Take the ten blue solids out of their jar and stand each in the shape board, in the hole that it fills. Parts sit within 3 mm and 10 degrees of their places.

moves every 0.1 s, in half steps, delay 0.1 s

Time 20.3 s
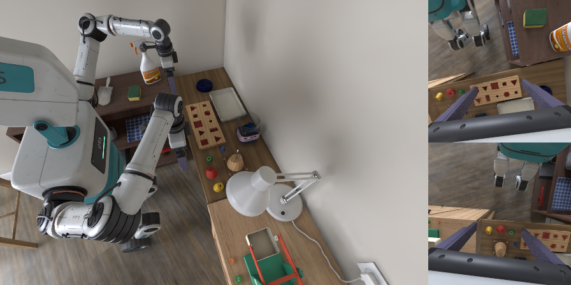C557 R466661346500600500477500597128e444605275 L446663444500600500477500597128e374602461

hold
R493500488
R483500469
R470500441
R456500416
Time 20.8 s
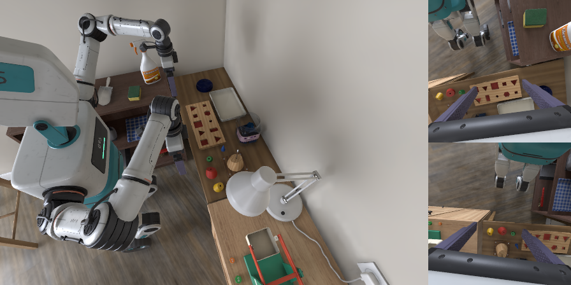C557 R461661337500600500477500597128e442605268 L446663444500600500477500597128e374602461

R456500419
R469498442e475504444
R483500469
hold
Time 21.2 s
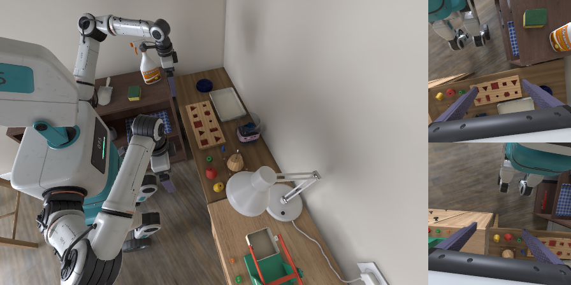C557 R455661326500600500477500597128e437607254 L446663444500600500477500597128e374602461

hold
hold
R500500500
R500498500 L500498500
R500488500e500488500 L500488500e500488500
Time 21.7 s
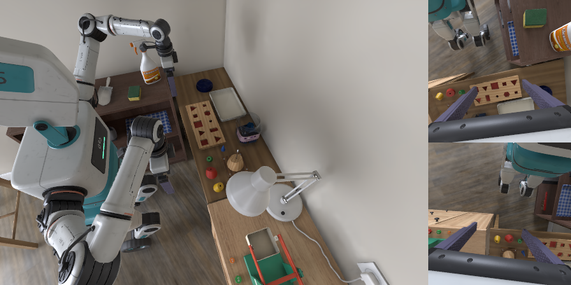C557 R455661326500600500477500597128e437607254 L446663444500600500477500597128e374602461

R500472500e500472500 L500472500e500472500
R500458500e500460500 L500458500e500460500
R500450500e499456502 L500450500e501456498
R500450500e499456502 L500452500e499456497
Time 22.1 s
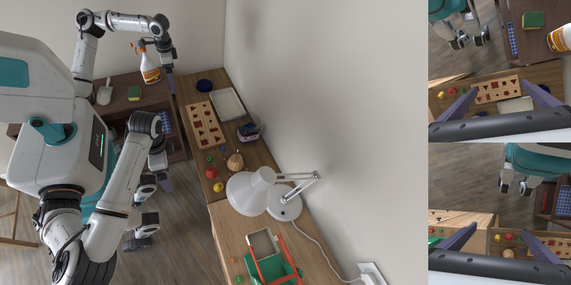C557 R455652326500600500477500597128e437599254 L446654444500600500477500597128e374594461

R500458500e500460500 L500458500e500458500
R500468500e501462498 L500468500e501462503
R500482500e501472498 L500482500e501472503
hold
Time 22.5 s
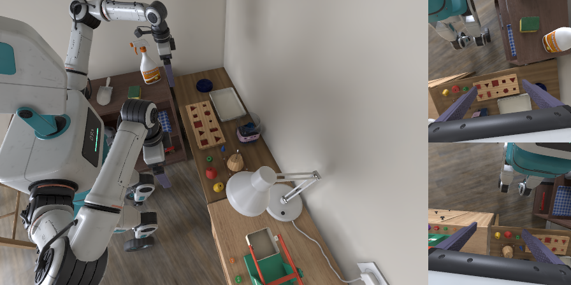C557 R455645326500600500477500597128e437591254 L446647444500600500477500597128e374586461

hold
hold
hold
hold
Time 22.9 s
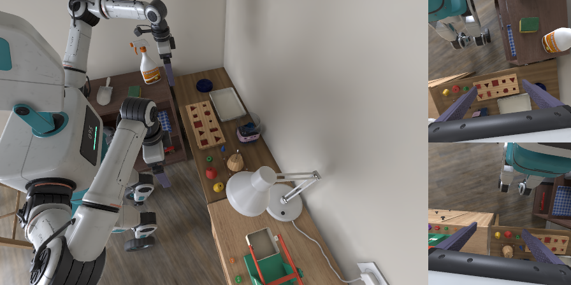C557 R455645326500600500477500597128e437591254 L446647444500600500477500597128e373586461

B500500496
B500500485
B501500470
R499500497 L502500497 B502500456
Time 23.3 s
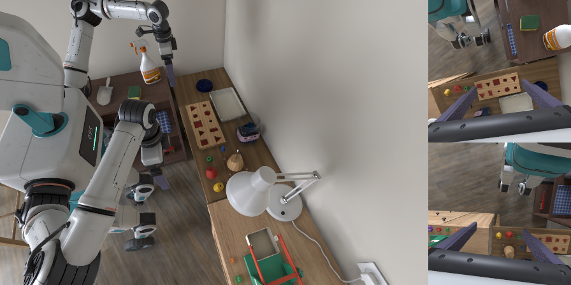C557 R454645321500600500482500598128e433591250 L451647440500600500482500598128e379586460

B502500444
B502500436
B502500431
L501500498 B502500429
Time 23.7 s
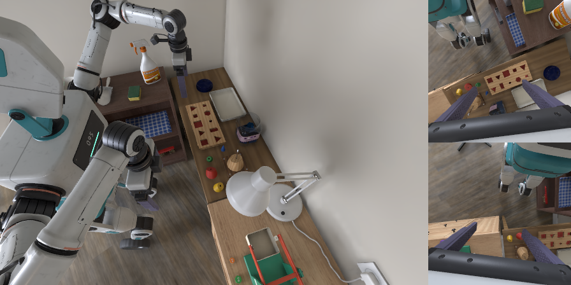C557 R449645300500600500504500600128e415591237 L471647417500600500504500600128e402586454

R501500498 B502500431
B502500436
B502500443
R499500502 L499500502 B501500454
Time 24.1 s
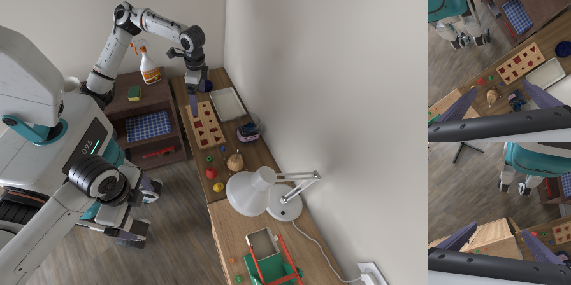C557 R441645285500600500521500598128e394591228 L483647396500600500521500598128e425586442

B501500467
L499498504 B501500482
B503500495
R503500502 L501500503 B513500502
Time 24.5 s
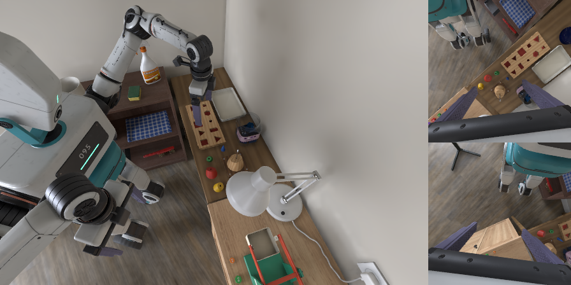C557 R437645280500600500527500596128e387591225 L487647388500600500527500596128e431586438

R503500502 B529500504
B543500505
B552500505
B555500505
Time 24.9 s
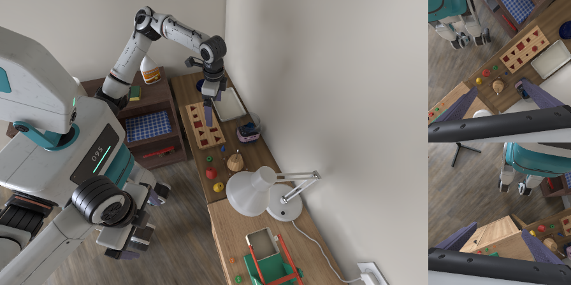C557 R455645277500600500526500597128e405591222 L502647385500600500526500597128e446586435

B552500505
B544500504
L497500501 B532500503
B516500502
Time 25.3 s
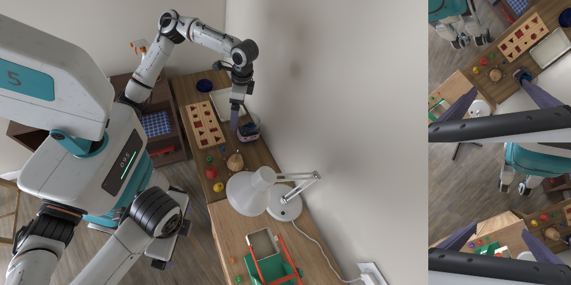C557 R477645272500600500524500597128e426591217 L522647381500600500524500597128e464586430

hold
hold
hold
hold
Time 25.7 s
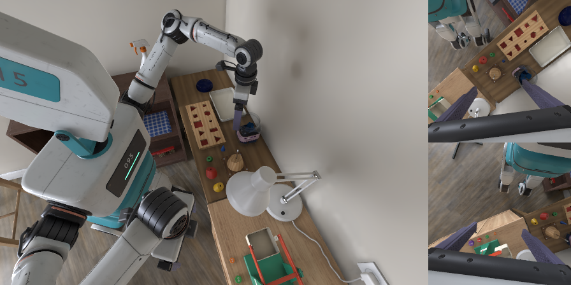C557 R475645273500600500524500597128e427591217 L521647382500600500524500597128e465586430

hold
hold
L498500503499500502500
L490506518494504508500
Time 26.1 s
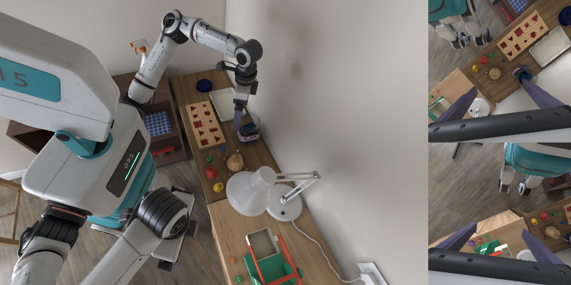C557 R476645272500600500524500597128e427591217 L521647382499600499525501597128e465586431

L486516534488506514500
L509542550485502504500
L540566562485494487500
L561580559491486467500
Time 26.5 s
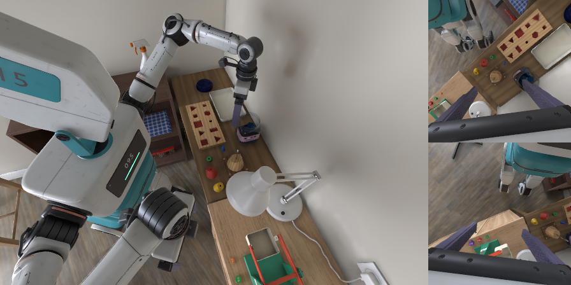C557 R476645272500600500524500597128e427591217 L524656392499599489525511596128e463595441

L570582550498480450500
L567572541502476441500
L558562535503476439500
L546552532503476439500
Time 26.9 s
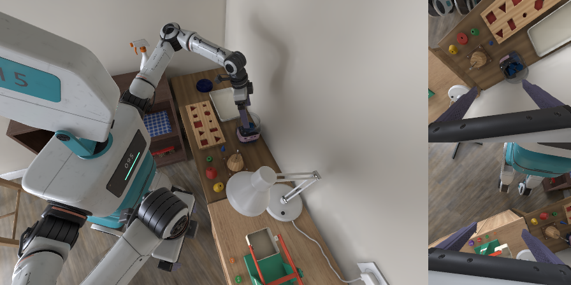C557 R476645272500600500524500597128e427591217 L538672402539592493511503599128e453611455

L536544529505478440500
L526536525505480443500
L520530524506482446500
L515526525507482447500
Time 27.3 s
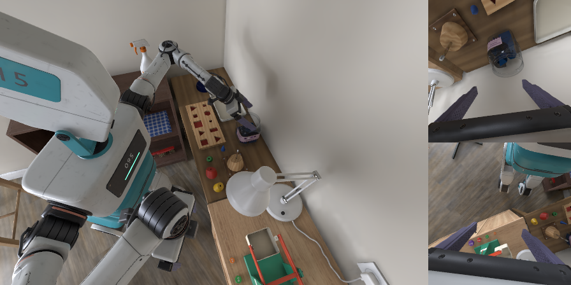C557 R476645273500600500524500597128e427591217 L544682408577563506494498600128e445636462

L508522527506482448500e468586500
L504518527506482448500e460612492
L500516524506482448500e454628478
L494512523506484448500e447620468
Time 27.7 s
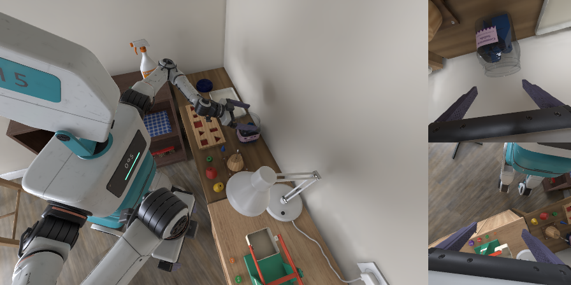C557 R476645273500600500524500597128e427591217 L544687414593530520479499598128e436659460

L492510519507488458500
L491506513506490470500
L496502509504494481500
L499500504
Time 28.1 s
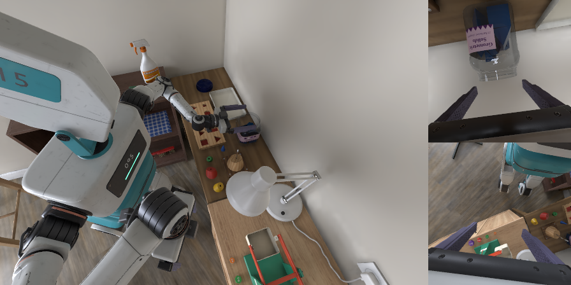C557 R476645272500600500524500597128e427591217 L543689416596511526474501596128e428675454

hold
hold
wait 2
L513482502
L523472501502502501500
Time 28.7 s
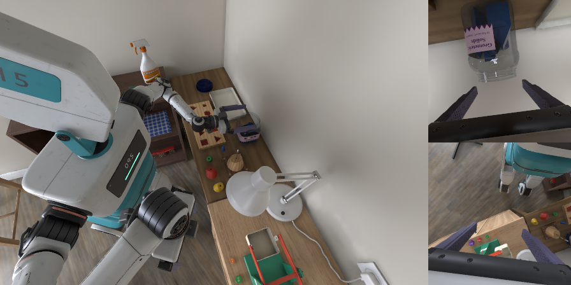C557 R476645273500600500524500597128e427591217 L543688416596510526474500596128e429674454

L508494491
L487520484
L486518488
L495508497
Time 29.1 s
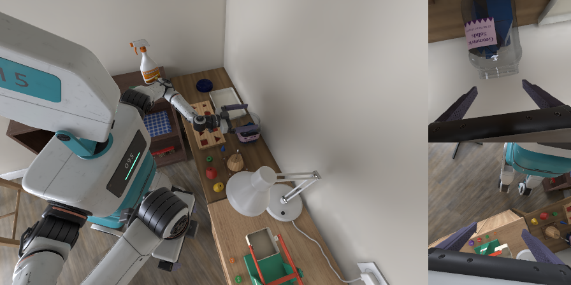C557 R476645272500600500524500597128e427591217 L543688414596510526474500597128e429676453

hold
hold
L501486498515498503500
L505470496531496504500
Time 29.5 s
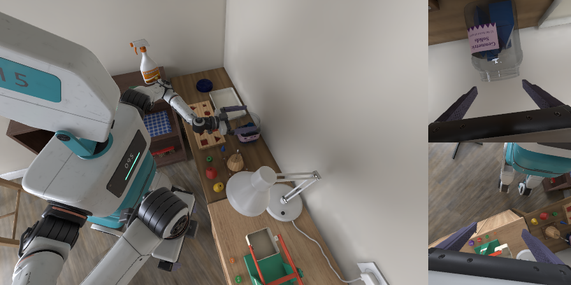C557 R476645273500600500524500597128e427591217 L543688414596511526474498597128e430676453

L509456494548492508500e547500491
L513448492561488513500e558504486
L516442491568488515500
L516446491568488517500
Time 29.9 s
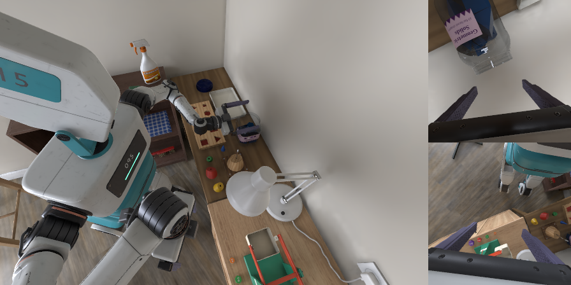C557 R476645272500600500524500597128e427591217 L546678413593506535470459586128e441677450

L517450492567488519500
L521454495566488521500
L522458496566488524500
L521462495565488525500
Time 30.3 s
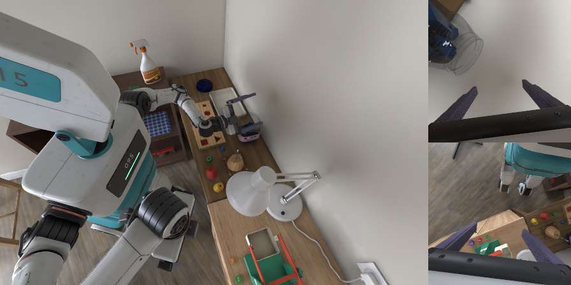C557 R476645272500600500524500597128e427591217 L550667411589499545473418551128e453678444

L521468497564490527500
L520474499565490530500
L519480501563490531500
L519486501562490533500e531478494
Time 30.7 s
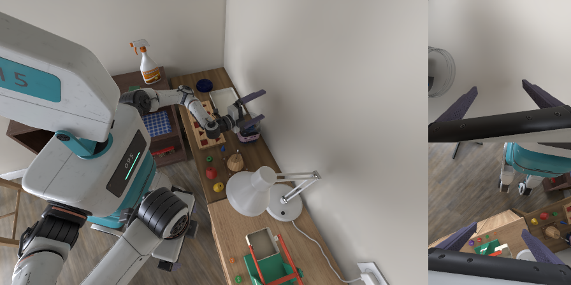C557 R476645273500600500524500597128e427591217 L555660411585494552494400498128e461675441

L518494502560492536500
L514502505559494538500
L508510506559496538500
L503520507558498540500
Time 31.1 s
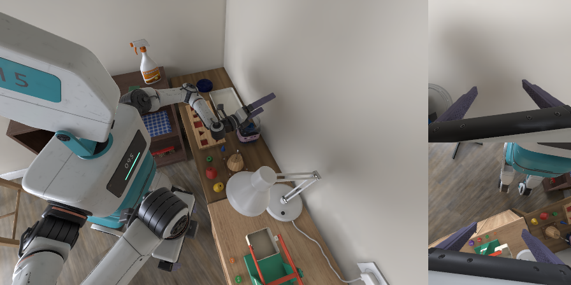C557 R476645272500600500524500597128e427591217 L558660412584494553523414454128e465671441

L495532507557502541500
L487542508557506541500
L477554509557510541500
L467566509556514543500
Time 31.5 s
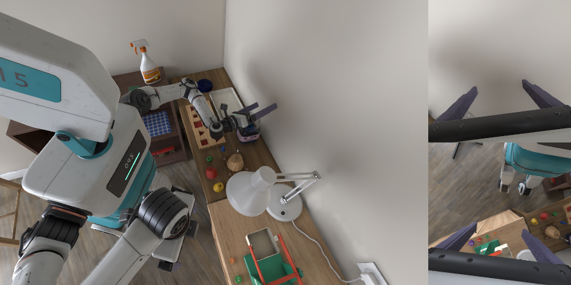C557 R476645273500600500524500597128e427591217 L555669414588499548542452423128e461665447

L453576512552520541500
L444582510547522537500
L450570509537520528500
L465548505522514517500
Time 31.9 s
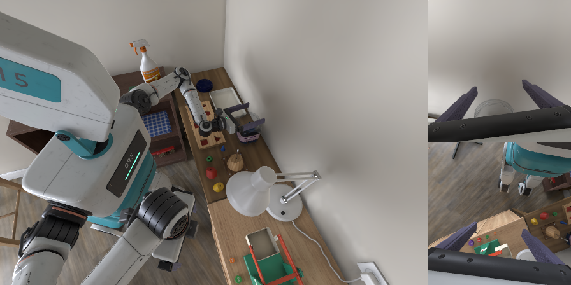C557 R476645273500600500524500597128e427591217 L545684416593508537538491408128e452655456

L482524502510506510500
L493508500
hold
hold
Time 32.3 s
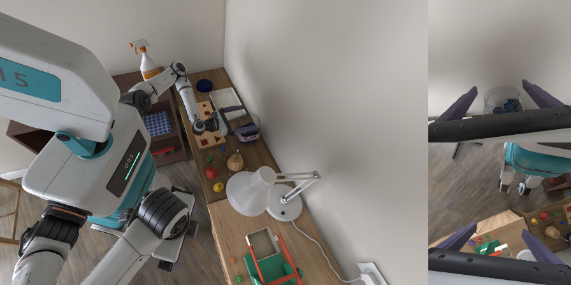C557 R476645272500600500524500597128e427591217 L542689416594511533534501406128e451654457

L511508502498500499500
L518520505499502497500
L524538507501502496500
L527552506501502496500
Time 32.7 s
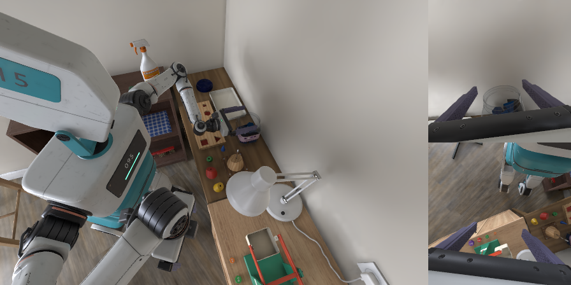C557 R476645272500600500524500597128e427591217 L545693417594509533533500406128e451657456

L523560506
L514562505501502498500
L506554502
L503544499e506520487
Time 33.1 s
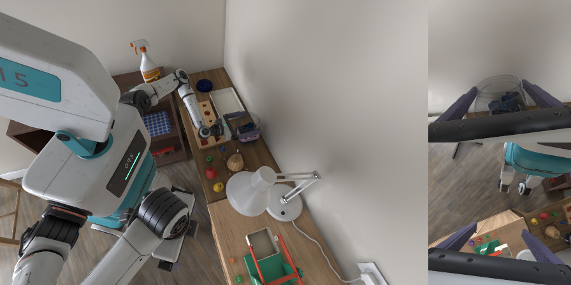C557 R476645273500600500524500597128e427591217 L549706418595507532532500405128e452664453

L501532498e507512490
L500518500
hold
L500502500
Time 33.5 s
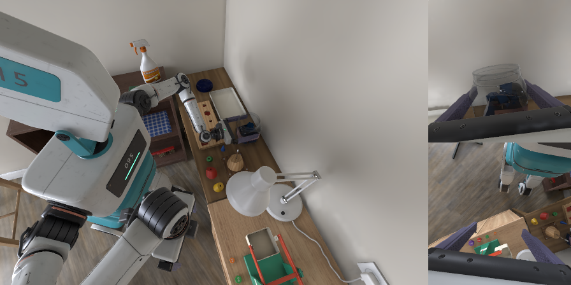C557 R476645273500600500524500597128e427591217 L549711418595507532532500405128e453666452

L500500500500500500468
hold
hold
hold
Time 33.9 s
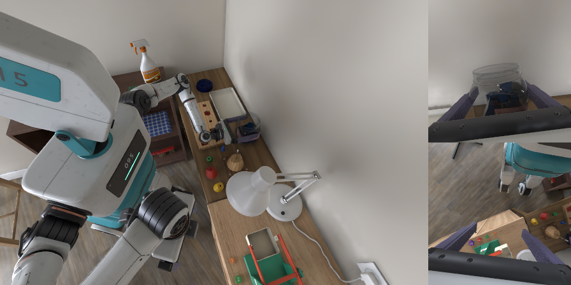C557 R476645272500600500524500597128e427591217 L549711418595507532532500405116e453666452

hold
hold
L500490500
L498476499
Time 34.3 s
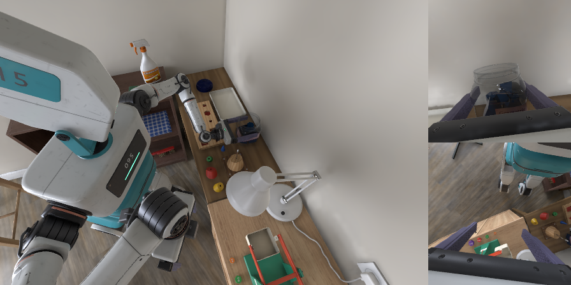C557 R476645273500600500524500597128e427591217 L549710418595507531532500405114e453666452

L498444503
L495418514498498499500
L489414531488494497500
L483426546475492490500
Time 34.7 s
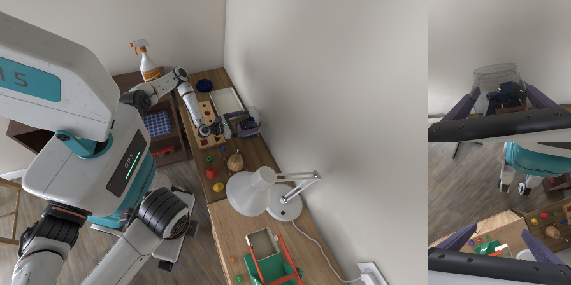C557 R476645272500600500524500597128e427591217 L547693423594508534534493406114e451655457

L480450554464492485500
L480474554456492482500
L483486554451492479500
L480494554451492479500
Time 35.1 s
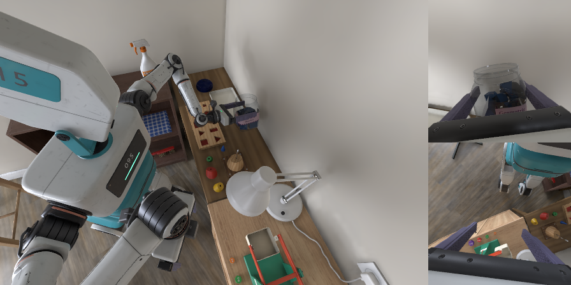C557 R476645273500600500524500597128e427591217 L543688433593507536536462415114e446642461

L479502556451494479500
L478508557451494479500
L478512560451494479500
L477518562453494477500
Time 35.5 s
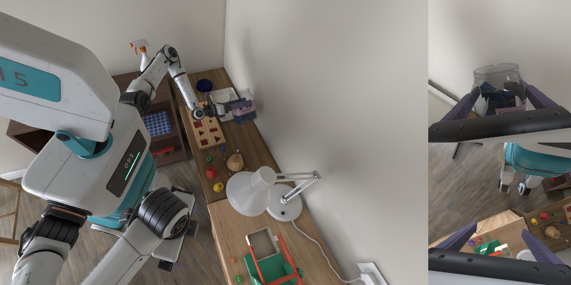C557 R476645273500600500524500597128e427591217 L537690447592505538528425440114e442634463

L478526565453494477500
L478534565451494476500
L475544565453496477500
L475550561456498479500
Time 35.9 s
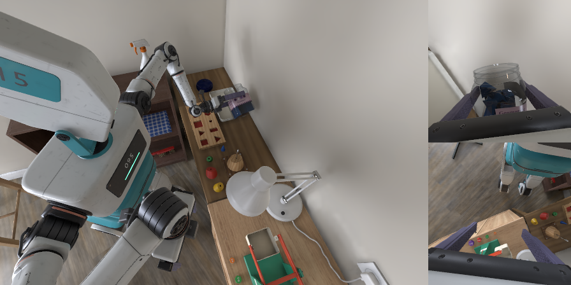C557 R476645272500600500524500597128e427591217 L532698462592502539514405471114e442633463

L482546548467498485500
L489536531480498491500
L495518514489498495500
L498504503
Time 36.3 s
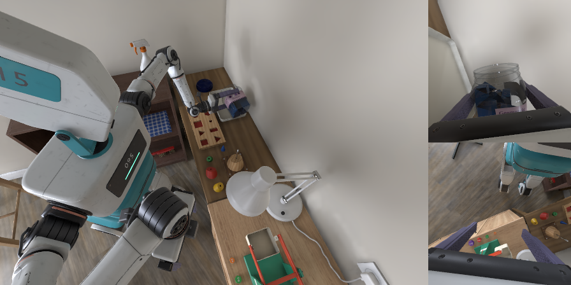C557 R476645273500600500524500597128e427591217 L530705467592501540508401485114e442637463

hold
hold
L501500498487502494500
L501500496475502487500
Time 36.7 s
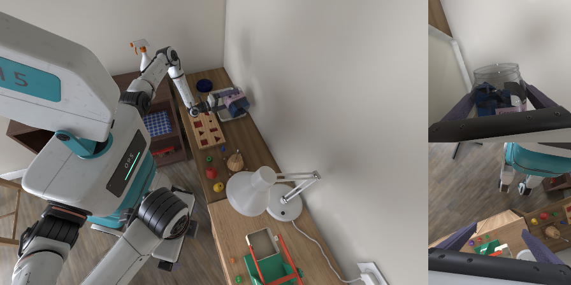C557 R476645273500600500524500597128e427591217 L530705467592501539504400491114e442637463

L502500494468502483500
L503502492464500482500
L503502495464500482500
L502498497468500483500
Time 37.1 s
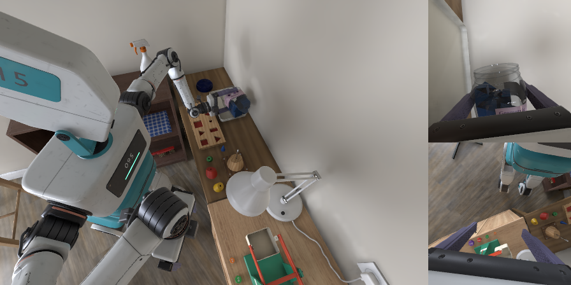C557 R476645273500600500524500597128e427591217 L530705466592499539491402518114e442639463

L501496498470500484500
L500496500470500487500
L499496502473500486500
L499496502475500487500
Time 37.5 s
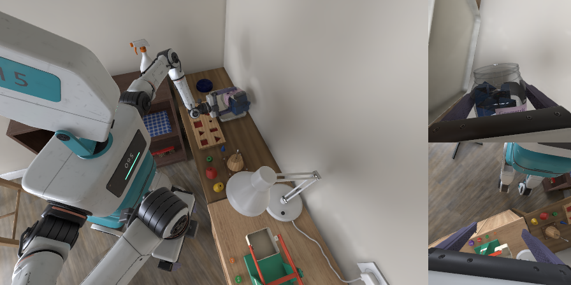C557 R476645273500600500524500597128e427591217 L530704466592497539482409536114e442640463

L499496502476500489500
L499494502478500490500
L498494503479500488500
L497494505479500488500
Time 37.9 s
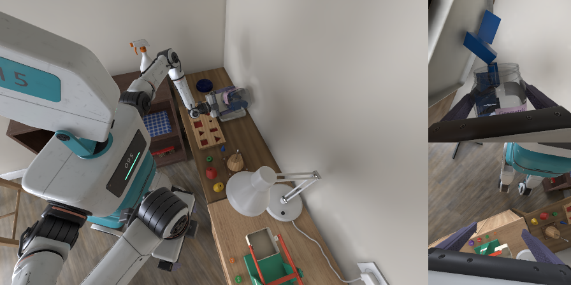C557 R476645273500600500524500597128e427591217 L530703466592496540473420553114e442640463

L497494505478500490500
L497492505476500489500
L498492506476500489500
L498492506478500490500
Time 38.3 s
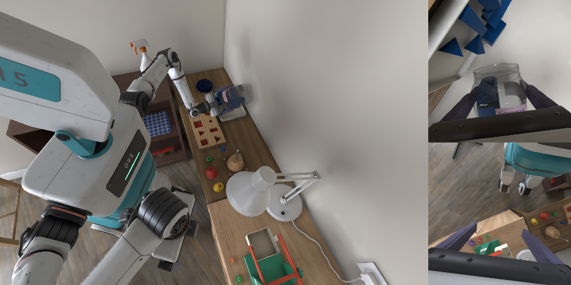C557 R476645273500600500524500597128e427591217 L529702468591495541467433566114e442638463

L495492507478500490500
L494490508477500487500
L495490511477500487500
L495490511476500489500
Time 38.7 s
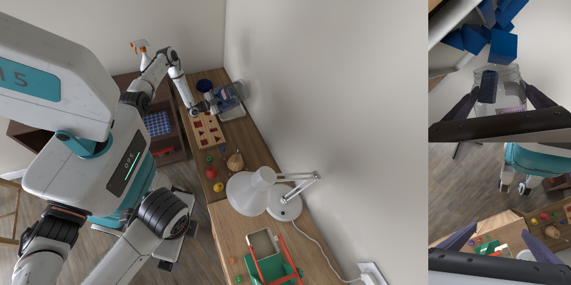C557 R476645273500600500524500597128e427591217 L528700470591494542462447576114e442637463

L495490511475500487500
L494490513475500487500
L493490514475500487500
L493488514473500486500
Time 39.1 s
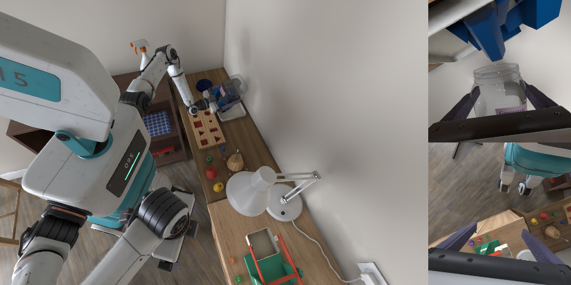C557 R476645273500600500524500597128e427591217 L527697473590493543457470585114e442634463

L493488514471500485500
L493488514471500485500
L491488516469500486500
L493488517467500485500
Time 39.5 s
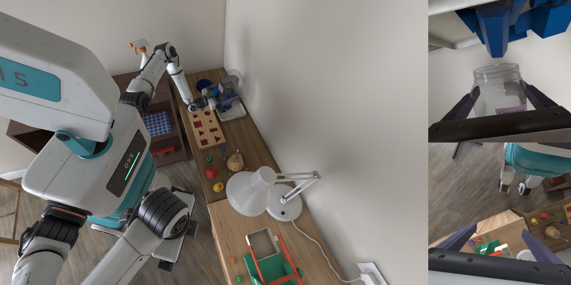C557 R476645273500600500524500597128e427591217 L525695476589493545455496589114e441631463

L493488517465500483500
L491488516466500482500
L493490514471500485500e489490502
L495492511478500490500e486494503
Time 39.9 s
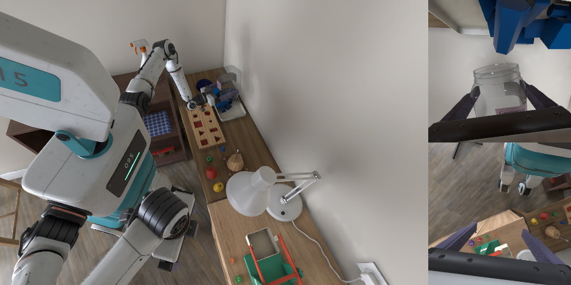C557 R476645272500600500524500597128e427591217 L524693479588493546456520588114e440628463

L498494506487500494500e492498502
hold
hold
hold
L499496497513498506500
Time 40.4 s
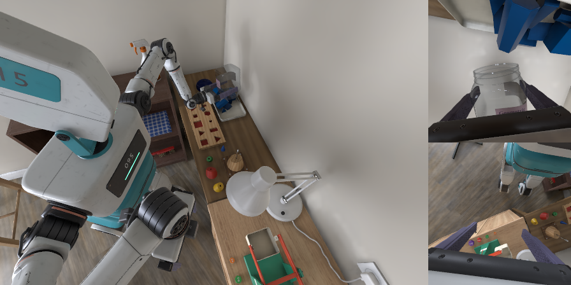C557 R476645273500600500524500597128e427591217 L523692480588493547456526586114e439627463

L500490493527498514500
L507482478544500521500
L513478463557500527500
L519476455563500531500
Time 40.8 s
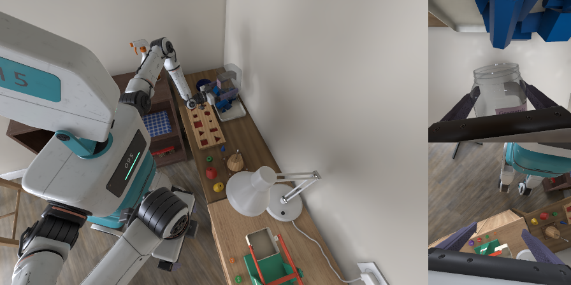C557 R476645273500600500524500597128e427591217 L524690476589493545454498589114e438626463

L521478451563500531500
L522484447563500531500
L521490444563502531500
L522496443565504532500
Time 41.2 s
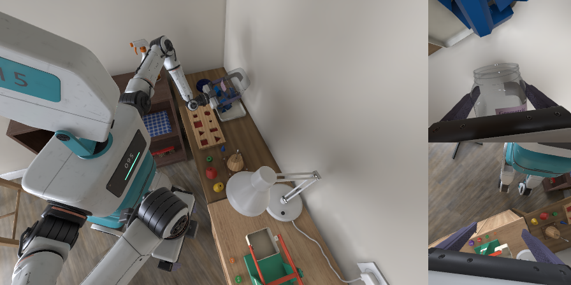C557 R476645273500600500524500597128e427591217 L530685464591494542463441572114e439626463

L524500444566504531500
L525500442565504530500
L523500441565504530500
L523500441565504530500
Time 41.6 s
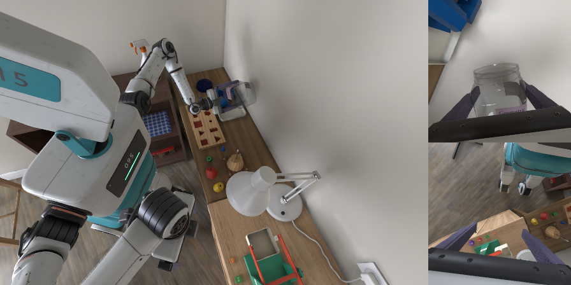C557 R476645273500600500524500597128e427591217 L535685451593497537484407534114e441630463

L523500441565506530500
L523500441566506528500
L522500443567506526500
L524502444567506526500
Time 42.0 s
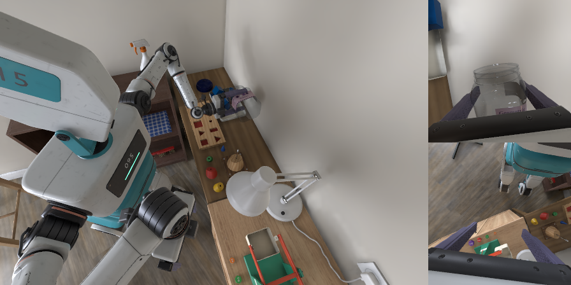C557 R476645273500600500524500597128e427591217 L540686440594500533504400491114e443636463

L524500444567506526500
L520504446567504526500
L521508449568506525500
L521518451568506525500
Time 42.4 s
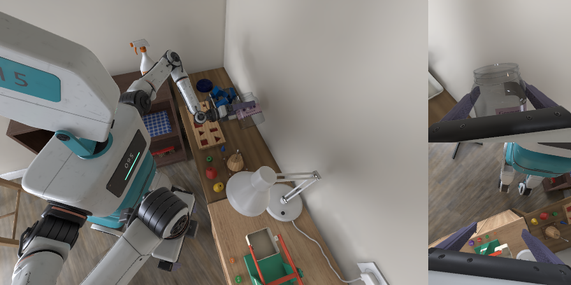C557 R476645272500600500524500597128e427591217 L545687426595504530523424439114e447646461

L519530455568504525500e528548480
L513540463568504525500
L510548475567504522500
L505560489565504522500
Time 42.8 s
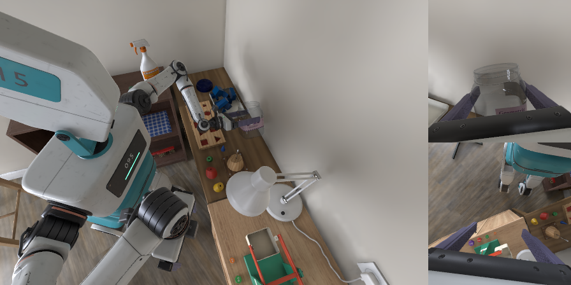C557 R476645272500600500524500597128e427591217 L549695418595506531531470410114e452656456

L501564498557502520500
L499556502535500512500
L498546499514500505500
L498532499
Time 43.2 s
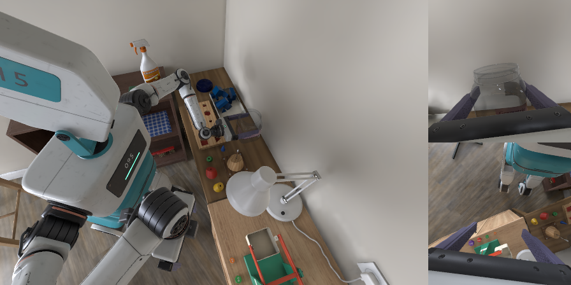C557 R476645273500600500524500597128e427591217 L549706418595507532532499405114e454663452

L500522500499500502500
L500514500
L500508500
hold
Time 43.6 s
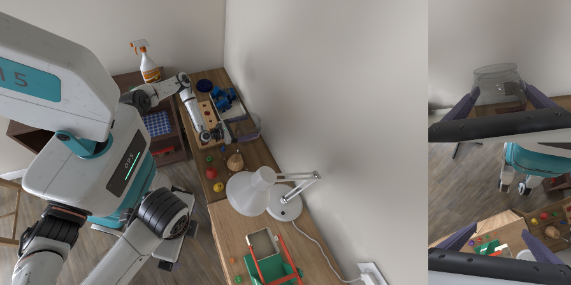C557 R476645272500600500524500597128e427591217 L549711418595507532532500405114e454665451

hold
L500500500500500500515
hold
hold
hold
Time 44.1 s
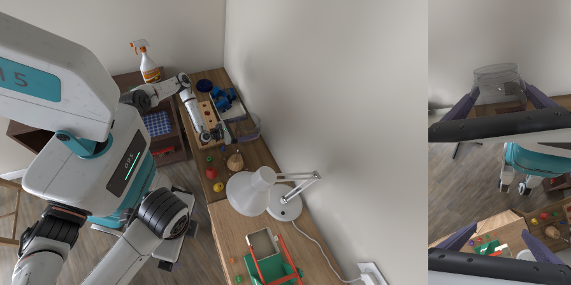C557 R476645272500600500524500597128e427591217 L549711418595507532532500405128e454665451

L500492500
L497478501
L494452498
L488422497501500503500
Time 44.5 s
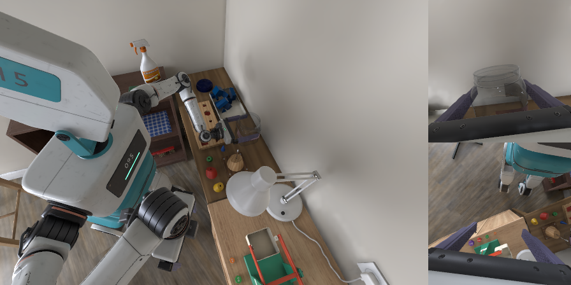C557 R476645273500600500524500597128e427591217 L548705418595507532532500405128e454662453

L475412512492494502500
L462418542479486495500
L461442571466478486500
L470474591455468481500
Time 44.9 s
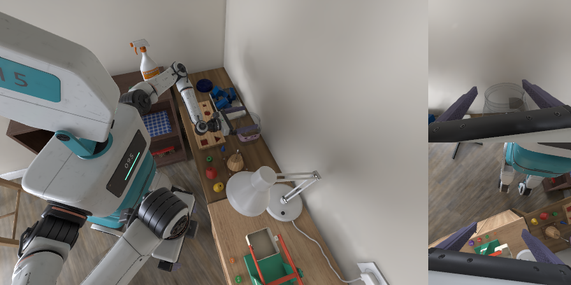C557 R476645272500600500524500597128e427591217 L541689426591509539540484410128e449649459

L478496592449462482500
L482508580448458484500
L479514566447458485500
L480518554447456488500
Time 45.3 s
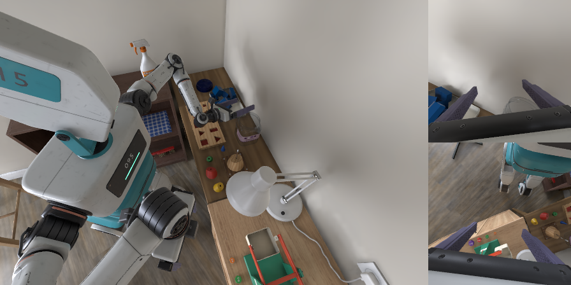C557 R476645273500600500524500597128e427591217 L537689442580517558557451434128e447644460

L481520545448456491500
L482524536448456494500
L480524532450454495500
L481524528450454495500
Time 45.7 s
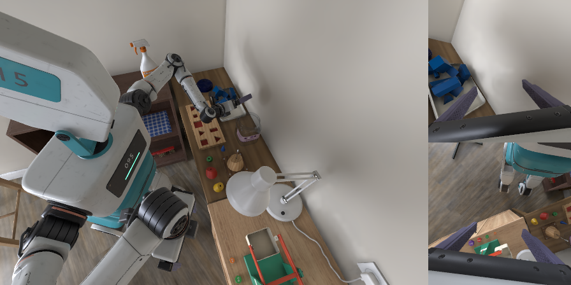C557 R476645272500600500524500597128e427591217 L532694452559538571568429481128e449644460

L481524528449454497500
L482522526451452498500
L482520526453452497500
L482518526453452497500
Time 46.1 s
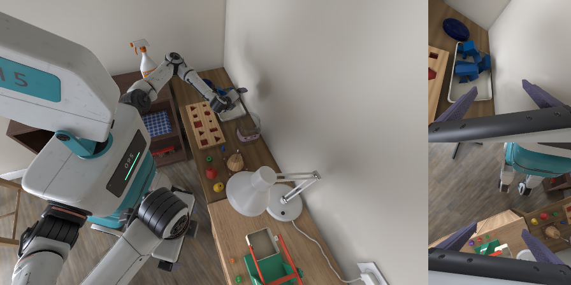C557 R476645272500600500524500597128e427591217 L528699458535563569563429533128e449642460

L482516529453450497500
L484514530453450497500
L486512531453450497500
L486508534456450497500
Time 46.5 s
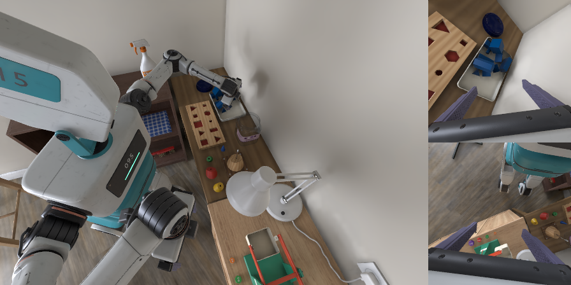C557 R476645272500600500524500597128e427591217 L525702464513585552539448576128e447638461

L486504539457448495500
L488500543457446495500
L488498545459448496500
L492498548462448496500
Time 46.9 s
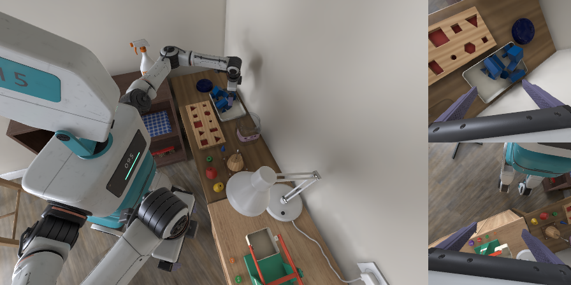C557 R476645272500600500524500597128e427591217 L521702474500598519497481598128e446636462

L492496543469456496500
L495496533478468497500
L498496521487480498500
hold
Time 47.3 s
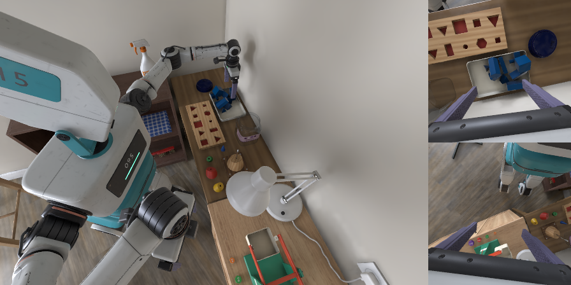C557 R476645273500600500524500597128e427591217 L520701482500600500471500596128e448638461

hold
hold
hold
L500502500500500500500
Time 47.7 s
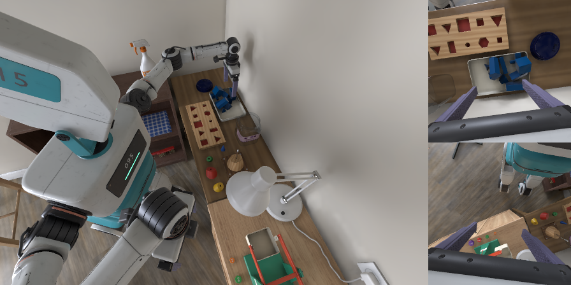C557 R476645272500600500524500597128e427591217 L520702482500600500471500596128e448638461

L498500503500500500460
L490492510503498495460
L478484521505496489460
L455486542507492483500e422404515
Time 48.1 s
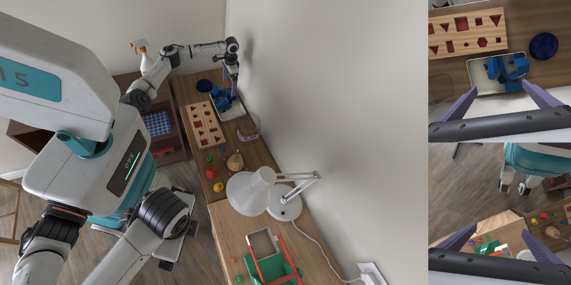C557 R476645273500600500524500597128e427591217 L518700484504600503469499595128e443631463

L436496558508490474500e401396507
L426514566508488471500
L427532564509488472500
L450558548507490478460
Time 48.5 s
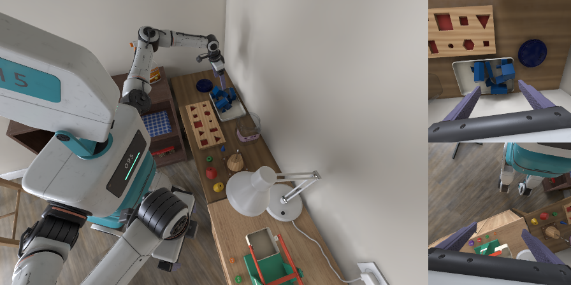C557 R476645272500600500524500597128e427591217 L503703497523597511461499592088e422613462

L471576528505492486464
L488566514503496492500
L497544505
L500520500
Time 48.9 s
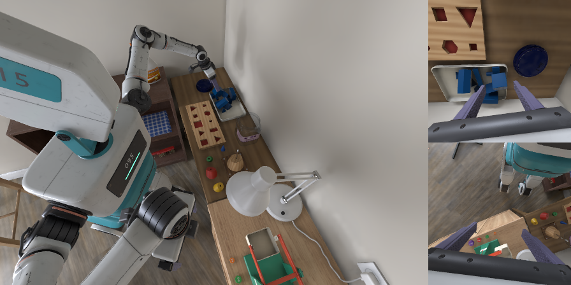C557 R476645273500600500524500597128e427591217 L499717501530594514458500591052e420615463

L500506500
hold
hold
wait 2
L501514498
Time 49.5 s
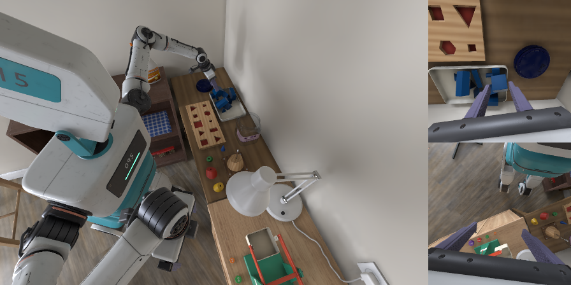C557 R476645272500600500524500597128e427591217 L499717501530594514457500591052e421615463

L499528497
L500536500
L500538500
L500530500
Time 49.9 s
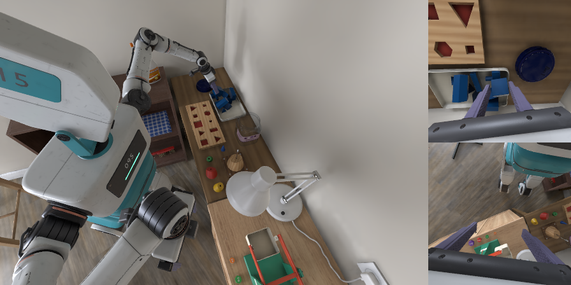C557 R476645273500600500524500597128e427591217 L499724501530594514458500591052e424618464

L500518500500500500460
L500508500500500500460
L498502499500500500460
L500500500500500500460
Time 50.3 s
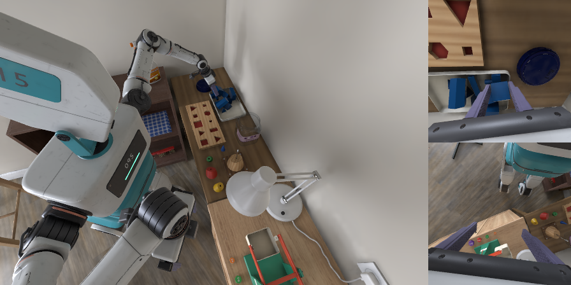C557 R476645272500600500524500597128e427591217 L499727501530594514458500591047e425619464

L500496500500500500490
L500476500500500500490
L498454496499500502490
L488442475498502506500
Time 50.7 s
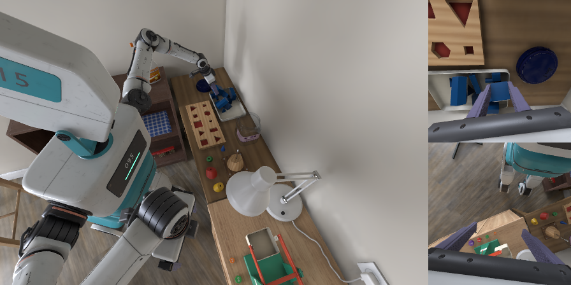C557 R476645273500600500524500597128e427591217 L499720500529595513458500591047e423617463

L475444444495504514500
L460460410490504529500
L448480385485506543500
L441492374483508549500
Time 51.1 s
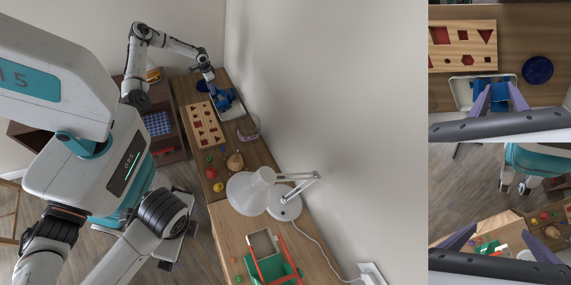C557 R476645272500600500524500597128e427591217 L489712479506600505462497592047e421609461

L438498371482508548500
L438502371481506550500
L438504371479506551500
L441512374477508555500
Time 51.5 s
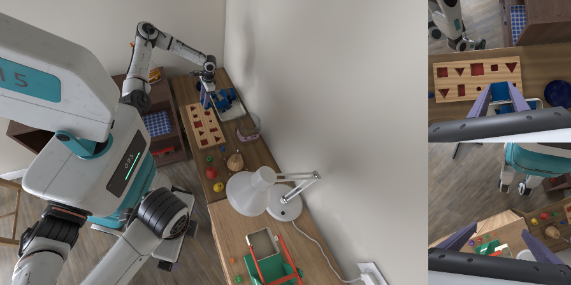C557 R476645272500600500524500597128e427591217 L478712455474596494467497594047e429612462

L446518388477508552500
L463528424482504536500
L481534460492502519500
L492522483
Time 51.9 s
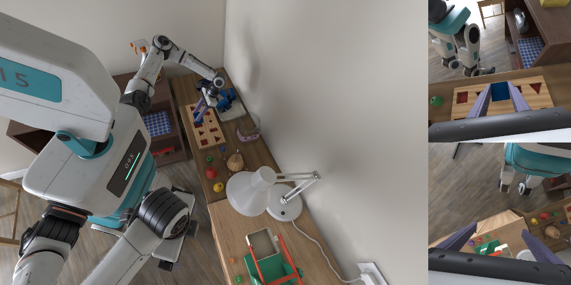C557 R476645273500600500524500597128e427591217 L470718437448584485471500596047e440627463

L498508496
hold
hold
L502500501497500501500
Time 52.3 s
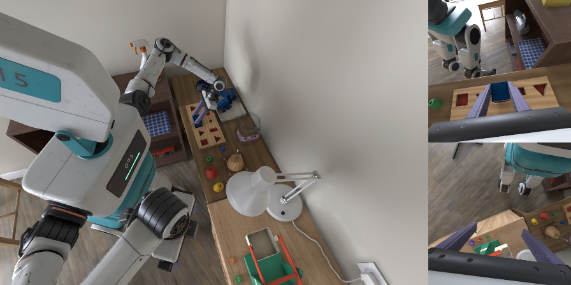C557 R476645272500600500524500597128e427591217 L469719437448584484471500596047e440627463

L503502499496500502500
L503504499493500503500
L503506499
L503510499497500501500
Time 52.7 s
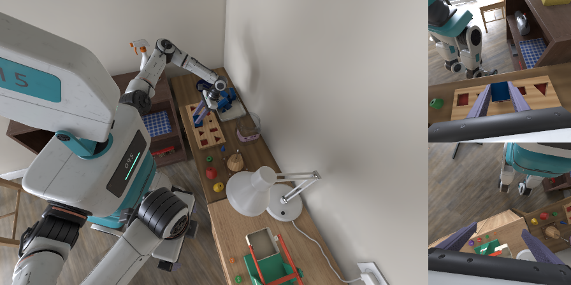C557 R476645273500600500524500597128e427591217 L470720437446582481471503596047e441629463

L502510501
L500510500
L500510500
L500510500
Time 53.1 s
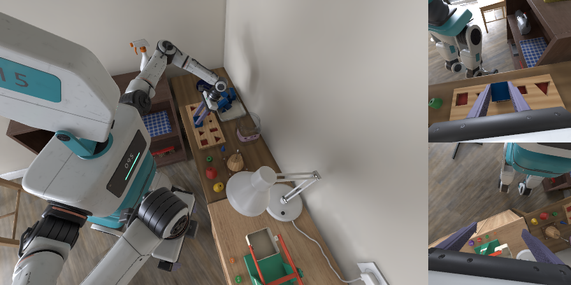C557 R476645272500600500524500597128e427591217 L470722437446582481471503596047e441630463

L500510500
L500508500
hold
hold
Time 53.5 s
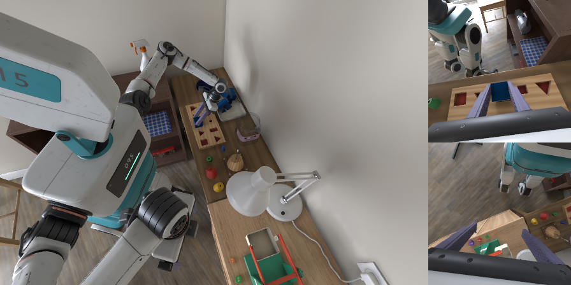C557 R476645272500600500524500597128e427591217 L470723437446582481471503596047e442631463

L500500500500500500511
hold
hold
hold
L500496500
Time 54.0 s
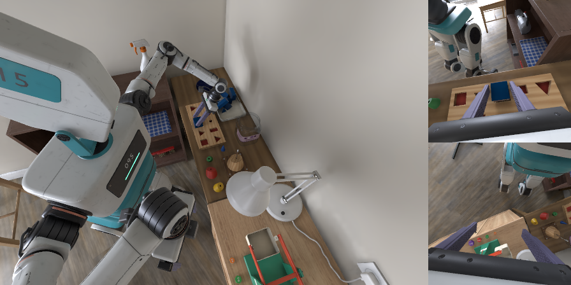C557 R476645272500600500524500597128e427591217 L470723437446582481471503596058e442631463

L500476500
L504456505500500500489
L513460533502498494500
L529476568505498486476
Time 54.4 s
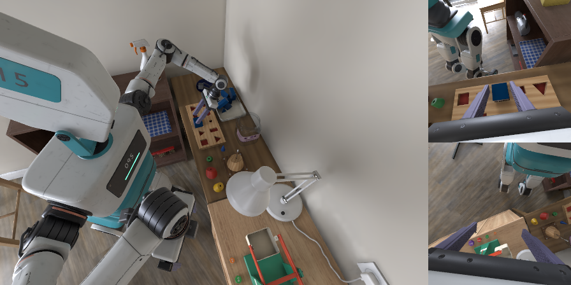C557 R476645272500600500524500597128e427591217 L471717440448583481471503596047e440627463

L539488595507498483500
L546498609507498483500
L547502615509498484500
L547504615510498482500
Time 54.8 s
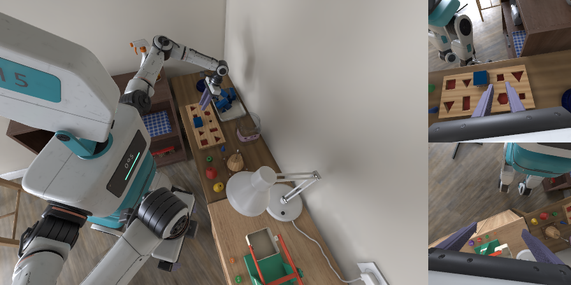C557 R476645272500600500524500597128e427591217 L481715463459590485469502595034e439626463

L549506613508498481500
L549510613508498481500
L546518609511498481500
L542524599511498481500
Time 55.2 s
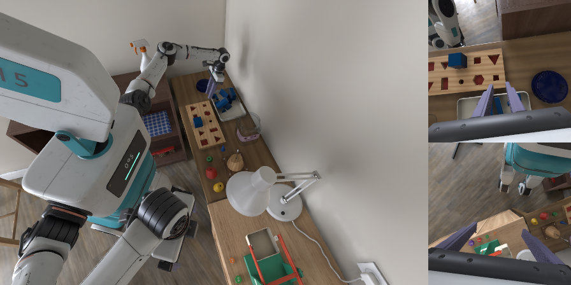C557 R476645273500600500524500597128e427591217 L491717488473596489468501595034e444634462

L530530566507498486500
L518534534506498492500
L508522513503500495500
L502508504
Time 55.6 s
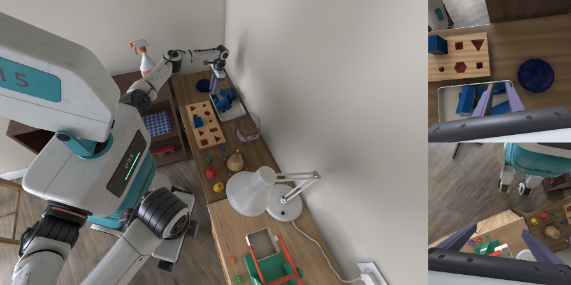C557 R476645273500600500524500597128e427591217 L495723497480598492466501594034e448641461

hold
hold
L503508502497502508500
L504516505493502514500
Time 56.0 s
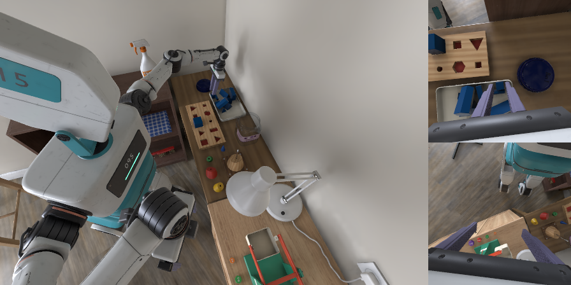C557 R476645272500600500524500597128e427591217 L495723498478597492467500594034e450644460

L503524495493502514500
L501526491
L499522497
L499516502500500500466
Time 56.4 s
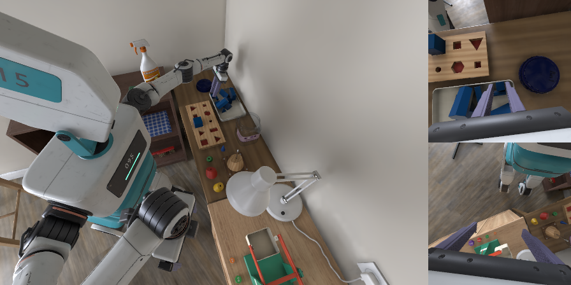C557 R476645272500600500524500597128e427591217 L495728497472595489468502595034e461651453

L502510501
hold
hold
hold
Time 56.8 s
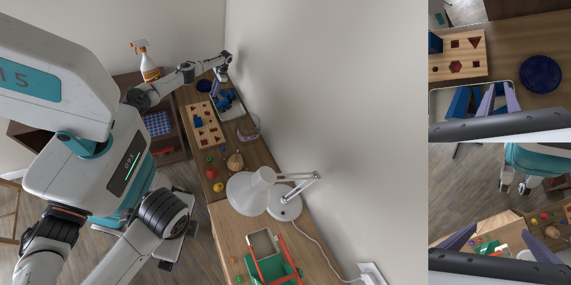C557 R476645273500600500524500597128e427591217 L495730497472595489468502595024e463651451

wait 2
L500484500
L498460499
L493458493501500498500
L484474477
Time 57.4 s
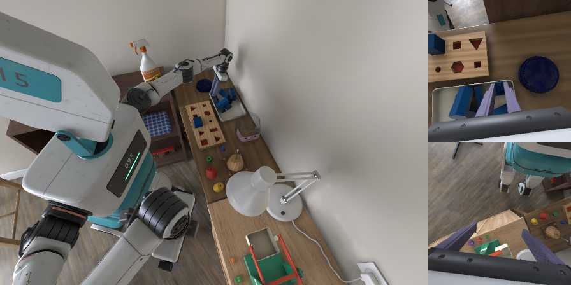C557 R476645272500600500524500597128e427591217 L495723497473596490468501595024e456648456

L479486464499502497500
L474490456499502497500
L466492440499500497500
L458496427501500496500e451392508
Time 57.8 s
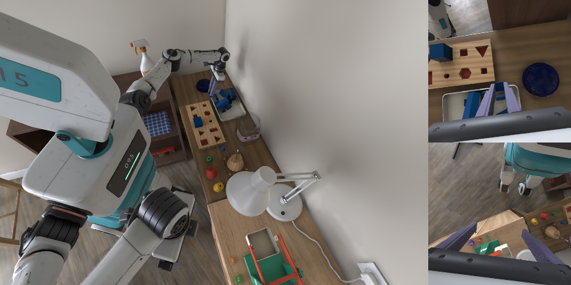C557 R476645273500600500524500597128e427591217 L490721489474596491470500595024e443631463

L447498418501500496500e452402499
L440500408499500494500e452410492
L436504403501500496500e456422487
L437506404501500496500
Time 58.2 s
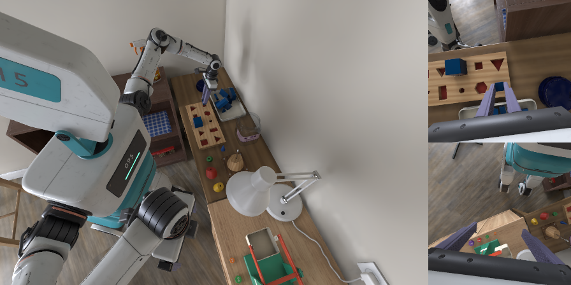C557 R476645272500600500524500597128e427591217 L476721467477597494470499595024e433610461

L449510419501502496500
L467516446501502496500
L483516469
hold
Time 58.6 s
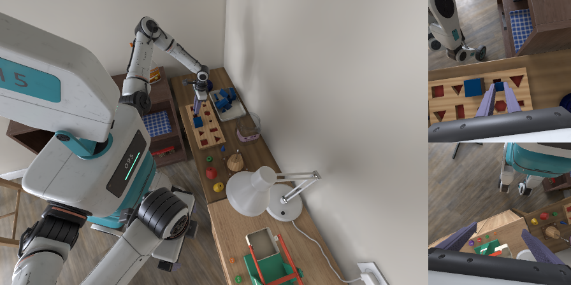C557 R476645272500600500524500597128e427591217 L468724454480598495471499596024e429604459

hold
L502500501
hold
L502502501499500497500
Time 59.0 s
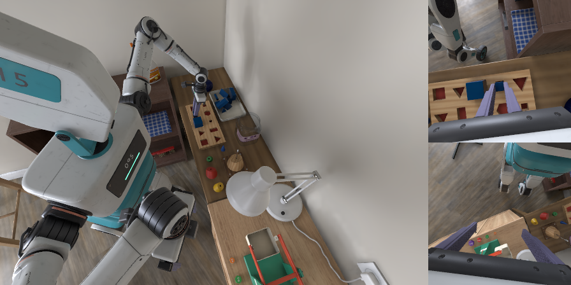C557 R476645273500600500524500597128e427591217 L468724454480598494471500596024e429604459

L502506501500498493500
L502510501502496494500
L502510501
L500512500500500500500
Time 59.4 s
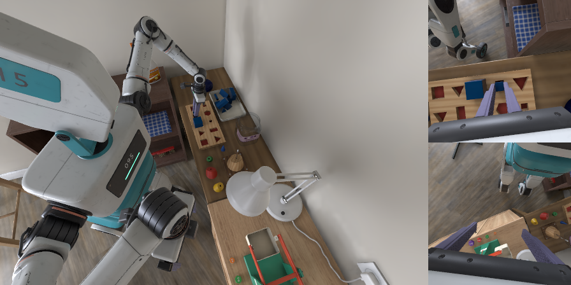C557 R476645272500600500524500597128e427591217 L468726454483598495469500595024e429604459

L502512501
L500514500
L500500500
hold
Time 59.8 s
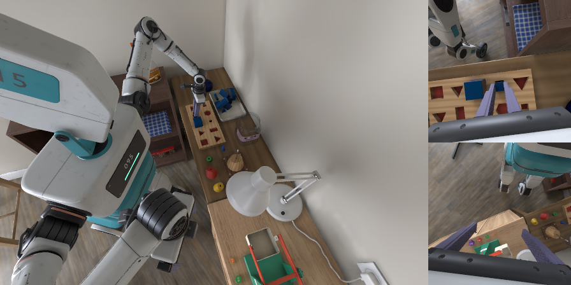C557 R476645272500600500524500597128e427591217 L468726454483598494469500595024e429604459

hold
hold
hold
hold
L499496502
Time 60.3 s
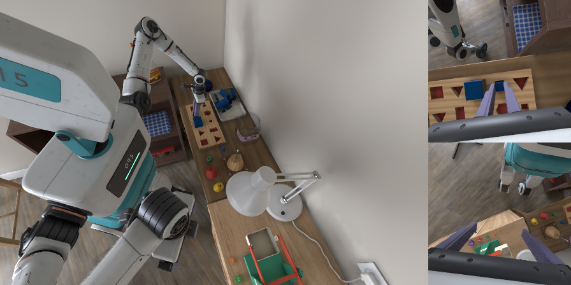C557 R476645273500600500524500597128e427591217 L468726454483598495469500595024e429604459

L499492502
L500490500
L500492500
L500496500
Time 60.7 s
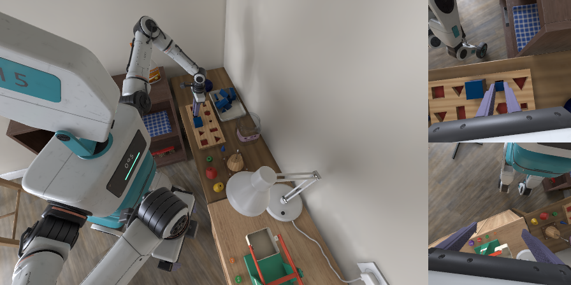C557 R476645272500600500524500597128e427591217 L468724454483598495469500595024e428603459

hold
hold
L500502500499500504500
L500504500497500512500
L500508500495502514500
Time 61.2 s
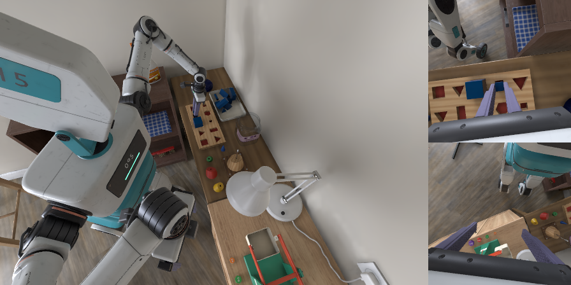C557 R476645272500600500524500597128e427591217 L468725454479598493469500595024e430605459

L501510498
L500510500501500503500
L500510500
L502512501
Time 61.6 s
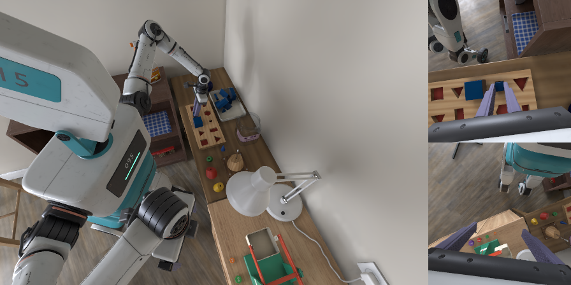C557 R476645272500600500524500597128e427591217 L468727454475597493470500595024e432609460

L500512500
L500510500
hold
hold
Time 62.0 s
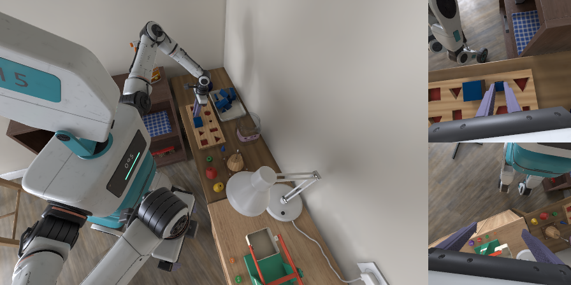C557 R476645272500600500524500597128e427591217 L468728454475597492470500595024e433610461

L500500500
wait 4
L500502500500500500511
hold
hold
hold
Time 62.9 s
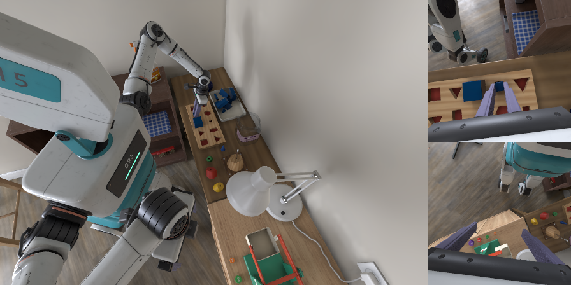C557 R476645272500600500524500597128e427591217 L468728454475597493470500595028e432609461

hold
hold
L500494500
L500482500
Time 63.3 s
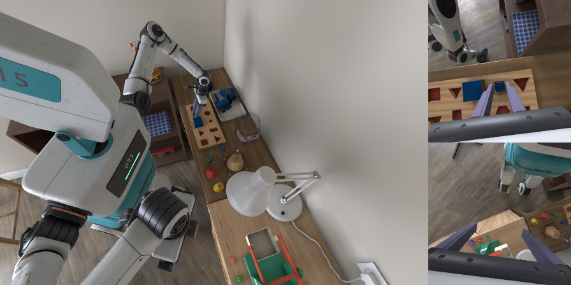C557 R476645273500600500524500597128e427591217 L468728454475597493470500595035e432609460

L505474506503508499497
L515476520506524499500
L526482537510540500500
L537490549513552502500
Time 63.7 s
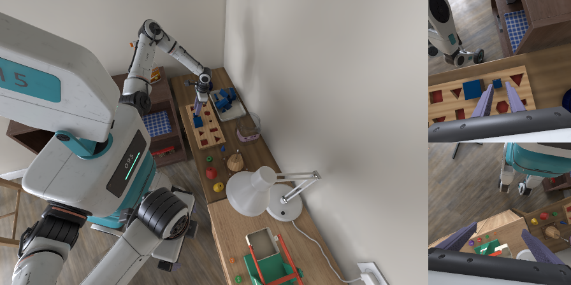C557 R476645272500600500524500597128e427591217 L471723459475597501487496599032e432608460

L543496558517560504493
L548498562517560507500
L549496563517560511500
L550496566519560515500
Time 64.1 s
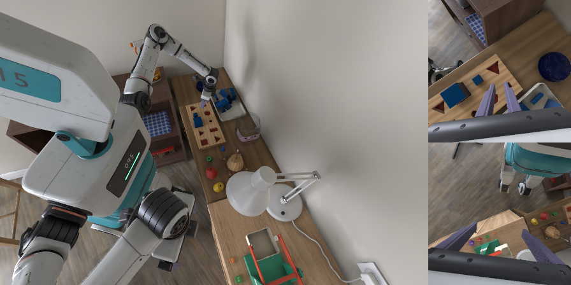C557 R476645272500600500524500597128e427591217 L481722472475594524533485593025e437615461

L550498566519558518500
L548500564517556521500
L548500562517554524500
L545502558518554527500
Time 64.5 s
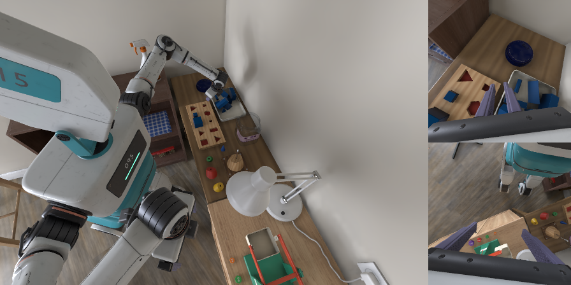C557 R476645273500600500524500597128e427591217 L492722486475585546571484568025e443628462

L542504553519552530500
L536508546517548531500
L527512535515538527500
L515516520509526518500
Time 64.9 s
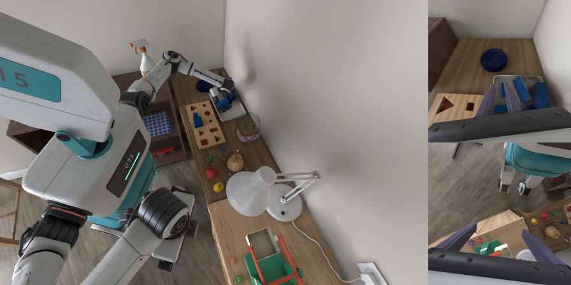C557 R476645273500600500524500597128e427591217 L499724496476573564592497539025e446645461

L509516508506514509500
hold
hold
hold
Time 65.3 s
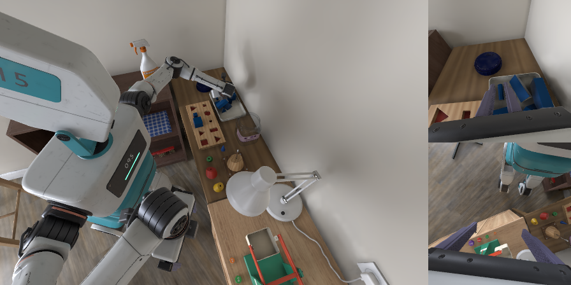C557 R476645272500600500524500597128e427591217 L500725497477571567594499533025e447648460

hold
L500510500500502500500
L500520500499504502500
L501526498
L501526498
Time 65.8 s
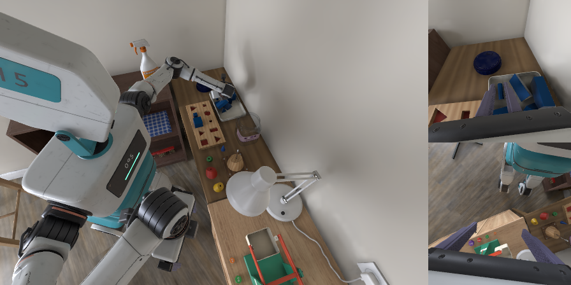C557 R476645272500600500524500597128e427591217 L500728497478571567595500531025e447650460

L500520500
L500512500500500500475
hold
hold
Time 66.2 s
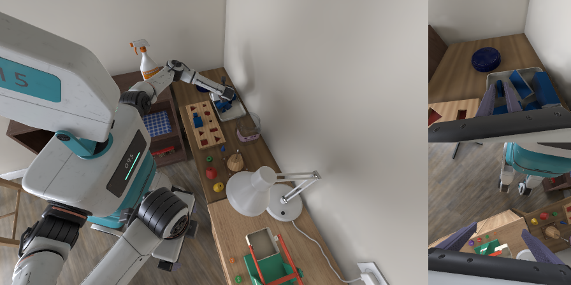C557 R476645273500600500524500597128e427591217 L500732497478571567595501531025e448652459

L500500500
hold
hold
L500498500
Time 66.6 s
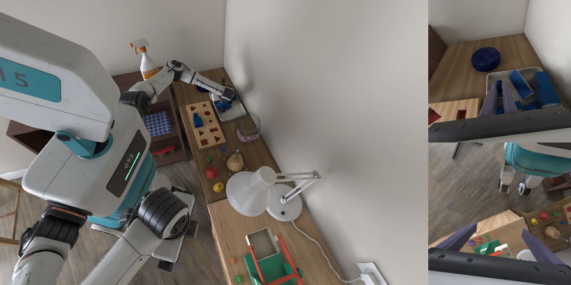C557 R476645272500600500524500597128e427591217 L500732497478571567595500531015e448652459

L500486500
L499470497
L495448479488504504500
L491438460473506511500
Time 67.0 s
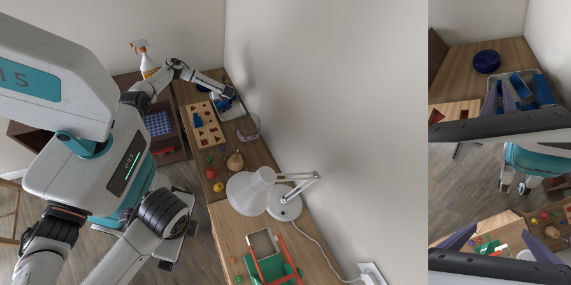C557 R476645273500600500524500597128e427591217 L500726495478573565595502530015e447646461

L489450442455510516500
L488474429442516518500
L486488425434520518500
L487494423433520517500
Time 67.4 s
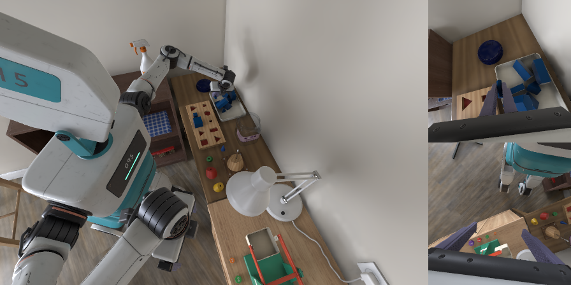C557 R476645272500600500524500597128e427591217 L497718481473590535596523513015e444633462

L488498422433520513500
L487500423434522508500
L488500426433522505500
L488500426434522504500
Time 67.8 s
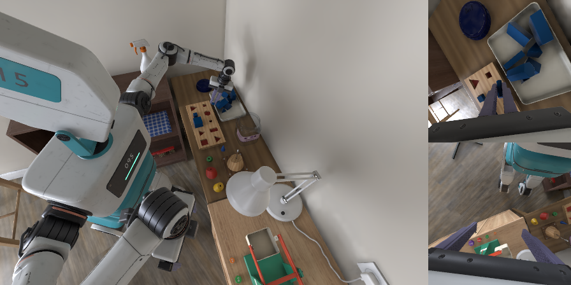C557 R476645272500600500524500597128e427591217 L495718464469595492594529484015e444632462

L486502428434520501500
L489504432433520498500
L490510440434518494500
L492514448440516493500
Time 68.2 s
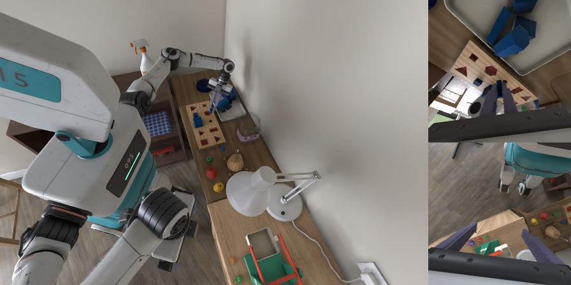C557 R476645272500600500524500597128e427591217 L492719450467581452590512459015e446641461

L493522464460512495500
L497528479479506498500
L498520492493502500500
hold
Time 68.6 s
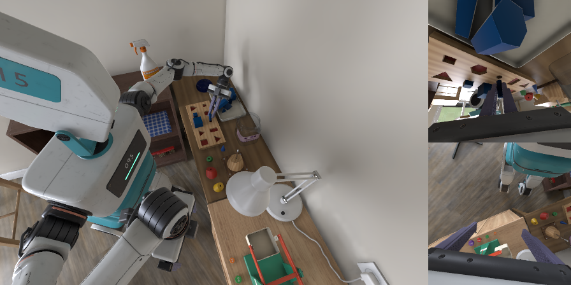C557 R476645272500600500524500597128e427591217 L492724444466570437588500453015e449652459

hold
hold
L501502503
L502506504501500498500
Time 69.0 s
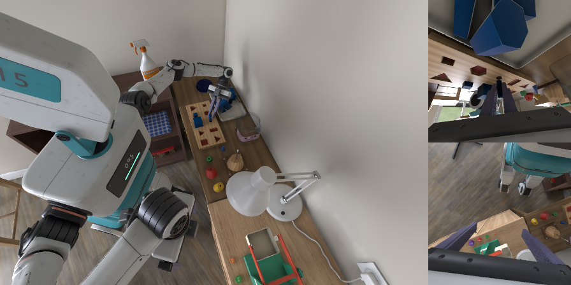C557 R476645272500600500524500597128e427591217 L492724444466571438588500452015e449652459

L503510502
L502512501
L501512498
L500510500
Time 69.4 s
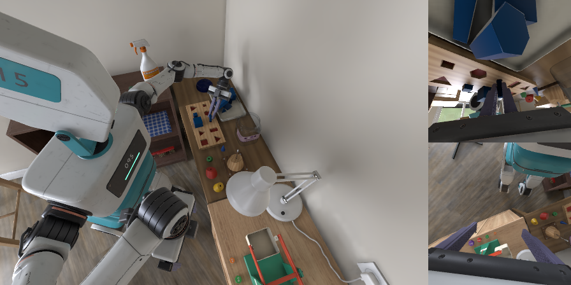C557 R476645273500600500524500597128e427591217 L492726445466571438588500452015e450653458

L500510500
L500510500
L500510500
hold
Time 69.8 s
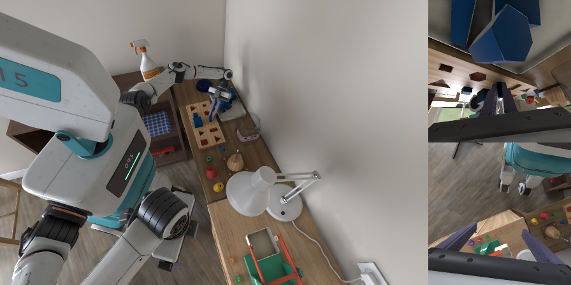C557 R476645272500600500524500597128e427591217 L492728445466571438588500452015e450655457

hold
L502500501500498500511
hold
L500500500
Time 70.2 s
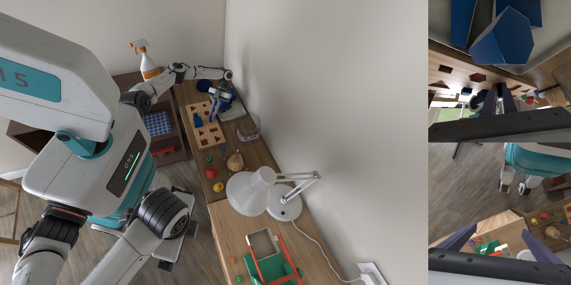C557 R476645272500600500524500597128e427591217 L492728445467571438588500453015e450655457

hold
L500498500
L500484500
L500466500
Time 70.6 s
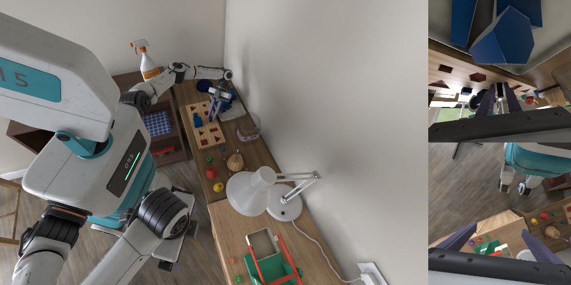C557 R476645273500600500524500597128e427591217 L492727445467571438588500453026e450654458

L500452500
L499444502500500500506
L502436508503496502500
L507428515509488508514
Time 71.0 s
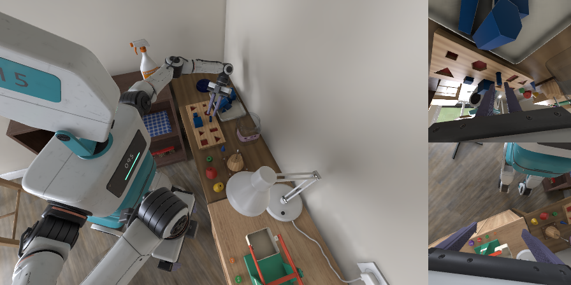C557 R476645273500600500524500597128e427591217 L492715445467572439589501454032e447645460

L511442522519474518500
L514468529530458528507
L516486533535450531500
L518492534536446529500
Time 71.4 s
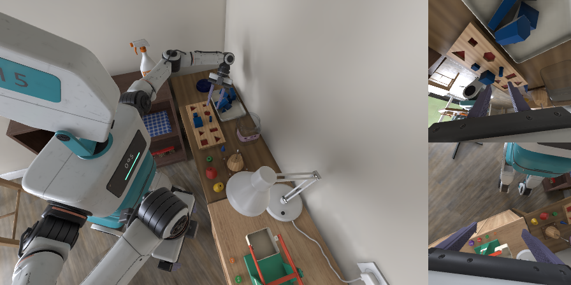C557 R476645273500600500524500597128e427591217 L495706451470578445595525483047e447640461

L518496534534444528500
L517498536532444527500
L518502534532444524500
L516502533532442524500
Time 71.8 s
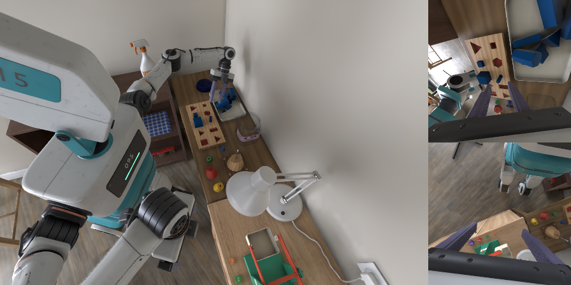C557 R476645273500600500524500597128e427591217 L499706459475585454585542532047e447640461

L516502533533440523500
L518504534532438520500
L515506535529438518500
L516506533529438515500
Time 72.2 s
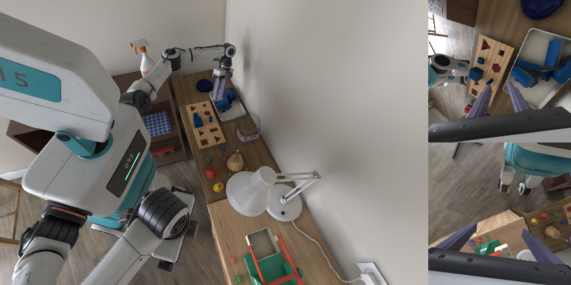C557 R476645272500600500524500597128e427591217 L503707468481592466548539579047e447639461

L516508530529436515500
L516510530527436514500
L514516529525436510500
L513520523524438507500
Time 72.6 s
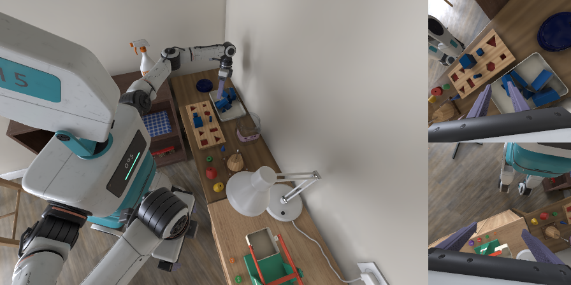C557 R476645273500600500524500597128e427591217 L506710474487596477500523597047e446637462

L508526517518454505500
L505532511508474503500
L503524507502488501500
hold
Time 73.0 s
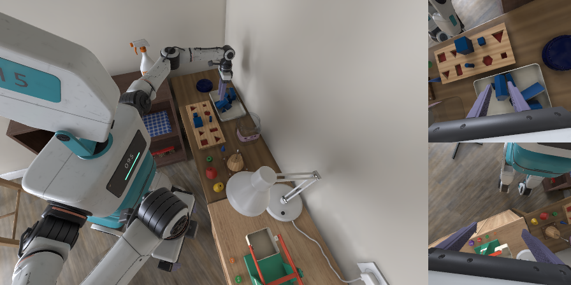C557 R476645273500600500524500597128e427591217 L507715476488597481482517597047e446638462

hold
hold
hold
L501510496501500498500
L502522494
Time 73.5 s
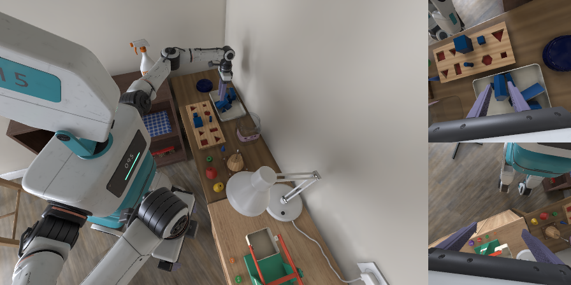C557 R476645273500600500524500597128e427591217 L507716476489598481482517597047e446637462

L503534492501500498500
L503544492
L500540493
L501532496
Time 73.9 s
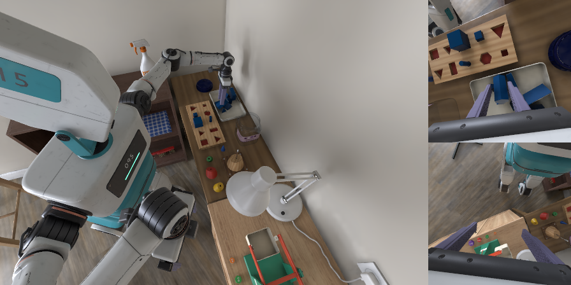C557 R476645273500600500524500597128e427591217 L508724474489598482482516597047e446640461

L502522497
L501514498501502498460
L500506500501502498460
L500500500500500500460
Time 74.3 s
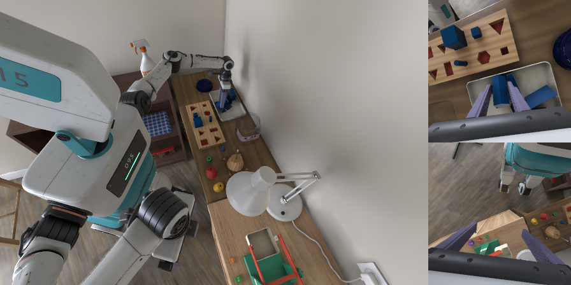C557 R476645273500600500524500597128e427591217 L508727474490598482483516597047e446641461

hold
L500500500500500500462
L500500500
L500498500
L500490500
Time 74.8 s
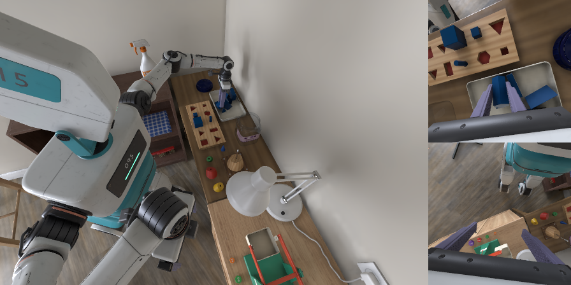C557 R476645272500600500524500597128e427591217 L508727474490598482483516597036e447641461

L500478500500498500500
L495464494504492501500
L486456488511484502500
L479464485523468506500e477432506
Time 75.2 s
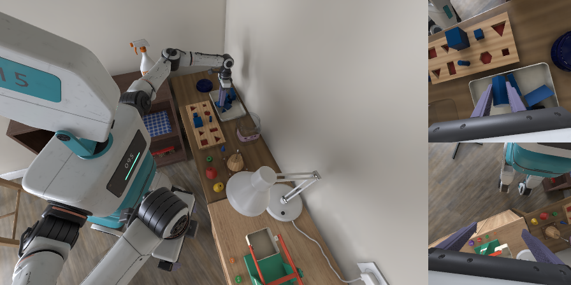C557 R476645273500600500524500597128e427591217 L507722473490598484479513597036e444632462

L475480483533450508500
L474490482537444506500
L471494482538442504500
L472494484540442498500
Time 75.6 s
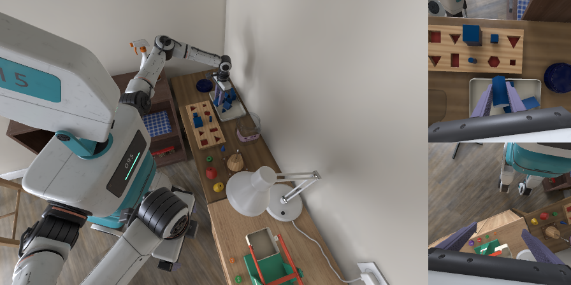C557 R476645272500600500524500597128e427591217 L501717469487599509441485579036e440621462

L472496484541442494500
L474498482540444491500
L474498482540444488500
L474500485540446484500
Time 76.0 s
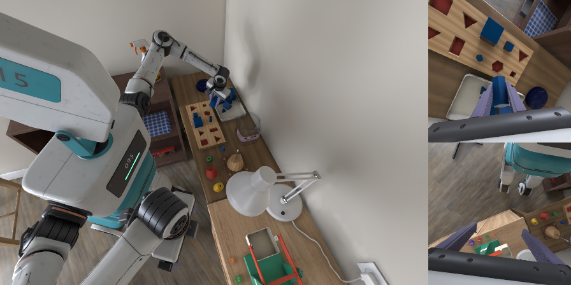C557 R476645272500600500524500597128e427591217 L495716465484594530416471546036e441620462

L474502485542446481500
L477502484542448478500
L479504485542450473500
L479510488544454472500
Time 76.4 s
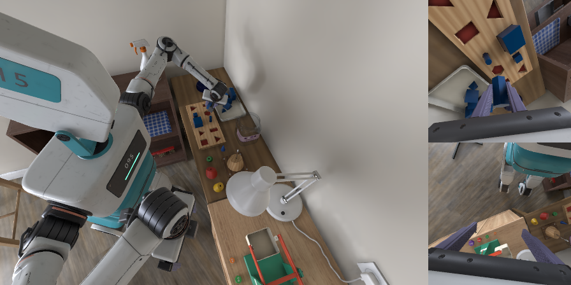C557 R476645272500600500524500597128e427591217 L489717461482582555402481495036e444632462

L482516490541460472500
L487524494528472480500
L492530497515486489500
L497520498
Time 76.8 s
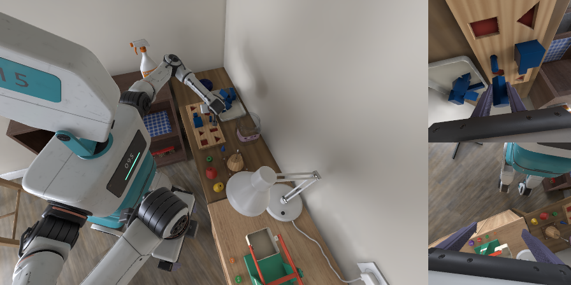C557 R476645273500600500524500597128e427591217 L487721460480571567404498473036e446650460

L498506499501498498500
L500500500
hold
hold
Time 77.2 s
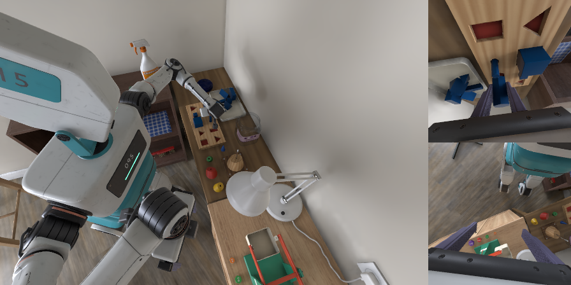C557 R476645272500600500524500597128e427591217 L486723460480571568404500471036e446651460

L502504501
L502510501
L502512501
L500512500
L500510500
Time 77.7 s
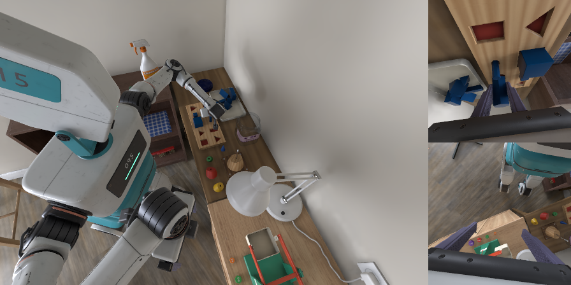C557 R476645273500600500524500597128e427591217 L487725460480571568404500471036e446652460

L500510500
L500510500
L500510500
hold
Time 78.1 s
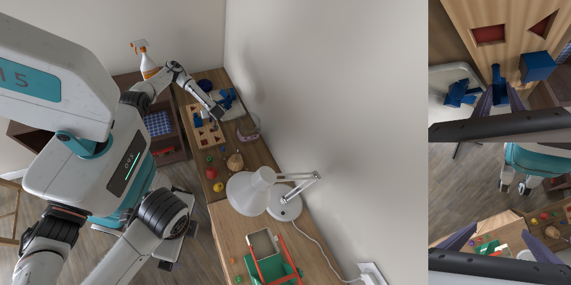C557 R476645272500600500524500597128e427591217 L487727460480571568404500471036e446654459

L498502499
hold
L500500500
L500500500499500502511
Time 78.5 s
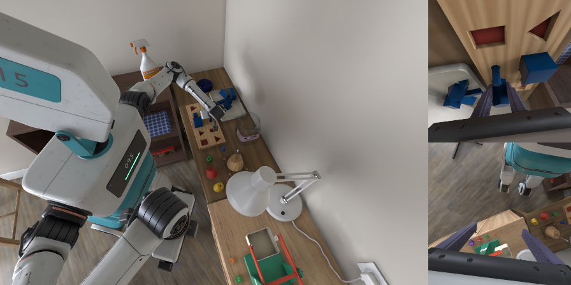C557 R476645272500600500524500597128e427591217 L487727460480571568404500471036e446654459

hold
hold
hold
hold
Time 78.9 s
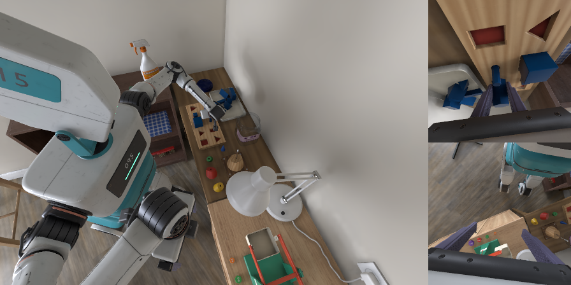C557 R476645272500600500524500597128e427591217 L487727460479571567404499471047e446654459

hold
hold
L500486500
L500470500
L502458501
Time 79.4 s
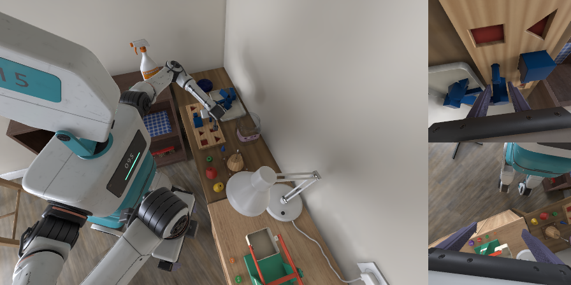C557 R476645272500600500524500597128e427591217 L487723460479571567404499471047e446652460

L502452501
L500448500
L500446500500502500504
L513458506488510507500
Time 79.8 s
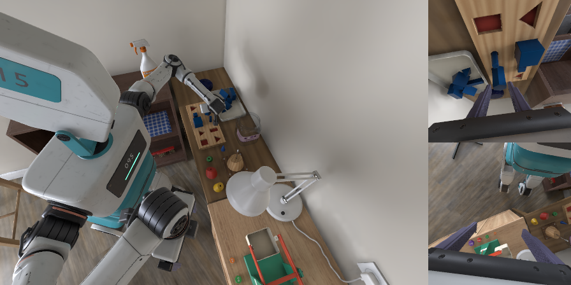C557 R476645272500600500524500597128e427591217 L487713460480571568404500472047e446644461

L530476516473522515508
L546492524460534519500
L557500530453542519500
L564504534451548515500
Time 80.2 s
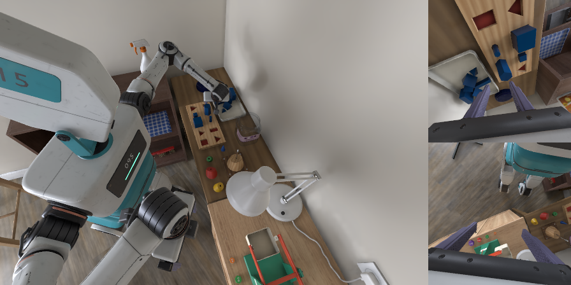C557 R476645272500600500524500597128e427591217 L498710466485587547402481503055e444627462

L570506536452552511500
L570510536454554507500
L567516534456556504500
L561524527458556498500
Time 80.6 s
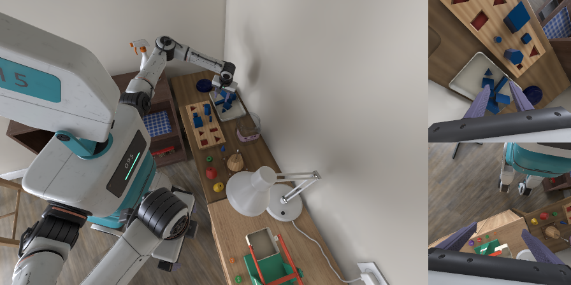C557 R476645272500600500524500597128e427591217 L513713473494598517413486547055e443628462

L552534523460554495500
L533542515472540495500
L515544506485522497500
L506528502497510498500
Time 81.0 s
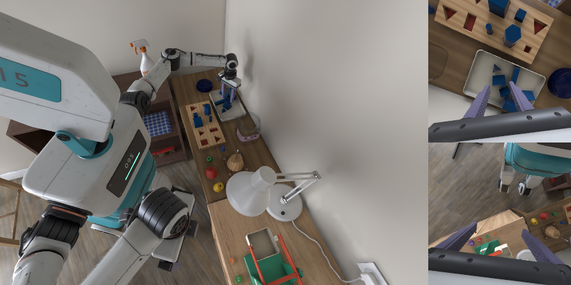C557 R476645273500600500524500597128e427591217 L519722476499600499427500569055e447641461

L502510501
hold
hold
L499510502500504500500
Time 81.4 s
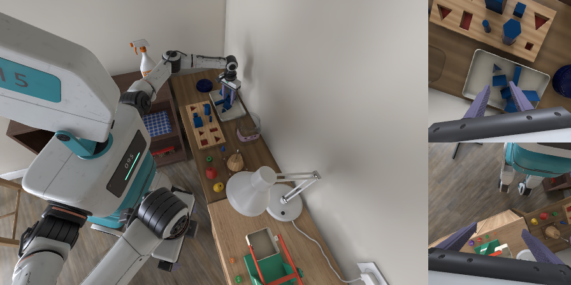C557 R476645272500600500524500597128e427591217 L519722476500600500428500569055e447641461

L499518502500508500500
L499526502
L500526500
L500522500
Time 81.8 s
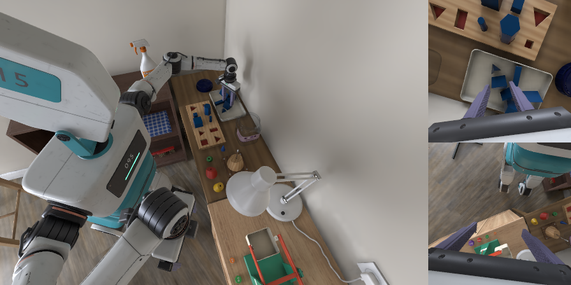C557 R476645273500600500524500597128e427591217 L519727476500600500430500572055e447644461

L500512500503500499460
L500506500501500498460
L500502500500500500460
L500500500500500500460
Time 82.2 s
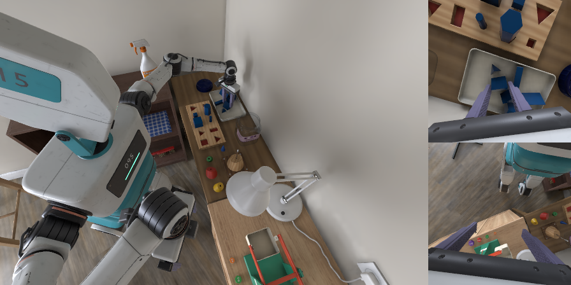C557 R476645272500600500524500597128e427591217 L519729476500600500430500572045e447645461

L501498498500500500490
L500488500500500500490
L499472497500500500490
L494444484
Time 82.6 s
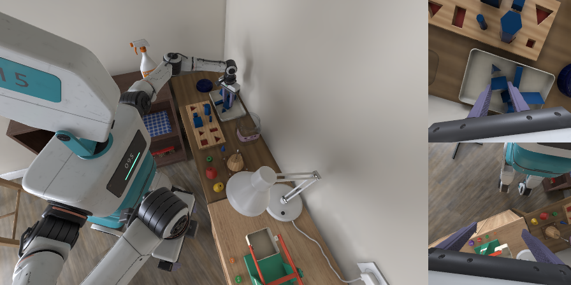C557 R476645273500600500524500597128e427591217 L519726476500600500430500572045e447643461

L489424466500502500500
L479432435500512500500
L469454404499524502500
L464476390497530501500
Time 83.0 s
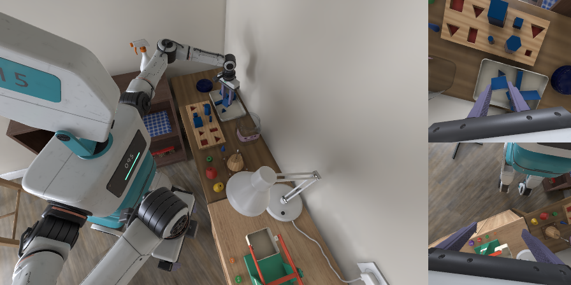C557 R476645272500600500524500597128e427591217 L515712462500600502437499578045e442623462

L463492387497532501500
L461506386496534502500
L465514391497536501500
L473528409498532499500
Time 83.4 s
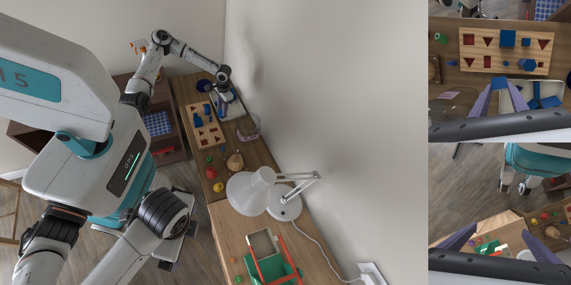C557 R476645272500600500524500597128e427591217 L506713435500600501462499593045e441618461

L478540429499526502500
L488544458499516502500
L495540479
L497530493
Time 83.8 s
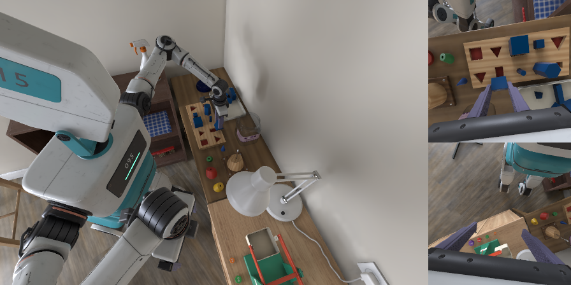C557 R476645273500600500524500597128e427591217 L503722427500600500471500596045e443626462

L499522497
L500514500
L500508500
hold
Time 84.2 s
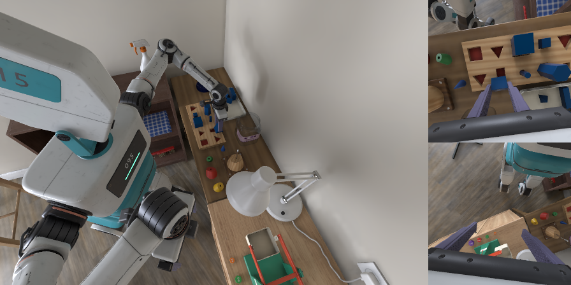C557 R476645273500600500524500597128e427591217 L503725427500600500471500596045e444628462

hold
hold
L500500500500500500510
L500500500500500500508
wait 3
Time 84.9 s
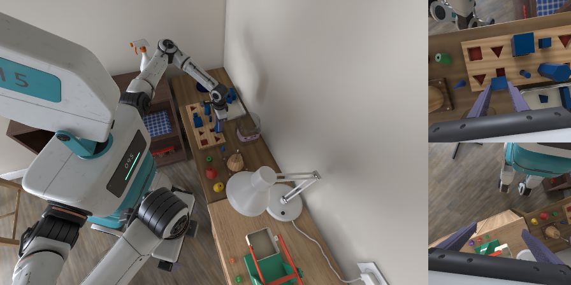C557 R476645272500600500524500597128e427591217 L503725427500600500471500596053e444628462

hold
L500486500
L500462500
L502456501493510500500
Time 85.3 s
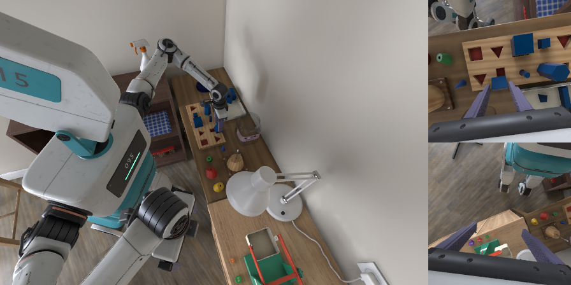C557 R476645273500600500524500597128e427591217 L503721427500600500471500596053e443626462

L504468501482528502500
L506480502472544502497
L509490501462554498500
L509494504458556493500
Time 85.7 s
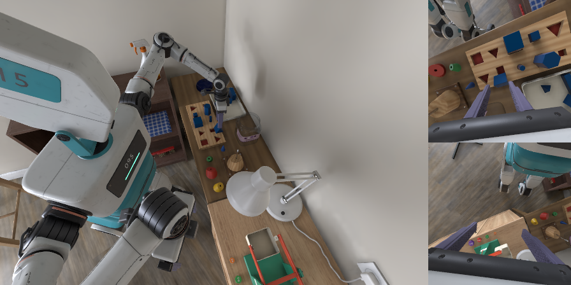C557 R476645272500600500524500597128e427591217 L505716427496597476506524597050e441621462

L511494505458556491500
L511496505459556486500
L511498505458556481500
L511500505457554478500
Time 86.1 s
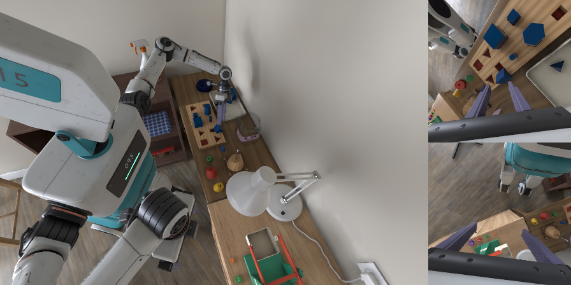C557 R476645272500600500524500597128e427591217 L507715429492585449547549574050e442629463

L509502504456550475500
L509506504455546470500
L509510504457542468500
L506518502464534471500
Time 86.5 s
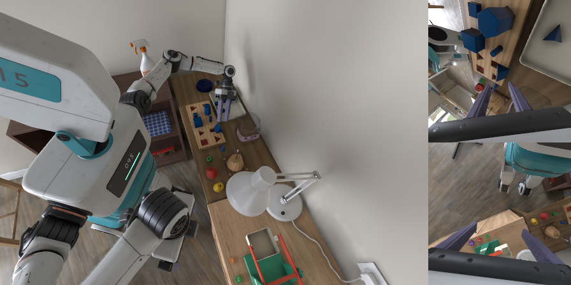C557 R476645273500600500524500597128e427591217 L509716429487566426577553535050e448645460

L502526501478522480500
L500522500490510490500
L500510500
hold
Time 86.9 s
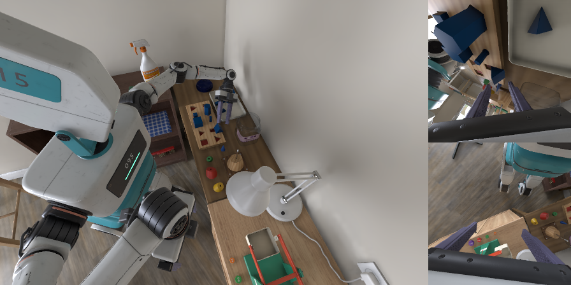C557 R476645272500600500524500597128e427591217 L509720429486561422583550525050e452654457

L502500501500500500500
hold
L500502500
hold
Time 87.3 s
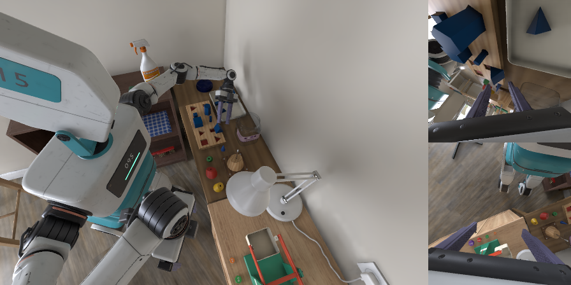C557 R476645272500600500524500597128e427591217 L509720429486561422583550525050e453654456

L494506501
L489518502503498499500
L484528499
L479534495
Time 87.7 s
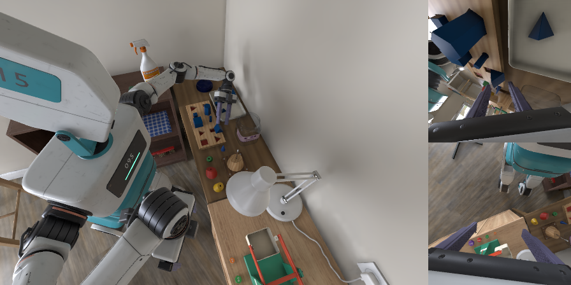C557 R476645273500600500524500597128e427591217 L507724429487562423583550526050e451653457

L482532495
L488524497
L494512498500500500460
L498504499500500500460
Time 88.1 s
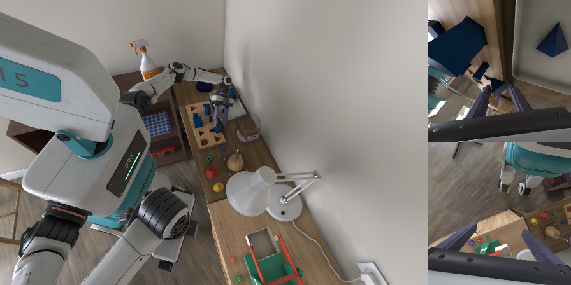C557 R476645273500600500524500597128e427591217 L504729429487562422583550526050e449654458

L500502500500500500460
hold
L502500501500500500460
hold
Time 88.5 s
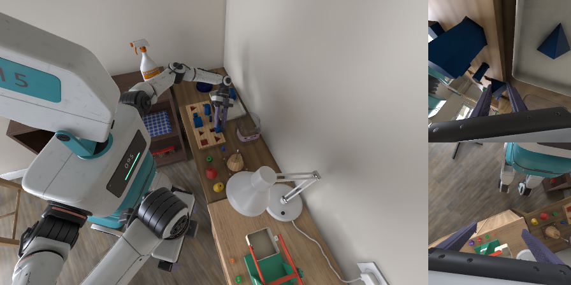C557 R476645272500600500524500597128e427591217 L504729429487562422583550526039e450655458

L500492500
L500474500
L495444504
L486408510
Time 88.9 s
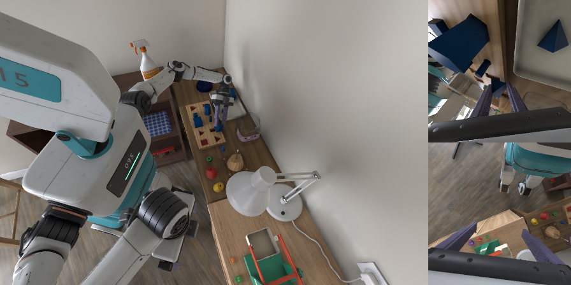C557 R476645273500600500524500597128e427591217 L504720429487562423583550526039e448650460

L471398524508502498500
L452414542526506498500
L441444551543510498500e463346494
L440474556557512498500e460362480
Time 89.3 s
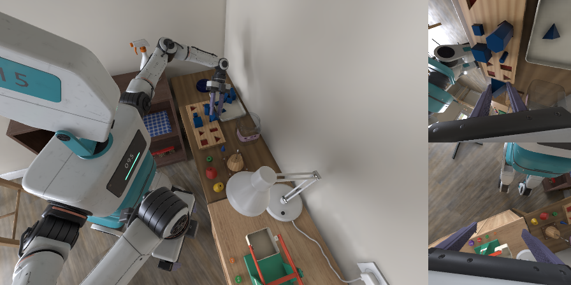C557 R476645272500600500524500597128e427591217 L493704438485579441585541533039e441619461

L445492559564514498500e467376467
L447500560569516499500e480388455
L449502560569516501500e494398445
L452502559569516501500e514408434
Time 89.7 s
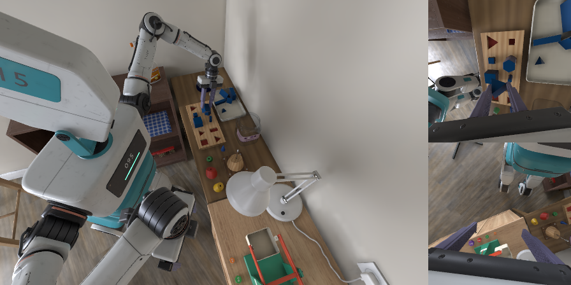C557 R476645272500600500524500597128e427591217 L483704450482597484589523539039e436593452

L453504558568516503500e531426434
L454506553567516505500e539454447
L455510552568516507500e549486468
L457516553569516509500e560524497
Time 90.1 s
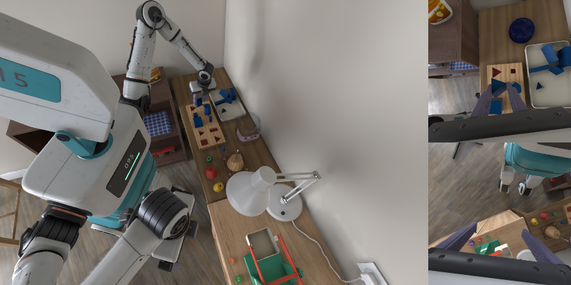C557 R476645272500600500524500597128e427591217 L472706462479591536593508536039e444582441

L463532550560514507500e569562520
L472560541547510503500e574592534
L480572530529506500500
L490564515
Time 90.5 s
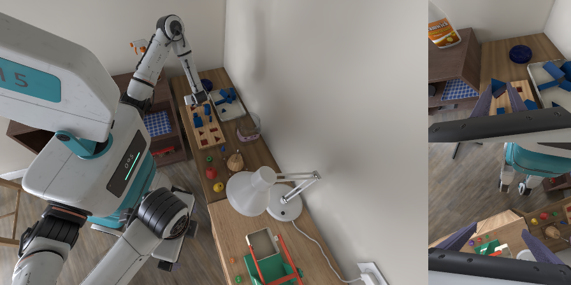C557 R476645273500600500524500597128e427591217 L465719471479570568596500529039e458600447

L497542505
L499518502500500500500
hold
hold
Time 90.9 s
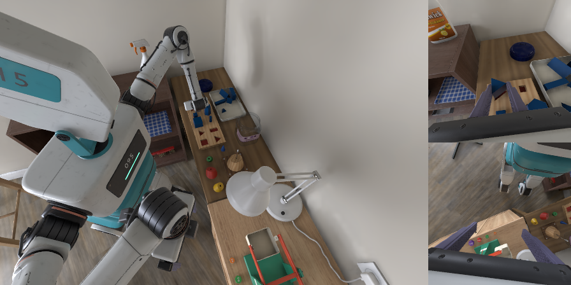C557 R476645272500600500524500597128e427591217 L464723471480570568596500529039e459607450

hold
L500502500
L501506498
L501508498499502502500
L500510500
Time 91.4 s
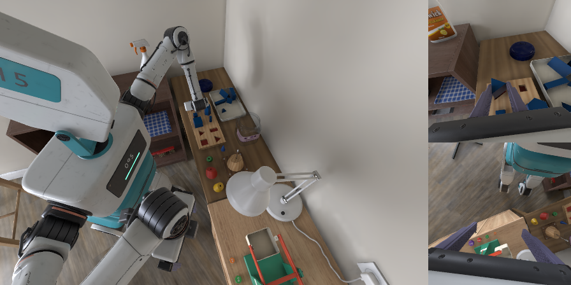C557 R476645273500600500524500597128e427591217 L465724471480570568596500528039e459608450

L500512500
L500512500
L500510500
L500508500
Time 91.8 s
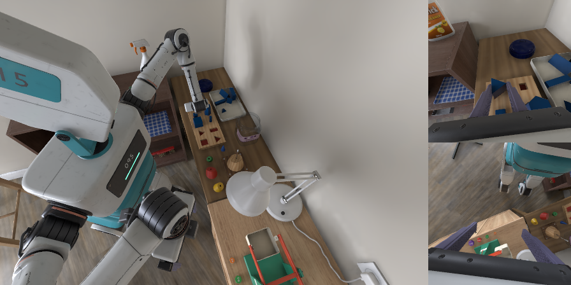C557 R476645273500600500524500597128e427591217 L465726471480571568596501528039e459610451

L500506500
hold
hold
L500500500500500500511
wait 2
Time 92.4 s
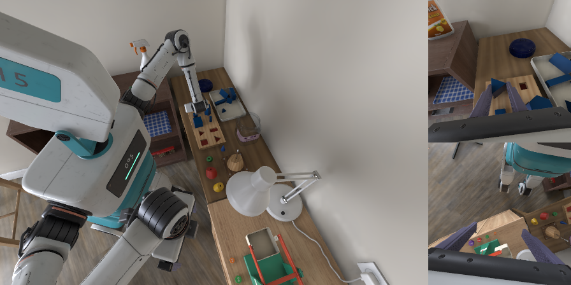C557 R476645272500600500524500597128e427591217 L465727471480570568596501528039e459612452

hold
hold
hold
L500498500
L500486500
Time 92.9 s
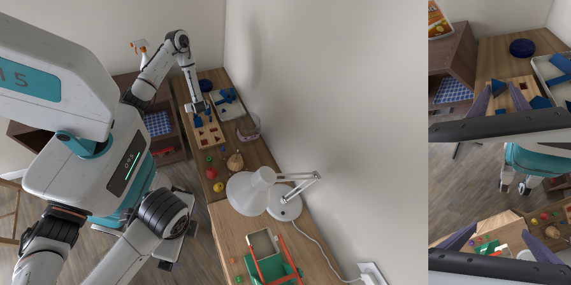C557 R476645273500600500524500597128e427591217 L465727471480570568596501528050e459611452

L500472500
L500462500
L501454498500500500485
L511438502
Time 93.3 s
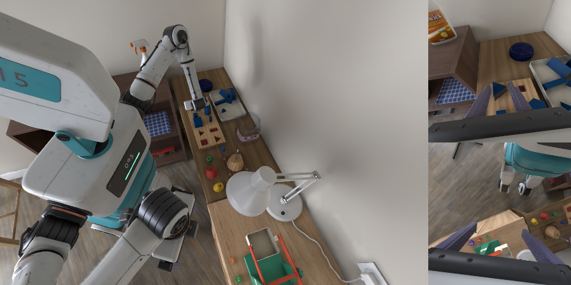C557 R476645273500600500524500597128e427591217 L465719471480571568596500528050e459602448

L527426504496498499468
L561440503480494491500
L595464502462490481500
L615488501450488478500
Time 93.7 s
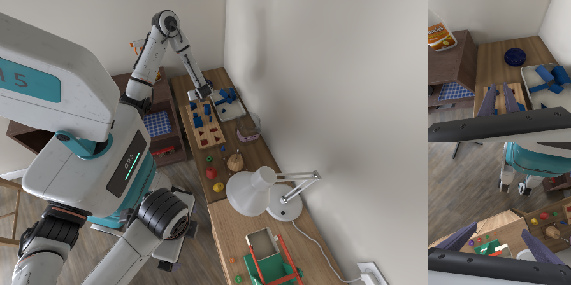C557 R476645272500600500524500597128e427591217 L478706472483581555595498532018e449589444

L619508499444488476500
L612526496441486477500
L600542496444486479500
L578566495455490484500
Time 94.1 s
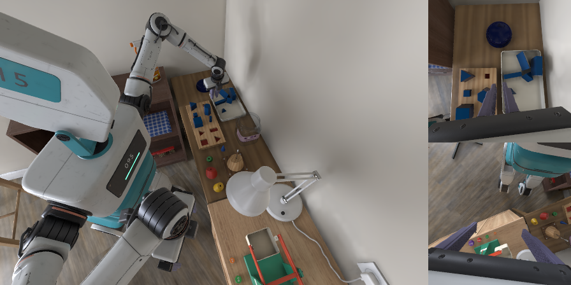C557 R476645273500600500524500597128e427591217 L504713471496599510589499545018e442604456

L553584497469492489500
L526576498
L507552500497500498500
L499524502
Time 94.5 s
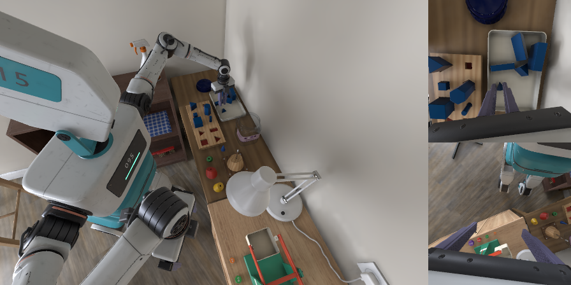C557 R476645272500600500524500597128e427591217 L510726471500600499588500547018e444623461

L497508501
hold
hold
L500510500
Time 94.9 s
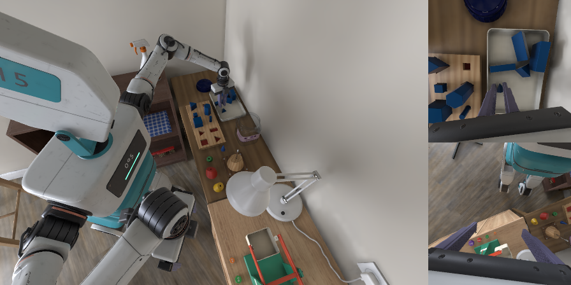C557 R476645272500600500524500597128e427591217 L509727471500600499588500547018e444623461

L499522502503500499500
L499530502
L500530500
L500522500
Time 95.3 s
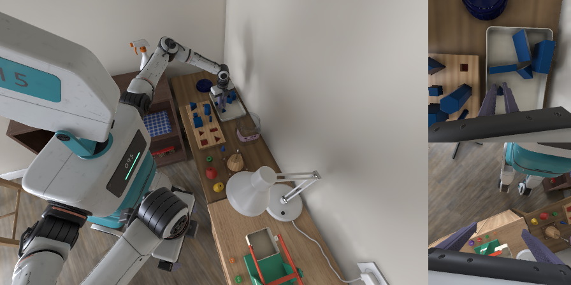C557 R476645272500600500524500597128e427591217 L509733471500600500588499547018e445628462

L500514500
L503506495
L506500492500502500500
L508498488500514500500
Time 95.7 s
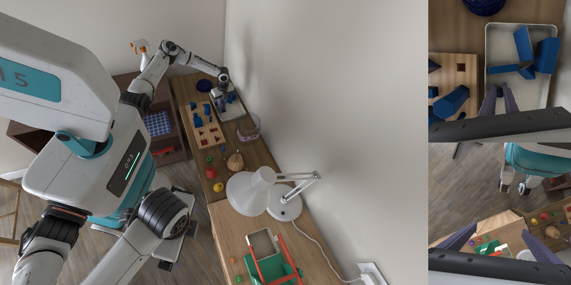C557 R476645272500600500524500597128e427591217 L510734470500600501589499545018e445630462

L510498485500526500500
L510498482500534500500
L511498481500538500500
L509498480500540500500
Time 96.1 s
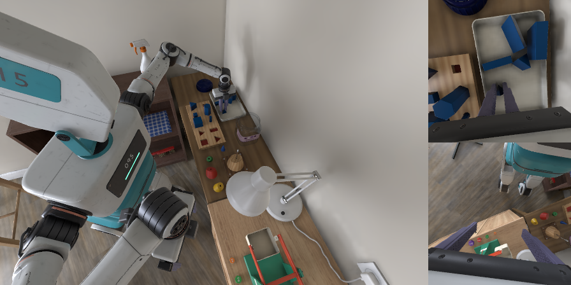C557 R476645272500600500524500597128e427591217 L512734467500600501597500524018e445633462

L509498477500542500500
L507496476500544500500
L503498475500546500500
L503498475500546500500
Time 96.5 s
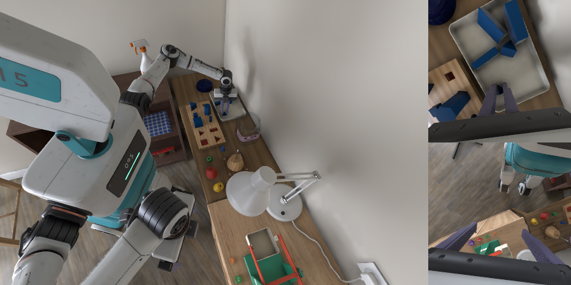C557 R476645272500600500524500597128e427591217 L513733461500600500599500490018e445635462

L500498478500544500500
L499498477499542502500
L496498478500538500500
L495498479500524500500
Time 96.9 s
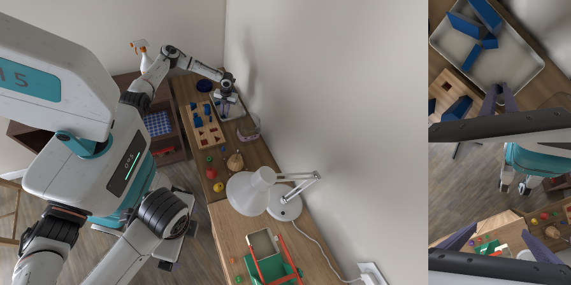C557 R476645273500600500524500597128e427591217 L513733456500600500591500459018e445634462

L492498483500512500500
L495500487500504500500
L496500492
hold
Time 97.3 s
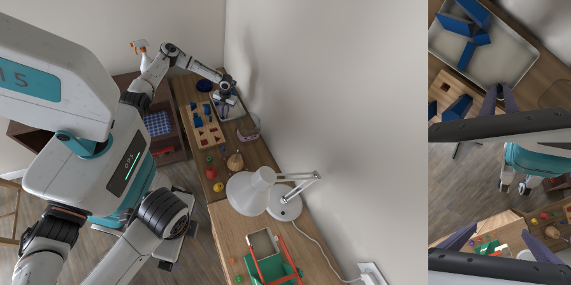C557 R476645272500600500524500597128e427591217 L512732453500600501589500454018e445633462

L498500499
hold
hold
L500488500
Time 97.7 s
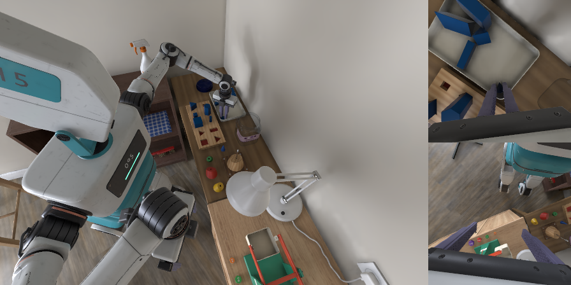C557 R476645273500600500524500597128e427591217 L512732453500600501589500454018e445632462

L500474500e501474498
L500466500e502464497
L500462500499498502509e501462496
L503458502496482502500e501468496
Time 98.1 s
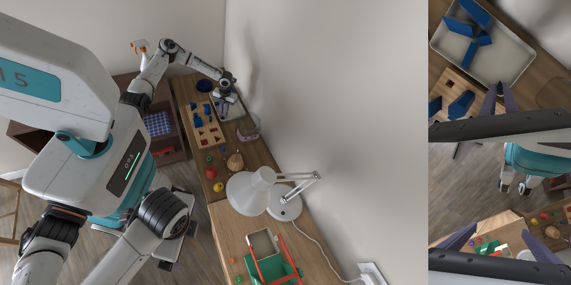C557 R476645272500600500524500597128e427591217 L512725453500600500589500455018e445625461

L503460507495462504521e499480497
L505470511494446505500e497500501
L507484512493436507500
L507492512492432509500
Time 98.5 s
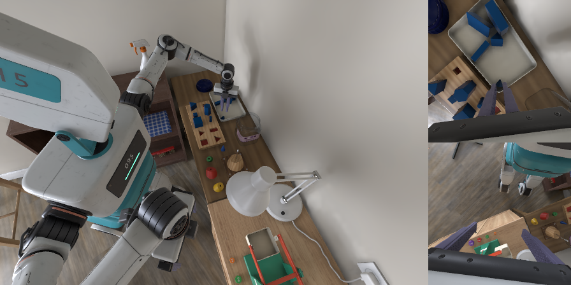C557 R476645272500600500524500597128e427591217 L513719455497600495600502491018e445625461

L505496513493432510500
L506498516495432511500
Re500498500 L507500515494432513500e502584501
L507502512495432514500e506586495
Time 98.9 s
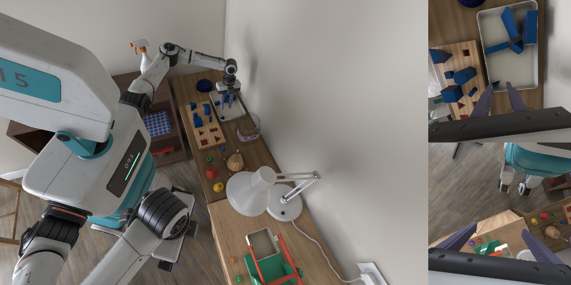C557 R476645273500600500524500597128e427591217 L515718458493599486587513548039e445638462

L508504510497432515500e515568489
L505506511498434518500e520550485
L503508509498440518500
L503510507498456513500
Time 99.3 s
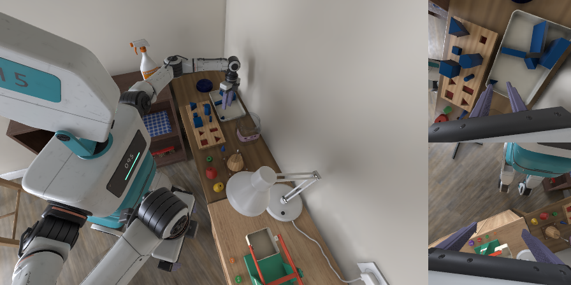C557 R476645273500600500524500597128e427591217 L516719461489597479553524581039e449650459

L502512504500472507500
L500508500502486504500
hold
hold
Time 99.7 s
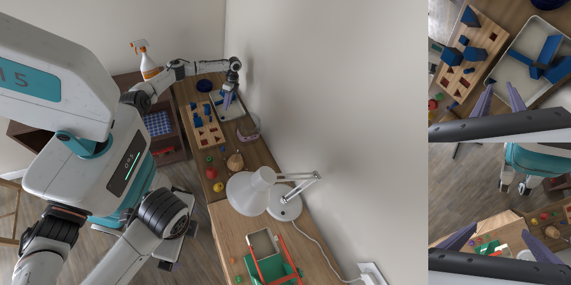C557 R476645272500600500524500597128e427591217 L516721461488597478545525586039e451652458

hold
L500508500500502500500
L501518498498504499500
L502530497498504499500
L499538497501504498500
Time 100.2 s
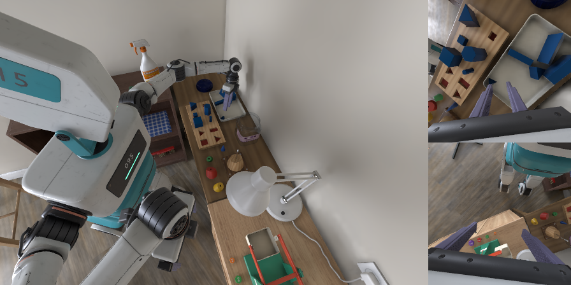C557 R476645272500600500524500597128e427591217 L516723461488597478546525585039e451654457

L501534498
L500528500500500500500
L500520500
L500512500
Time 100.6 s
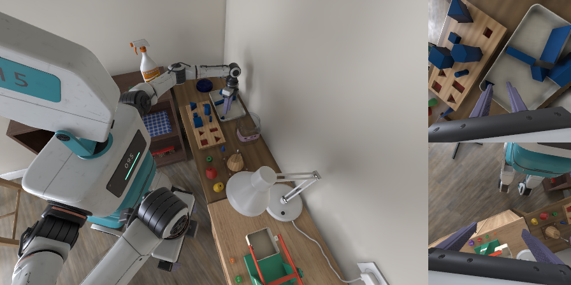C557 R476645273500600500524500597128e427591217 L516731460489597478547524585039e451656456

L498506496
L494502491
L493498488
L493494488497500501500
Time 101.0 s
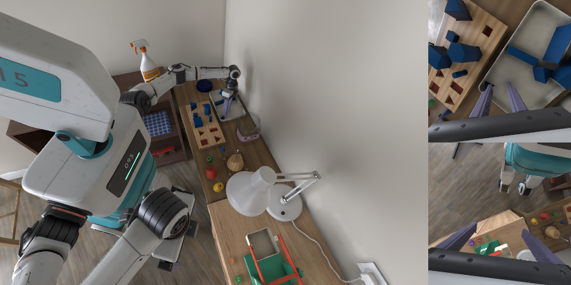C557 R476645273500600500524500597128e427591217 L515732459488597479547524585039e450656457

L493494488493500503500
L493494488492500504500
L493494485492500504500
L491494484492500504500
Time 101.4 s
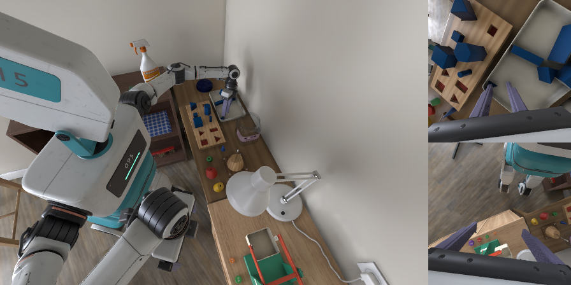C557 R476645273500600500524500597128e427591217 L514730456486595474547530583039e450656457

L491496484491500506500
L491498484490500508500
L491502484491500506500
L493502485491500503500
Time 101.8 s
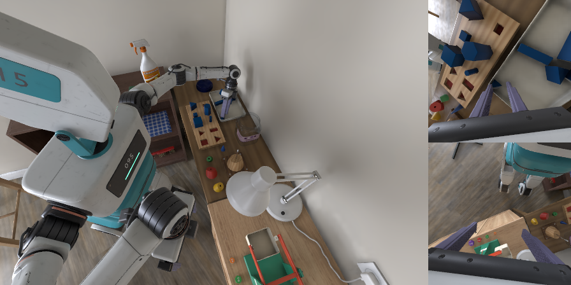C557 R476645273500600500524500597128e427591217 L512730453482593468545537581039e452658456

L492502487492500504500
L492502487495500504500
L492502487
L492500487
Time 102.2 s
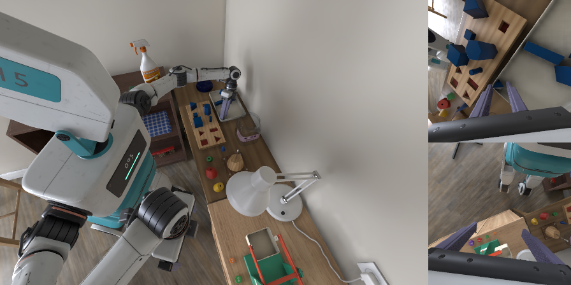C557 R476645272500600500524500597128e427591217 L510730449480591463544542579039e451659456

L495498489501500498500
L496500492505500496500
L497502498512500493500
L501502503518500491500
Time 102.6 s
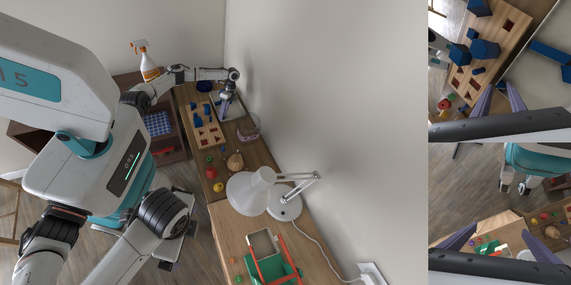C557 R476645273500600500524500597128e427591217 L509730448482593468545537581039e447655458

L504502505520500489500
L502502504516500491500
L502500501
L502500501501500498500
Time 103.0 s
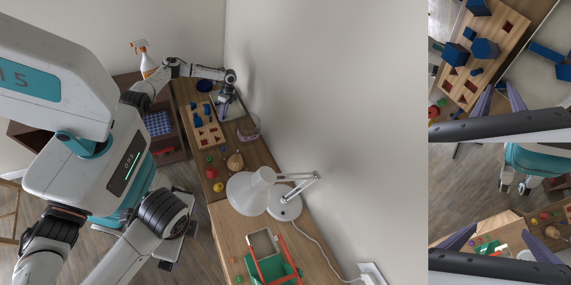C557 R476645272500600500524500597128e427591217 L509731448488597479547525585039e444648461

L502500501
L500500500500500500497
hold
hold
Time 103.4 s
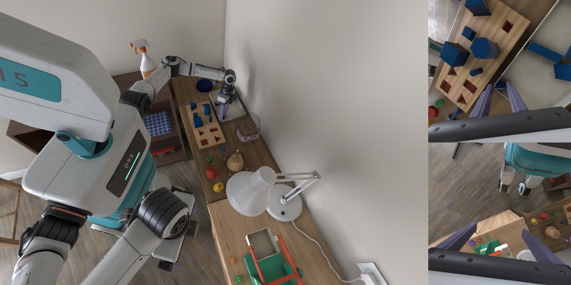C557 R476645272500600500524500597128e427591217 L510731449488597479547524585039e444648461

hold
hold
L500500500500500500497
hold
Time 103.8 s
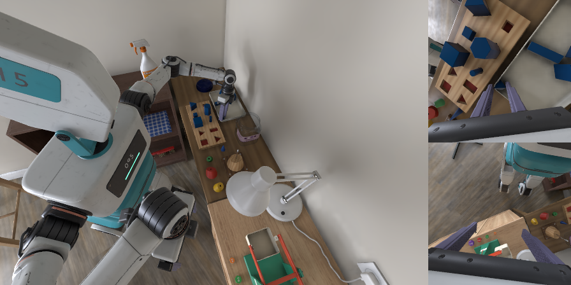C557 R476645272500600500524500597128e427591217 L509731449488597479547524585036e444648461

hold
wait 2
L502476504
L502454508
L496442499e508386506
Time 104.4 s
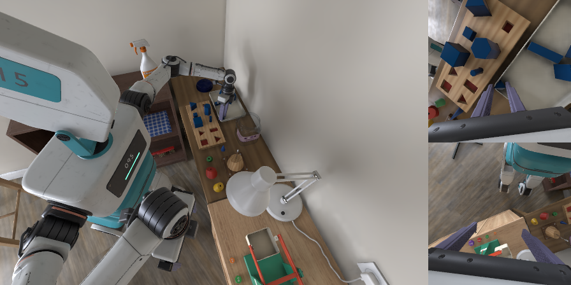C557 R476645273500600500524500597128e427591217 L510726449488597479547524585035e444644462

L489438488e515356496
L484438484502494501500e506380487
L475454480504470508500e495414487
L465472474509446516500e493430485
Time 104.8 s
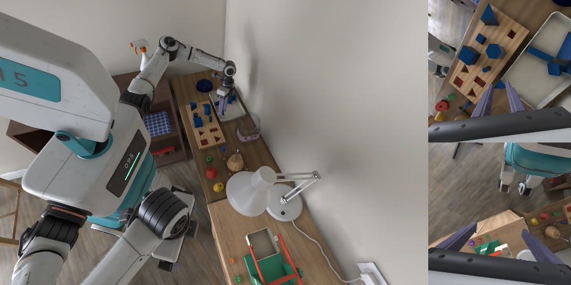C557 R476645272500600500524500597128e427591217 L507714447488597480543523587035e445617460

L464482471511436520500
L464488471513434521500
L466494472514432519500
L466496472514432519500e509454477
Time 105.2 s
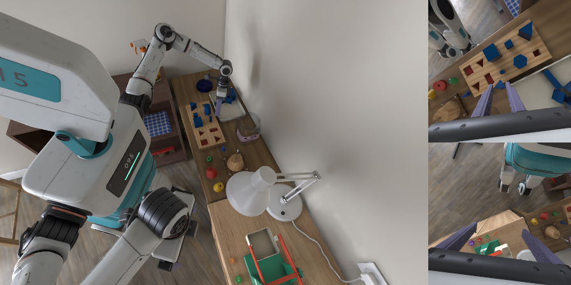C557 R476645272500600500524500597128e427591217 L498711440484597482487516598035e445606456

L468496473515434517500
L468498473516434519500
L468500473518434517500
L469502474518434517500
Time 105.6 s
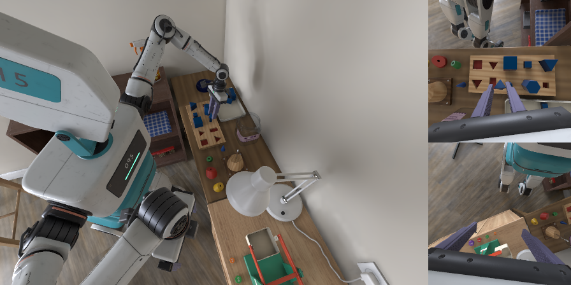C557 R476645273500600500524500597128e427591217 L491710433479597485440499580035e448597450

L469504474518434517500e523464467
L472506474519434515500e526464462
L473508476520434514500e518478474
L473508476520434514500e510490485
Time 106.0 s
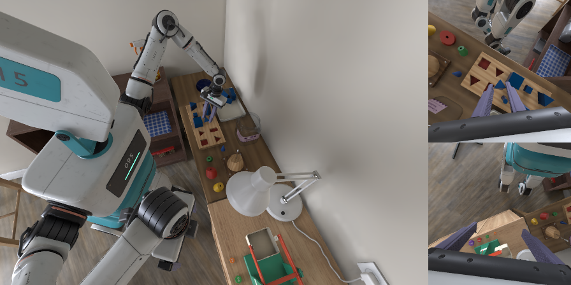C557 R476645272500600500524500597128e427591217 L485712428475596488410481539035e453590443

L473512479520434514500e511498491
L475518480523434513500e513504495
L478528480523436513500e524508493
L480538484519446511500e531518494
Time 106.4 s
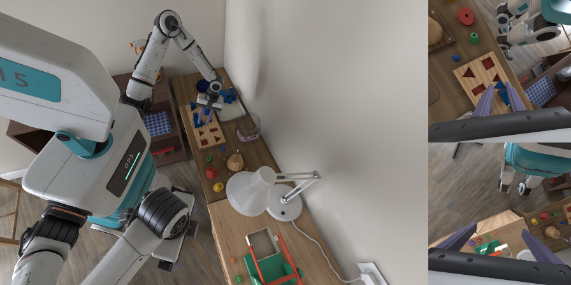C557 R476645272500600500524500597128e427591217 L479716423470595490406469488035e457591441

L488544489511468505500e524530507
L495544494e518534512
L498528499500498500500
hold
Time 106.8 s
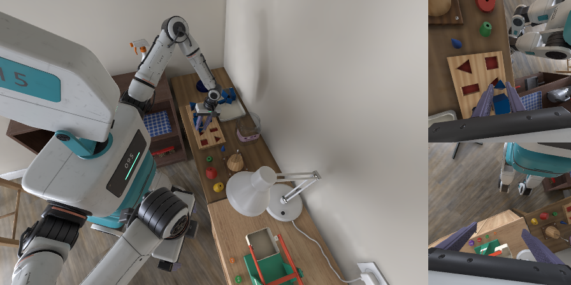C557 R476645273500600500524500597128e427591217 L477724422469595490409467473035e461596443

hold
hold
L500500500
L501504498500494500500
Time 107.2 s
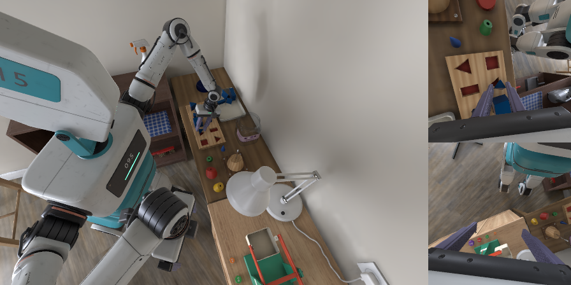C557 R476645273500600500524500597128e427591217 L477724422469595490409468473035e461596443

L504508498499488502500
L503510499
L500512500
L500512500
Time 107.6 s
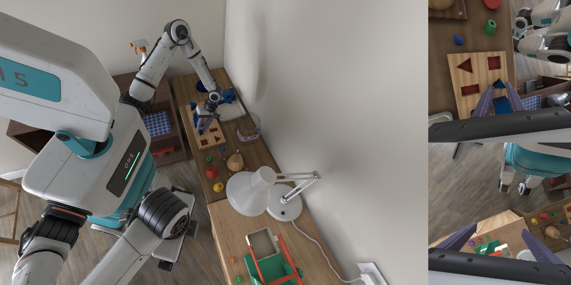C557 R476645273500600500524500597128e427591217 L477727421469594488411467468035e462598444

L500510500
L500510500
L500508500
L500504500
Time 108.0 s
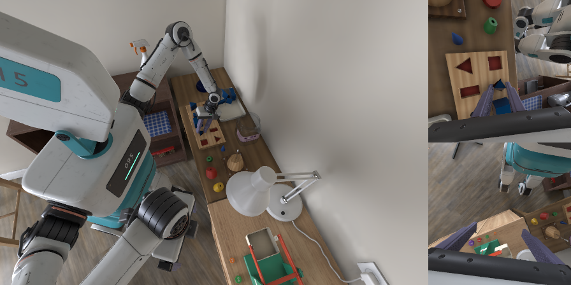C557 R476645273500600500524500597128e427591217 L478729421469594488411467468035e463600444

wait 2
L500500500500498500506
hold
L500500500500500500500
hold
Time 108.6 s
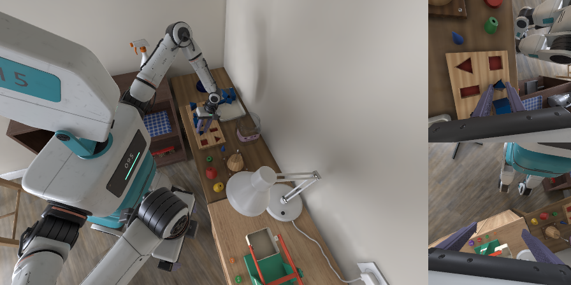C557 R476645273500600500524500597128e427591217 L478729421469594488411467468041e463600444

hold
hold
L500496500
L500478500
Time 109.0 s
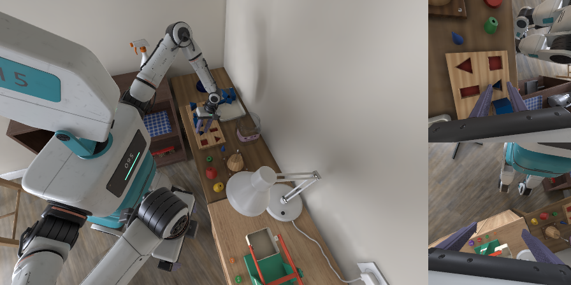C557 R476645273500600500524500597128e427591217 L478728421469594488411467468041e463600444

L501458503500500500497
L506436516
L516426537498506499500
L530440569494528491497e449480514
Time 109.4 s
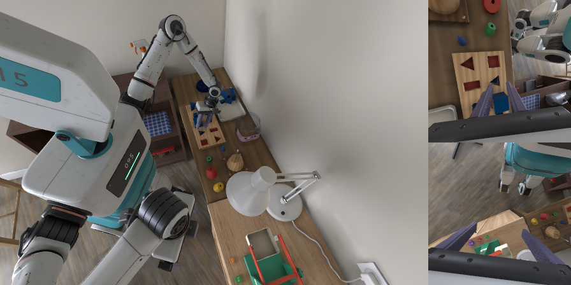C557 R476645272500600500524500597128e427591217 L480714427471595488409469472035e455592444

L540464593491550484500e455504527
L545482601490560483497e462522534
L546492599491564482500e470532533
L545498597492566480497e477536530
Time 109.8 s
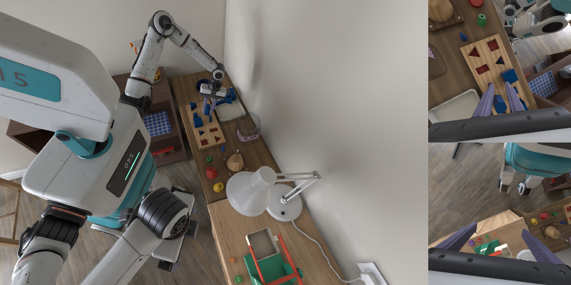C557 R476645273500600500524500597128e427591217 L490710449480598492403482518029e445596451

L545500594494566481500
L543506590498566482500
L542510587500566483500
L540514583500568483500
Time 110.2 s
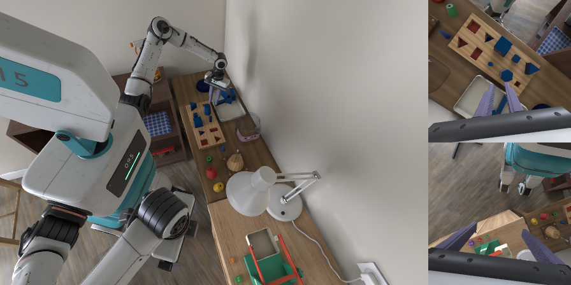C557 R476645272500600500524500597128e427591217 L499711469491599496423496563029e442606457

L538524579501566484500
L535540570503562485500
L528552555505552486500
L516554533505530493500
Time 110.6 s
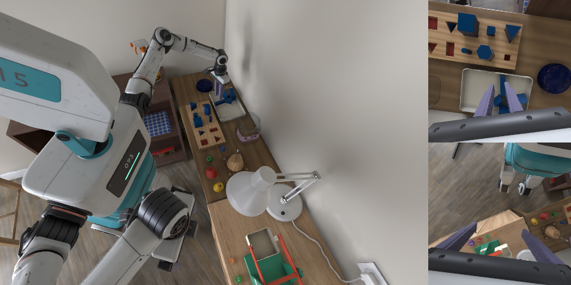C557 R476645273500600500524500597128e427591217 L505719482499600499453501588029e442618461

L507546515504510498500
L502526504
hold
hold
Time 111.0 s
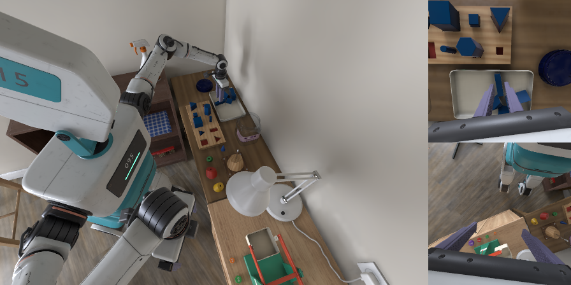C557 R476645272500600500524500597128e427591217 L506725484500600500457500590029e443623462

hold
L501502498
L506510499
L507520500
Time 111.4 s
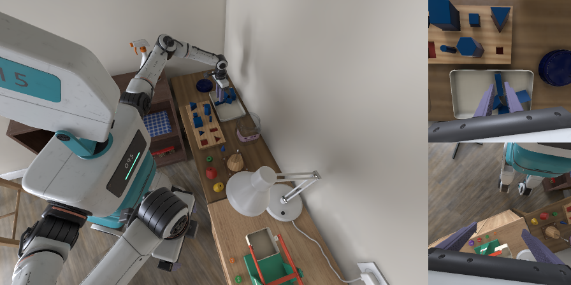C557 R476645272500600500524500597128e427591217 L507726483500600500456500590029e443624462

L504526501
L501528498
L500522500
L500514500
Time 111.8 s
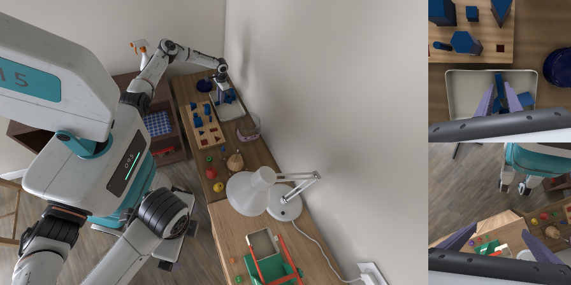C557 R476645273500600500524500597128e427591217 L507732484500600500456500590029e444629462

L500506500
hold
hold
L500500500500500500471
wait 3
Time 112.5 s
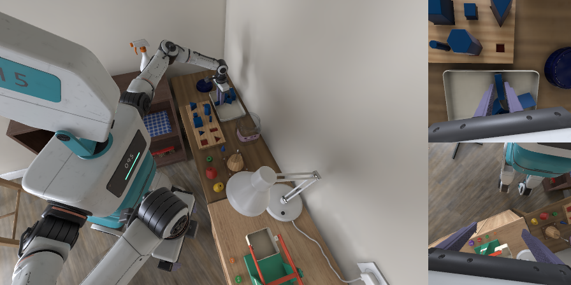C557 R476645272500600500524500597128e427591217 L507732484500600500456500590029e444630462

hold
hold
L500498500
L500486500
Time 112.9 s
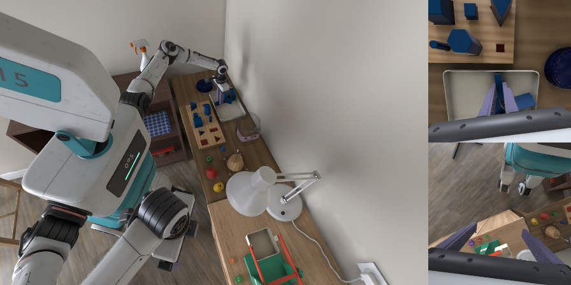C557 R476645273500600500524500597128e427591217 L507732483500600500456500590018e444630462

L502468497
L518440481
L537428460e505478496
L552464438499502502500e507542500
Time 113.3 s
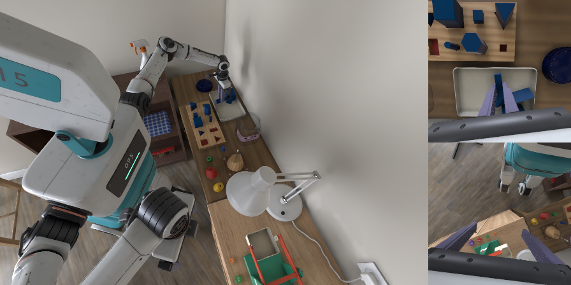C557 R476645272500600500524500597128e427591217 L513719478500600501457499590018e444625462

L557512430e513624499
L544544453e518628491
L525554478e515582486
L508544491e504542491
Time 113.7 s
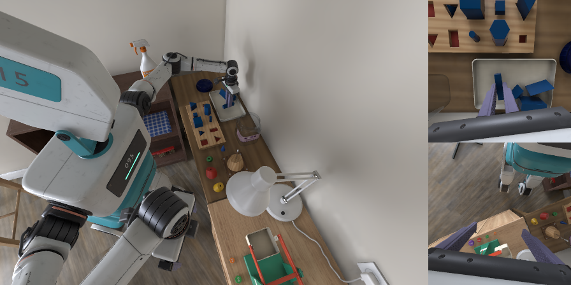C557 R476645273500600500524500597128e427591217 L520727469499600500457500590018e447647460

L502530497
L500520500
L500512500
L500504500
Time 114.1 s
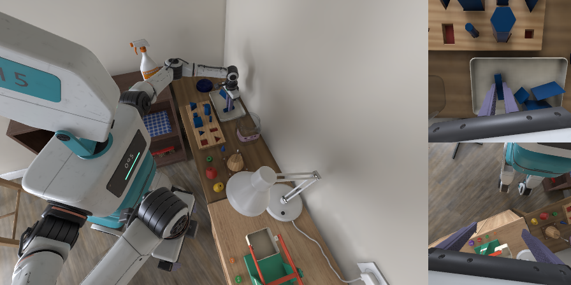C557 R476645273500600500524500597128e427591217 L521732468500600500457500590018e448651459

hold
hold
L500500500500500500510
hold
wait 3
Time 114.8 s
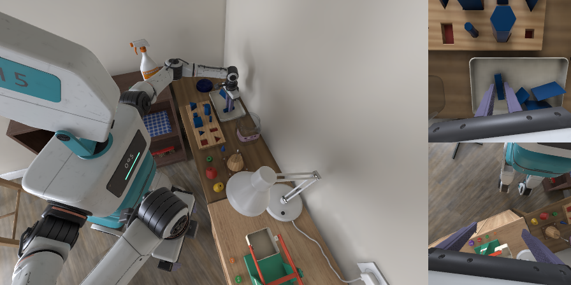C557 R476645272500600500524500597128e427591217 L521732468500600500457500590028e448651459

hold
L500494500
L500480500
L500470500501508498500
L498472499503528492500
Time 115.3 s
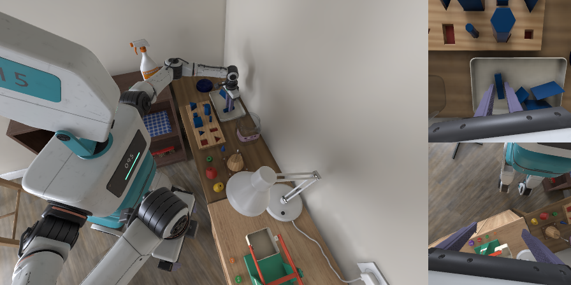C557 R476645273500600500524500597128e427591217 L521729468500600500458500591028e447648460

L497480498504548491500
L497488498508560491500
L498494499510566490500
L497496498512566489500
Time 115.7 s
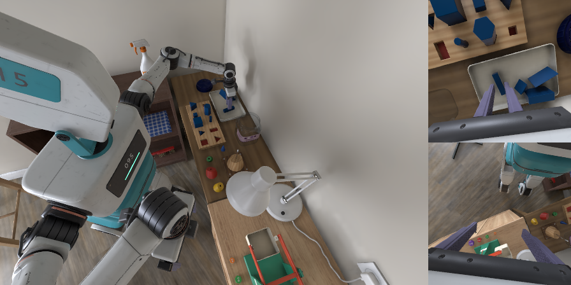C557 R476645273500600500524500597128e427591217 L520726468507600504495496600028e445629462

L497494498514566490500
L495496497516568491500
L494498498517566492500
L494498498519566494500
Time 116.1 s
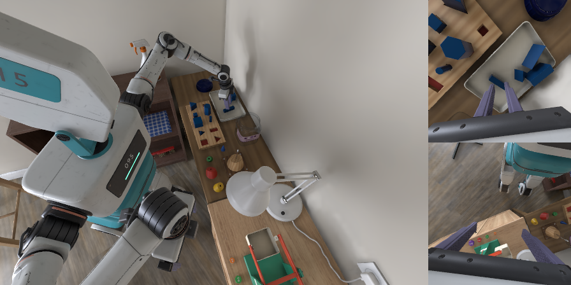C557 R476645273500600500524500597128e427591217 L519725468519598509549482585028e444617460

L497496498521566495500
L495498497522566496500
L495498497522564496500
L494498498524564497500
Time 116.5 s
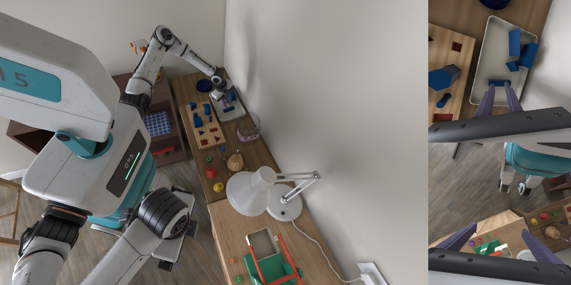C557 R476645273500600500524500597128e427591217 L518724467527595513580470553028e442611459

L494500498527564496500
L495500497528562498500
L495500497530560499500
L495498497533560498500
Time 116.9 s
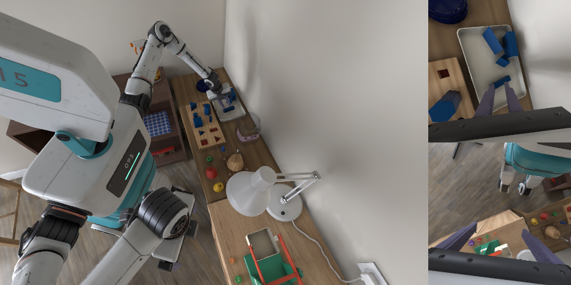C557 R476645272500600500524500597128e427591217 L517724466538591518593463496028e442606457

L495500497534560499500
L496500499536560500500
L496500499535558502500
L498500499538558502500
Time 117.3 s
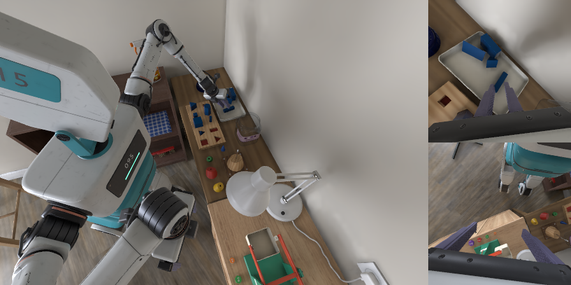C557 R476645273500600500524500597128e427591217 L516724466545586522582469452028e440606458

L497500501539556503500
L498502499539554503500
L500504500535546502500
L501508498525532503500
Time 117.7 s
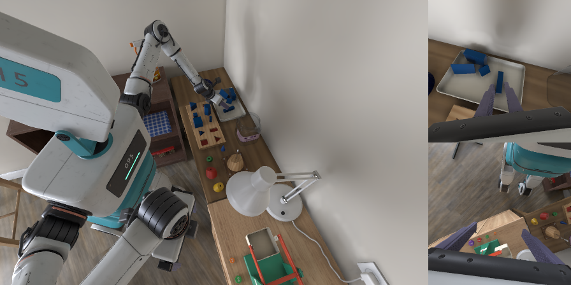C557 R476645272500600500524500597128e427591217 L515724466554581525554491416028e438608459

L500508500516518501500
L500504500
hold
hold
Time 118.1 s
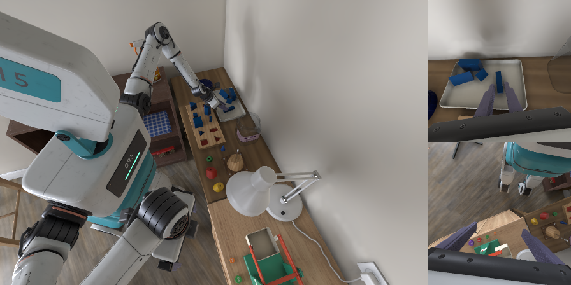C557 R476645273500600500524500597128e427591217 L515726466556578527544500410028e438610460

L500510500499502502500
L499522502
L499528502
L500528500
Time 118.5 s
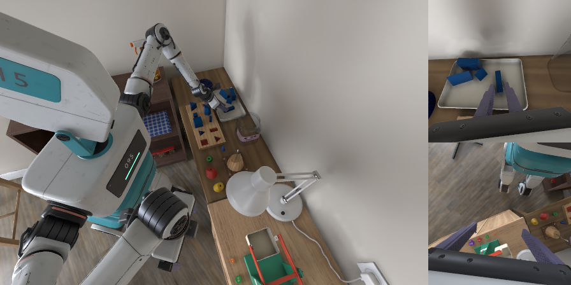C557 R476645273500600500524500597128e427591217 L515729466556579526543500410028e439613460

L500522500
L500512500500500500472
L500506500
hold
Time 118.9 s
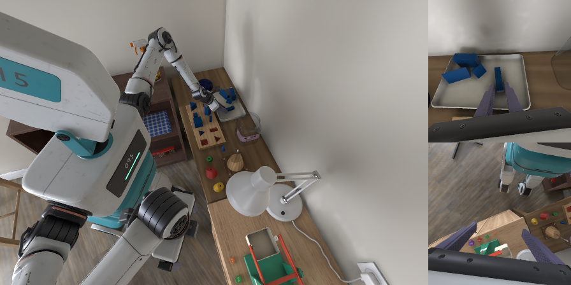C557 R476645273500600500524500597128e427591217 L515733466556579526543500410028e440616461

hold
hold
hold
L500496500
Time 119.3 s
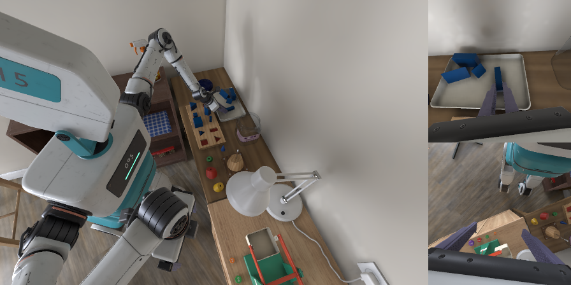C557 R476645272500600500524500597128e427591217 L515733466556579526543500410018e440616461

L500484500
L498468499497496501500
L494454501491482499500
L491446503482464498500
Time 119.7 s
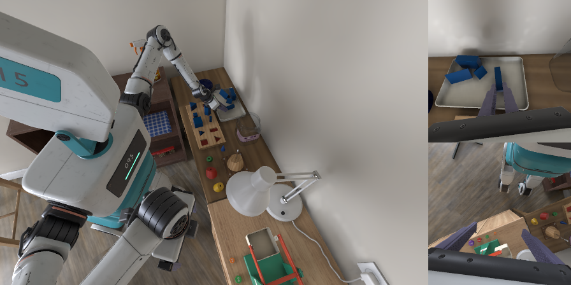C557 R476645273500600500524500597128e427591217 L514725466554580528551495414018e439610459

L488452507477450494500
L487466505474444492500
L487478505475440490500
L484482506475438490500e486498503
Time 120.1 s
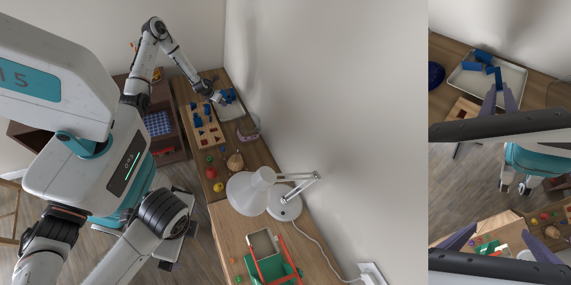C557 R476645273500600500524500597128e427591217 L511718467547582533578479442018e437603457

L481486506476438489500
L481490506479438488500
L481492506482438488500
L481492506483438486500
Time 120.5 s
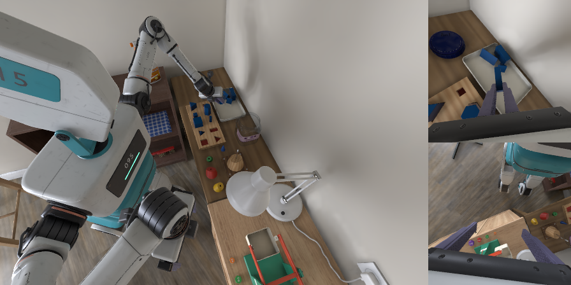C557 R476645273500600500524500597128e427591217 L507715468537584539593465489018e434604458

L481492506485438483500
L481494506486438481500
L481496506488436482500
L481496506489436480500
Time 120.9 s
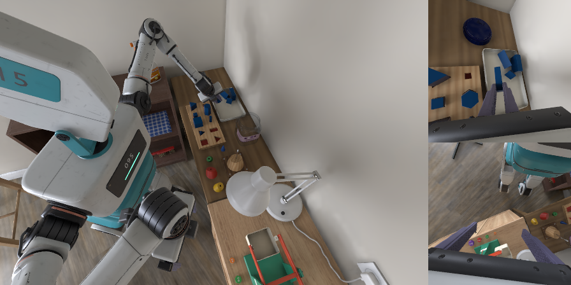C557 R476645272500600500524500597128e427591217 L503714470528584546581454536018e432607460

L480494508492438480500
L478496507493438478500
L481498506494438477500
L481498506497438476500
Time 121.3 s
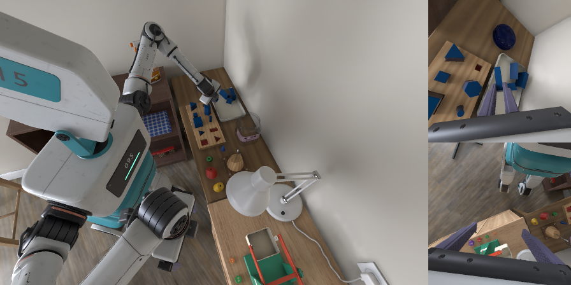C557 R476645272500600500524500597128e427591217 L499713471518583552546446570018e432611461

L481498506498438474500
L479498505499438473500
L479498505501438474500
L481498506502440472500
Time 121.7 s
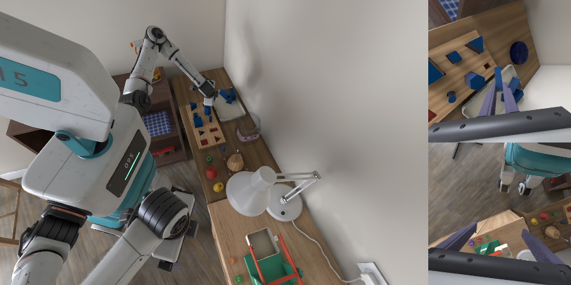C557 R476645272500600500524500597128e427591217 L494713472508581559498441581018e434616462

L481500506506440470500
L481500506507440468500
L481498506507442468500
L481498506510442468500
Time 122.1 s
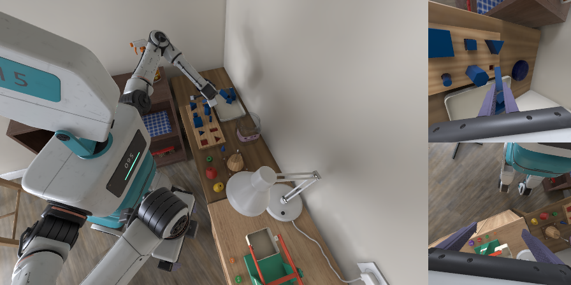C557 R476645272500600500524500597128e427591217 L489712474498576565444445563018e436621463

L482500505511444466500
L484500506512444465500
L484498506515444464500
L485500504518446464500
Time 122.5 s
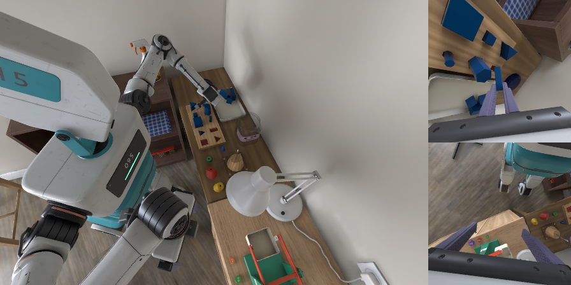C557 R476645272500600500524500597128e427591217 L486712475489571570412460526018e438626463

L485500504518448464500
L485502504519448462500
L488502504520450460500
L491502503520456463500
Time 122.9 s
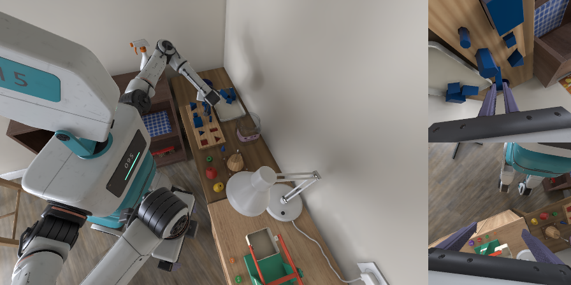C557 R476645273500600500524500597128e427591217 L483712476481565573402484490018e441631463

L492506502515466474500
L494508501511478483500
L497504501506490492500
hold
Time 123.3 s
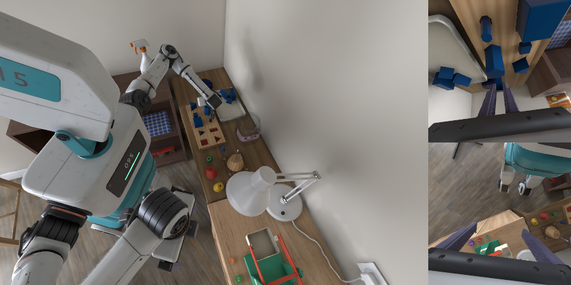C557 R476645273500600500524500597128e427591217 L482713476477562575404499471018e444635462

hold
hold
L500504500
L499508502498500499500
L499510502
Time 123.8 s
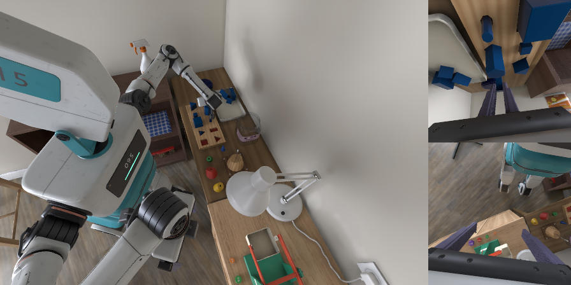C557 R476645272500600500524500597128e427591217 L482714476477562575404499471018e443635462

L500510500
L500512500
L500512500
L500510500
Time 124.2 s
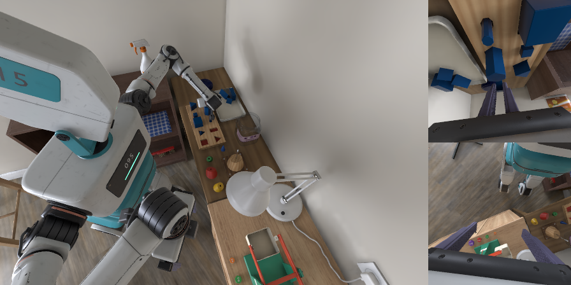C557 R476645273500600500524500597128e427591217 L482717476477562575404500471018e444636462

L500510500
hold
L500502500
hold
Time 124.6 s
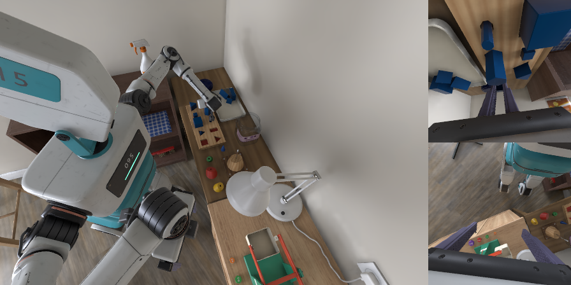C557 R476645272500600500524500597128e427591217 L482718476477562575404499471018e444637462

hold
L500500500500500500511
hold
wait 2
L500494500
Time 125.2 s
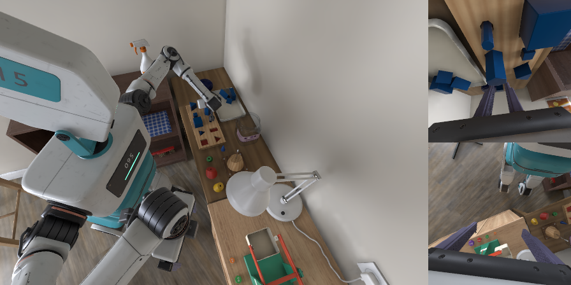C557 R476645272500600500524500597128e427591217 L482718476477562575404500471029e444637462

L500482500
L500470500
L500464500
L508468506491506506522
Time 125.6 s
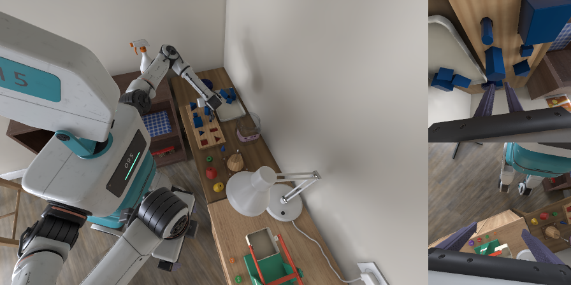C557 R476645272500600500524500597128e427591217 L481713476477562575404499471029e443633463

L520478516477516513500
L535490526465528520540
L546498536456536521540
L556502543454542522532
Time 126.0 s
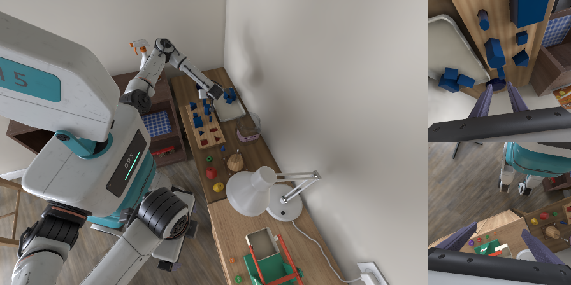C557 R476645272500600500524500597128e427591217 L488710482481577561402482492070e438625463

L558504547453546519500
L560508546454548514500
L560508546454552510500
L559512545456554508500
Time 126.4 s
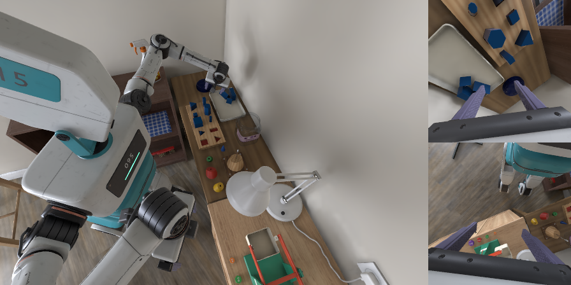C557 R476645272500600500524500597128e427591217 L501711492489593536409476535084e438625463

L556512543461552505500
L548518536466550501500
L538522529470546499500
L530526523473542496500
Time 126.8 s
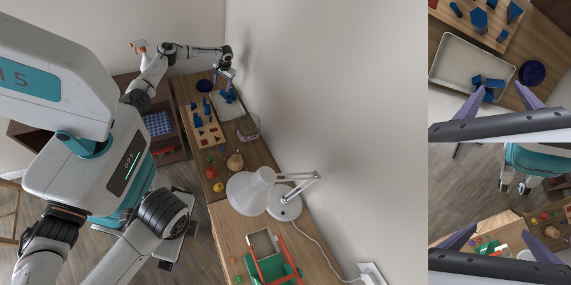C557 R476645273500600500524500597128e427591217 L511714499496599513427488567084e447638461

L518534512481530496500
L508538506489518498500
L504526505496510499500
hold
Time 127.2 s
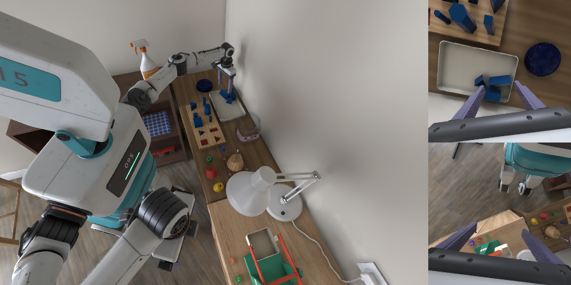C557 R476645273500600500524500597128e427591217 L515721502500600500441500581084e456646457

L500502500
hold
hold
L499508502
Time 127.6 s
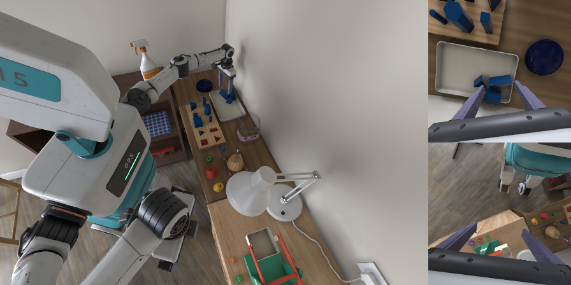C557 R476645272500600500524500597128e427591217 L515722502500600499442500581084e456646457

L498518503503500499500
L499526502
L502526501
L501522498
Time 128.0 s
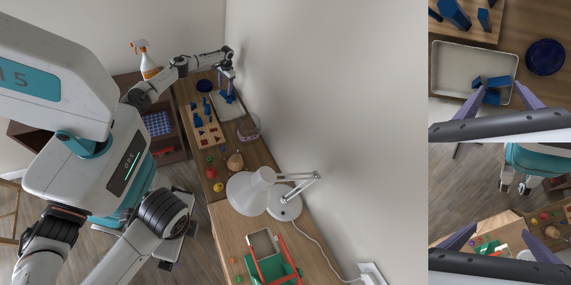C557 R476645273500600500524500597128e427591217 L515726502500600501442500581084e456648456

L500512500500498500460
L500506500500500500460
L502502501500500500460
hold
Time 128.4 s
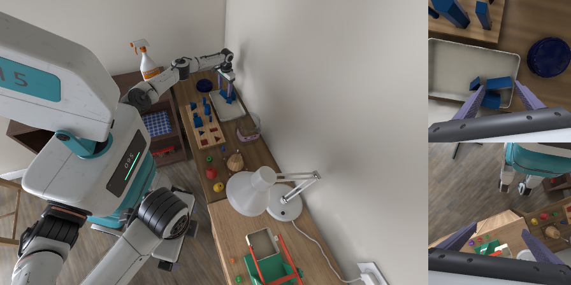C557 R476645273500600500524500597128e427591217 L515728502500600501442500581084e457649455

hold
L498500499500500500490
L498496499500500500490
L500484500500500500490
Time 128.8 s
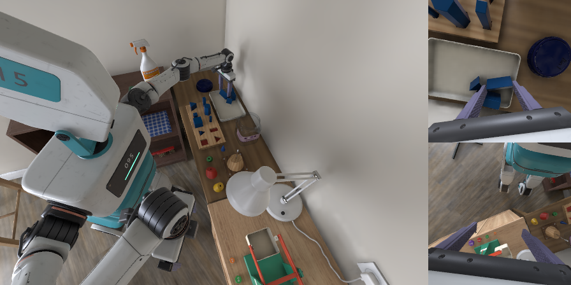C557 R476645273500600500524500597128e427591217 L515728502500600501442499581074e457648456

L499464497
L493430488
L483404476
L467410456498504499500
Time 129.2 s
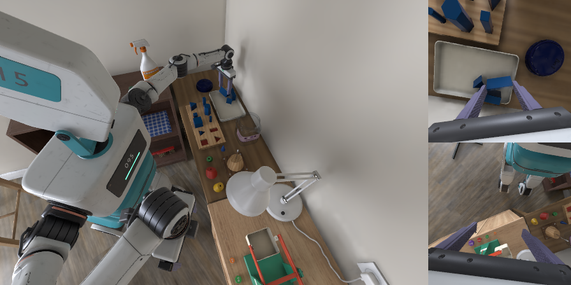C557 R476645273500600500524500597128e427591217 L514717501500600501441499581074e449640460

L456432436497508501500e418406524
L446452419497510501500e421414513
L437466404497514501500e418416502
L427480394496516502500
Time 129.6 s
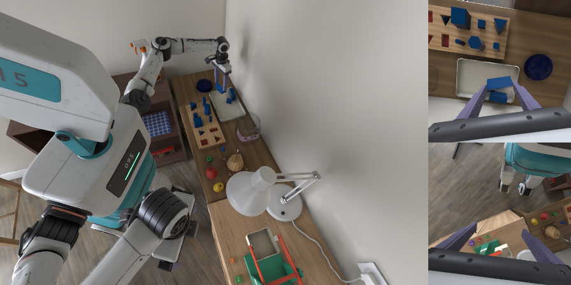C557 R476645273500600500524500597128e427591217 L503702483501600502448499586074e431619463

L425492390496518502500
L426500391497518501500
L426506391497518501500
L430516397497520501500
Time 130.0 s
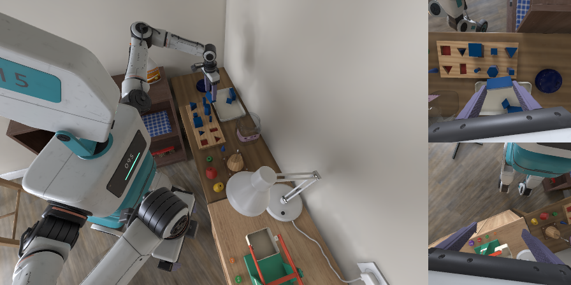C557 R476645273500600500524500597128e427591217 L488701462500600501458499591074e416606460

L440530408499520502500
L454540430499514502500
L472544456497508501500
L486540478497504501500
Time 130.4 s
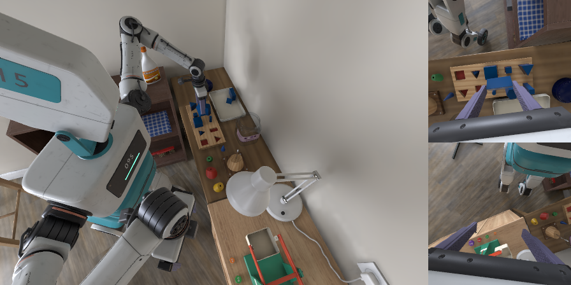C557 R476645272500600500524500597128e427591217 L476709443500600501470499595074e413603458

L494532491
L499520497
L500512500
L502506501
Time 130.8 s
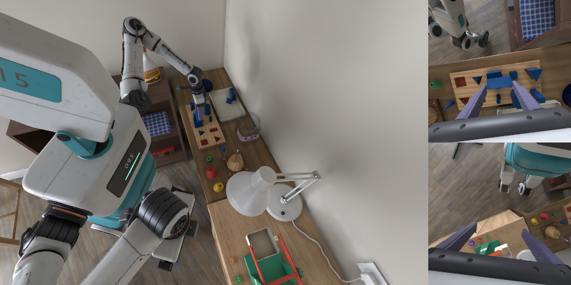C557 R476645272500600500524500597128e427591217 L475715442500600500471500596074e415605459

hold
L500500500
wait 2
L500500500500500500510
hold
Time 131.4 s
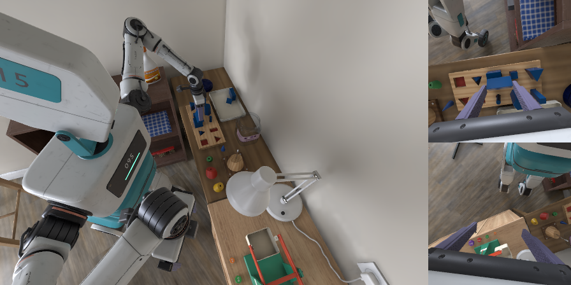C557 R476645272500600500524500597128e427591217 L475715442500600500471500596074e416605459

hold
hold
hold
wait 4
Le518476491
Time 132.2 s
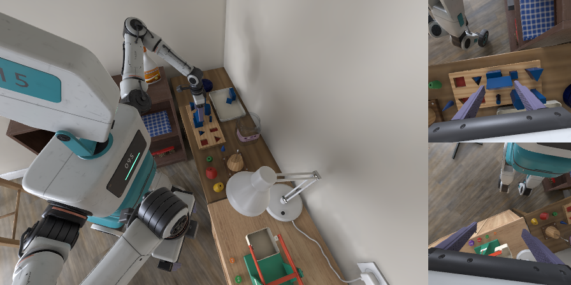C557 R476645273500600500524500597128e427591217 L475715442500600500471500596084e416605459

Le532456481
Le536452476
Le534456475
Le535458473
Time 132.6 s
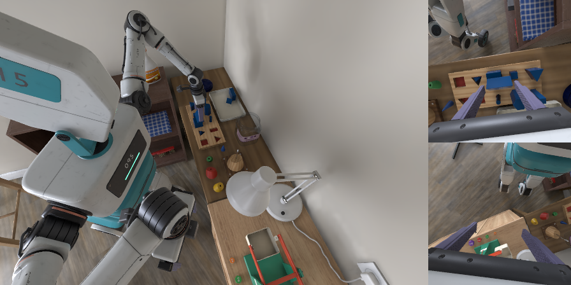C557 R476645272500600500524500597128e427591217 L475715442500600500471500596084e423595455

Le536460472
Le539462468
Le540464467
Le540468467
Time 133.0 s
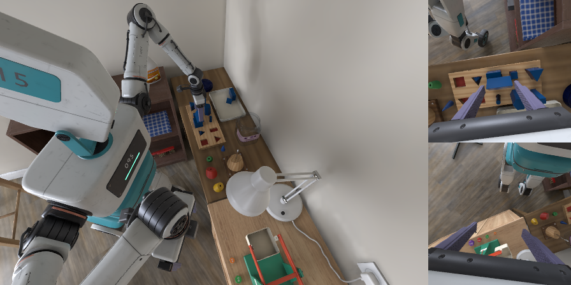C557 R476645272500600500524500597128e427591217 L475715442500600500471500596084e432586448

Le540472467
Le539476468
Le529484476
hold
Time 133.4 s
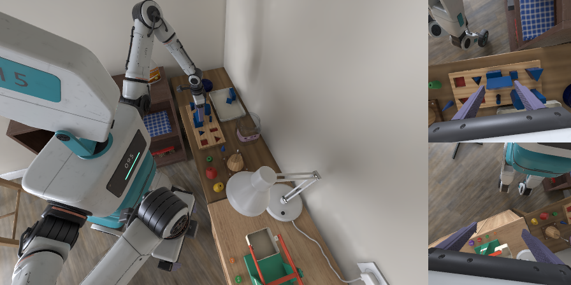C557 R476645272500600500524500597128e427591217 L475715442500600500471500596084e440581441

hold
L498498499
L498486499
L500474500501504503488
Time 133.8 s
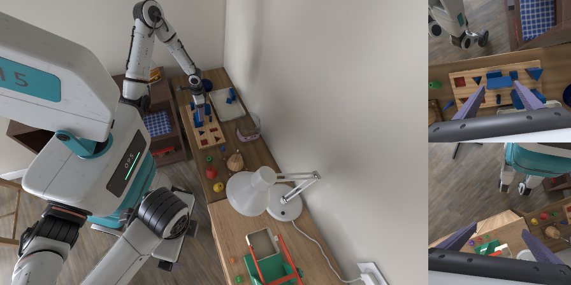C557 R476645273500600500524500597128e427591217 L475713442500600500471500596084e439580441

L502474501506518509500e483496500
L502480504513534513470e492508509
L504488505514548519500e503522521
L505492506515556525482e526524518
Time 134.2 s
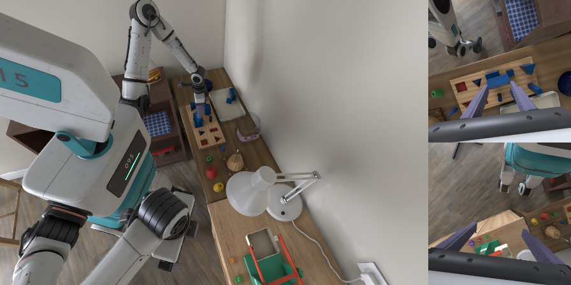C557 R476645272500600500524500597128e427591217 L476709443489599510501490599045e437582443

L505494506514558529500e547520506
L505496506513558531500e556518497
L507498505509556533500e558522493
L508498506508554534500e559524492
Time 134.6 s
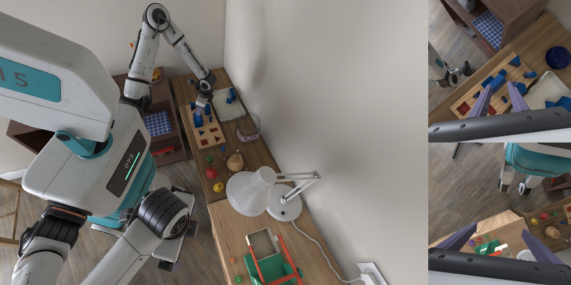C557 R476645272500600500524500597128e427591217 L477708444474593527546488588045e448587443

L507498505506554538500e561526489
L508498506503552538500e559526485
L508498506501550542500e561528479
L507498505499548543500e562528472
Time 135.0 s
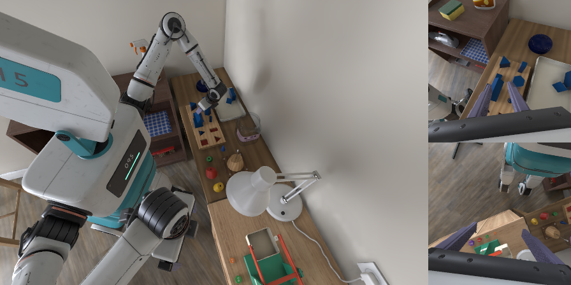C557 R476645273500600500524500597128e427591217 L479707445460582542578506563045e462593440

L507500505498546545500e562530470
L507502505494544547500
L505508503493542549500e550550483
L503510502494536544500e545552484
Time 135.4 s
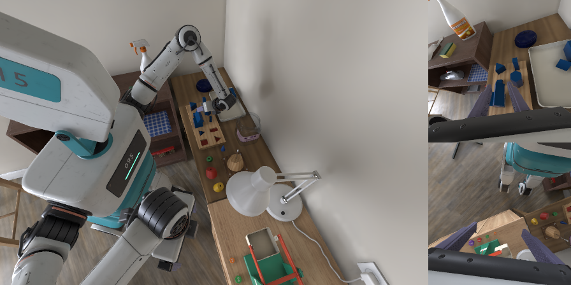C557 R476645272500600500524500597128e427591217 L480708446450568553586535537045e475602434

L502514504495524533500e535536480
L501516503496514519500
L500512500497508508500
hold
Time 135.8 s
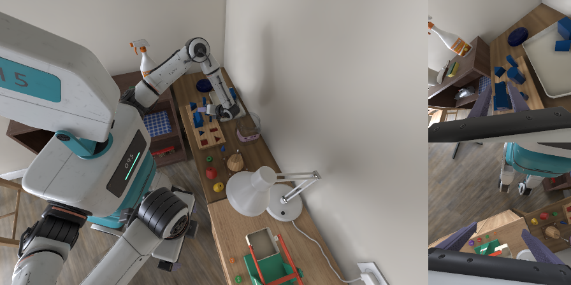C557 R476645272500600500524500597128e427591217 L480711446446561558583551524045e481608430

hold
L496508499501498498500
L489518498
L485528497
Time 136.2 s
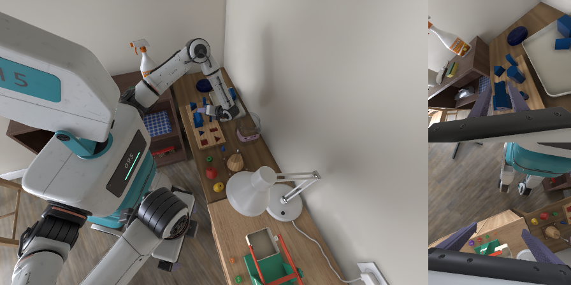C557 R476645272500600500524500597128e427591217 L479713446446561558583550525045e481609430

L481532496
L482530495
L486526495
L489518498
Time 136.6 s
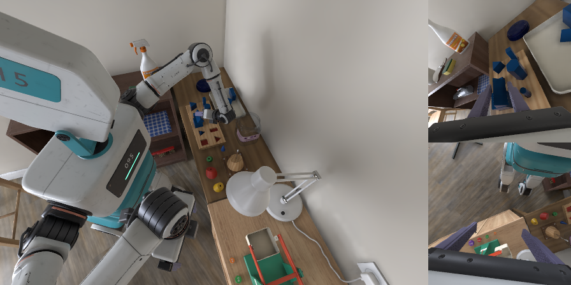C557 R476645272500600500524500597128e427591217 L475720445446561558583550525045e483613430

L494510498498500499460
L498504499498500499460
L500502500501500498460
hold
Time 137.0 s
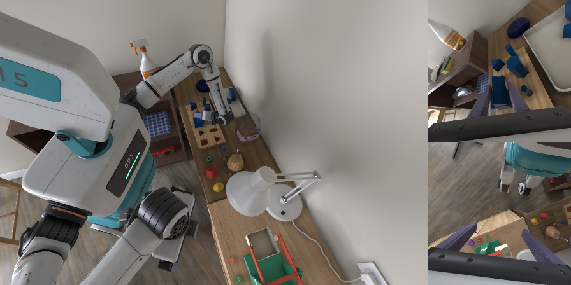C557 R476645273500600500524500597128e427591217 L475721445446561558583549525038e483613430

L500500500500500500462
hold
L500498500
L500490500
L501480498
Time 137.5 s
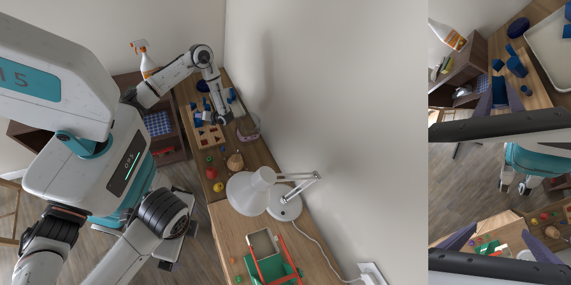C557 R476645273500600500524500597128e427591217 L475720445446562558583549525034e483613430

L508466491493498495500
L515458481485496490500
L524470468470492477500
L534488458457488468500e407474579
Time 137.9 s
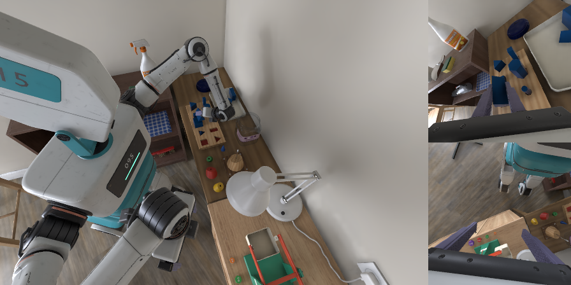C557 R476645272500600500524500597128e427591217 L478712441451573547587544522034e473605438

L539500454450488463500e396498584
L539504449447486464500e401508570
L541504448447486464500e412506551
L543502447449486465500e421506538
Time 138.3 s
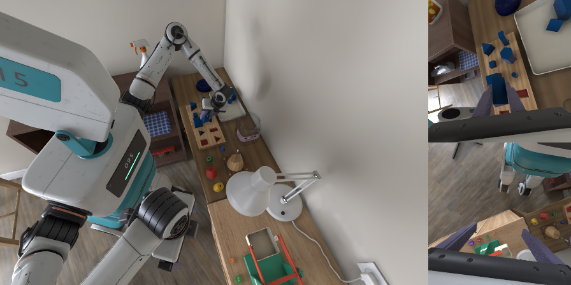C557 R476645273500600500524500597128e427591217 L487713430473596509595526518034e451605453

L543504447445486467500e427510532
L542504449444486469500
L541504451442484468500
L537506453441484469500
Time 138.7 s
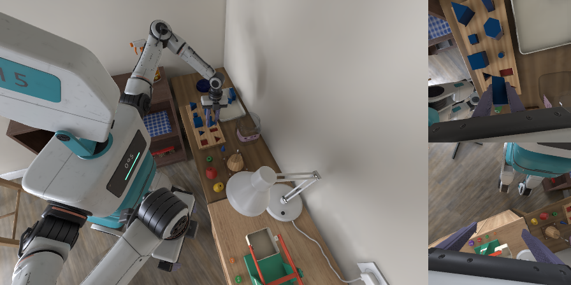C557 R476645273500600500524500597128e427591217 L495714420495596471597511520034e437609460

L535514459443486470500
L531524465446488473500
L521534476462490481500
L511540488482496490500
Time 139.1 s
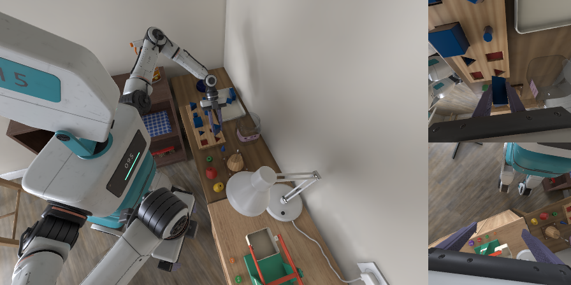C557 R476645273500600500524500597128e427591217 L503718411519574436596500528034e433621463

L501528496
L498510499500500500500
L497502501
hold
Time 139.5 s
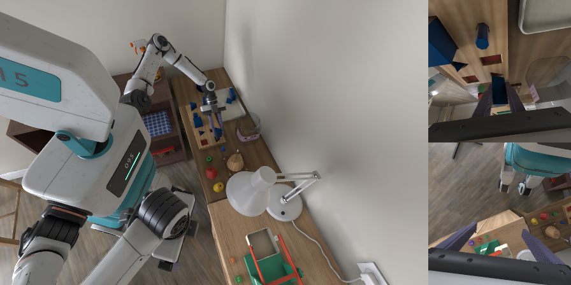C557 R476645272500600500524500597128e427591217 L503722410521571433596499529034e435624464

hold
L498504499502500501500
L498508499
L498510499502502501500
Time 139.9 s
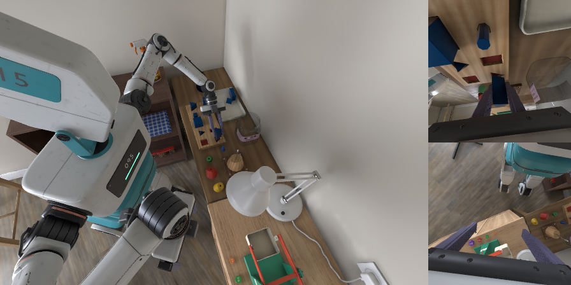C557 R476645272500600500524500597128e427591217 L503723410521571433596499529034e435624464

L499512502
L500512500
L500510500
L500510500
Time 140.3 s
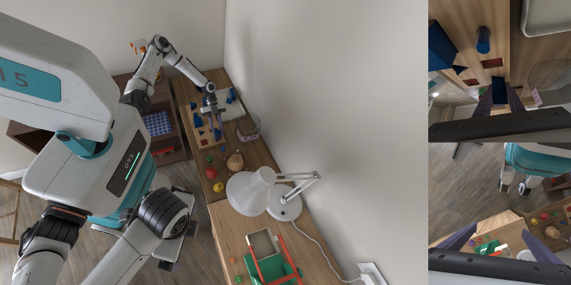C557 R476645272500600500524500597128e427591217 L503726410520572433596500528034e436625464

L500510500
L500506500
L500502500
hold
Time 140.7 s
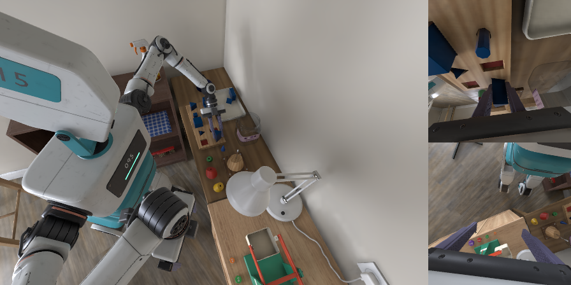C557 R476645273500600500524500597128e427591217 L503727410520572433596500528034e436626464

hold
L500500500500500500511
hold
hold
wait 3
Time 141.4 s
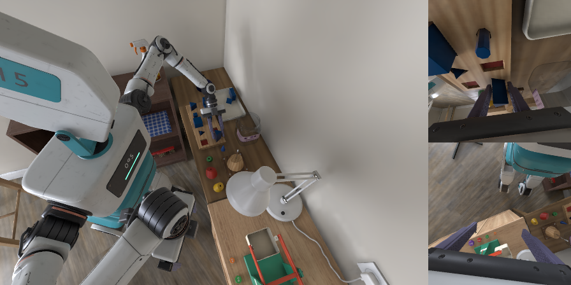C557 R476645272500600500524500597128e427591217 L503727410520572433596500528045e436626464

L500496500
L500482500
L500466500
L500456500
L500450500e476478500
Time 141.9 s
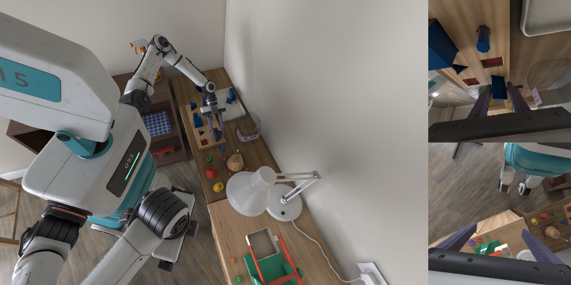C557 R476645272500600500524500597128e427591217 L503721410520572434596499529045e434622464

L500446500e470482501
L503448507501496503514
L509464533507484512500
L518482566511470522533
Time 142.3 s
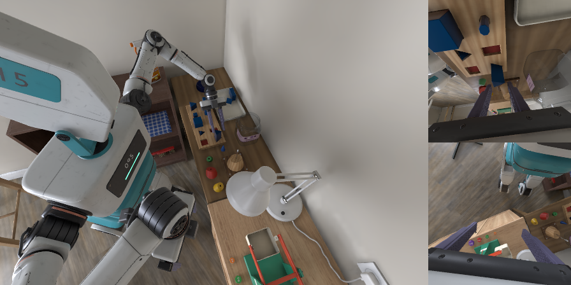C557 R476645273500600500524500597128e427591217 L503711412521573435595501531045e429617463

L529492595515458527500
L536498614517452528520
L537502622516448526500e519484494
L536504624516448523500e522488493
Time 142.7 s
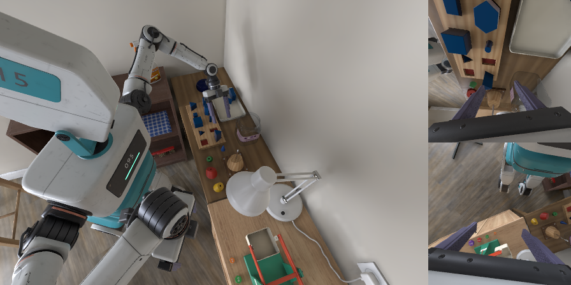C557 R476645273500600500524500597128e427591217 L511709437524585454575514565084e431613462

L536504624516450519500e525498495
L539504624516448516500e526508498
L536506624515446513500e527514499
L536508624515446510500e530520499
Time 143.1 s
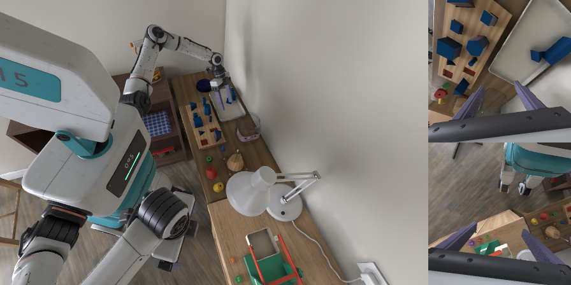C557 R476645273500600500524500597128e427591217 L519710465526593474541514590084e437615462

L537508622514442507500
L536512621517440504500
L532520609516440501500
L527524589514446497500
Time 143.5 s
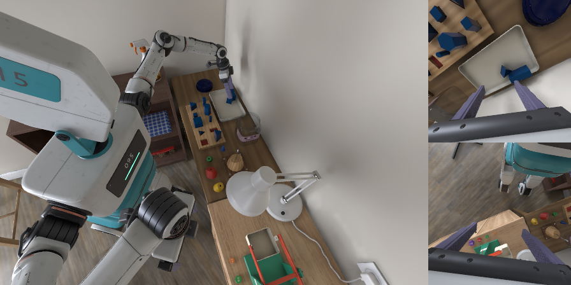C557 R476645272500600500524500597128e427591217 L525712488529596494503506600084e443623462

L518528556509462497500
L509528526507480497500
L504518508504492498500
hold
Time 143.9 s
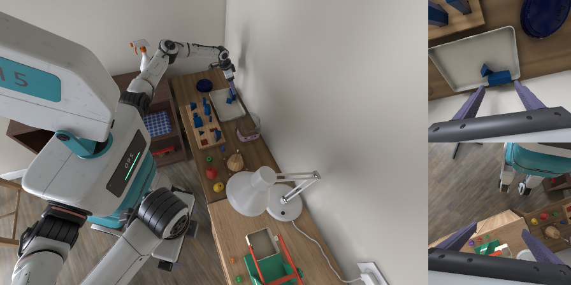C557 R476645273500600500524500597128e427591217 L528718499530595506479500598084e444629462

hold
hold
hold
L503510499500498500500
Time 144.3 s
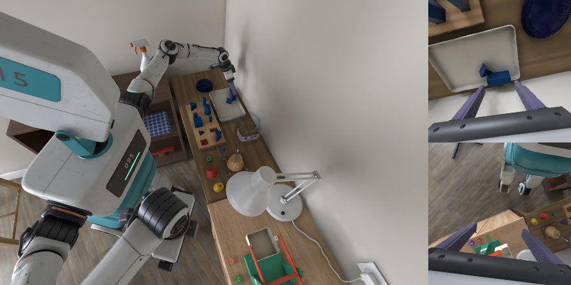C557 R476645272500600500524500597128e427591217 L528718499530595507478500598084e444629462

L504520501
L502528501
L502526501
L500520500500500500500
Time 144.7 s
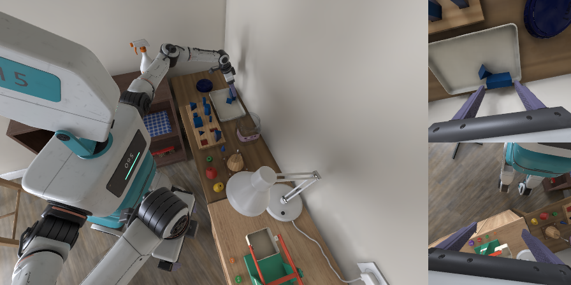C557 R476645273500600500524500597128e427591217 L529724499530595507477500597084e445635462

L500514500499500502460
L500506500500500500460
L500502500500500500460
L500500500500500500460
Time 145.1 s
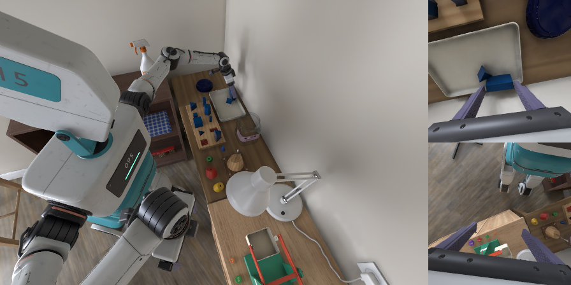C557 R476645272500600500524500597128e427591217 L529725499530595507477500597074e445637462

L500500500500500500490
L500500500500500500490
L500498500500500500490
L500486500
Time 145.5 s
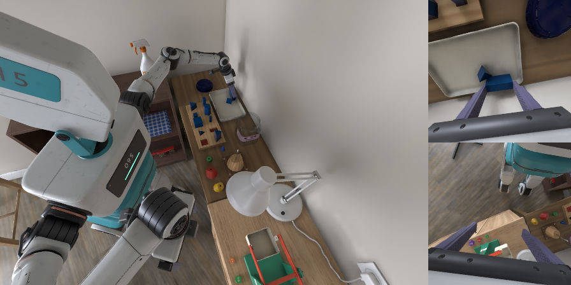C557 R476645273500600500524500597128e427591217 L529725499530595507477500597074e445637462

L499466497
L499434487
L498410474500504500500e498400492
L494418452499524504500
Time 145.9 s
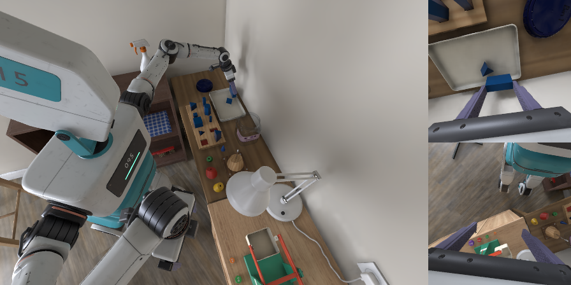C557 R476645272500600500524500597128e427591217 L528710495530595507481499598074e444622461

L489446432500546507500
L490474430498560506500
L490490433498566503500
L492502434499568502500
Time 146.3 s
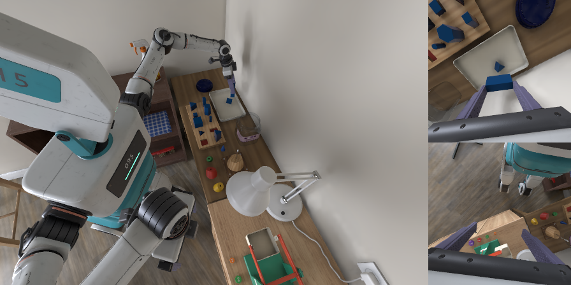C557 R476645273500600500524500597128e427591217 L527704481527596495520500598074e441616461

L491510438497566501500
L492524441497566498500
L494538445496564495500
L496556456496546495500
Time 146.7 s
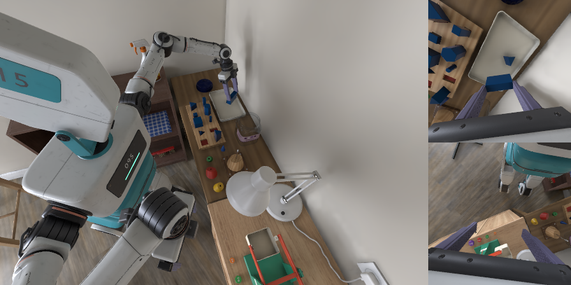C557 R476645273500600500524500597128e427591217 L525711467522595479568501573074e441622462

L496568471498526496500
L499560484499512497500
L499544494
L498530499
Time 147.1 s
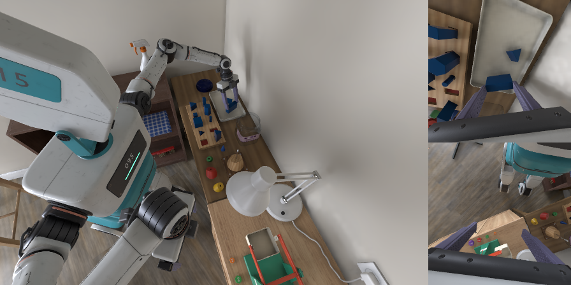C557 R476645273500600500524500597128e427591217 L524722464521595477574500567074e443629462

L499520502
L500512500
L500508500
hold
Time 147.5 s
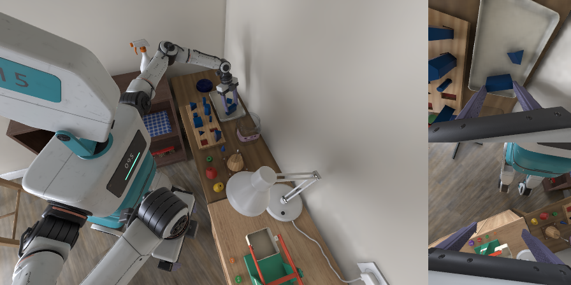C557 R476645273500600500524500597128e427591217 L524725464521595477574500567074e443631462

hold
hold
L500498500500500500510
hold
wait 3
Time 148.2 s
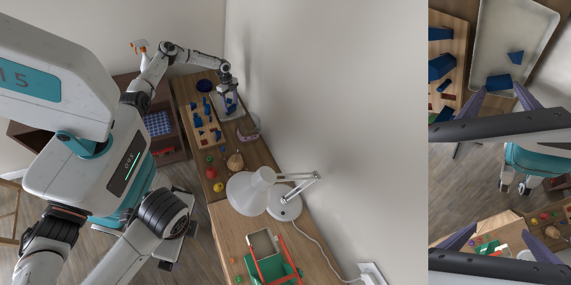C557 R476645272500600500524500597128e427591217 L524725464521595477574500567084e443631462

hold
L500490500
L500472500
L499456497504504498485
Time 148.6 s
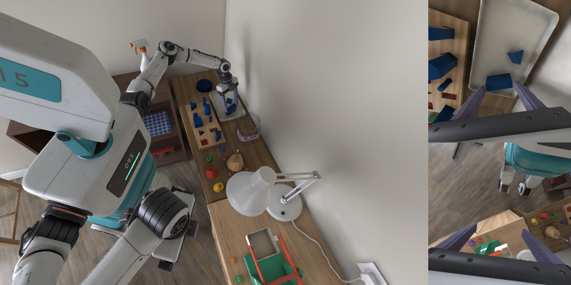C557 R476645273500600500524500597128e427591217 L524721464521595477574499567084e443629462

L496448495513514492500e486434495
L493454495525526485462
L493472495535536480500
L493486495544544479480
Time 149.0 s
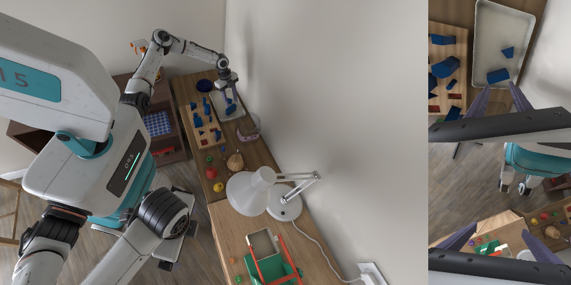C557 R476645272500600500524500597128e427591217 L523713463529595493585477547036e439614461

L492492497547546481500
L493494495543540483500
L495496494537532489500
L495498497532528493500e533446462
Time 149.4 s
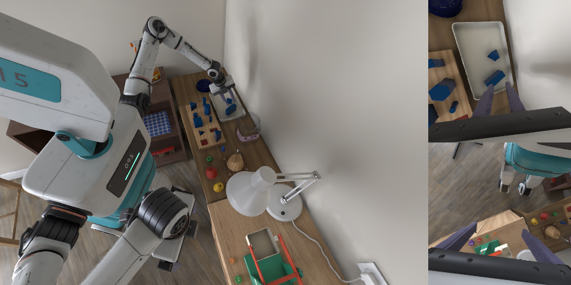C557 R476645273500600500524500597128e427591217 L522711462540591513590459510034e439600455

L495500497531526494500
L495500494532528495500e496500502
L496498495535528495500e472530527
L497498498541530494500
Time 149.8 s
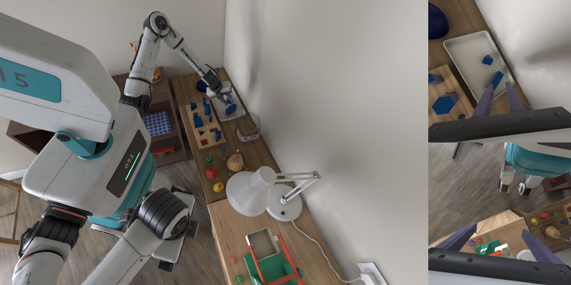C557 R476645273500600500524500597128e427591217 L520711461547584526588457480034e439598454

L494498498550534498500
L495498497556536500500
L496502495559536502500
L496506495561534503500
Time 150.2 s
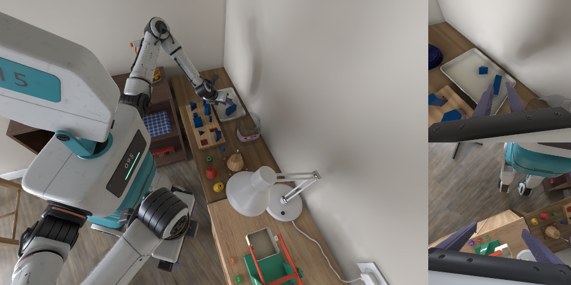C557 R476645272500600500524500597128e427591217 L519712460555572543579471446034e441606458

L497510498560530505500
L497518498553524505500
L496528499534514504500
L497530501518506502500
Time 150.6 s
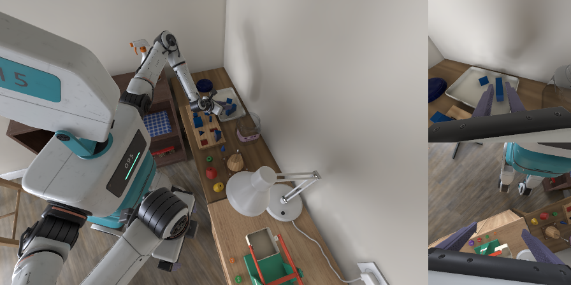C557 R476645273500600500524500597128e427591217 L518716459561556556568498427034e445623461

L500518500
hold
hold
L499510502
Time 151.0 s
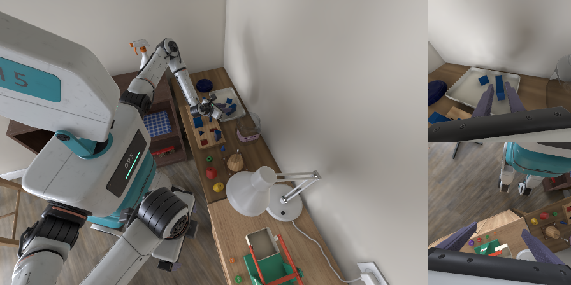C557 R476645272500600500524500597128e427591217 L518718459562554557567500426034e445627462

L499520502
L497532501497500501500
L497540501
L499538502
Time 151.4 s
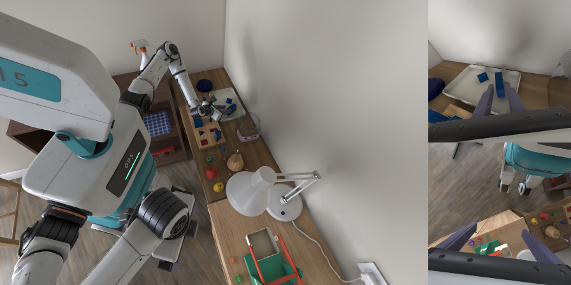C557 R476645272500600500524500597128e427591217 L517725459562555556568500426034e444633462

L500530500
L500520500
L500510500500500500466
L500504500
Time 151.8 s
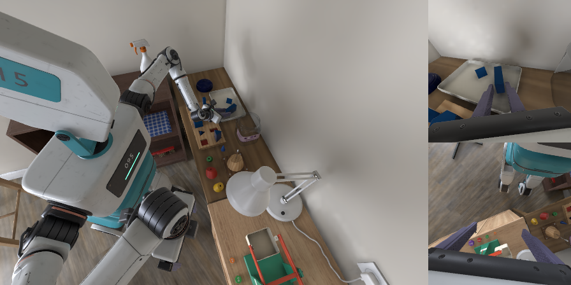C557 R476645272500600500524500597128e427591217 L518729459562555556568500426034e443638462

L500502500
hold
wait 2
L501498498
L501486498
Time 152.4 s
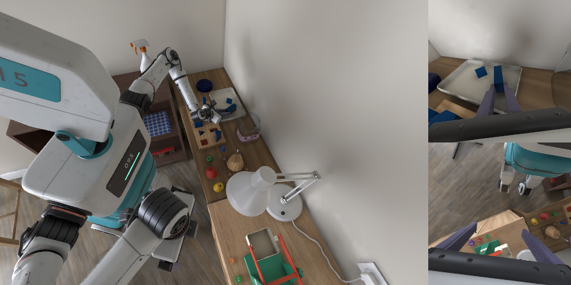C557 R476645273500600500524500597128e427591217 L518729459562555556568500426024e443639462

L500464500
L498428496
L495402489498502506500
L487414479492504526500
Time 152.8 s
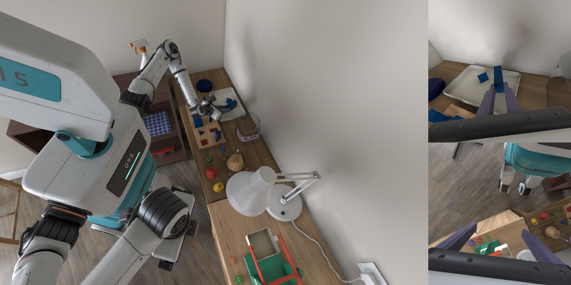C557 R476645273500600500524500597128e427591217 L517715458561556555567500426024e445621461

L479442471484504545500
L474464463479506551500
L474480460477508552500
L474490460474508552500e497448469
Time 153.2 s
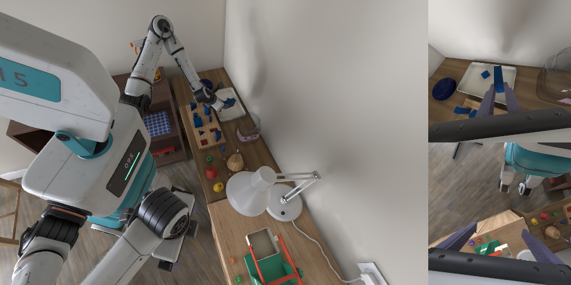C557 R476645272500600500524500597128e427591217 L512706451538581543561513422024e444596451

L473496458473508554500e493496500
L471498454470510555500e505524513
L466502450466514557500
L465504449465514558500
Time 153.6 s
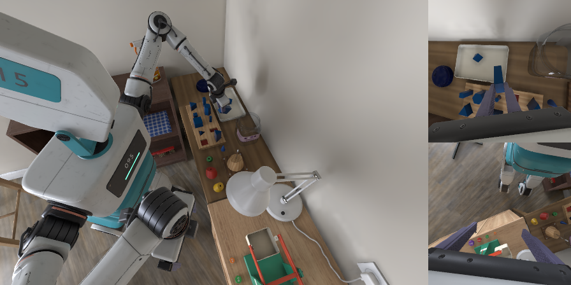C557 R476645273500600500524500597128e427591217 L505705440498598518546517413024e446599452

L465506452464514556500
L467508456464514553500
L470510462463512550500
L474512468464510546500
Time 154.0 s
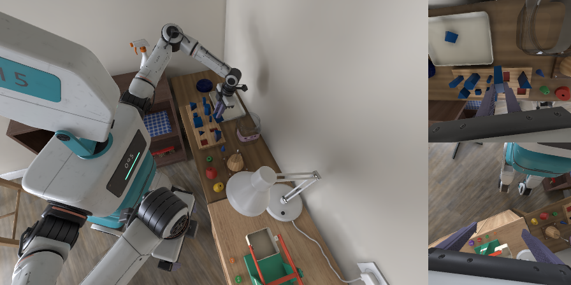C557 R476645273500600500524500597128e427591217 L499706431464593496533509406024e458611452

L482520473472508534500
L490530483484504520500
L496526492492502509500
hold
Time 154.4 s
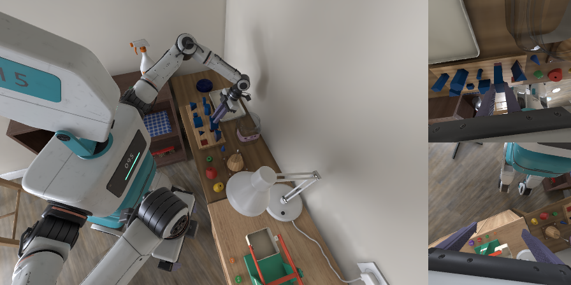C557 R476645272500600500524500597128e427591217 L496711427447584484529500404024e468616447

L500502500
hold
hold
L500504500
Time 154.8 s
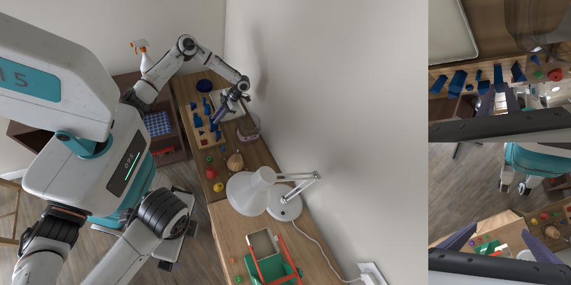C557 R476645272500600500524500597128e427591217 L496712427448584484529499404024e468616447

L500506500502500501500
L501508498
L501510498502500501500
L500510500
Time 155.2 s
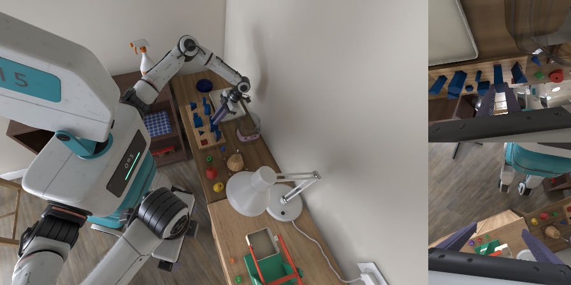C557 R476645272500600500524500597128e427591217 L496714427447583485529501404024e469616446

L501510503
L499510502
L500510500
L500508500
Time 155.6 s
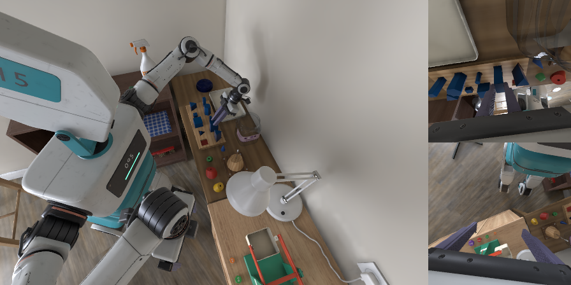C557 R476645273500600500524500597128e427591217 L496715427447583485529501404024e470617446

L500508500
L500506500
hold
hold
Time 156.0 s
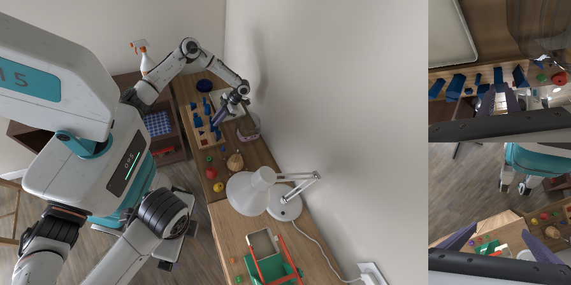C557 R476645272500600500524500597128e427591217 L496717427447583485529501404024e471618446

L500500500500500500511
hold
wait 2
L500496500
L500480500
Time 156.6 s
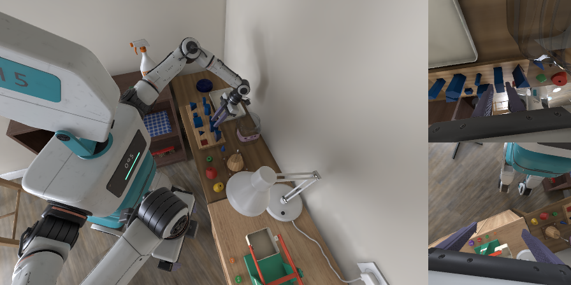C557 R476645272500600500524500597128e427591217 L496716427447583485529501404035e471618446

L503466507504496498505
L515468532515488489500
L526480564528478480506e461478522
L542492594536468472500e457482524
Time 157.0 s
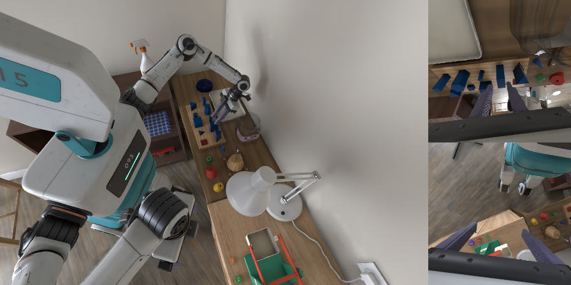C557 R476645272500600500524500597128e427591217 L499710432453588488535507407046e464614449

L552500615540462467500e457490524
L555504625538460463500e457498524
L556508628537460460500e461502522
L555514625534458458500e466502518
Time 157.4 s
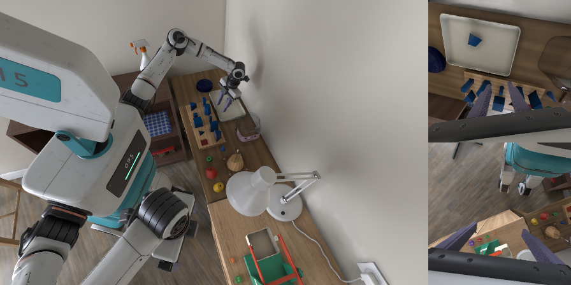C557 R476645272500600500524500597128e427591217 L509710458479598505564518425046e455613455

L554522619530458455500e473506515
L549538606526460455500e479512513
L540552583521464459500
L523554547514478473500
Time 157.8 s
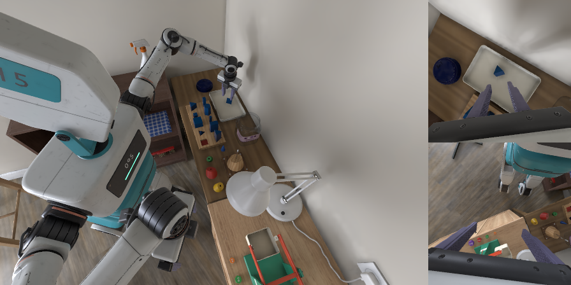C557 R476645272500600500524500597128e427591217 L520717482506597523588506452046e450617458

L508546520506490487500
L503526507
hold
hold
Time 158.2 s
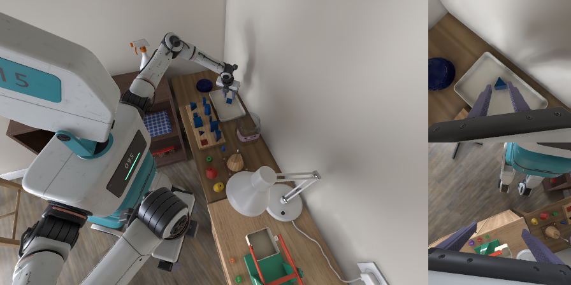C557 R476645272500600500524500597128e427591217 L522725486513595528591500459046e451620459

hold
Le495506504
Le486520510
Le479530513
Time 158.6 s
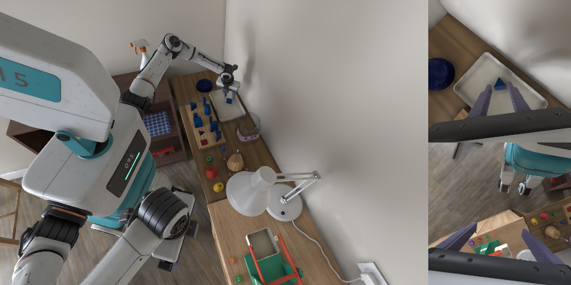C557 R476645273500600500524500597128e427591217 L522725486513595528591500459046e449622460

Le479536513
Le484528509
Le491524506
Le489520505
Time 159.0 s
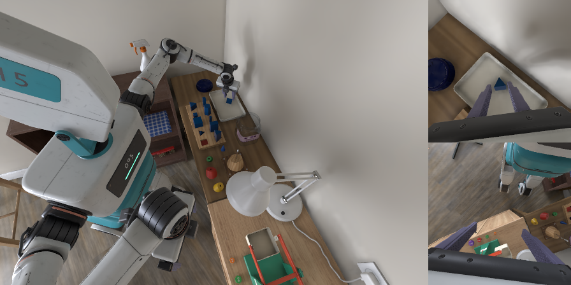C557 R476645272500600500524500597128e427591217 L522725486513595528591500459046e446629462

L500500500e491514503
Le496510502
hold
hold
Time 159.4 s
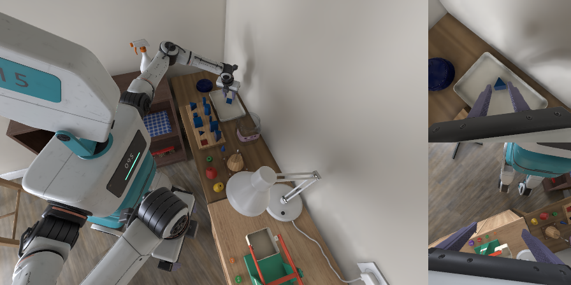C557 R476645273500600500524500597128e427591217 L522725486513595528591500459046e445631462

hold
hold
L501502498492500504500
L499506497482498509500
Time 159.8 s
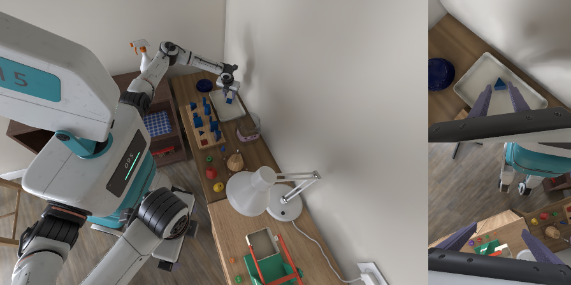C557 R476645272500600500524500597128e427591217 L522725486512596526591500459046e445633462

L499510497468498515500
L498510496462498517500
L497520491471498514500
L500522490487500505500e525542481
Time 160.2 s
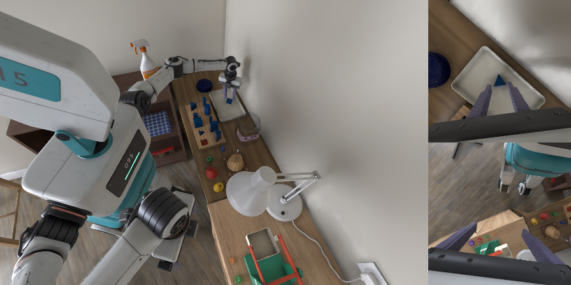C557 R476645273500600500524500597128e427591217 L522728485500600501592500460046e451652458

L499516497
L499512502502500501460
L501506503502498501460
L500502500500498500460
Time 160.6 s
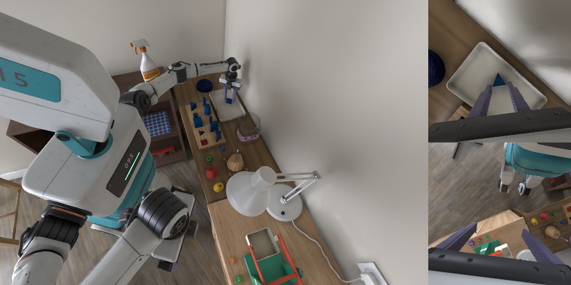C557 R476645272500600500524500597128e427591217 L522731485500600500592500461046e453655456

hold
L500498500500500500460
L502500501500500500490
L501500503503500499490
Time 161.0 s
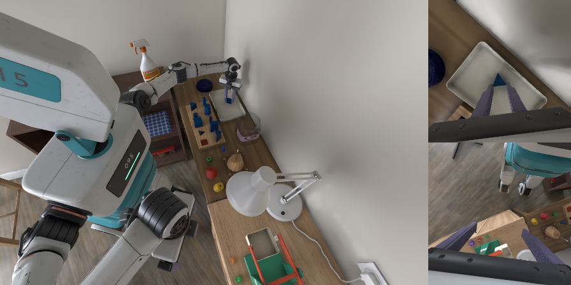C557 R476645272500600500524500597128e427591217 L522730485500600500592500461036e453655456

L498492506510498500490
L497484512519496496500
L494484523539490493500
L490488532557484491500
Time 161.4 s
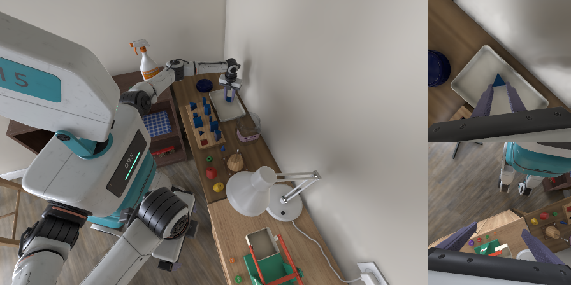C557 R476645273500600500524500597128e427591217 L521727489503597524594505467036e447648460

L487492533564484488500
L486494534563484485500
L485496536566486482500
L488496535567486480500
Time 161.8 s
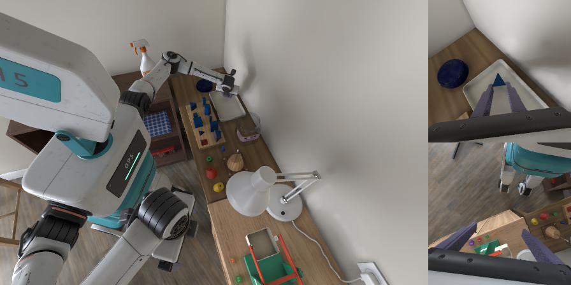C557 R476645272500600500524500597128e427591217 L517727496507573568598508481036e445644461

L491504530565488479500
L493512524561490479500
L497518515542494485500
L498518506522498493500
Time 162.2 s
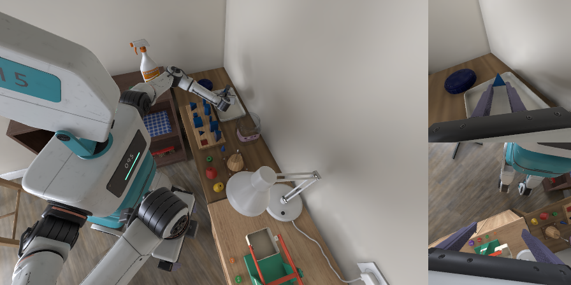C557 R476645273500600500524500597128e427591217 L516730500510543590599501489036e445664456

L499514502
L500510500501500498500
hold
L500502500500500500500
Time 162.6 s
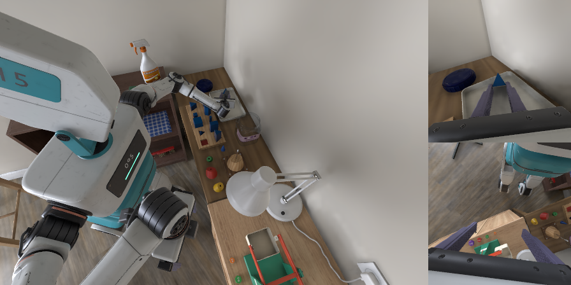C557 R476645272500600500524500597128e427591217 L516731500510541591599500489036e446667454

hold
hold
L499500502500500500510
hold
hold
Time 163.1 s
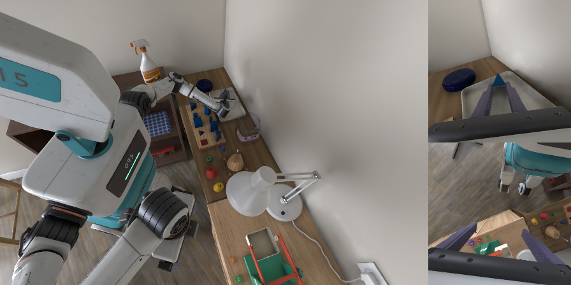C557 R476645272500600500524500597128e427591217 L516731501510541591599500489036e446667454

hold
hold
hold
L500498500
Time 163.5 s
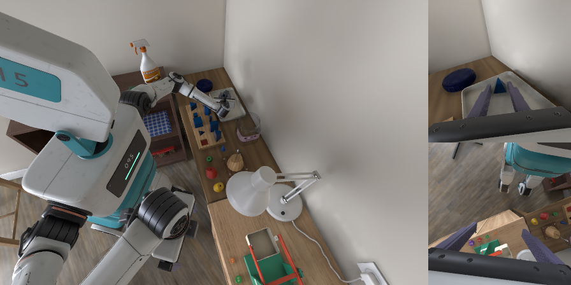C557 R476645272500600500524500597128e427591217 L516731501510541591599500489046e446667455

L500488500
L500474500
L500466500
L502462501497500501491
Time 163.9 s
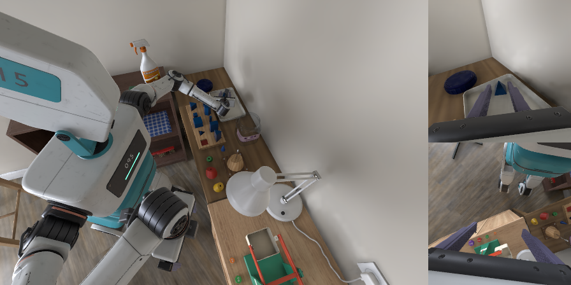C557 R476645272500600500524500597128e427591217 L516726501510541591599500489046e445663456

L501450506486500503500
L499442509471500504487
L498460513454500507500
L501490513440498510500
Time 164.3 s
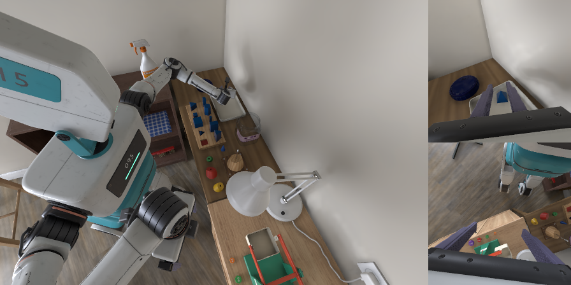C557 R476645272500600500524500597128e427591217 L516716503509559580599501489033e444642462

L504508512434498508500
L503514509435498506500e498452499
L502516504449498504500
L501520498467500502500
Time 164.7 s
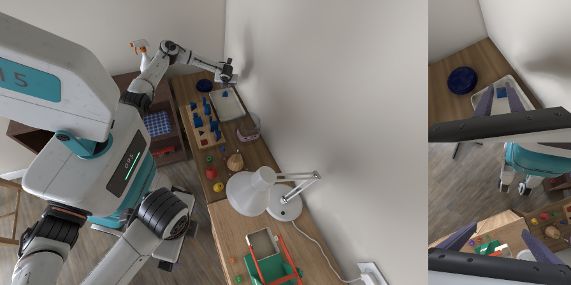C557 R476645273500600500524500597128e427591217 L517719505505590544599500490033e445631462

L499516497484500501500
hold
hold
hold
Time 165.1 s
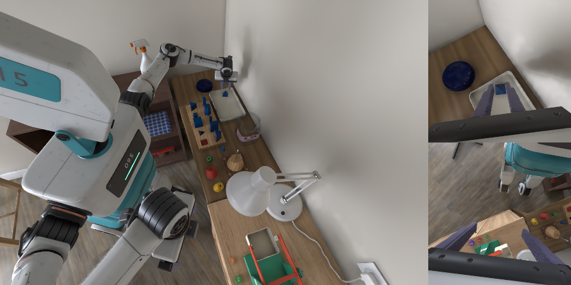C557 R476645272500600500524500597128e427591217 L516720505504591541599500490033e445633462

L498512506500502500500
L498526511
L497538508500502500500
L501540503
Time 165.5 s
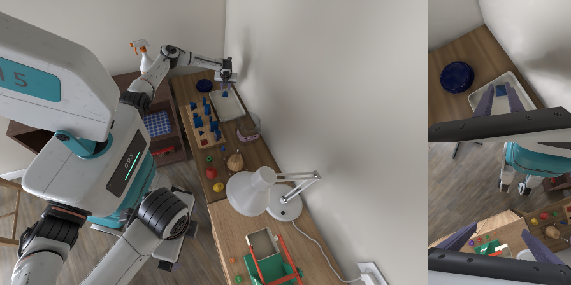C557 R476645273500600500524500597128e427591217 L516725506505591540599500488033e445637462

L500532500
L500520500
L499508502
hold
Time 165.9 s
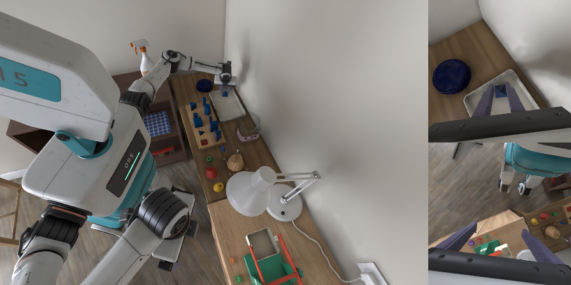C557 R476645273500600500524500597128e427591217 L516730506505591540599500488033e445641462

hold
L500500500500500500497
L500500500500500500496
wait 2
L501500498500500500497
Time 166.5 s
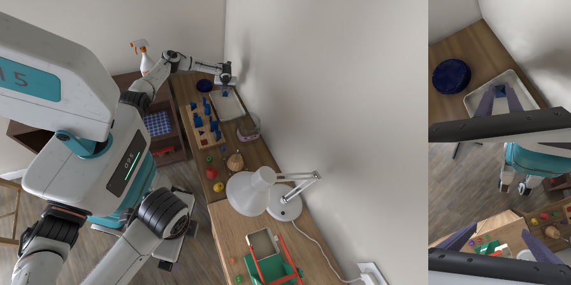C557 R476645272500600500524500597128e427591217 L516730506505591540599500488029e445641462

hold
L500500500500500500497
hold
hold
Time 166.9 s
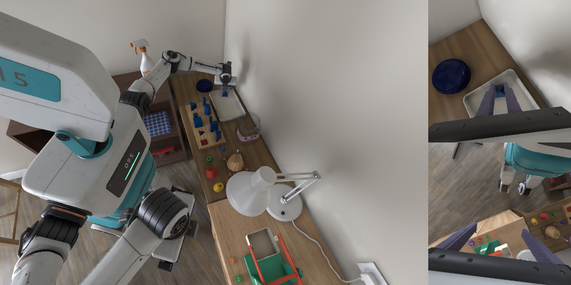C557 R476645273500600500524500597128e427591217 L516730506505591540599500488024e445641462

hold
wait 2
L501486498
L499466497
L498430492
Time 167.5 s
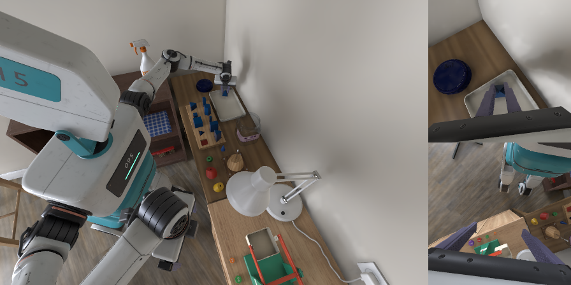C557 R476645273500600500524500597128e427591217 L516727506505591541599500488024e445638462

L496402481
L488394460
L479402439
L469422418
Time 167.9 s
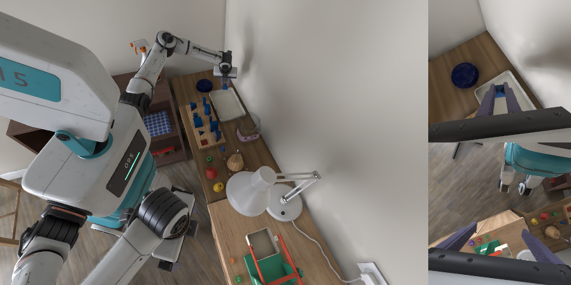C557 R476645272500600500524500597128e427591217 L514705498505591541599500488024e442613460

L464444400497496501500
L461462391497492501500
L459474387499488502500
L458484384499484502500
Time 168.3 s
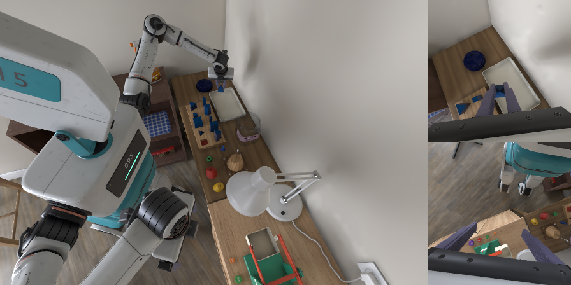C557 R476645272500600500524500597128e427591217 L504695472502591541600500495024e437599455

L459492382497480501500
L459498382497480501500e518490488
L459502382497480501500e528496488
L459508382499478502500e539506493
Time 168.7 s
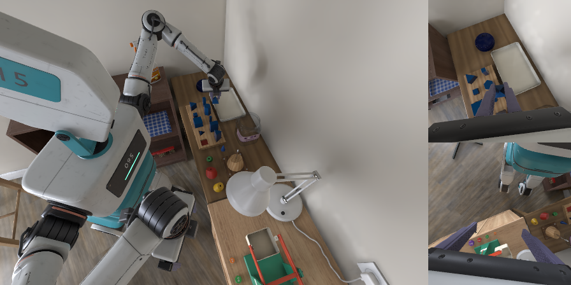C557 R476645272500600500524500597128e427591217 L495694446496591541599499510024e440596452

L458514381499478502500e554510488
L458522384497478501500e565506476
L460532388497480501500
L465550396497484501500
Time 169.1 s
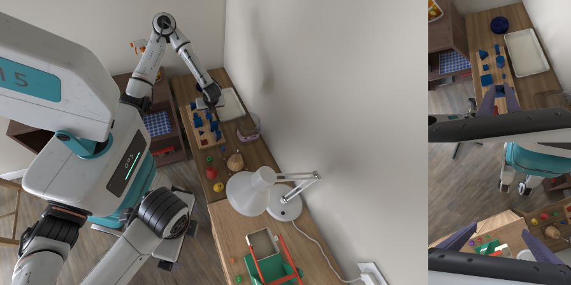C557 R476645273500600500524500597128e427591217 L487699424490591540597500524024e455596447

L471570408498488499500
L480590430
L487598455
L494582477
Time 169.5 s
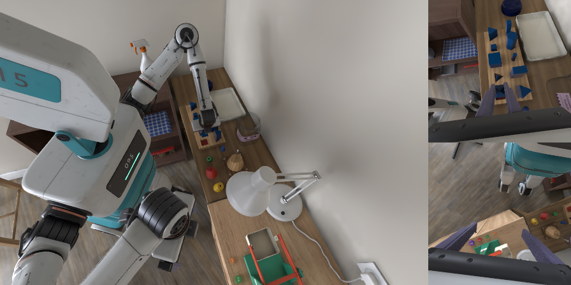C557 R476645272500600500524500597128e427591217 L481719409488591541596500529024e476601432

L500558490496500499500
L502530497
hold
hold
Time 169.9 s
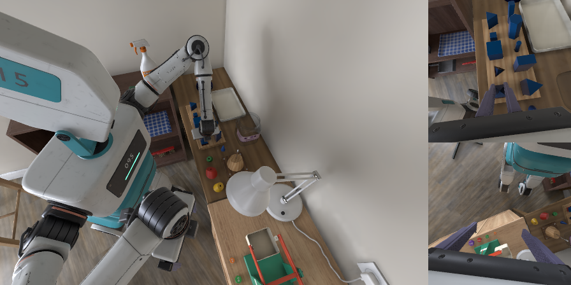C557 R476645273500600500524500597128e427591217 L482724408488591539596500529024e480606430

hold
L501502498
L501506498500498500500
L501510498
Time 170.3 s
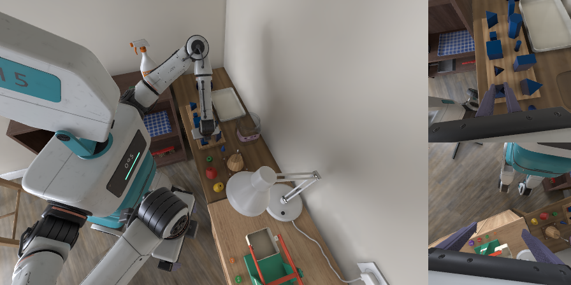C557 R476645272500600500524500597128e427591217 L482725408488591539596500529024e481606430

L501510498500498500500
L503510499
L500510500
L500510500
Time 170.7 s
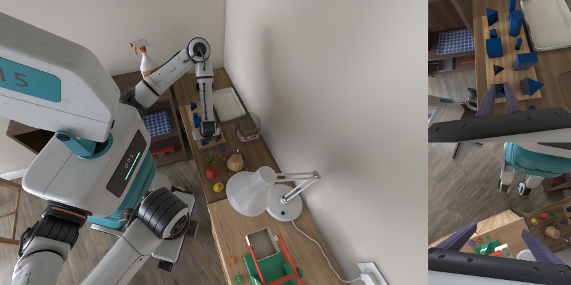C557 R476645273500600500524500597128e427591217 L482727408488591539595500530024e482608429

L499510497
L502508497
L501500498
hold
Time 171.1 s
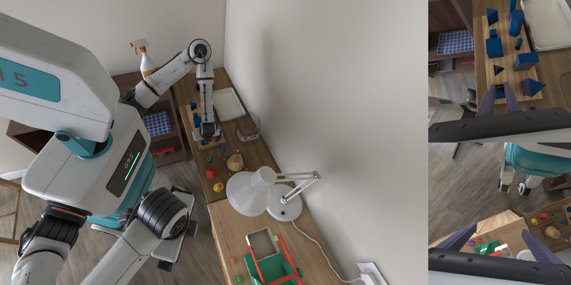C557 R476645272500600500524500597128e427591217 L482728408488591539595500530024e482608428

hold
hold
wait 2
L499496497
L499492497
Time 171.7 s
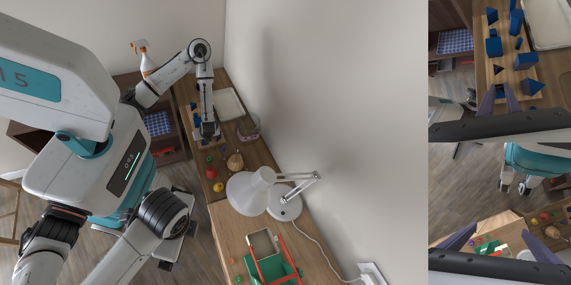C557 R476645272500600500524500597128e427591217 L482728408488591539595500530024e482608429

L500490500
L499492502
hold
hold
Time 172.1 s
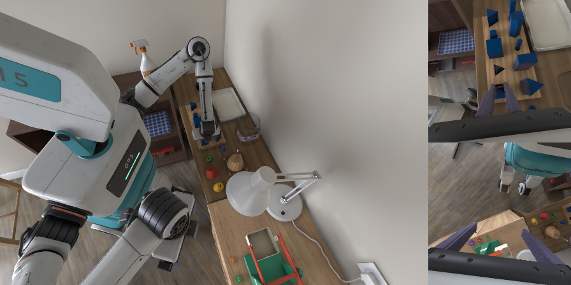C557 R476645272500600500524500597128e427591217 L482726408488591539595500530024e481607429

hold
L502500501506500502500
L502498501517500507500e532510454
L501498498526500511500e543526444
L501498498531500511500
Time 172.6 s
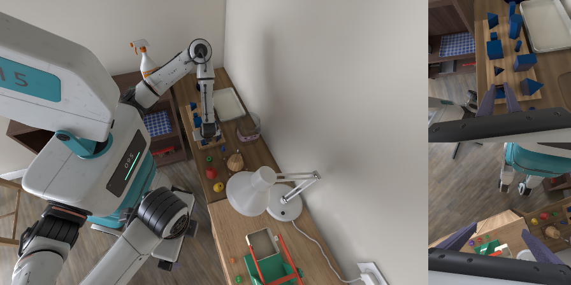C557 R476645272500600500524500597128e427591217 L482726408484586549595501530024e487610422

L500500500525502510500
L500504500
L500504500502500501500
hold
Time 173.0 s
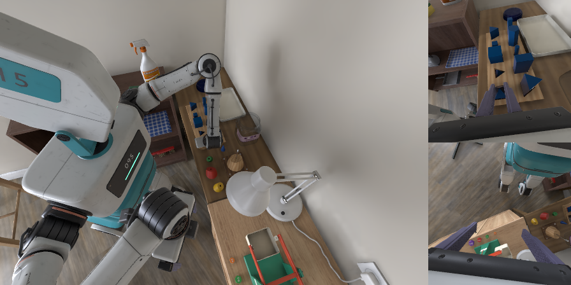C557 R476645273500600500524500597128e427591217 L482726408480579559596502529024e492613413

L500500500
hold
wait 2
R500502500 L500502500
R500504500 L500504500
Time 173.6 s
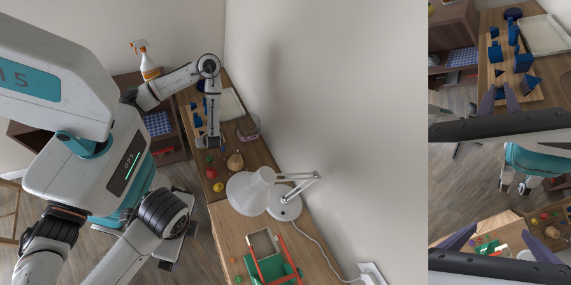C557 R476645273500600500524500597128e427591217 L482726408480579558596502530024e492613413

R500506500e500506500 L500506500e500502493
R500506500e500508500 L500506500e500504493
R500506500e500508500 L500506500e499506497
R500506500e500506500 L500506500e500508500
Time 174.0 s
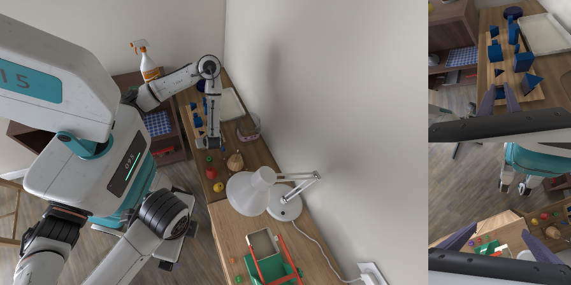C557 R476646272500600500524500597128e427592217 L482728408480579558596502530024e492614412

R500506500e500506500 L500506500e500508500
R500504500 L500504500e500506500
hold
hold
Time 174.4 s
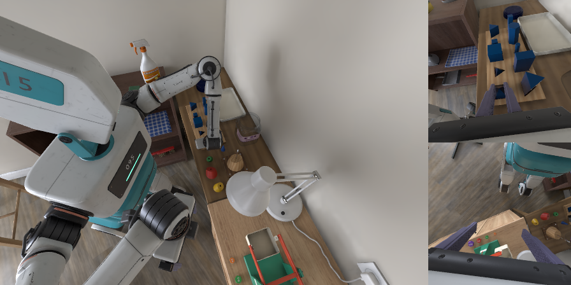C557 R476647272500600500524500597128e427593217 L482728408480578559596502530024e492615413

L500502500500500500511
hold
hold
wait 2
L500488500e494498515
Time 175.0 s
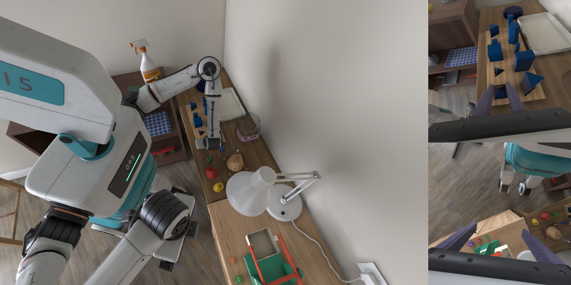C557 R476647273500600500524500597128e427593217 L482729408480579559596502530035e492615412

L500472500e486496534
L500462500e484488530
L499456502
L500444500498500499500
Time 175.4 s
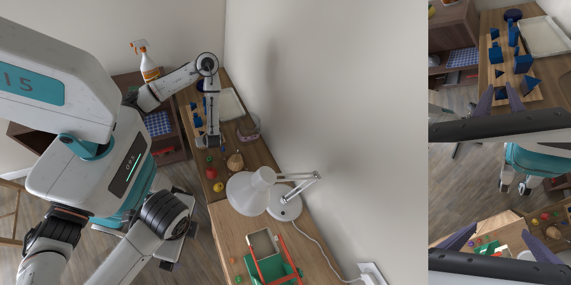C557 R476647273500600500524500597128e427593217 L482721408481579559596502530035e488612418

L500430500496500499500
L501416506491500496500
L501408513486500495500
L500416529482500495500e400472596
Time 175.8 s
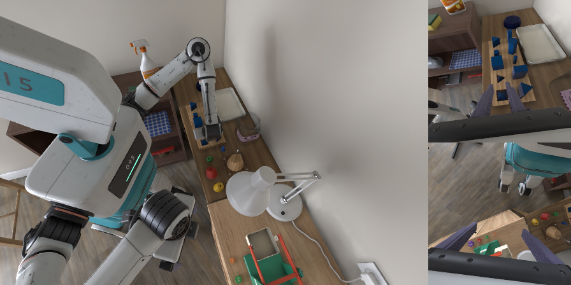C557 R476647272500600500524500597128e427593217 L482703409483584552596501529035e475601431

L498434545480500494500e390502604
L498458542486500495500e416522581
L499476530496500499500e454524546
L500490517e482510519
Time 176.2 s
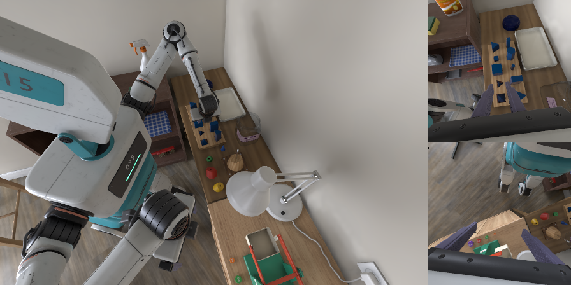C557 R476647273500600500524500597128e427593217 L482693416486590542596501529035e457605449

L500498507502500501500
hold
hold
hold
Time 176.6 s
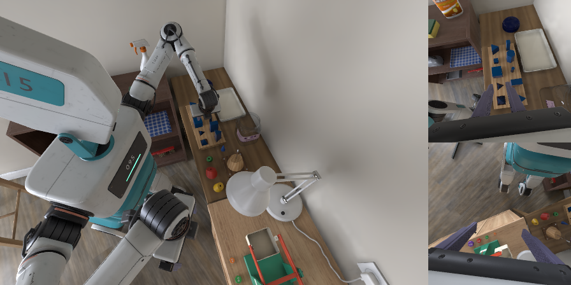C557 R476647273500600500524500597128e427593217 L482692418486589543596501529035e456605450

hold
hold
hold
hold
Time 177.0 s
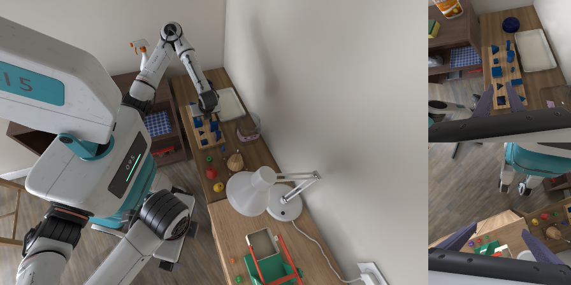C557 R476647273500600500524500597128e427593217 L482692418486589543596501529035e456605450

hold
hold
hold
hold
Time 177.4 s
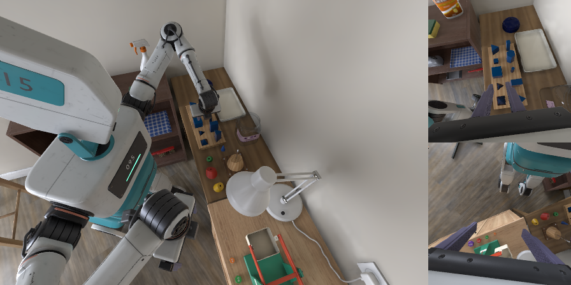C557 R476647273500600500524500597128e427593217 L482692418486589543596501529035e456605449

done
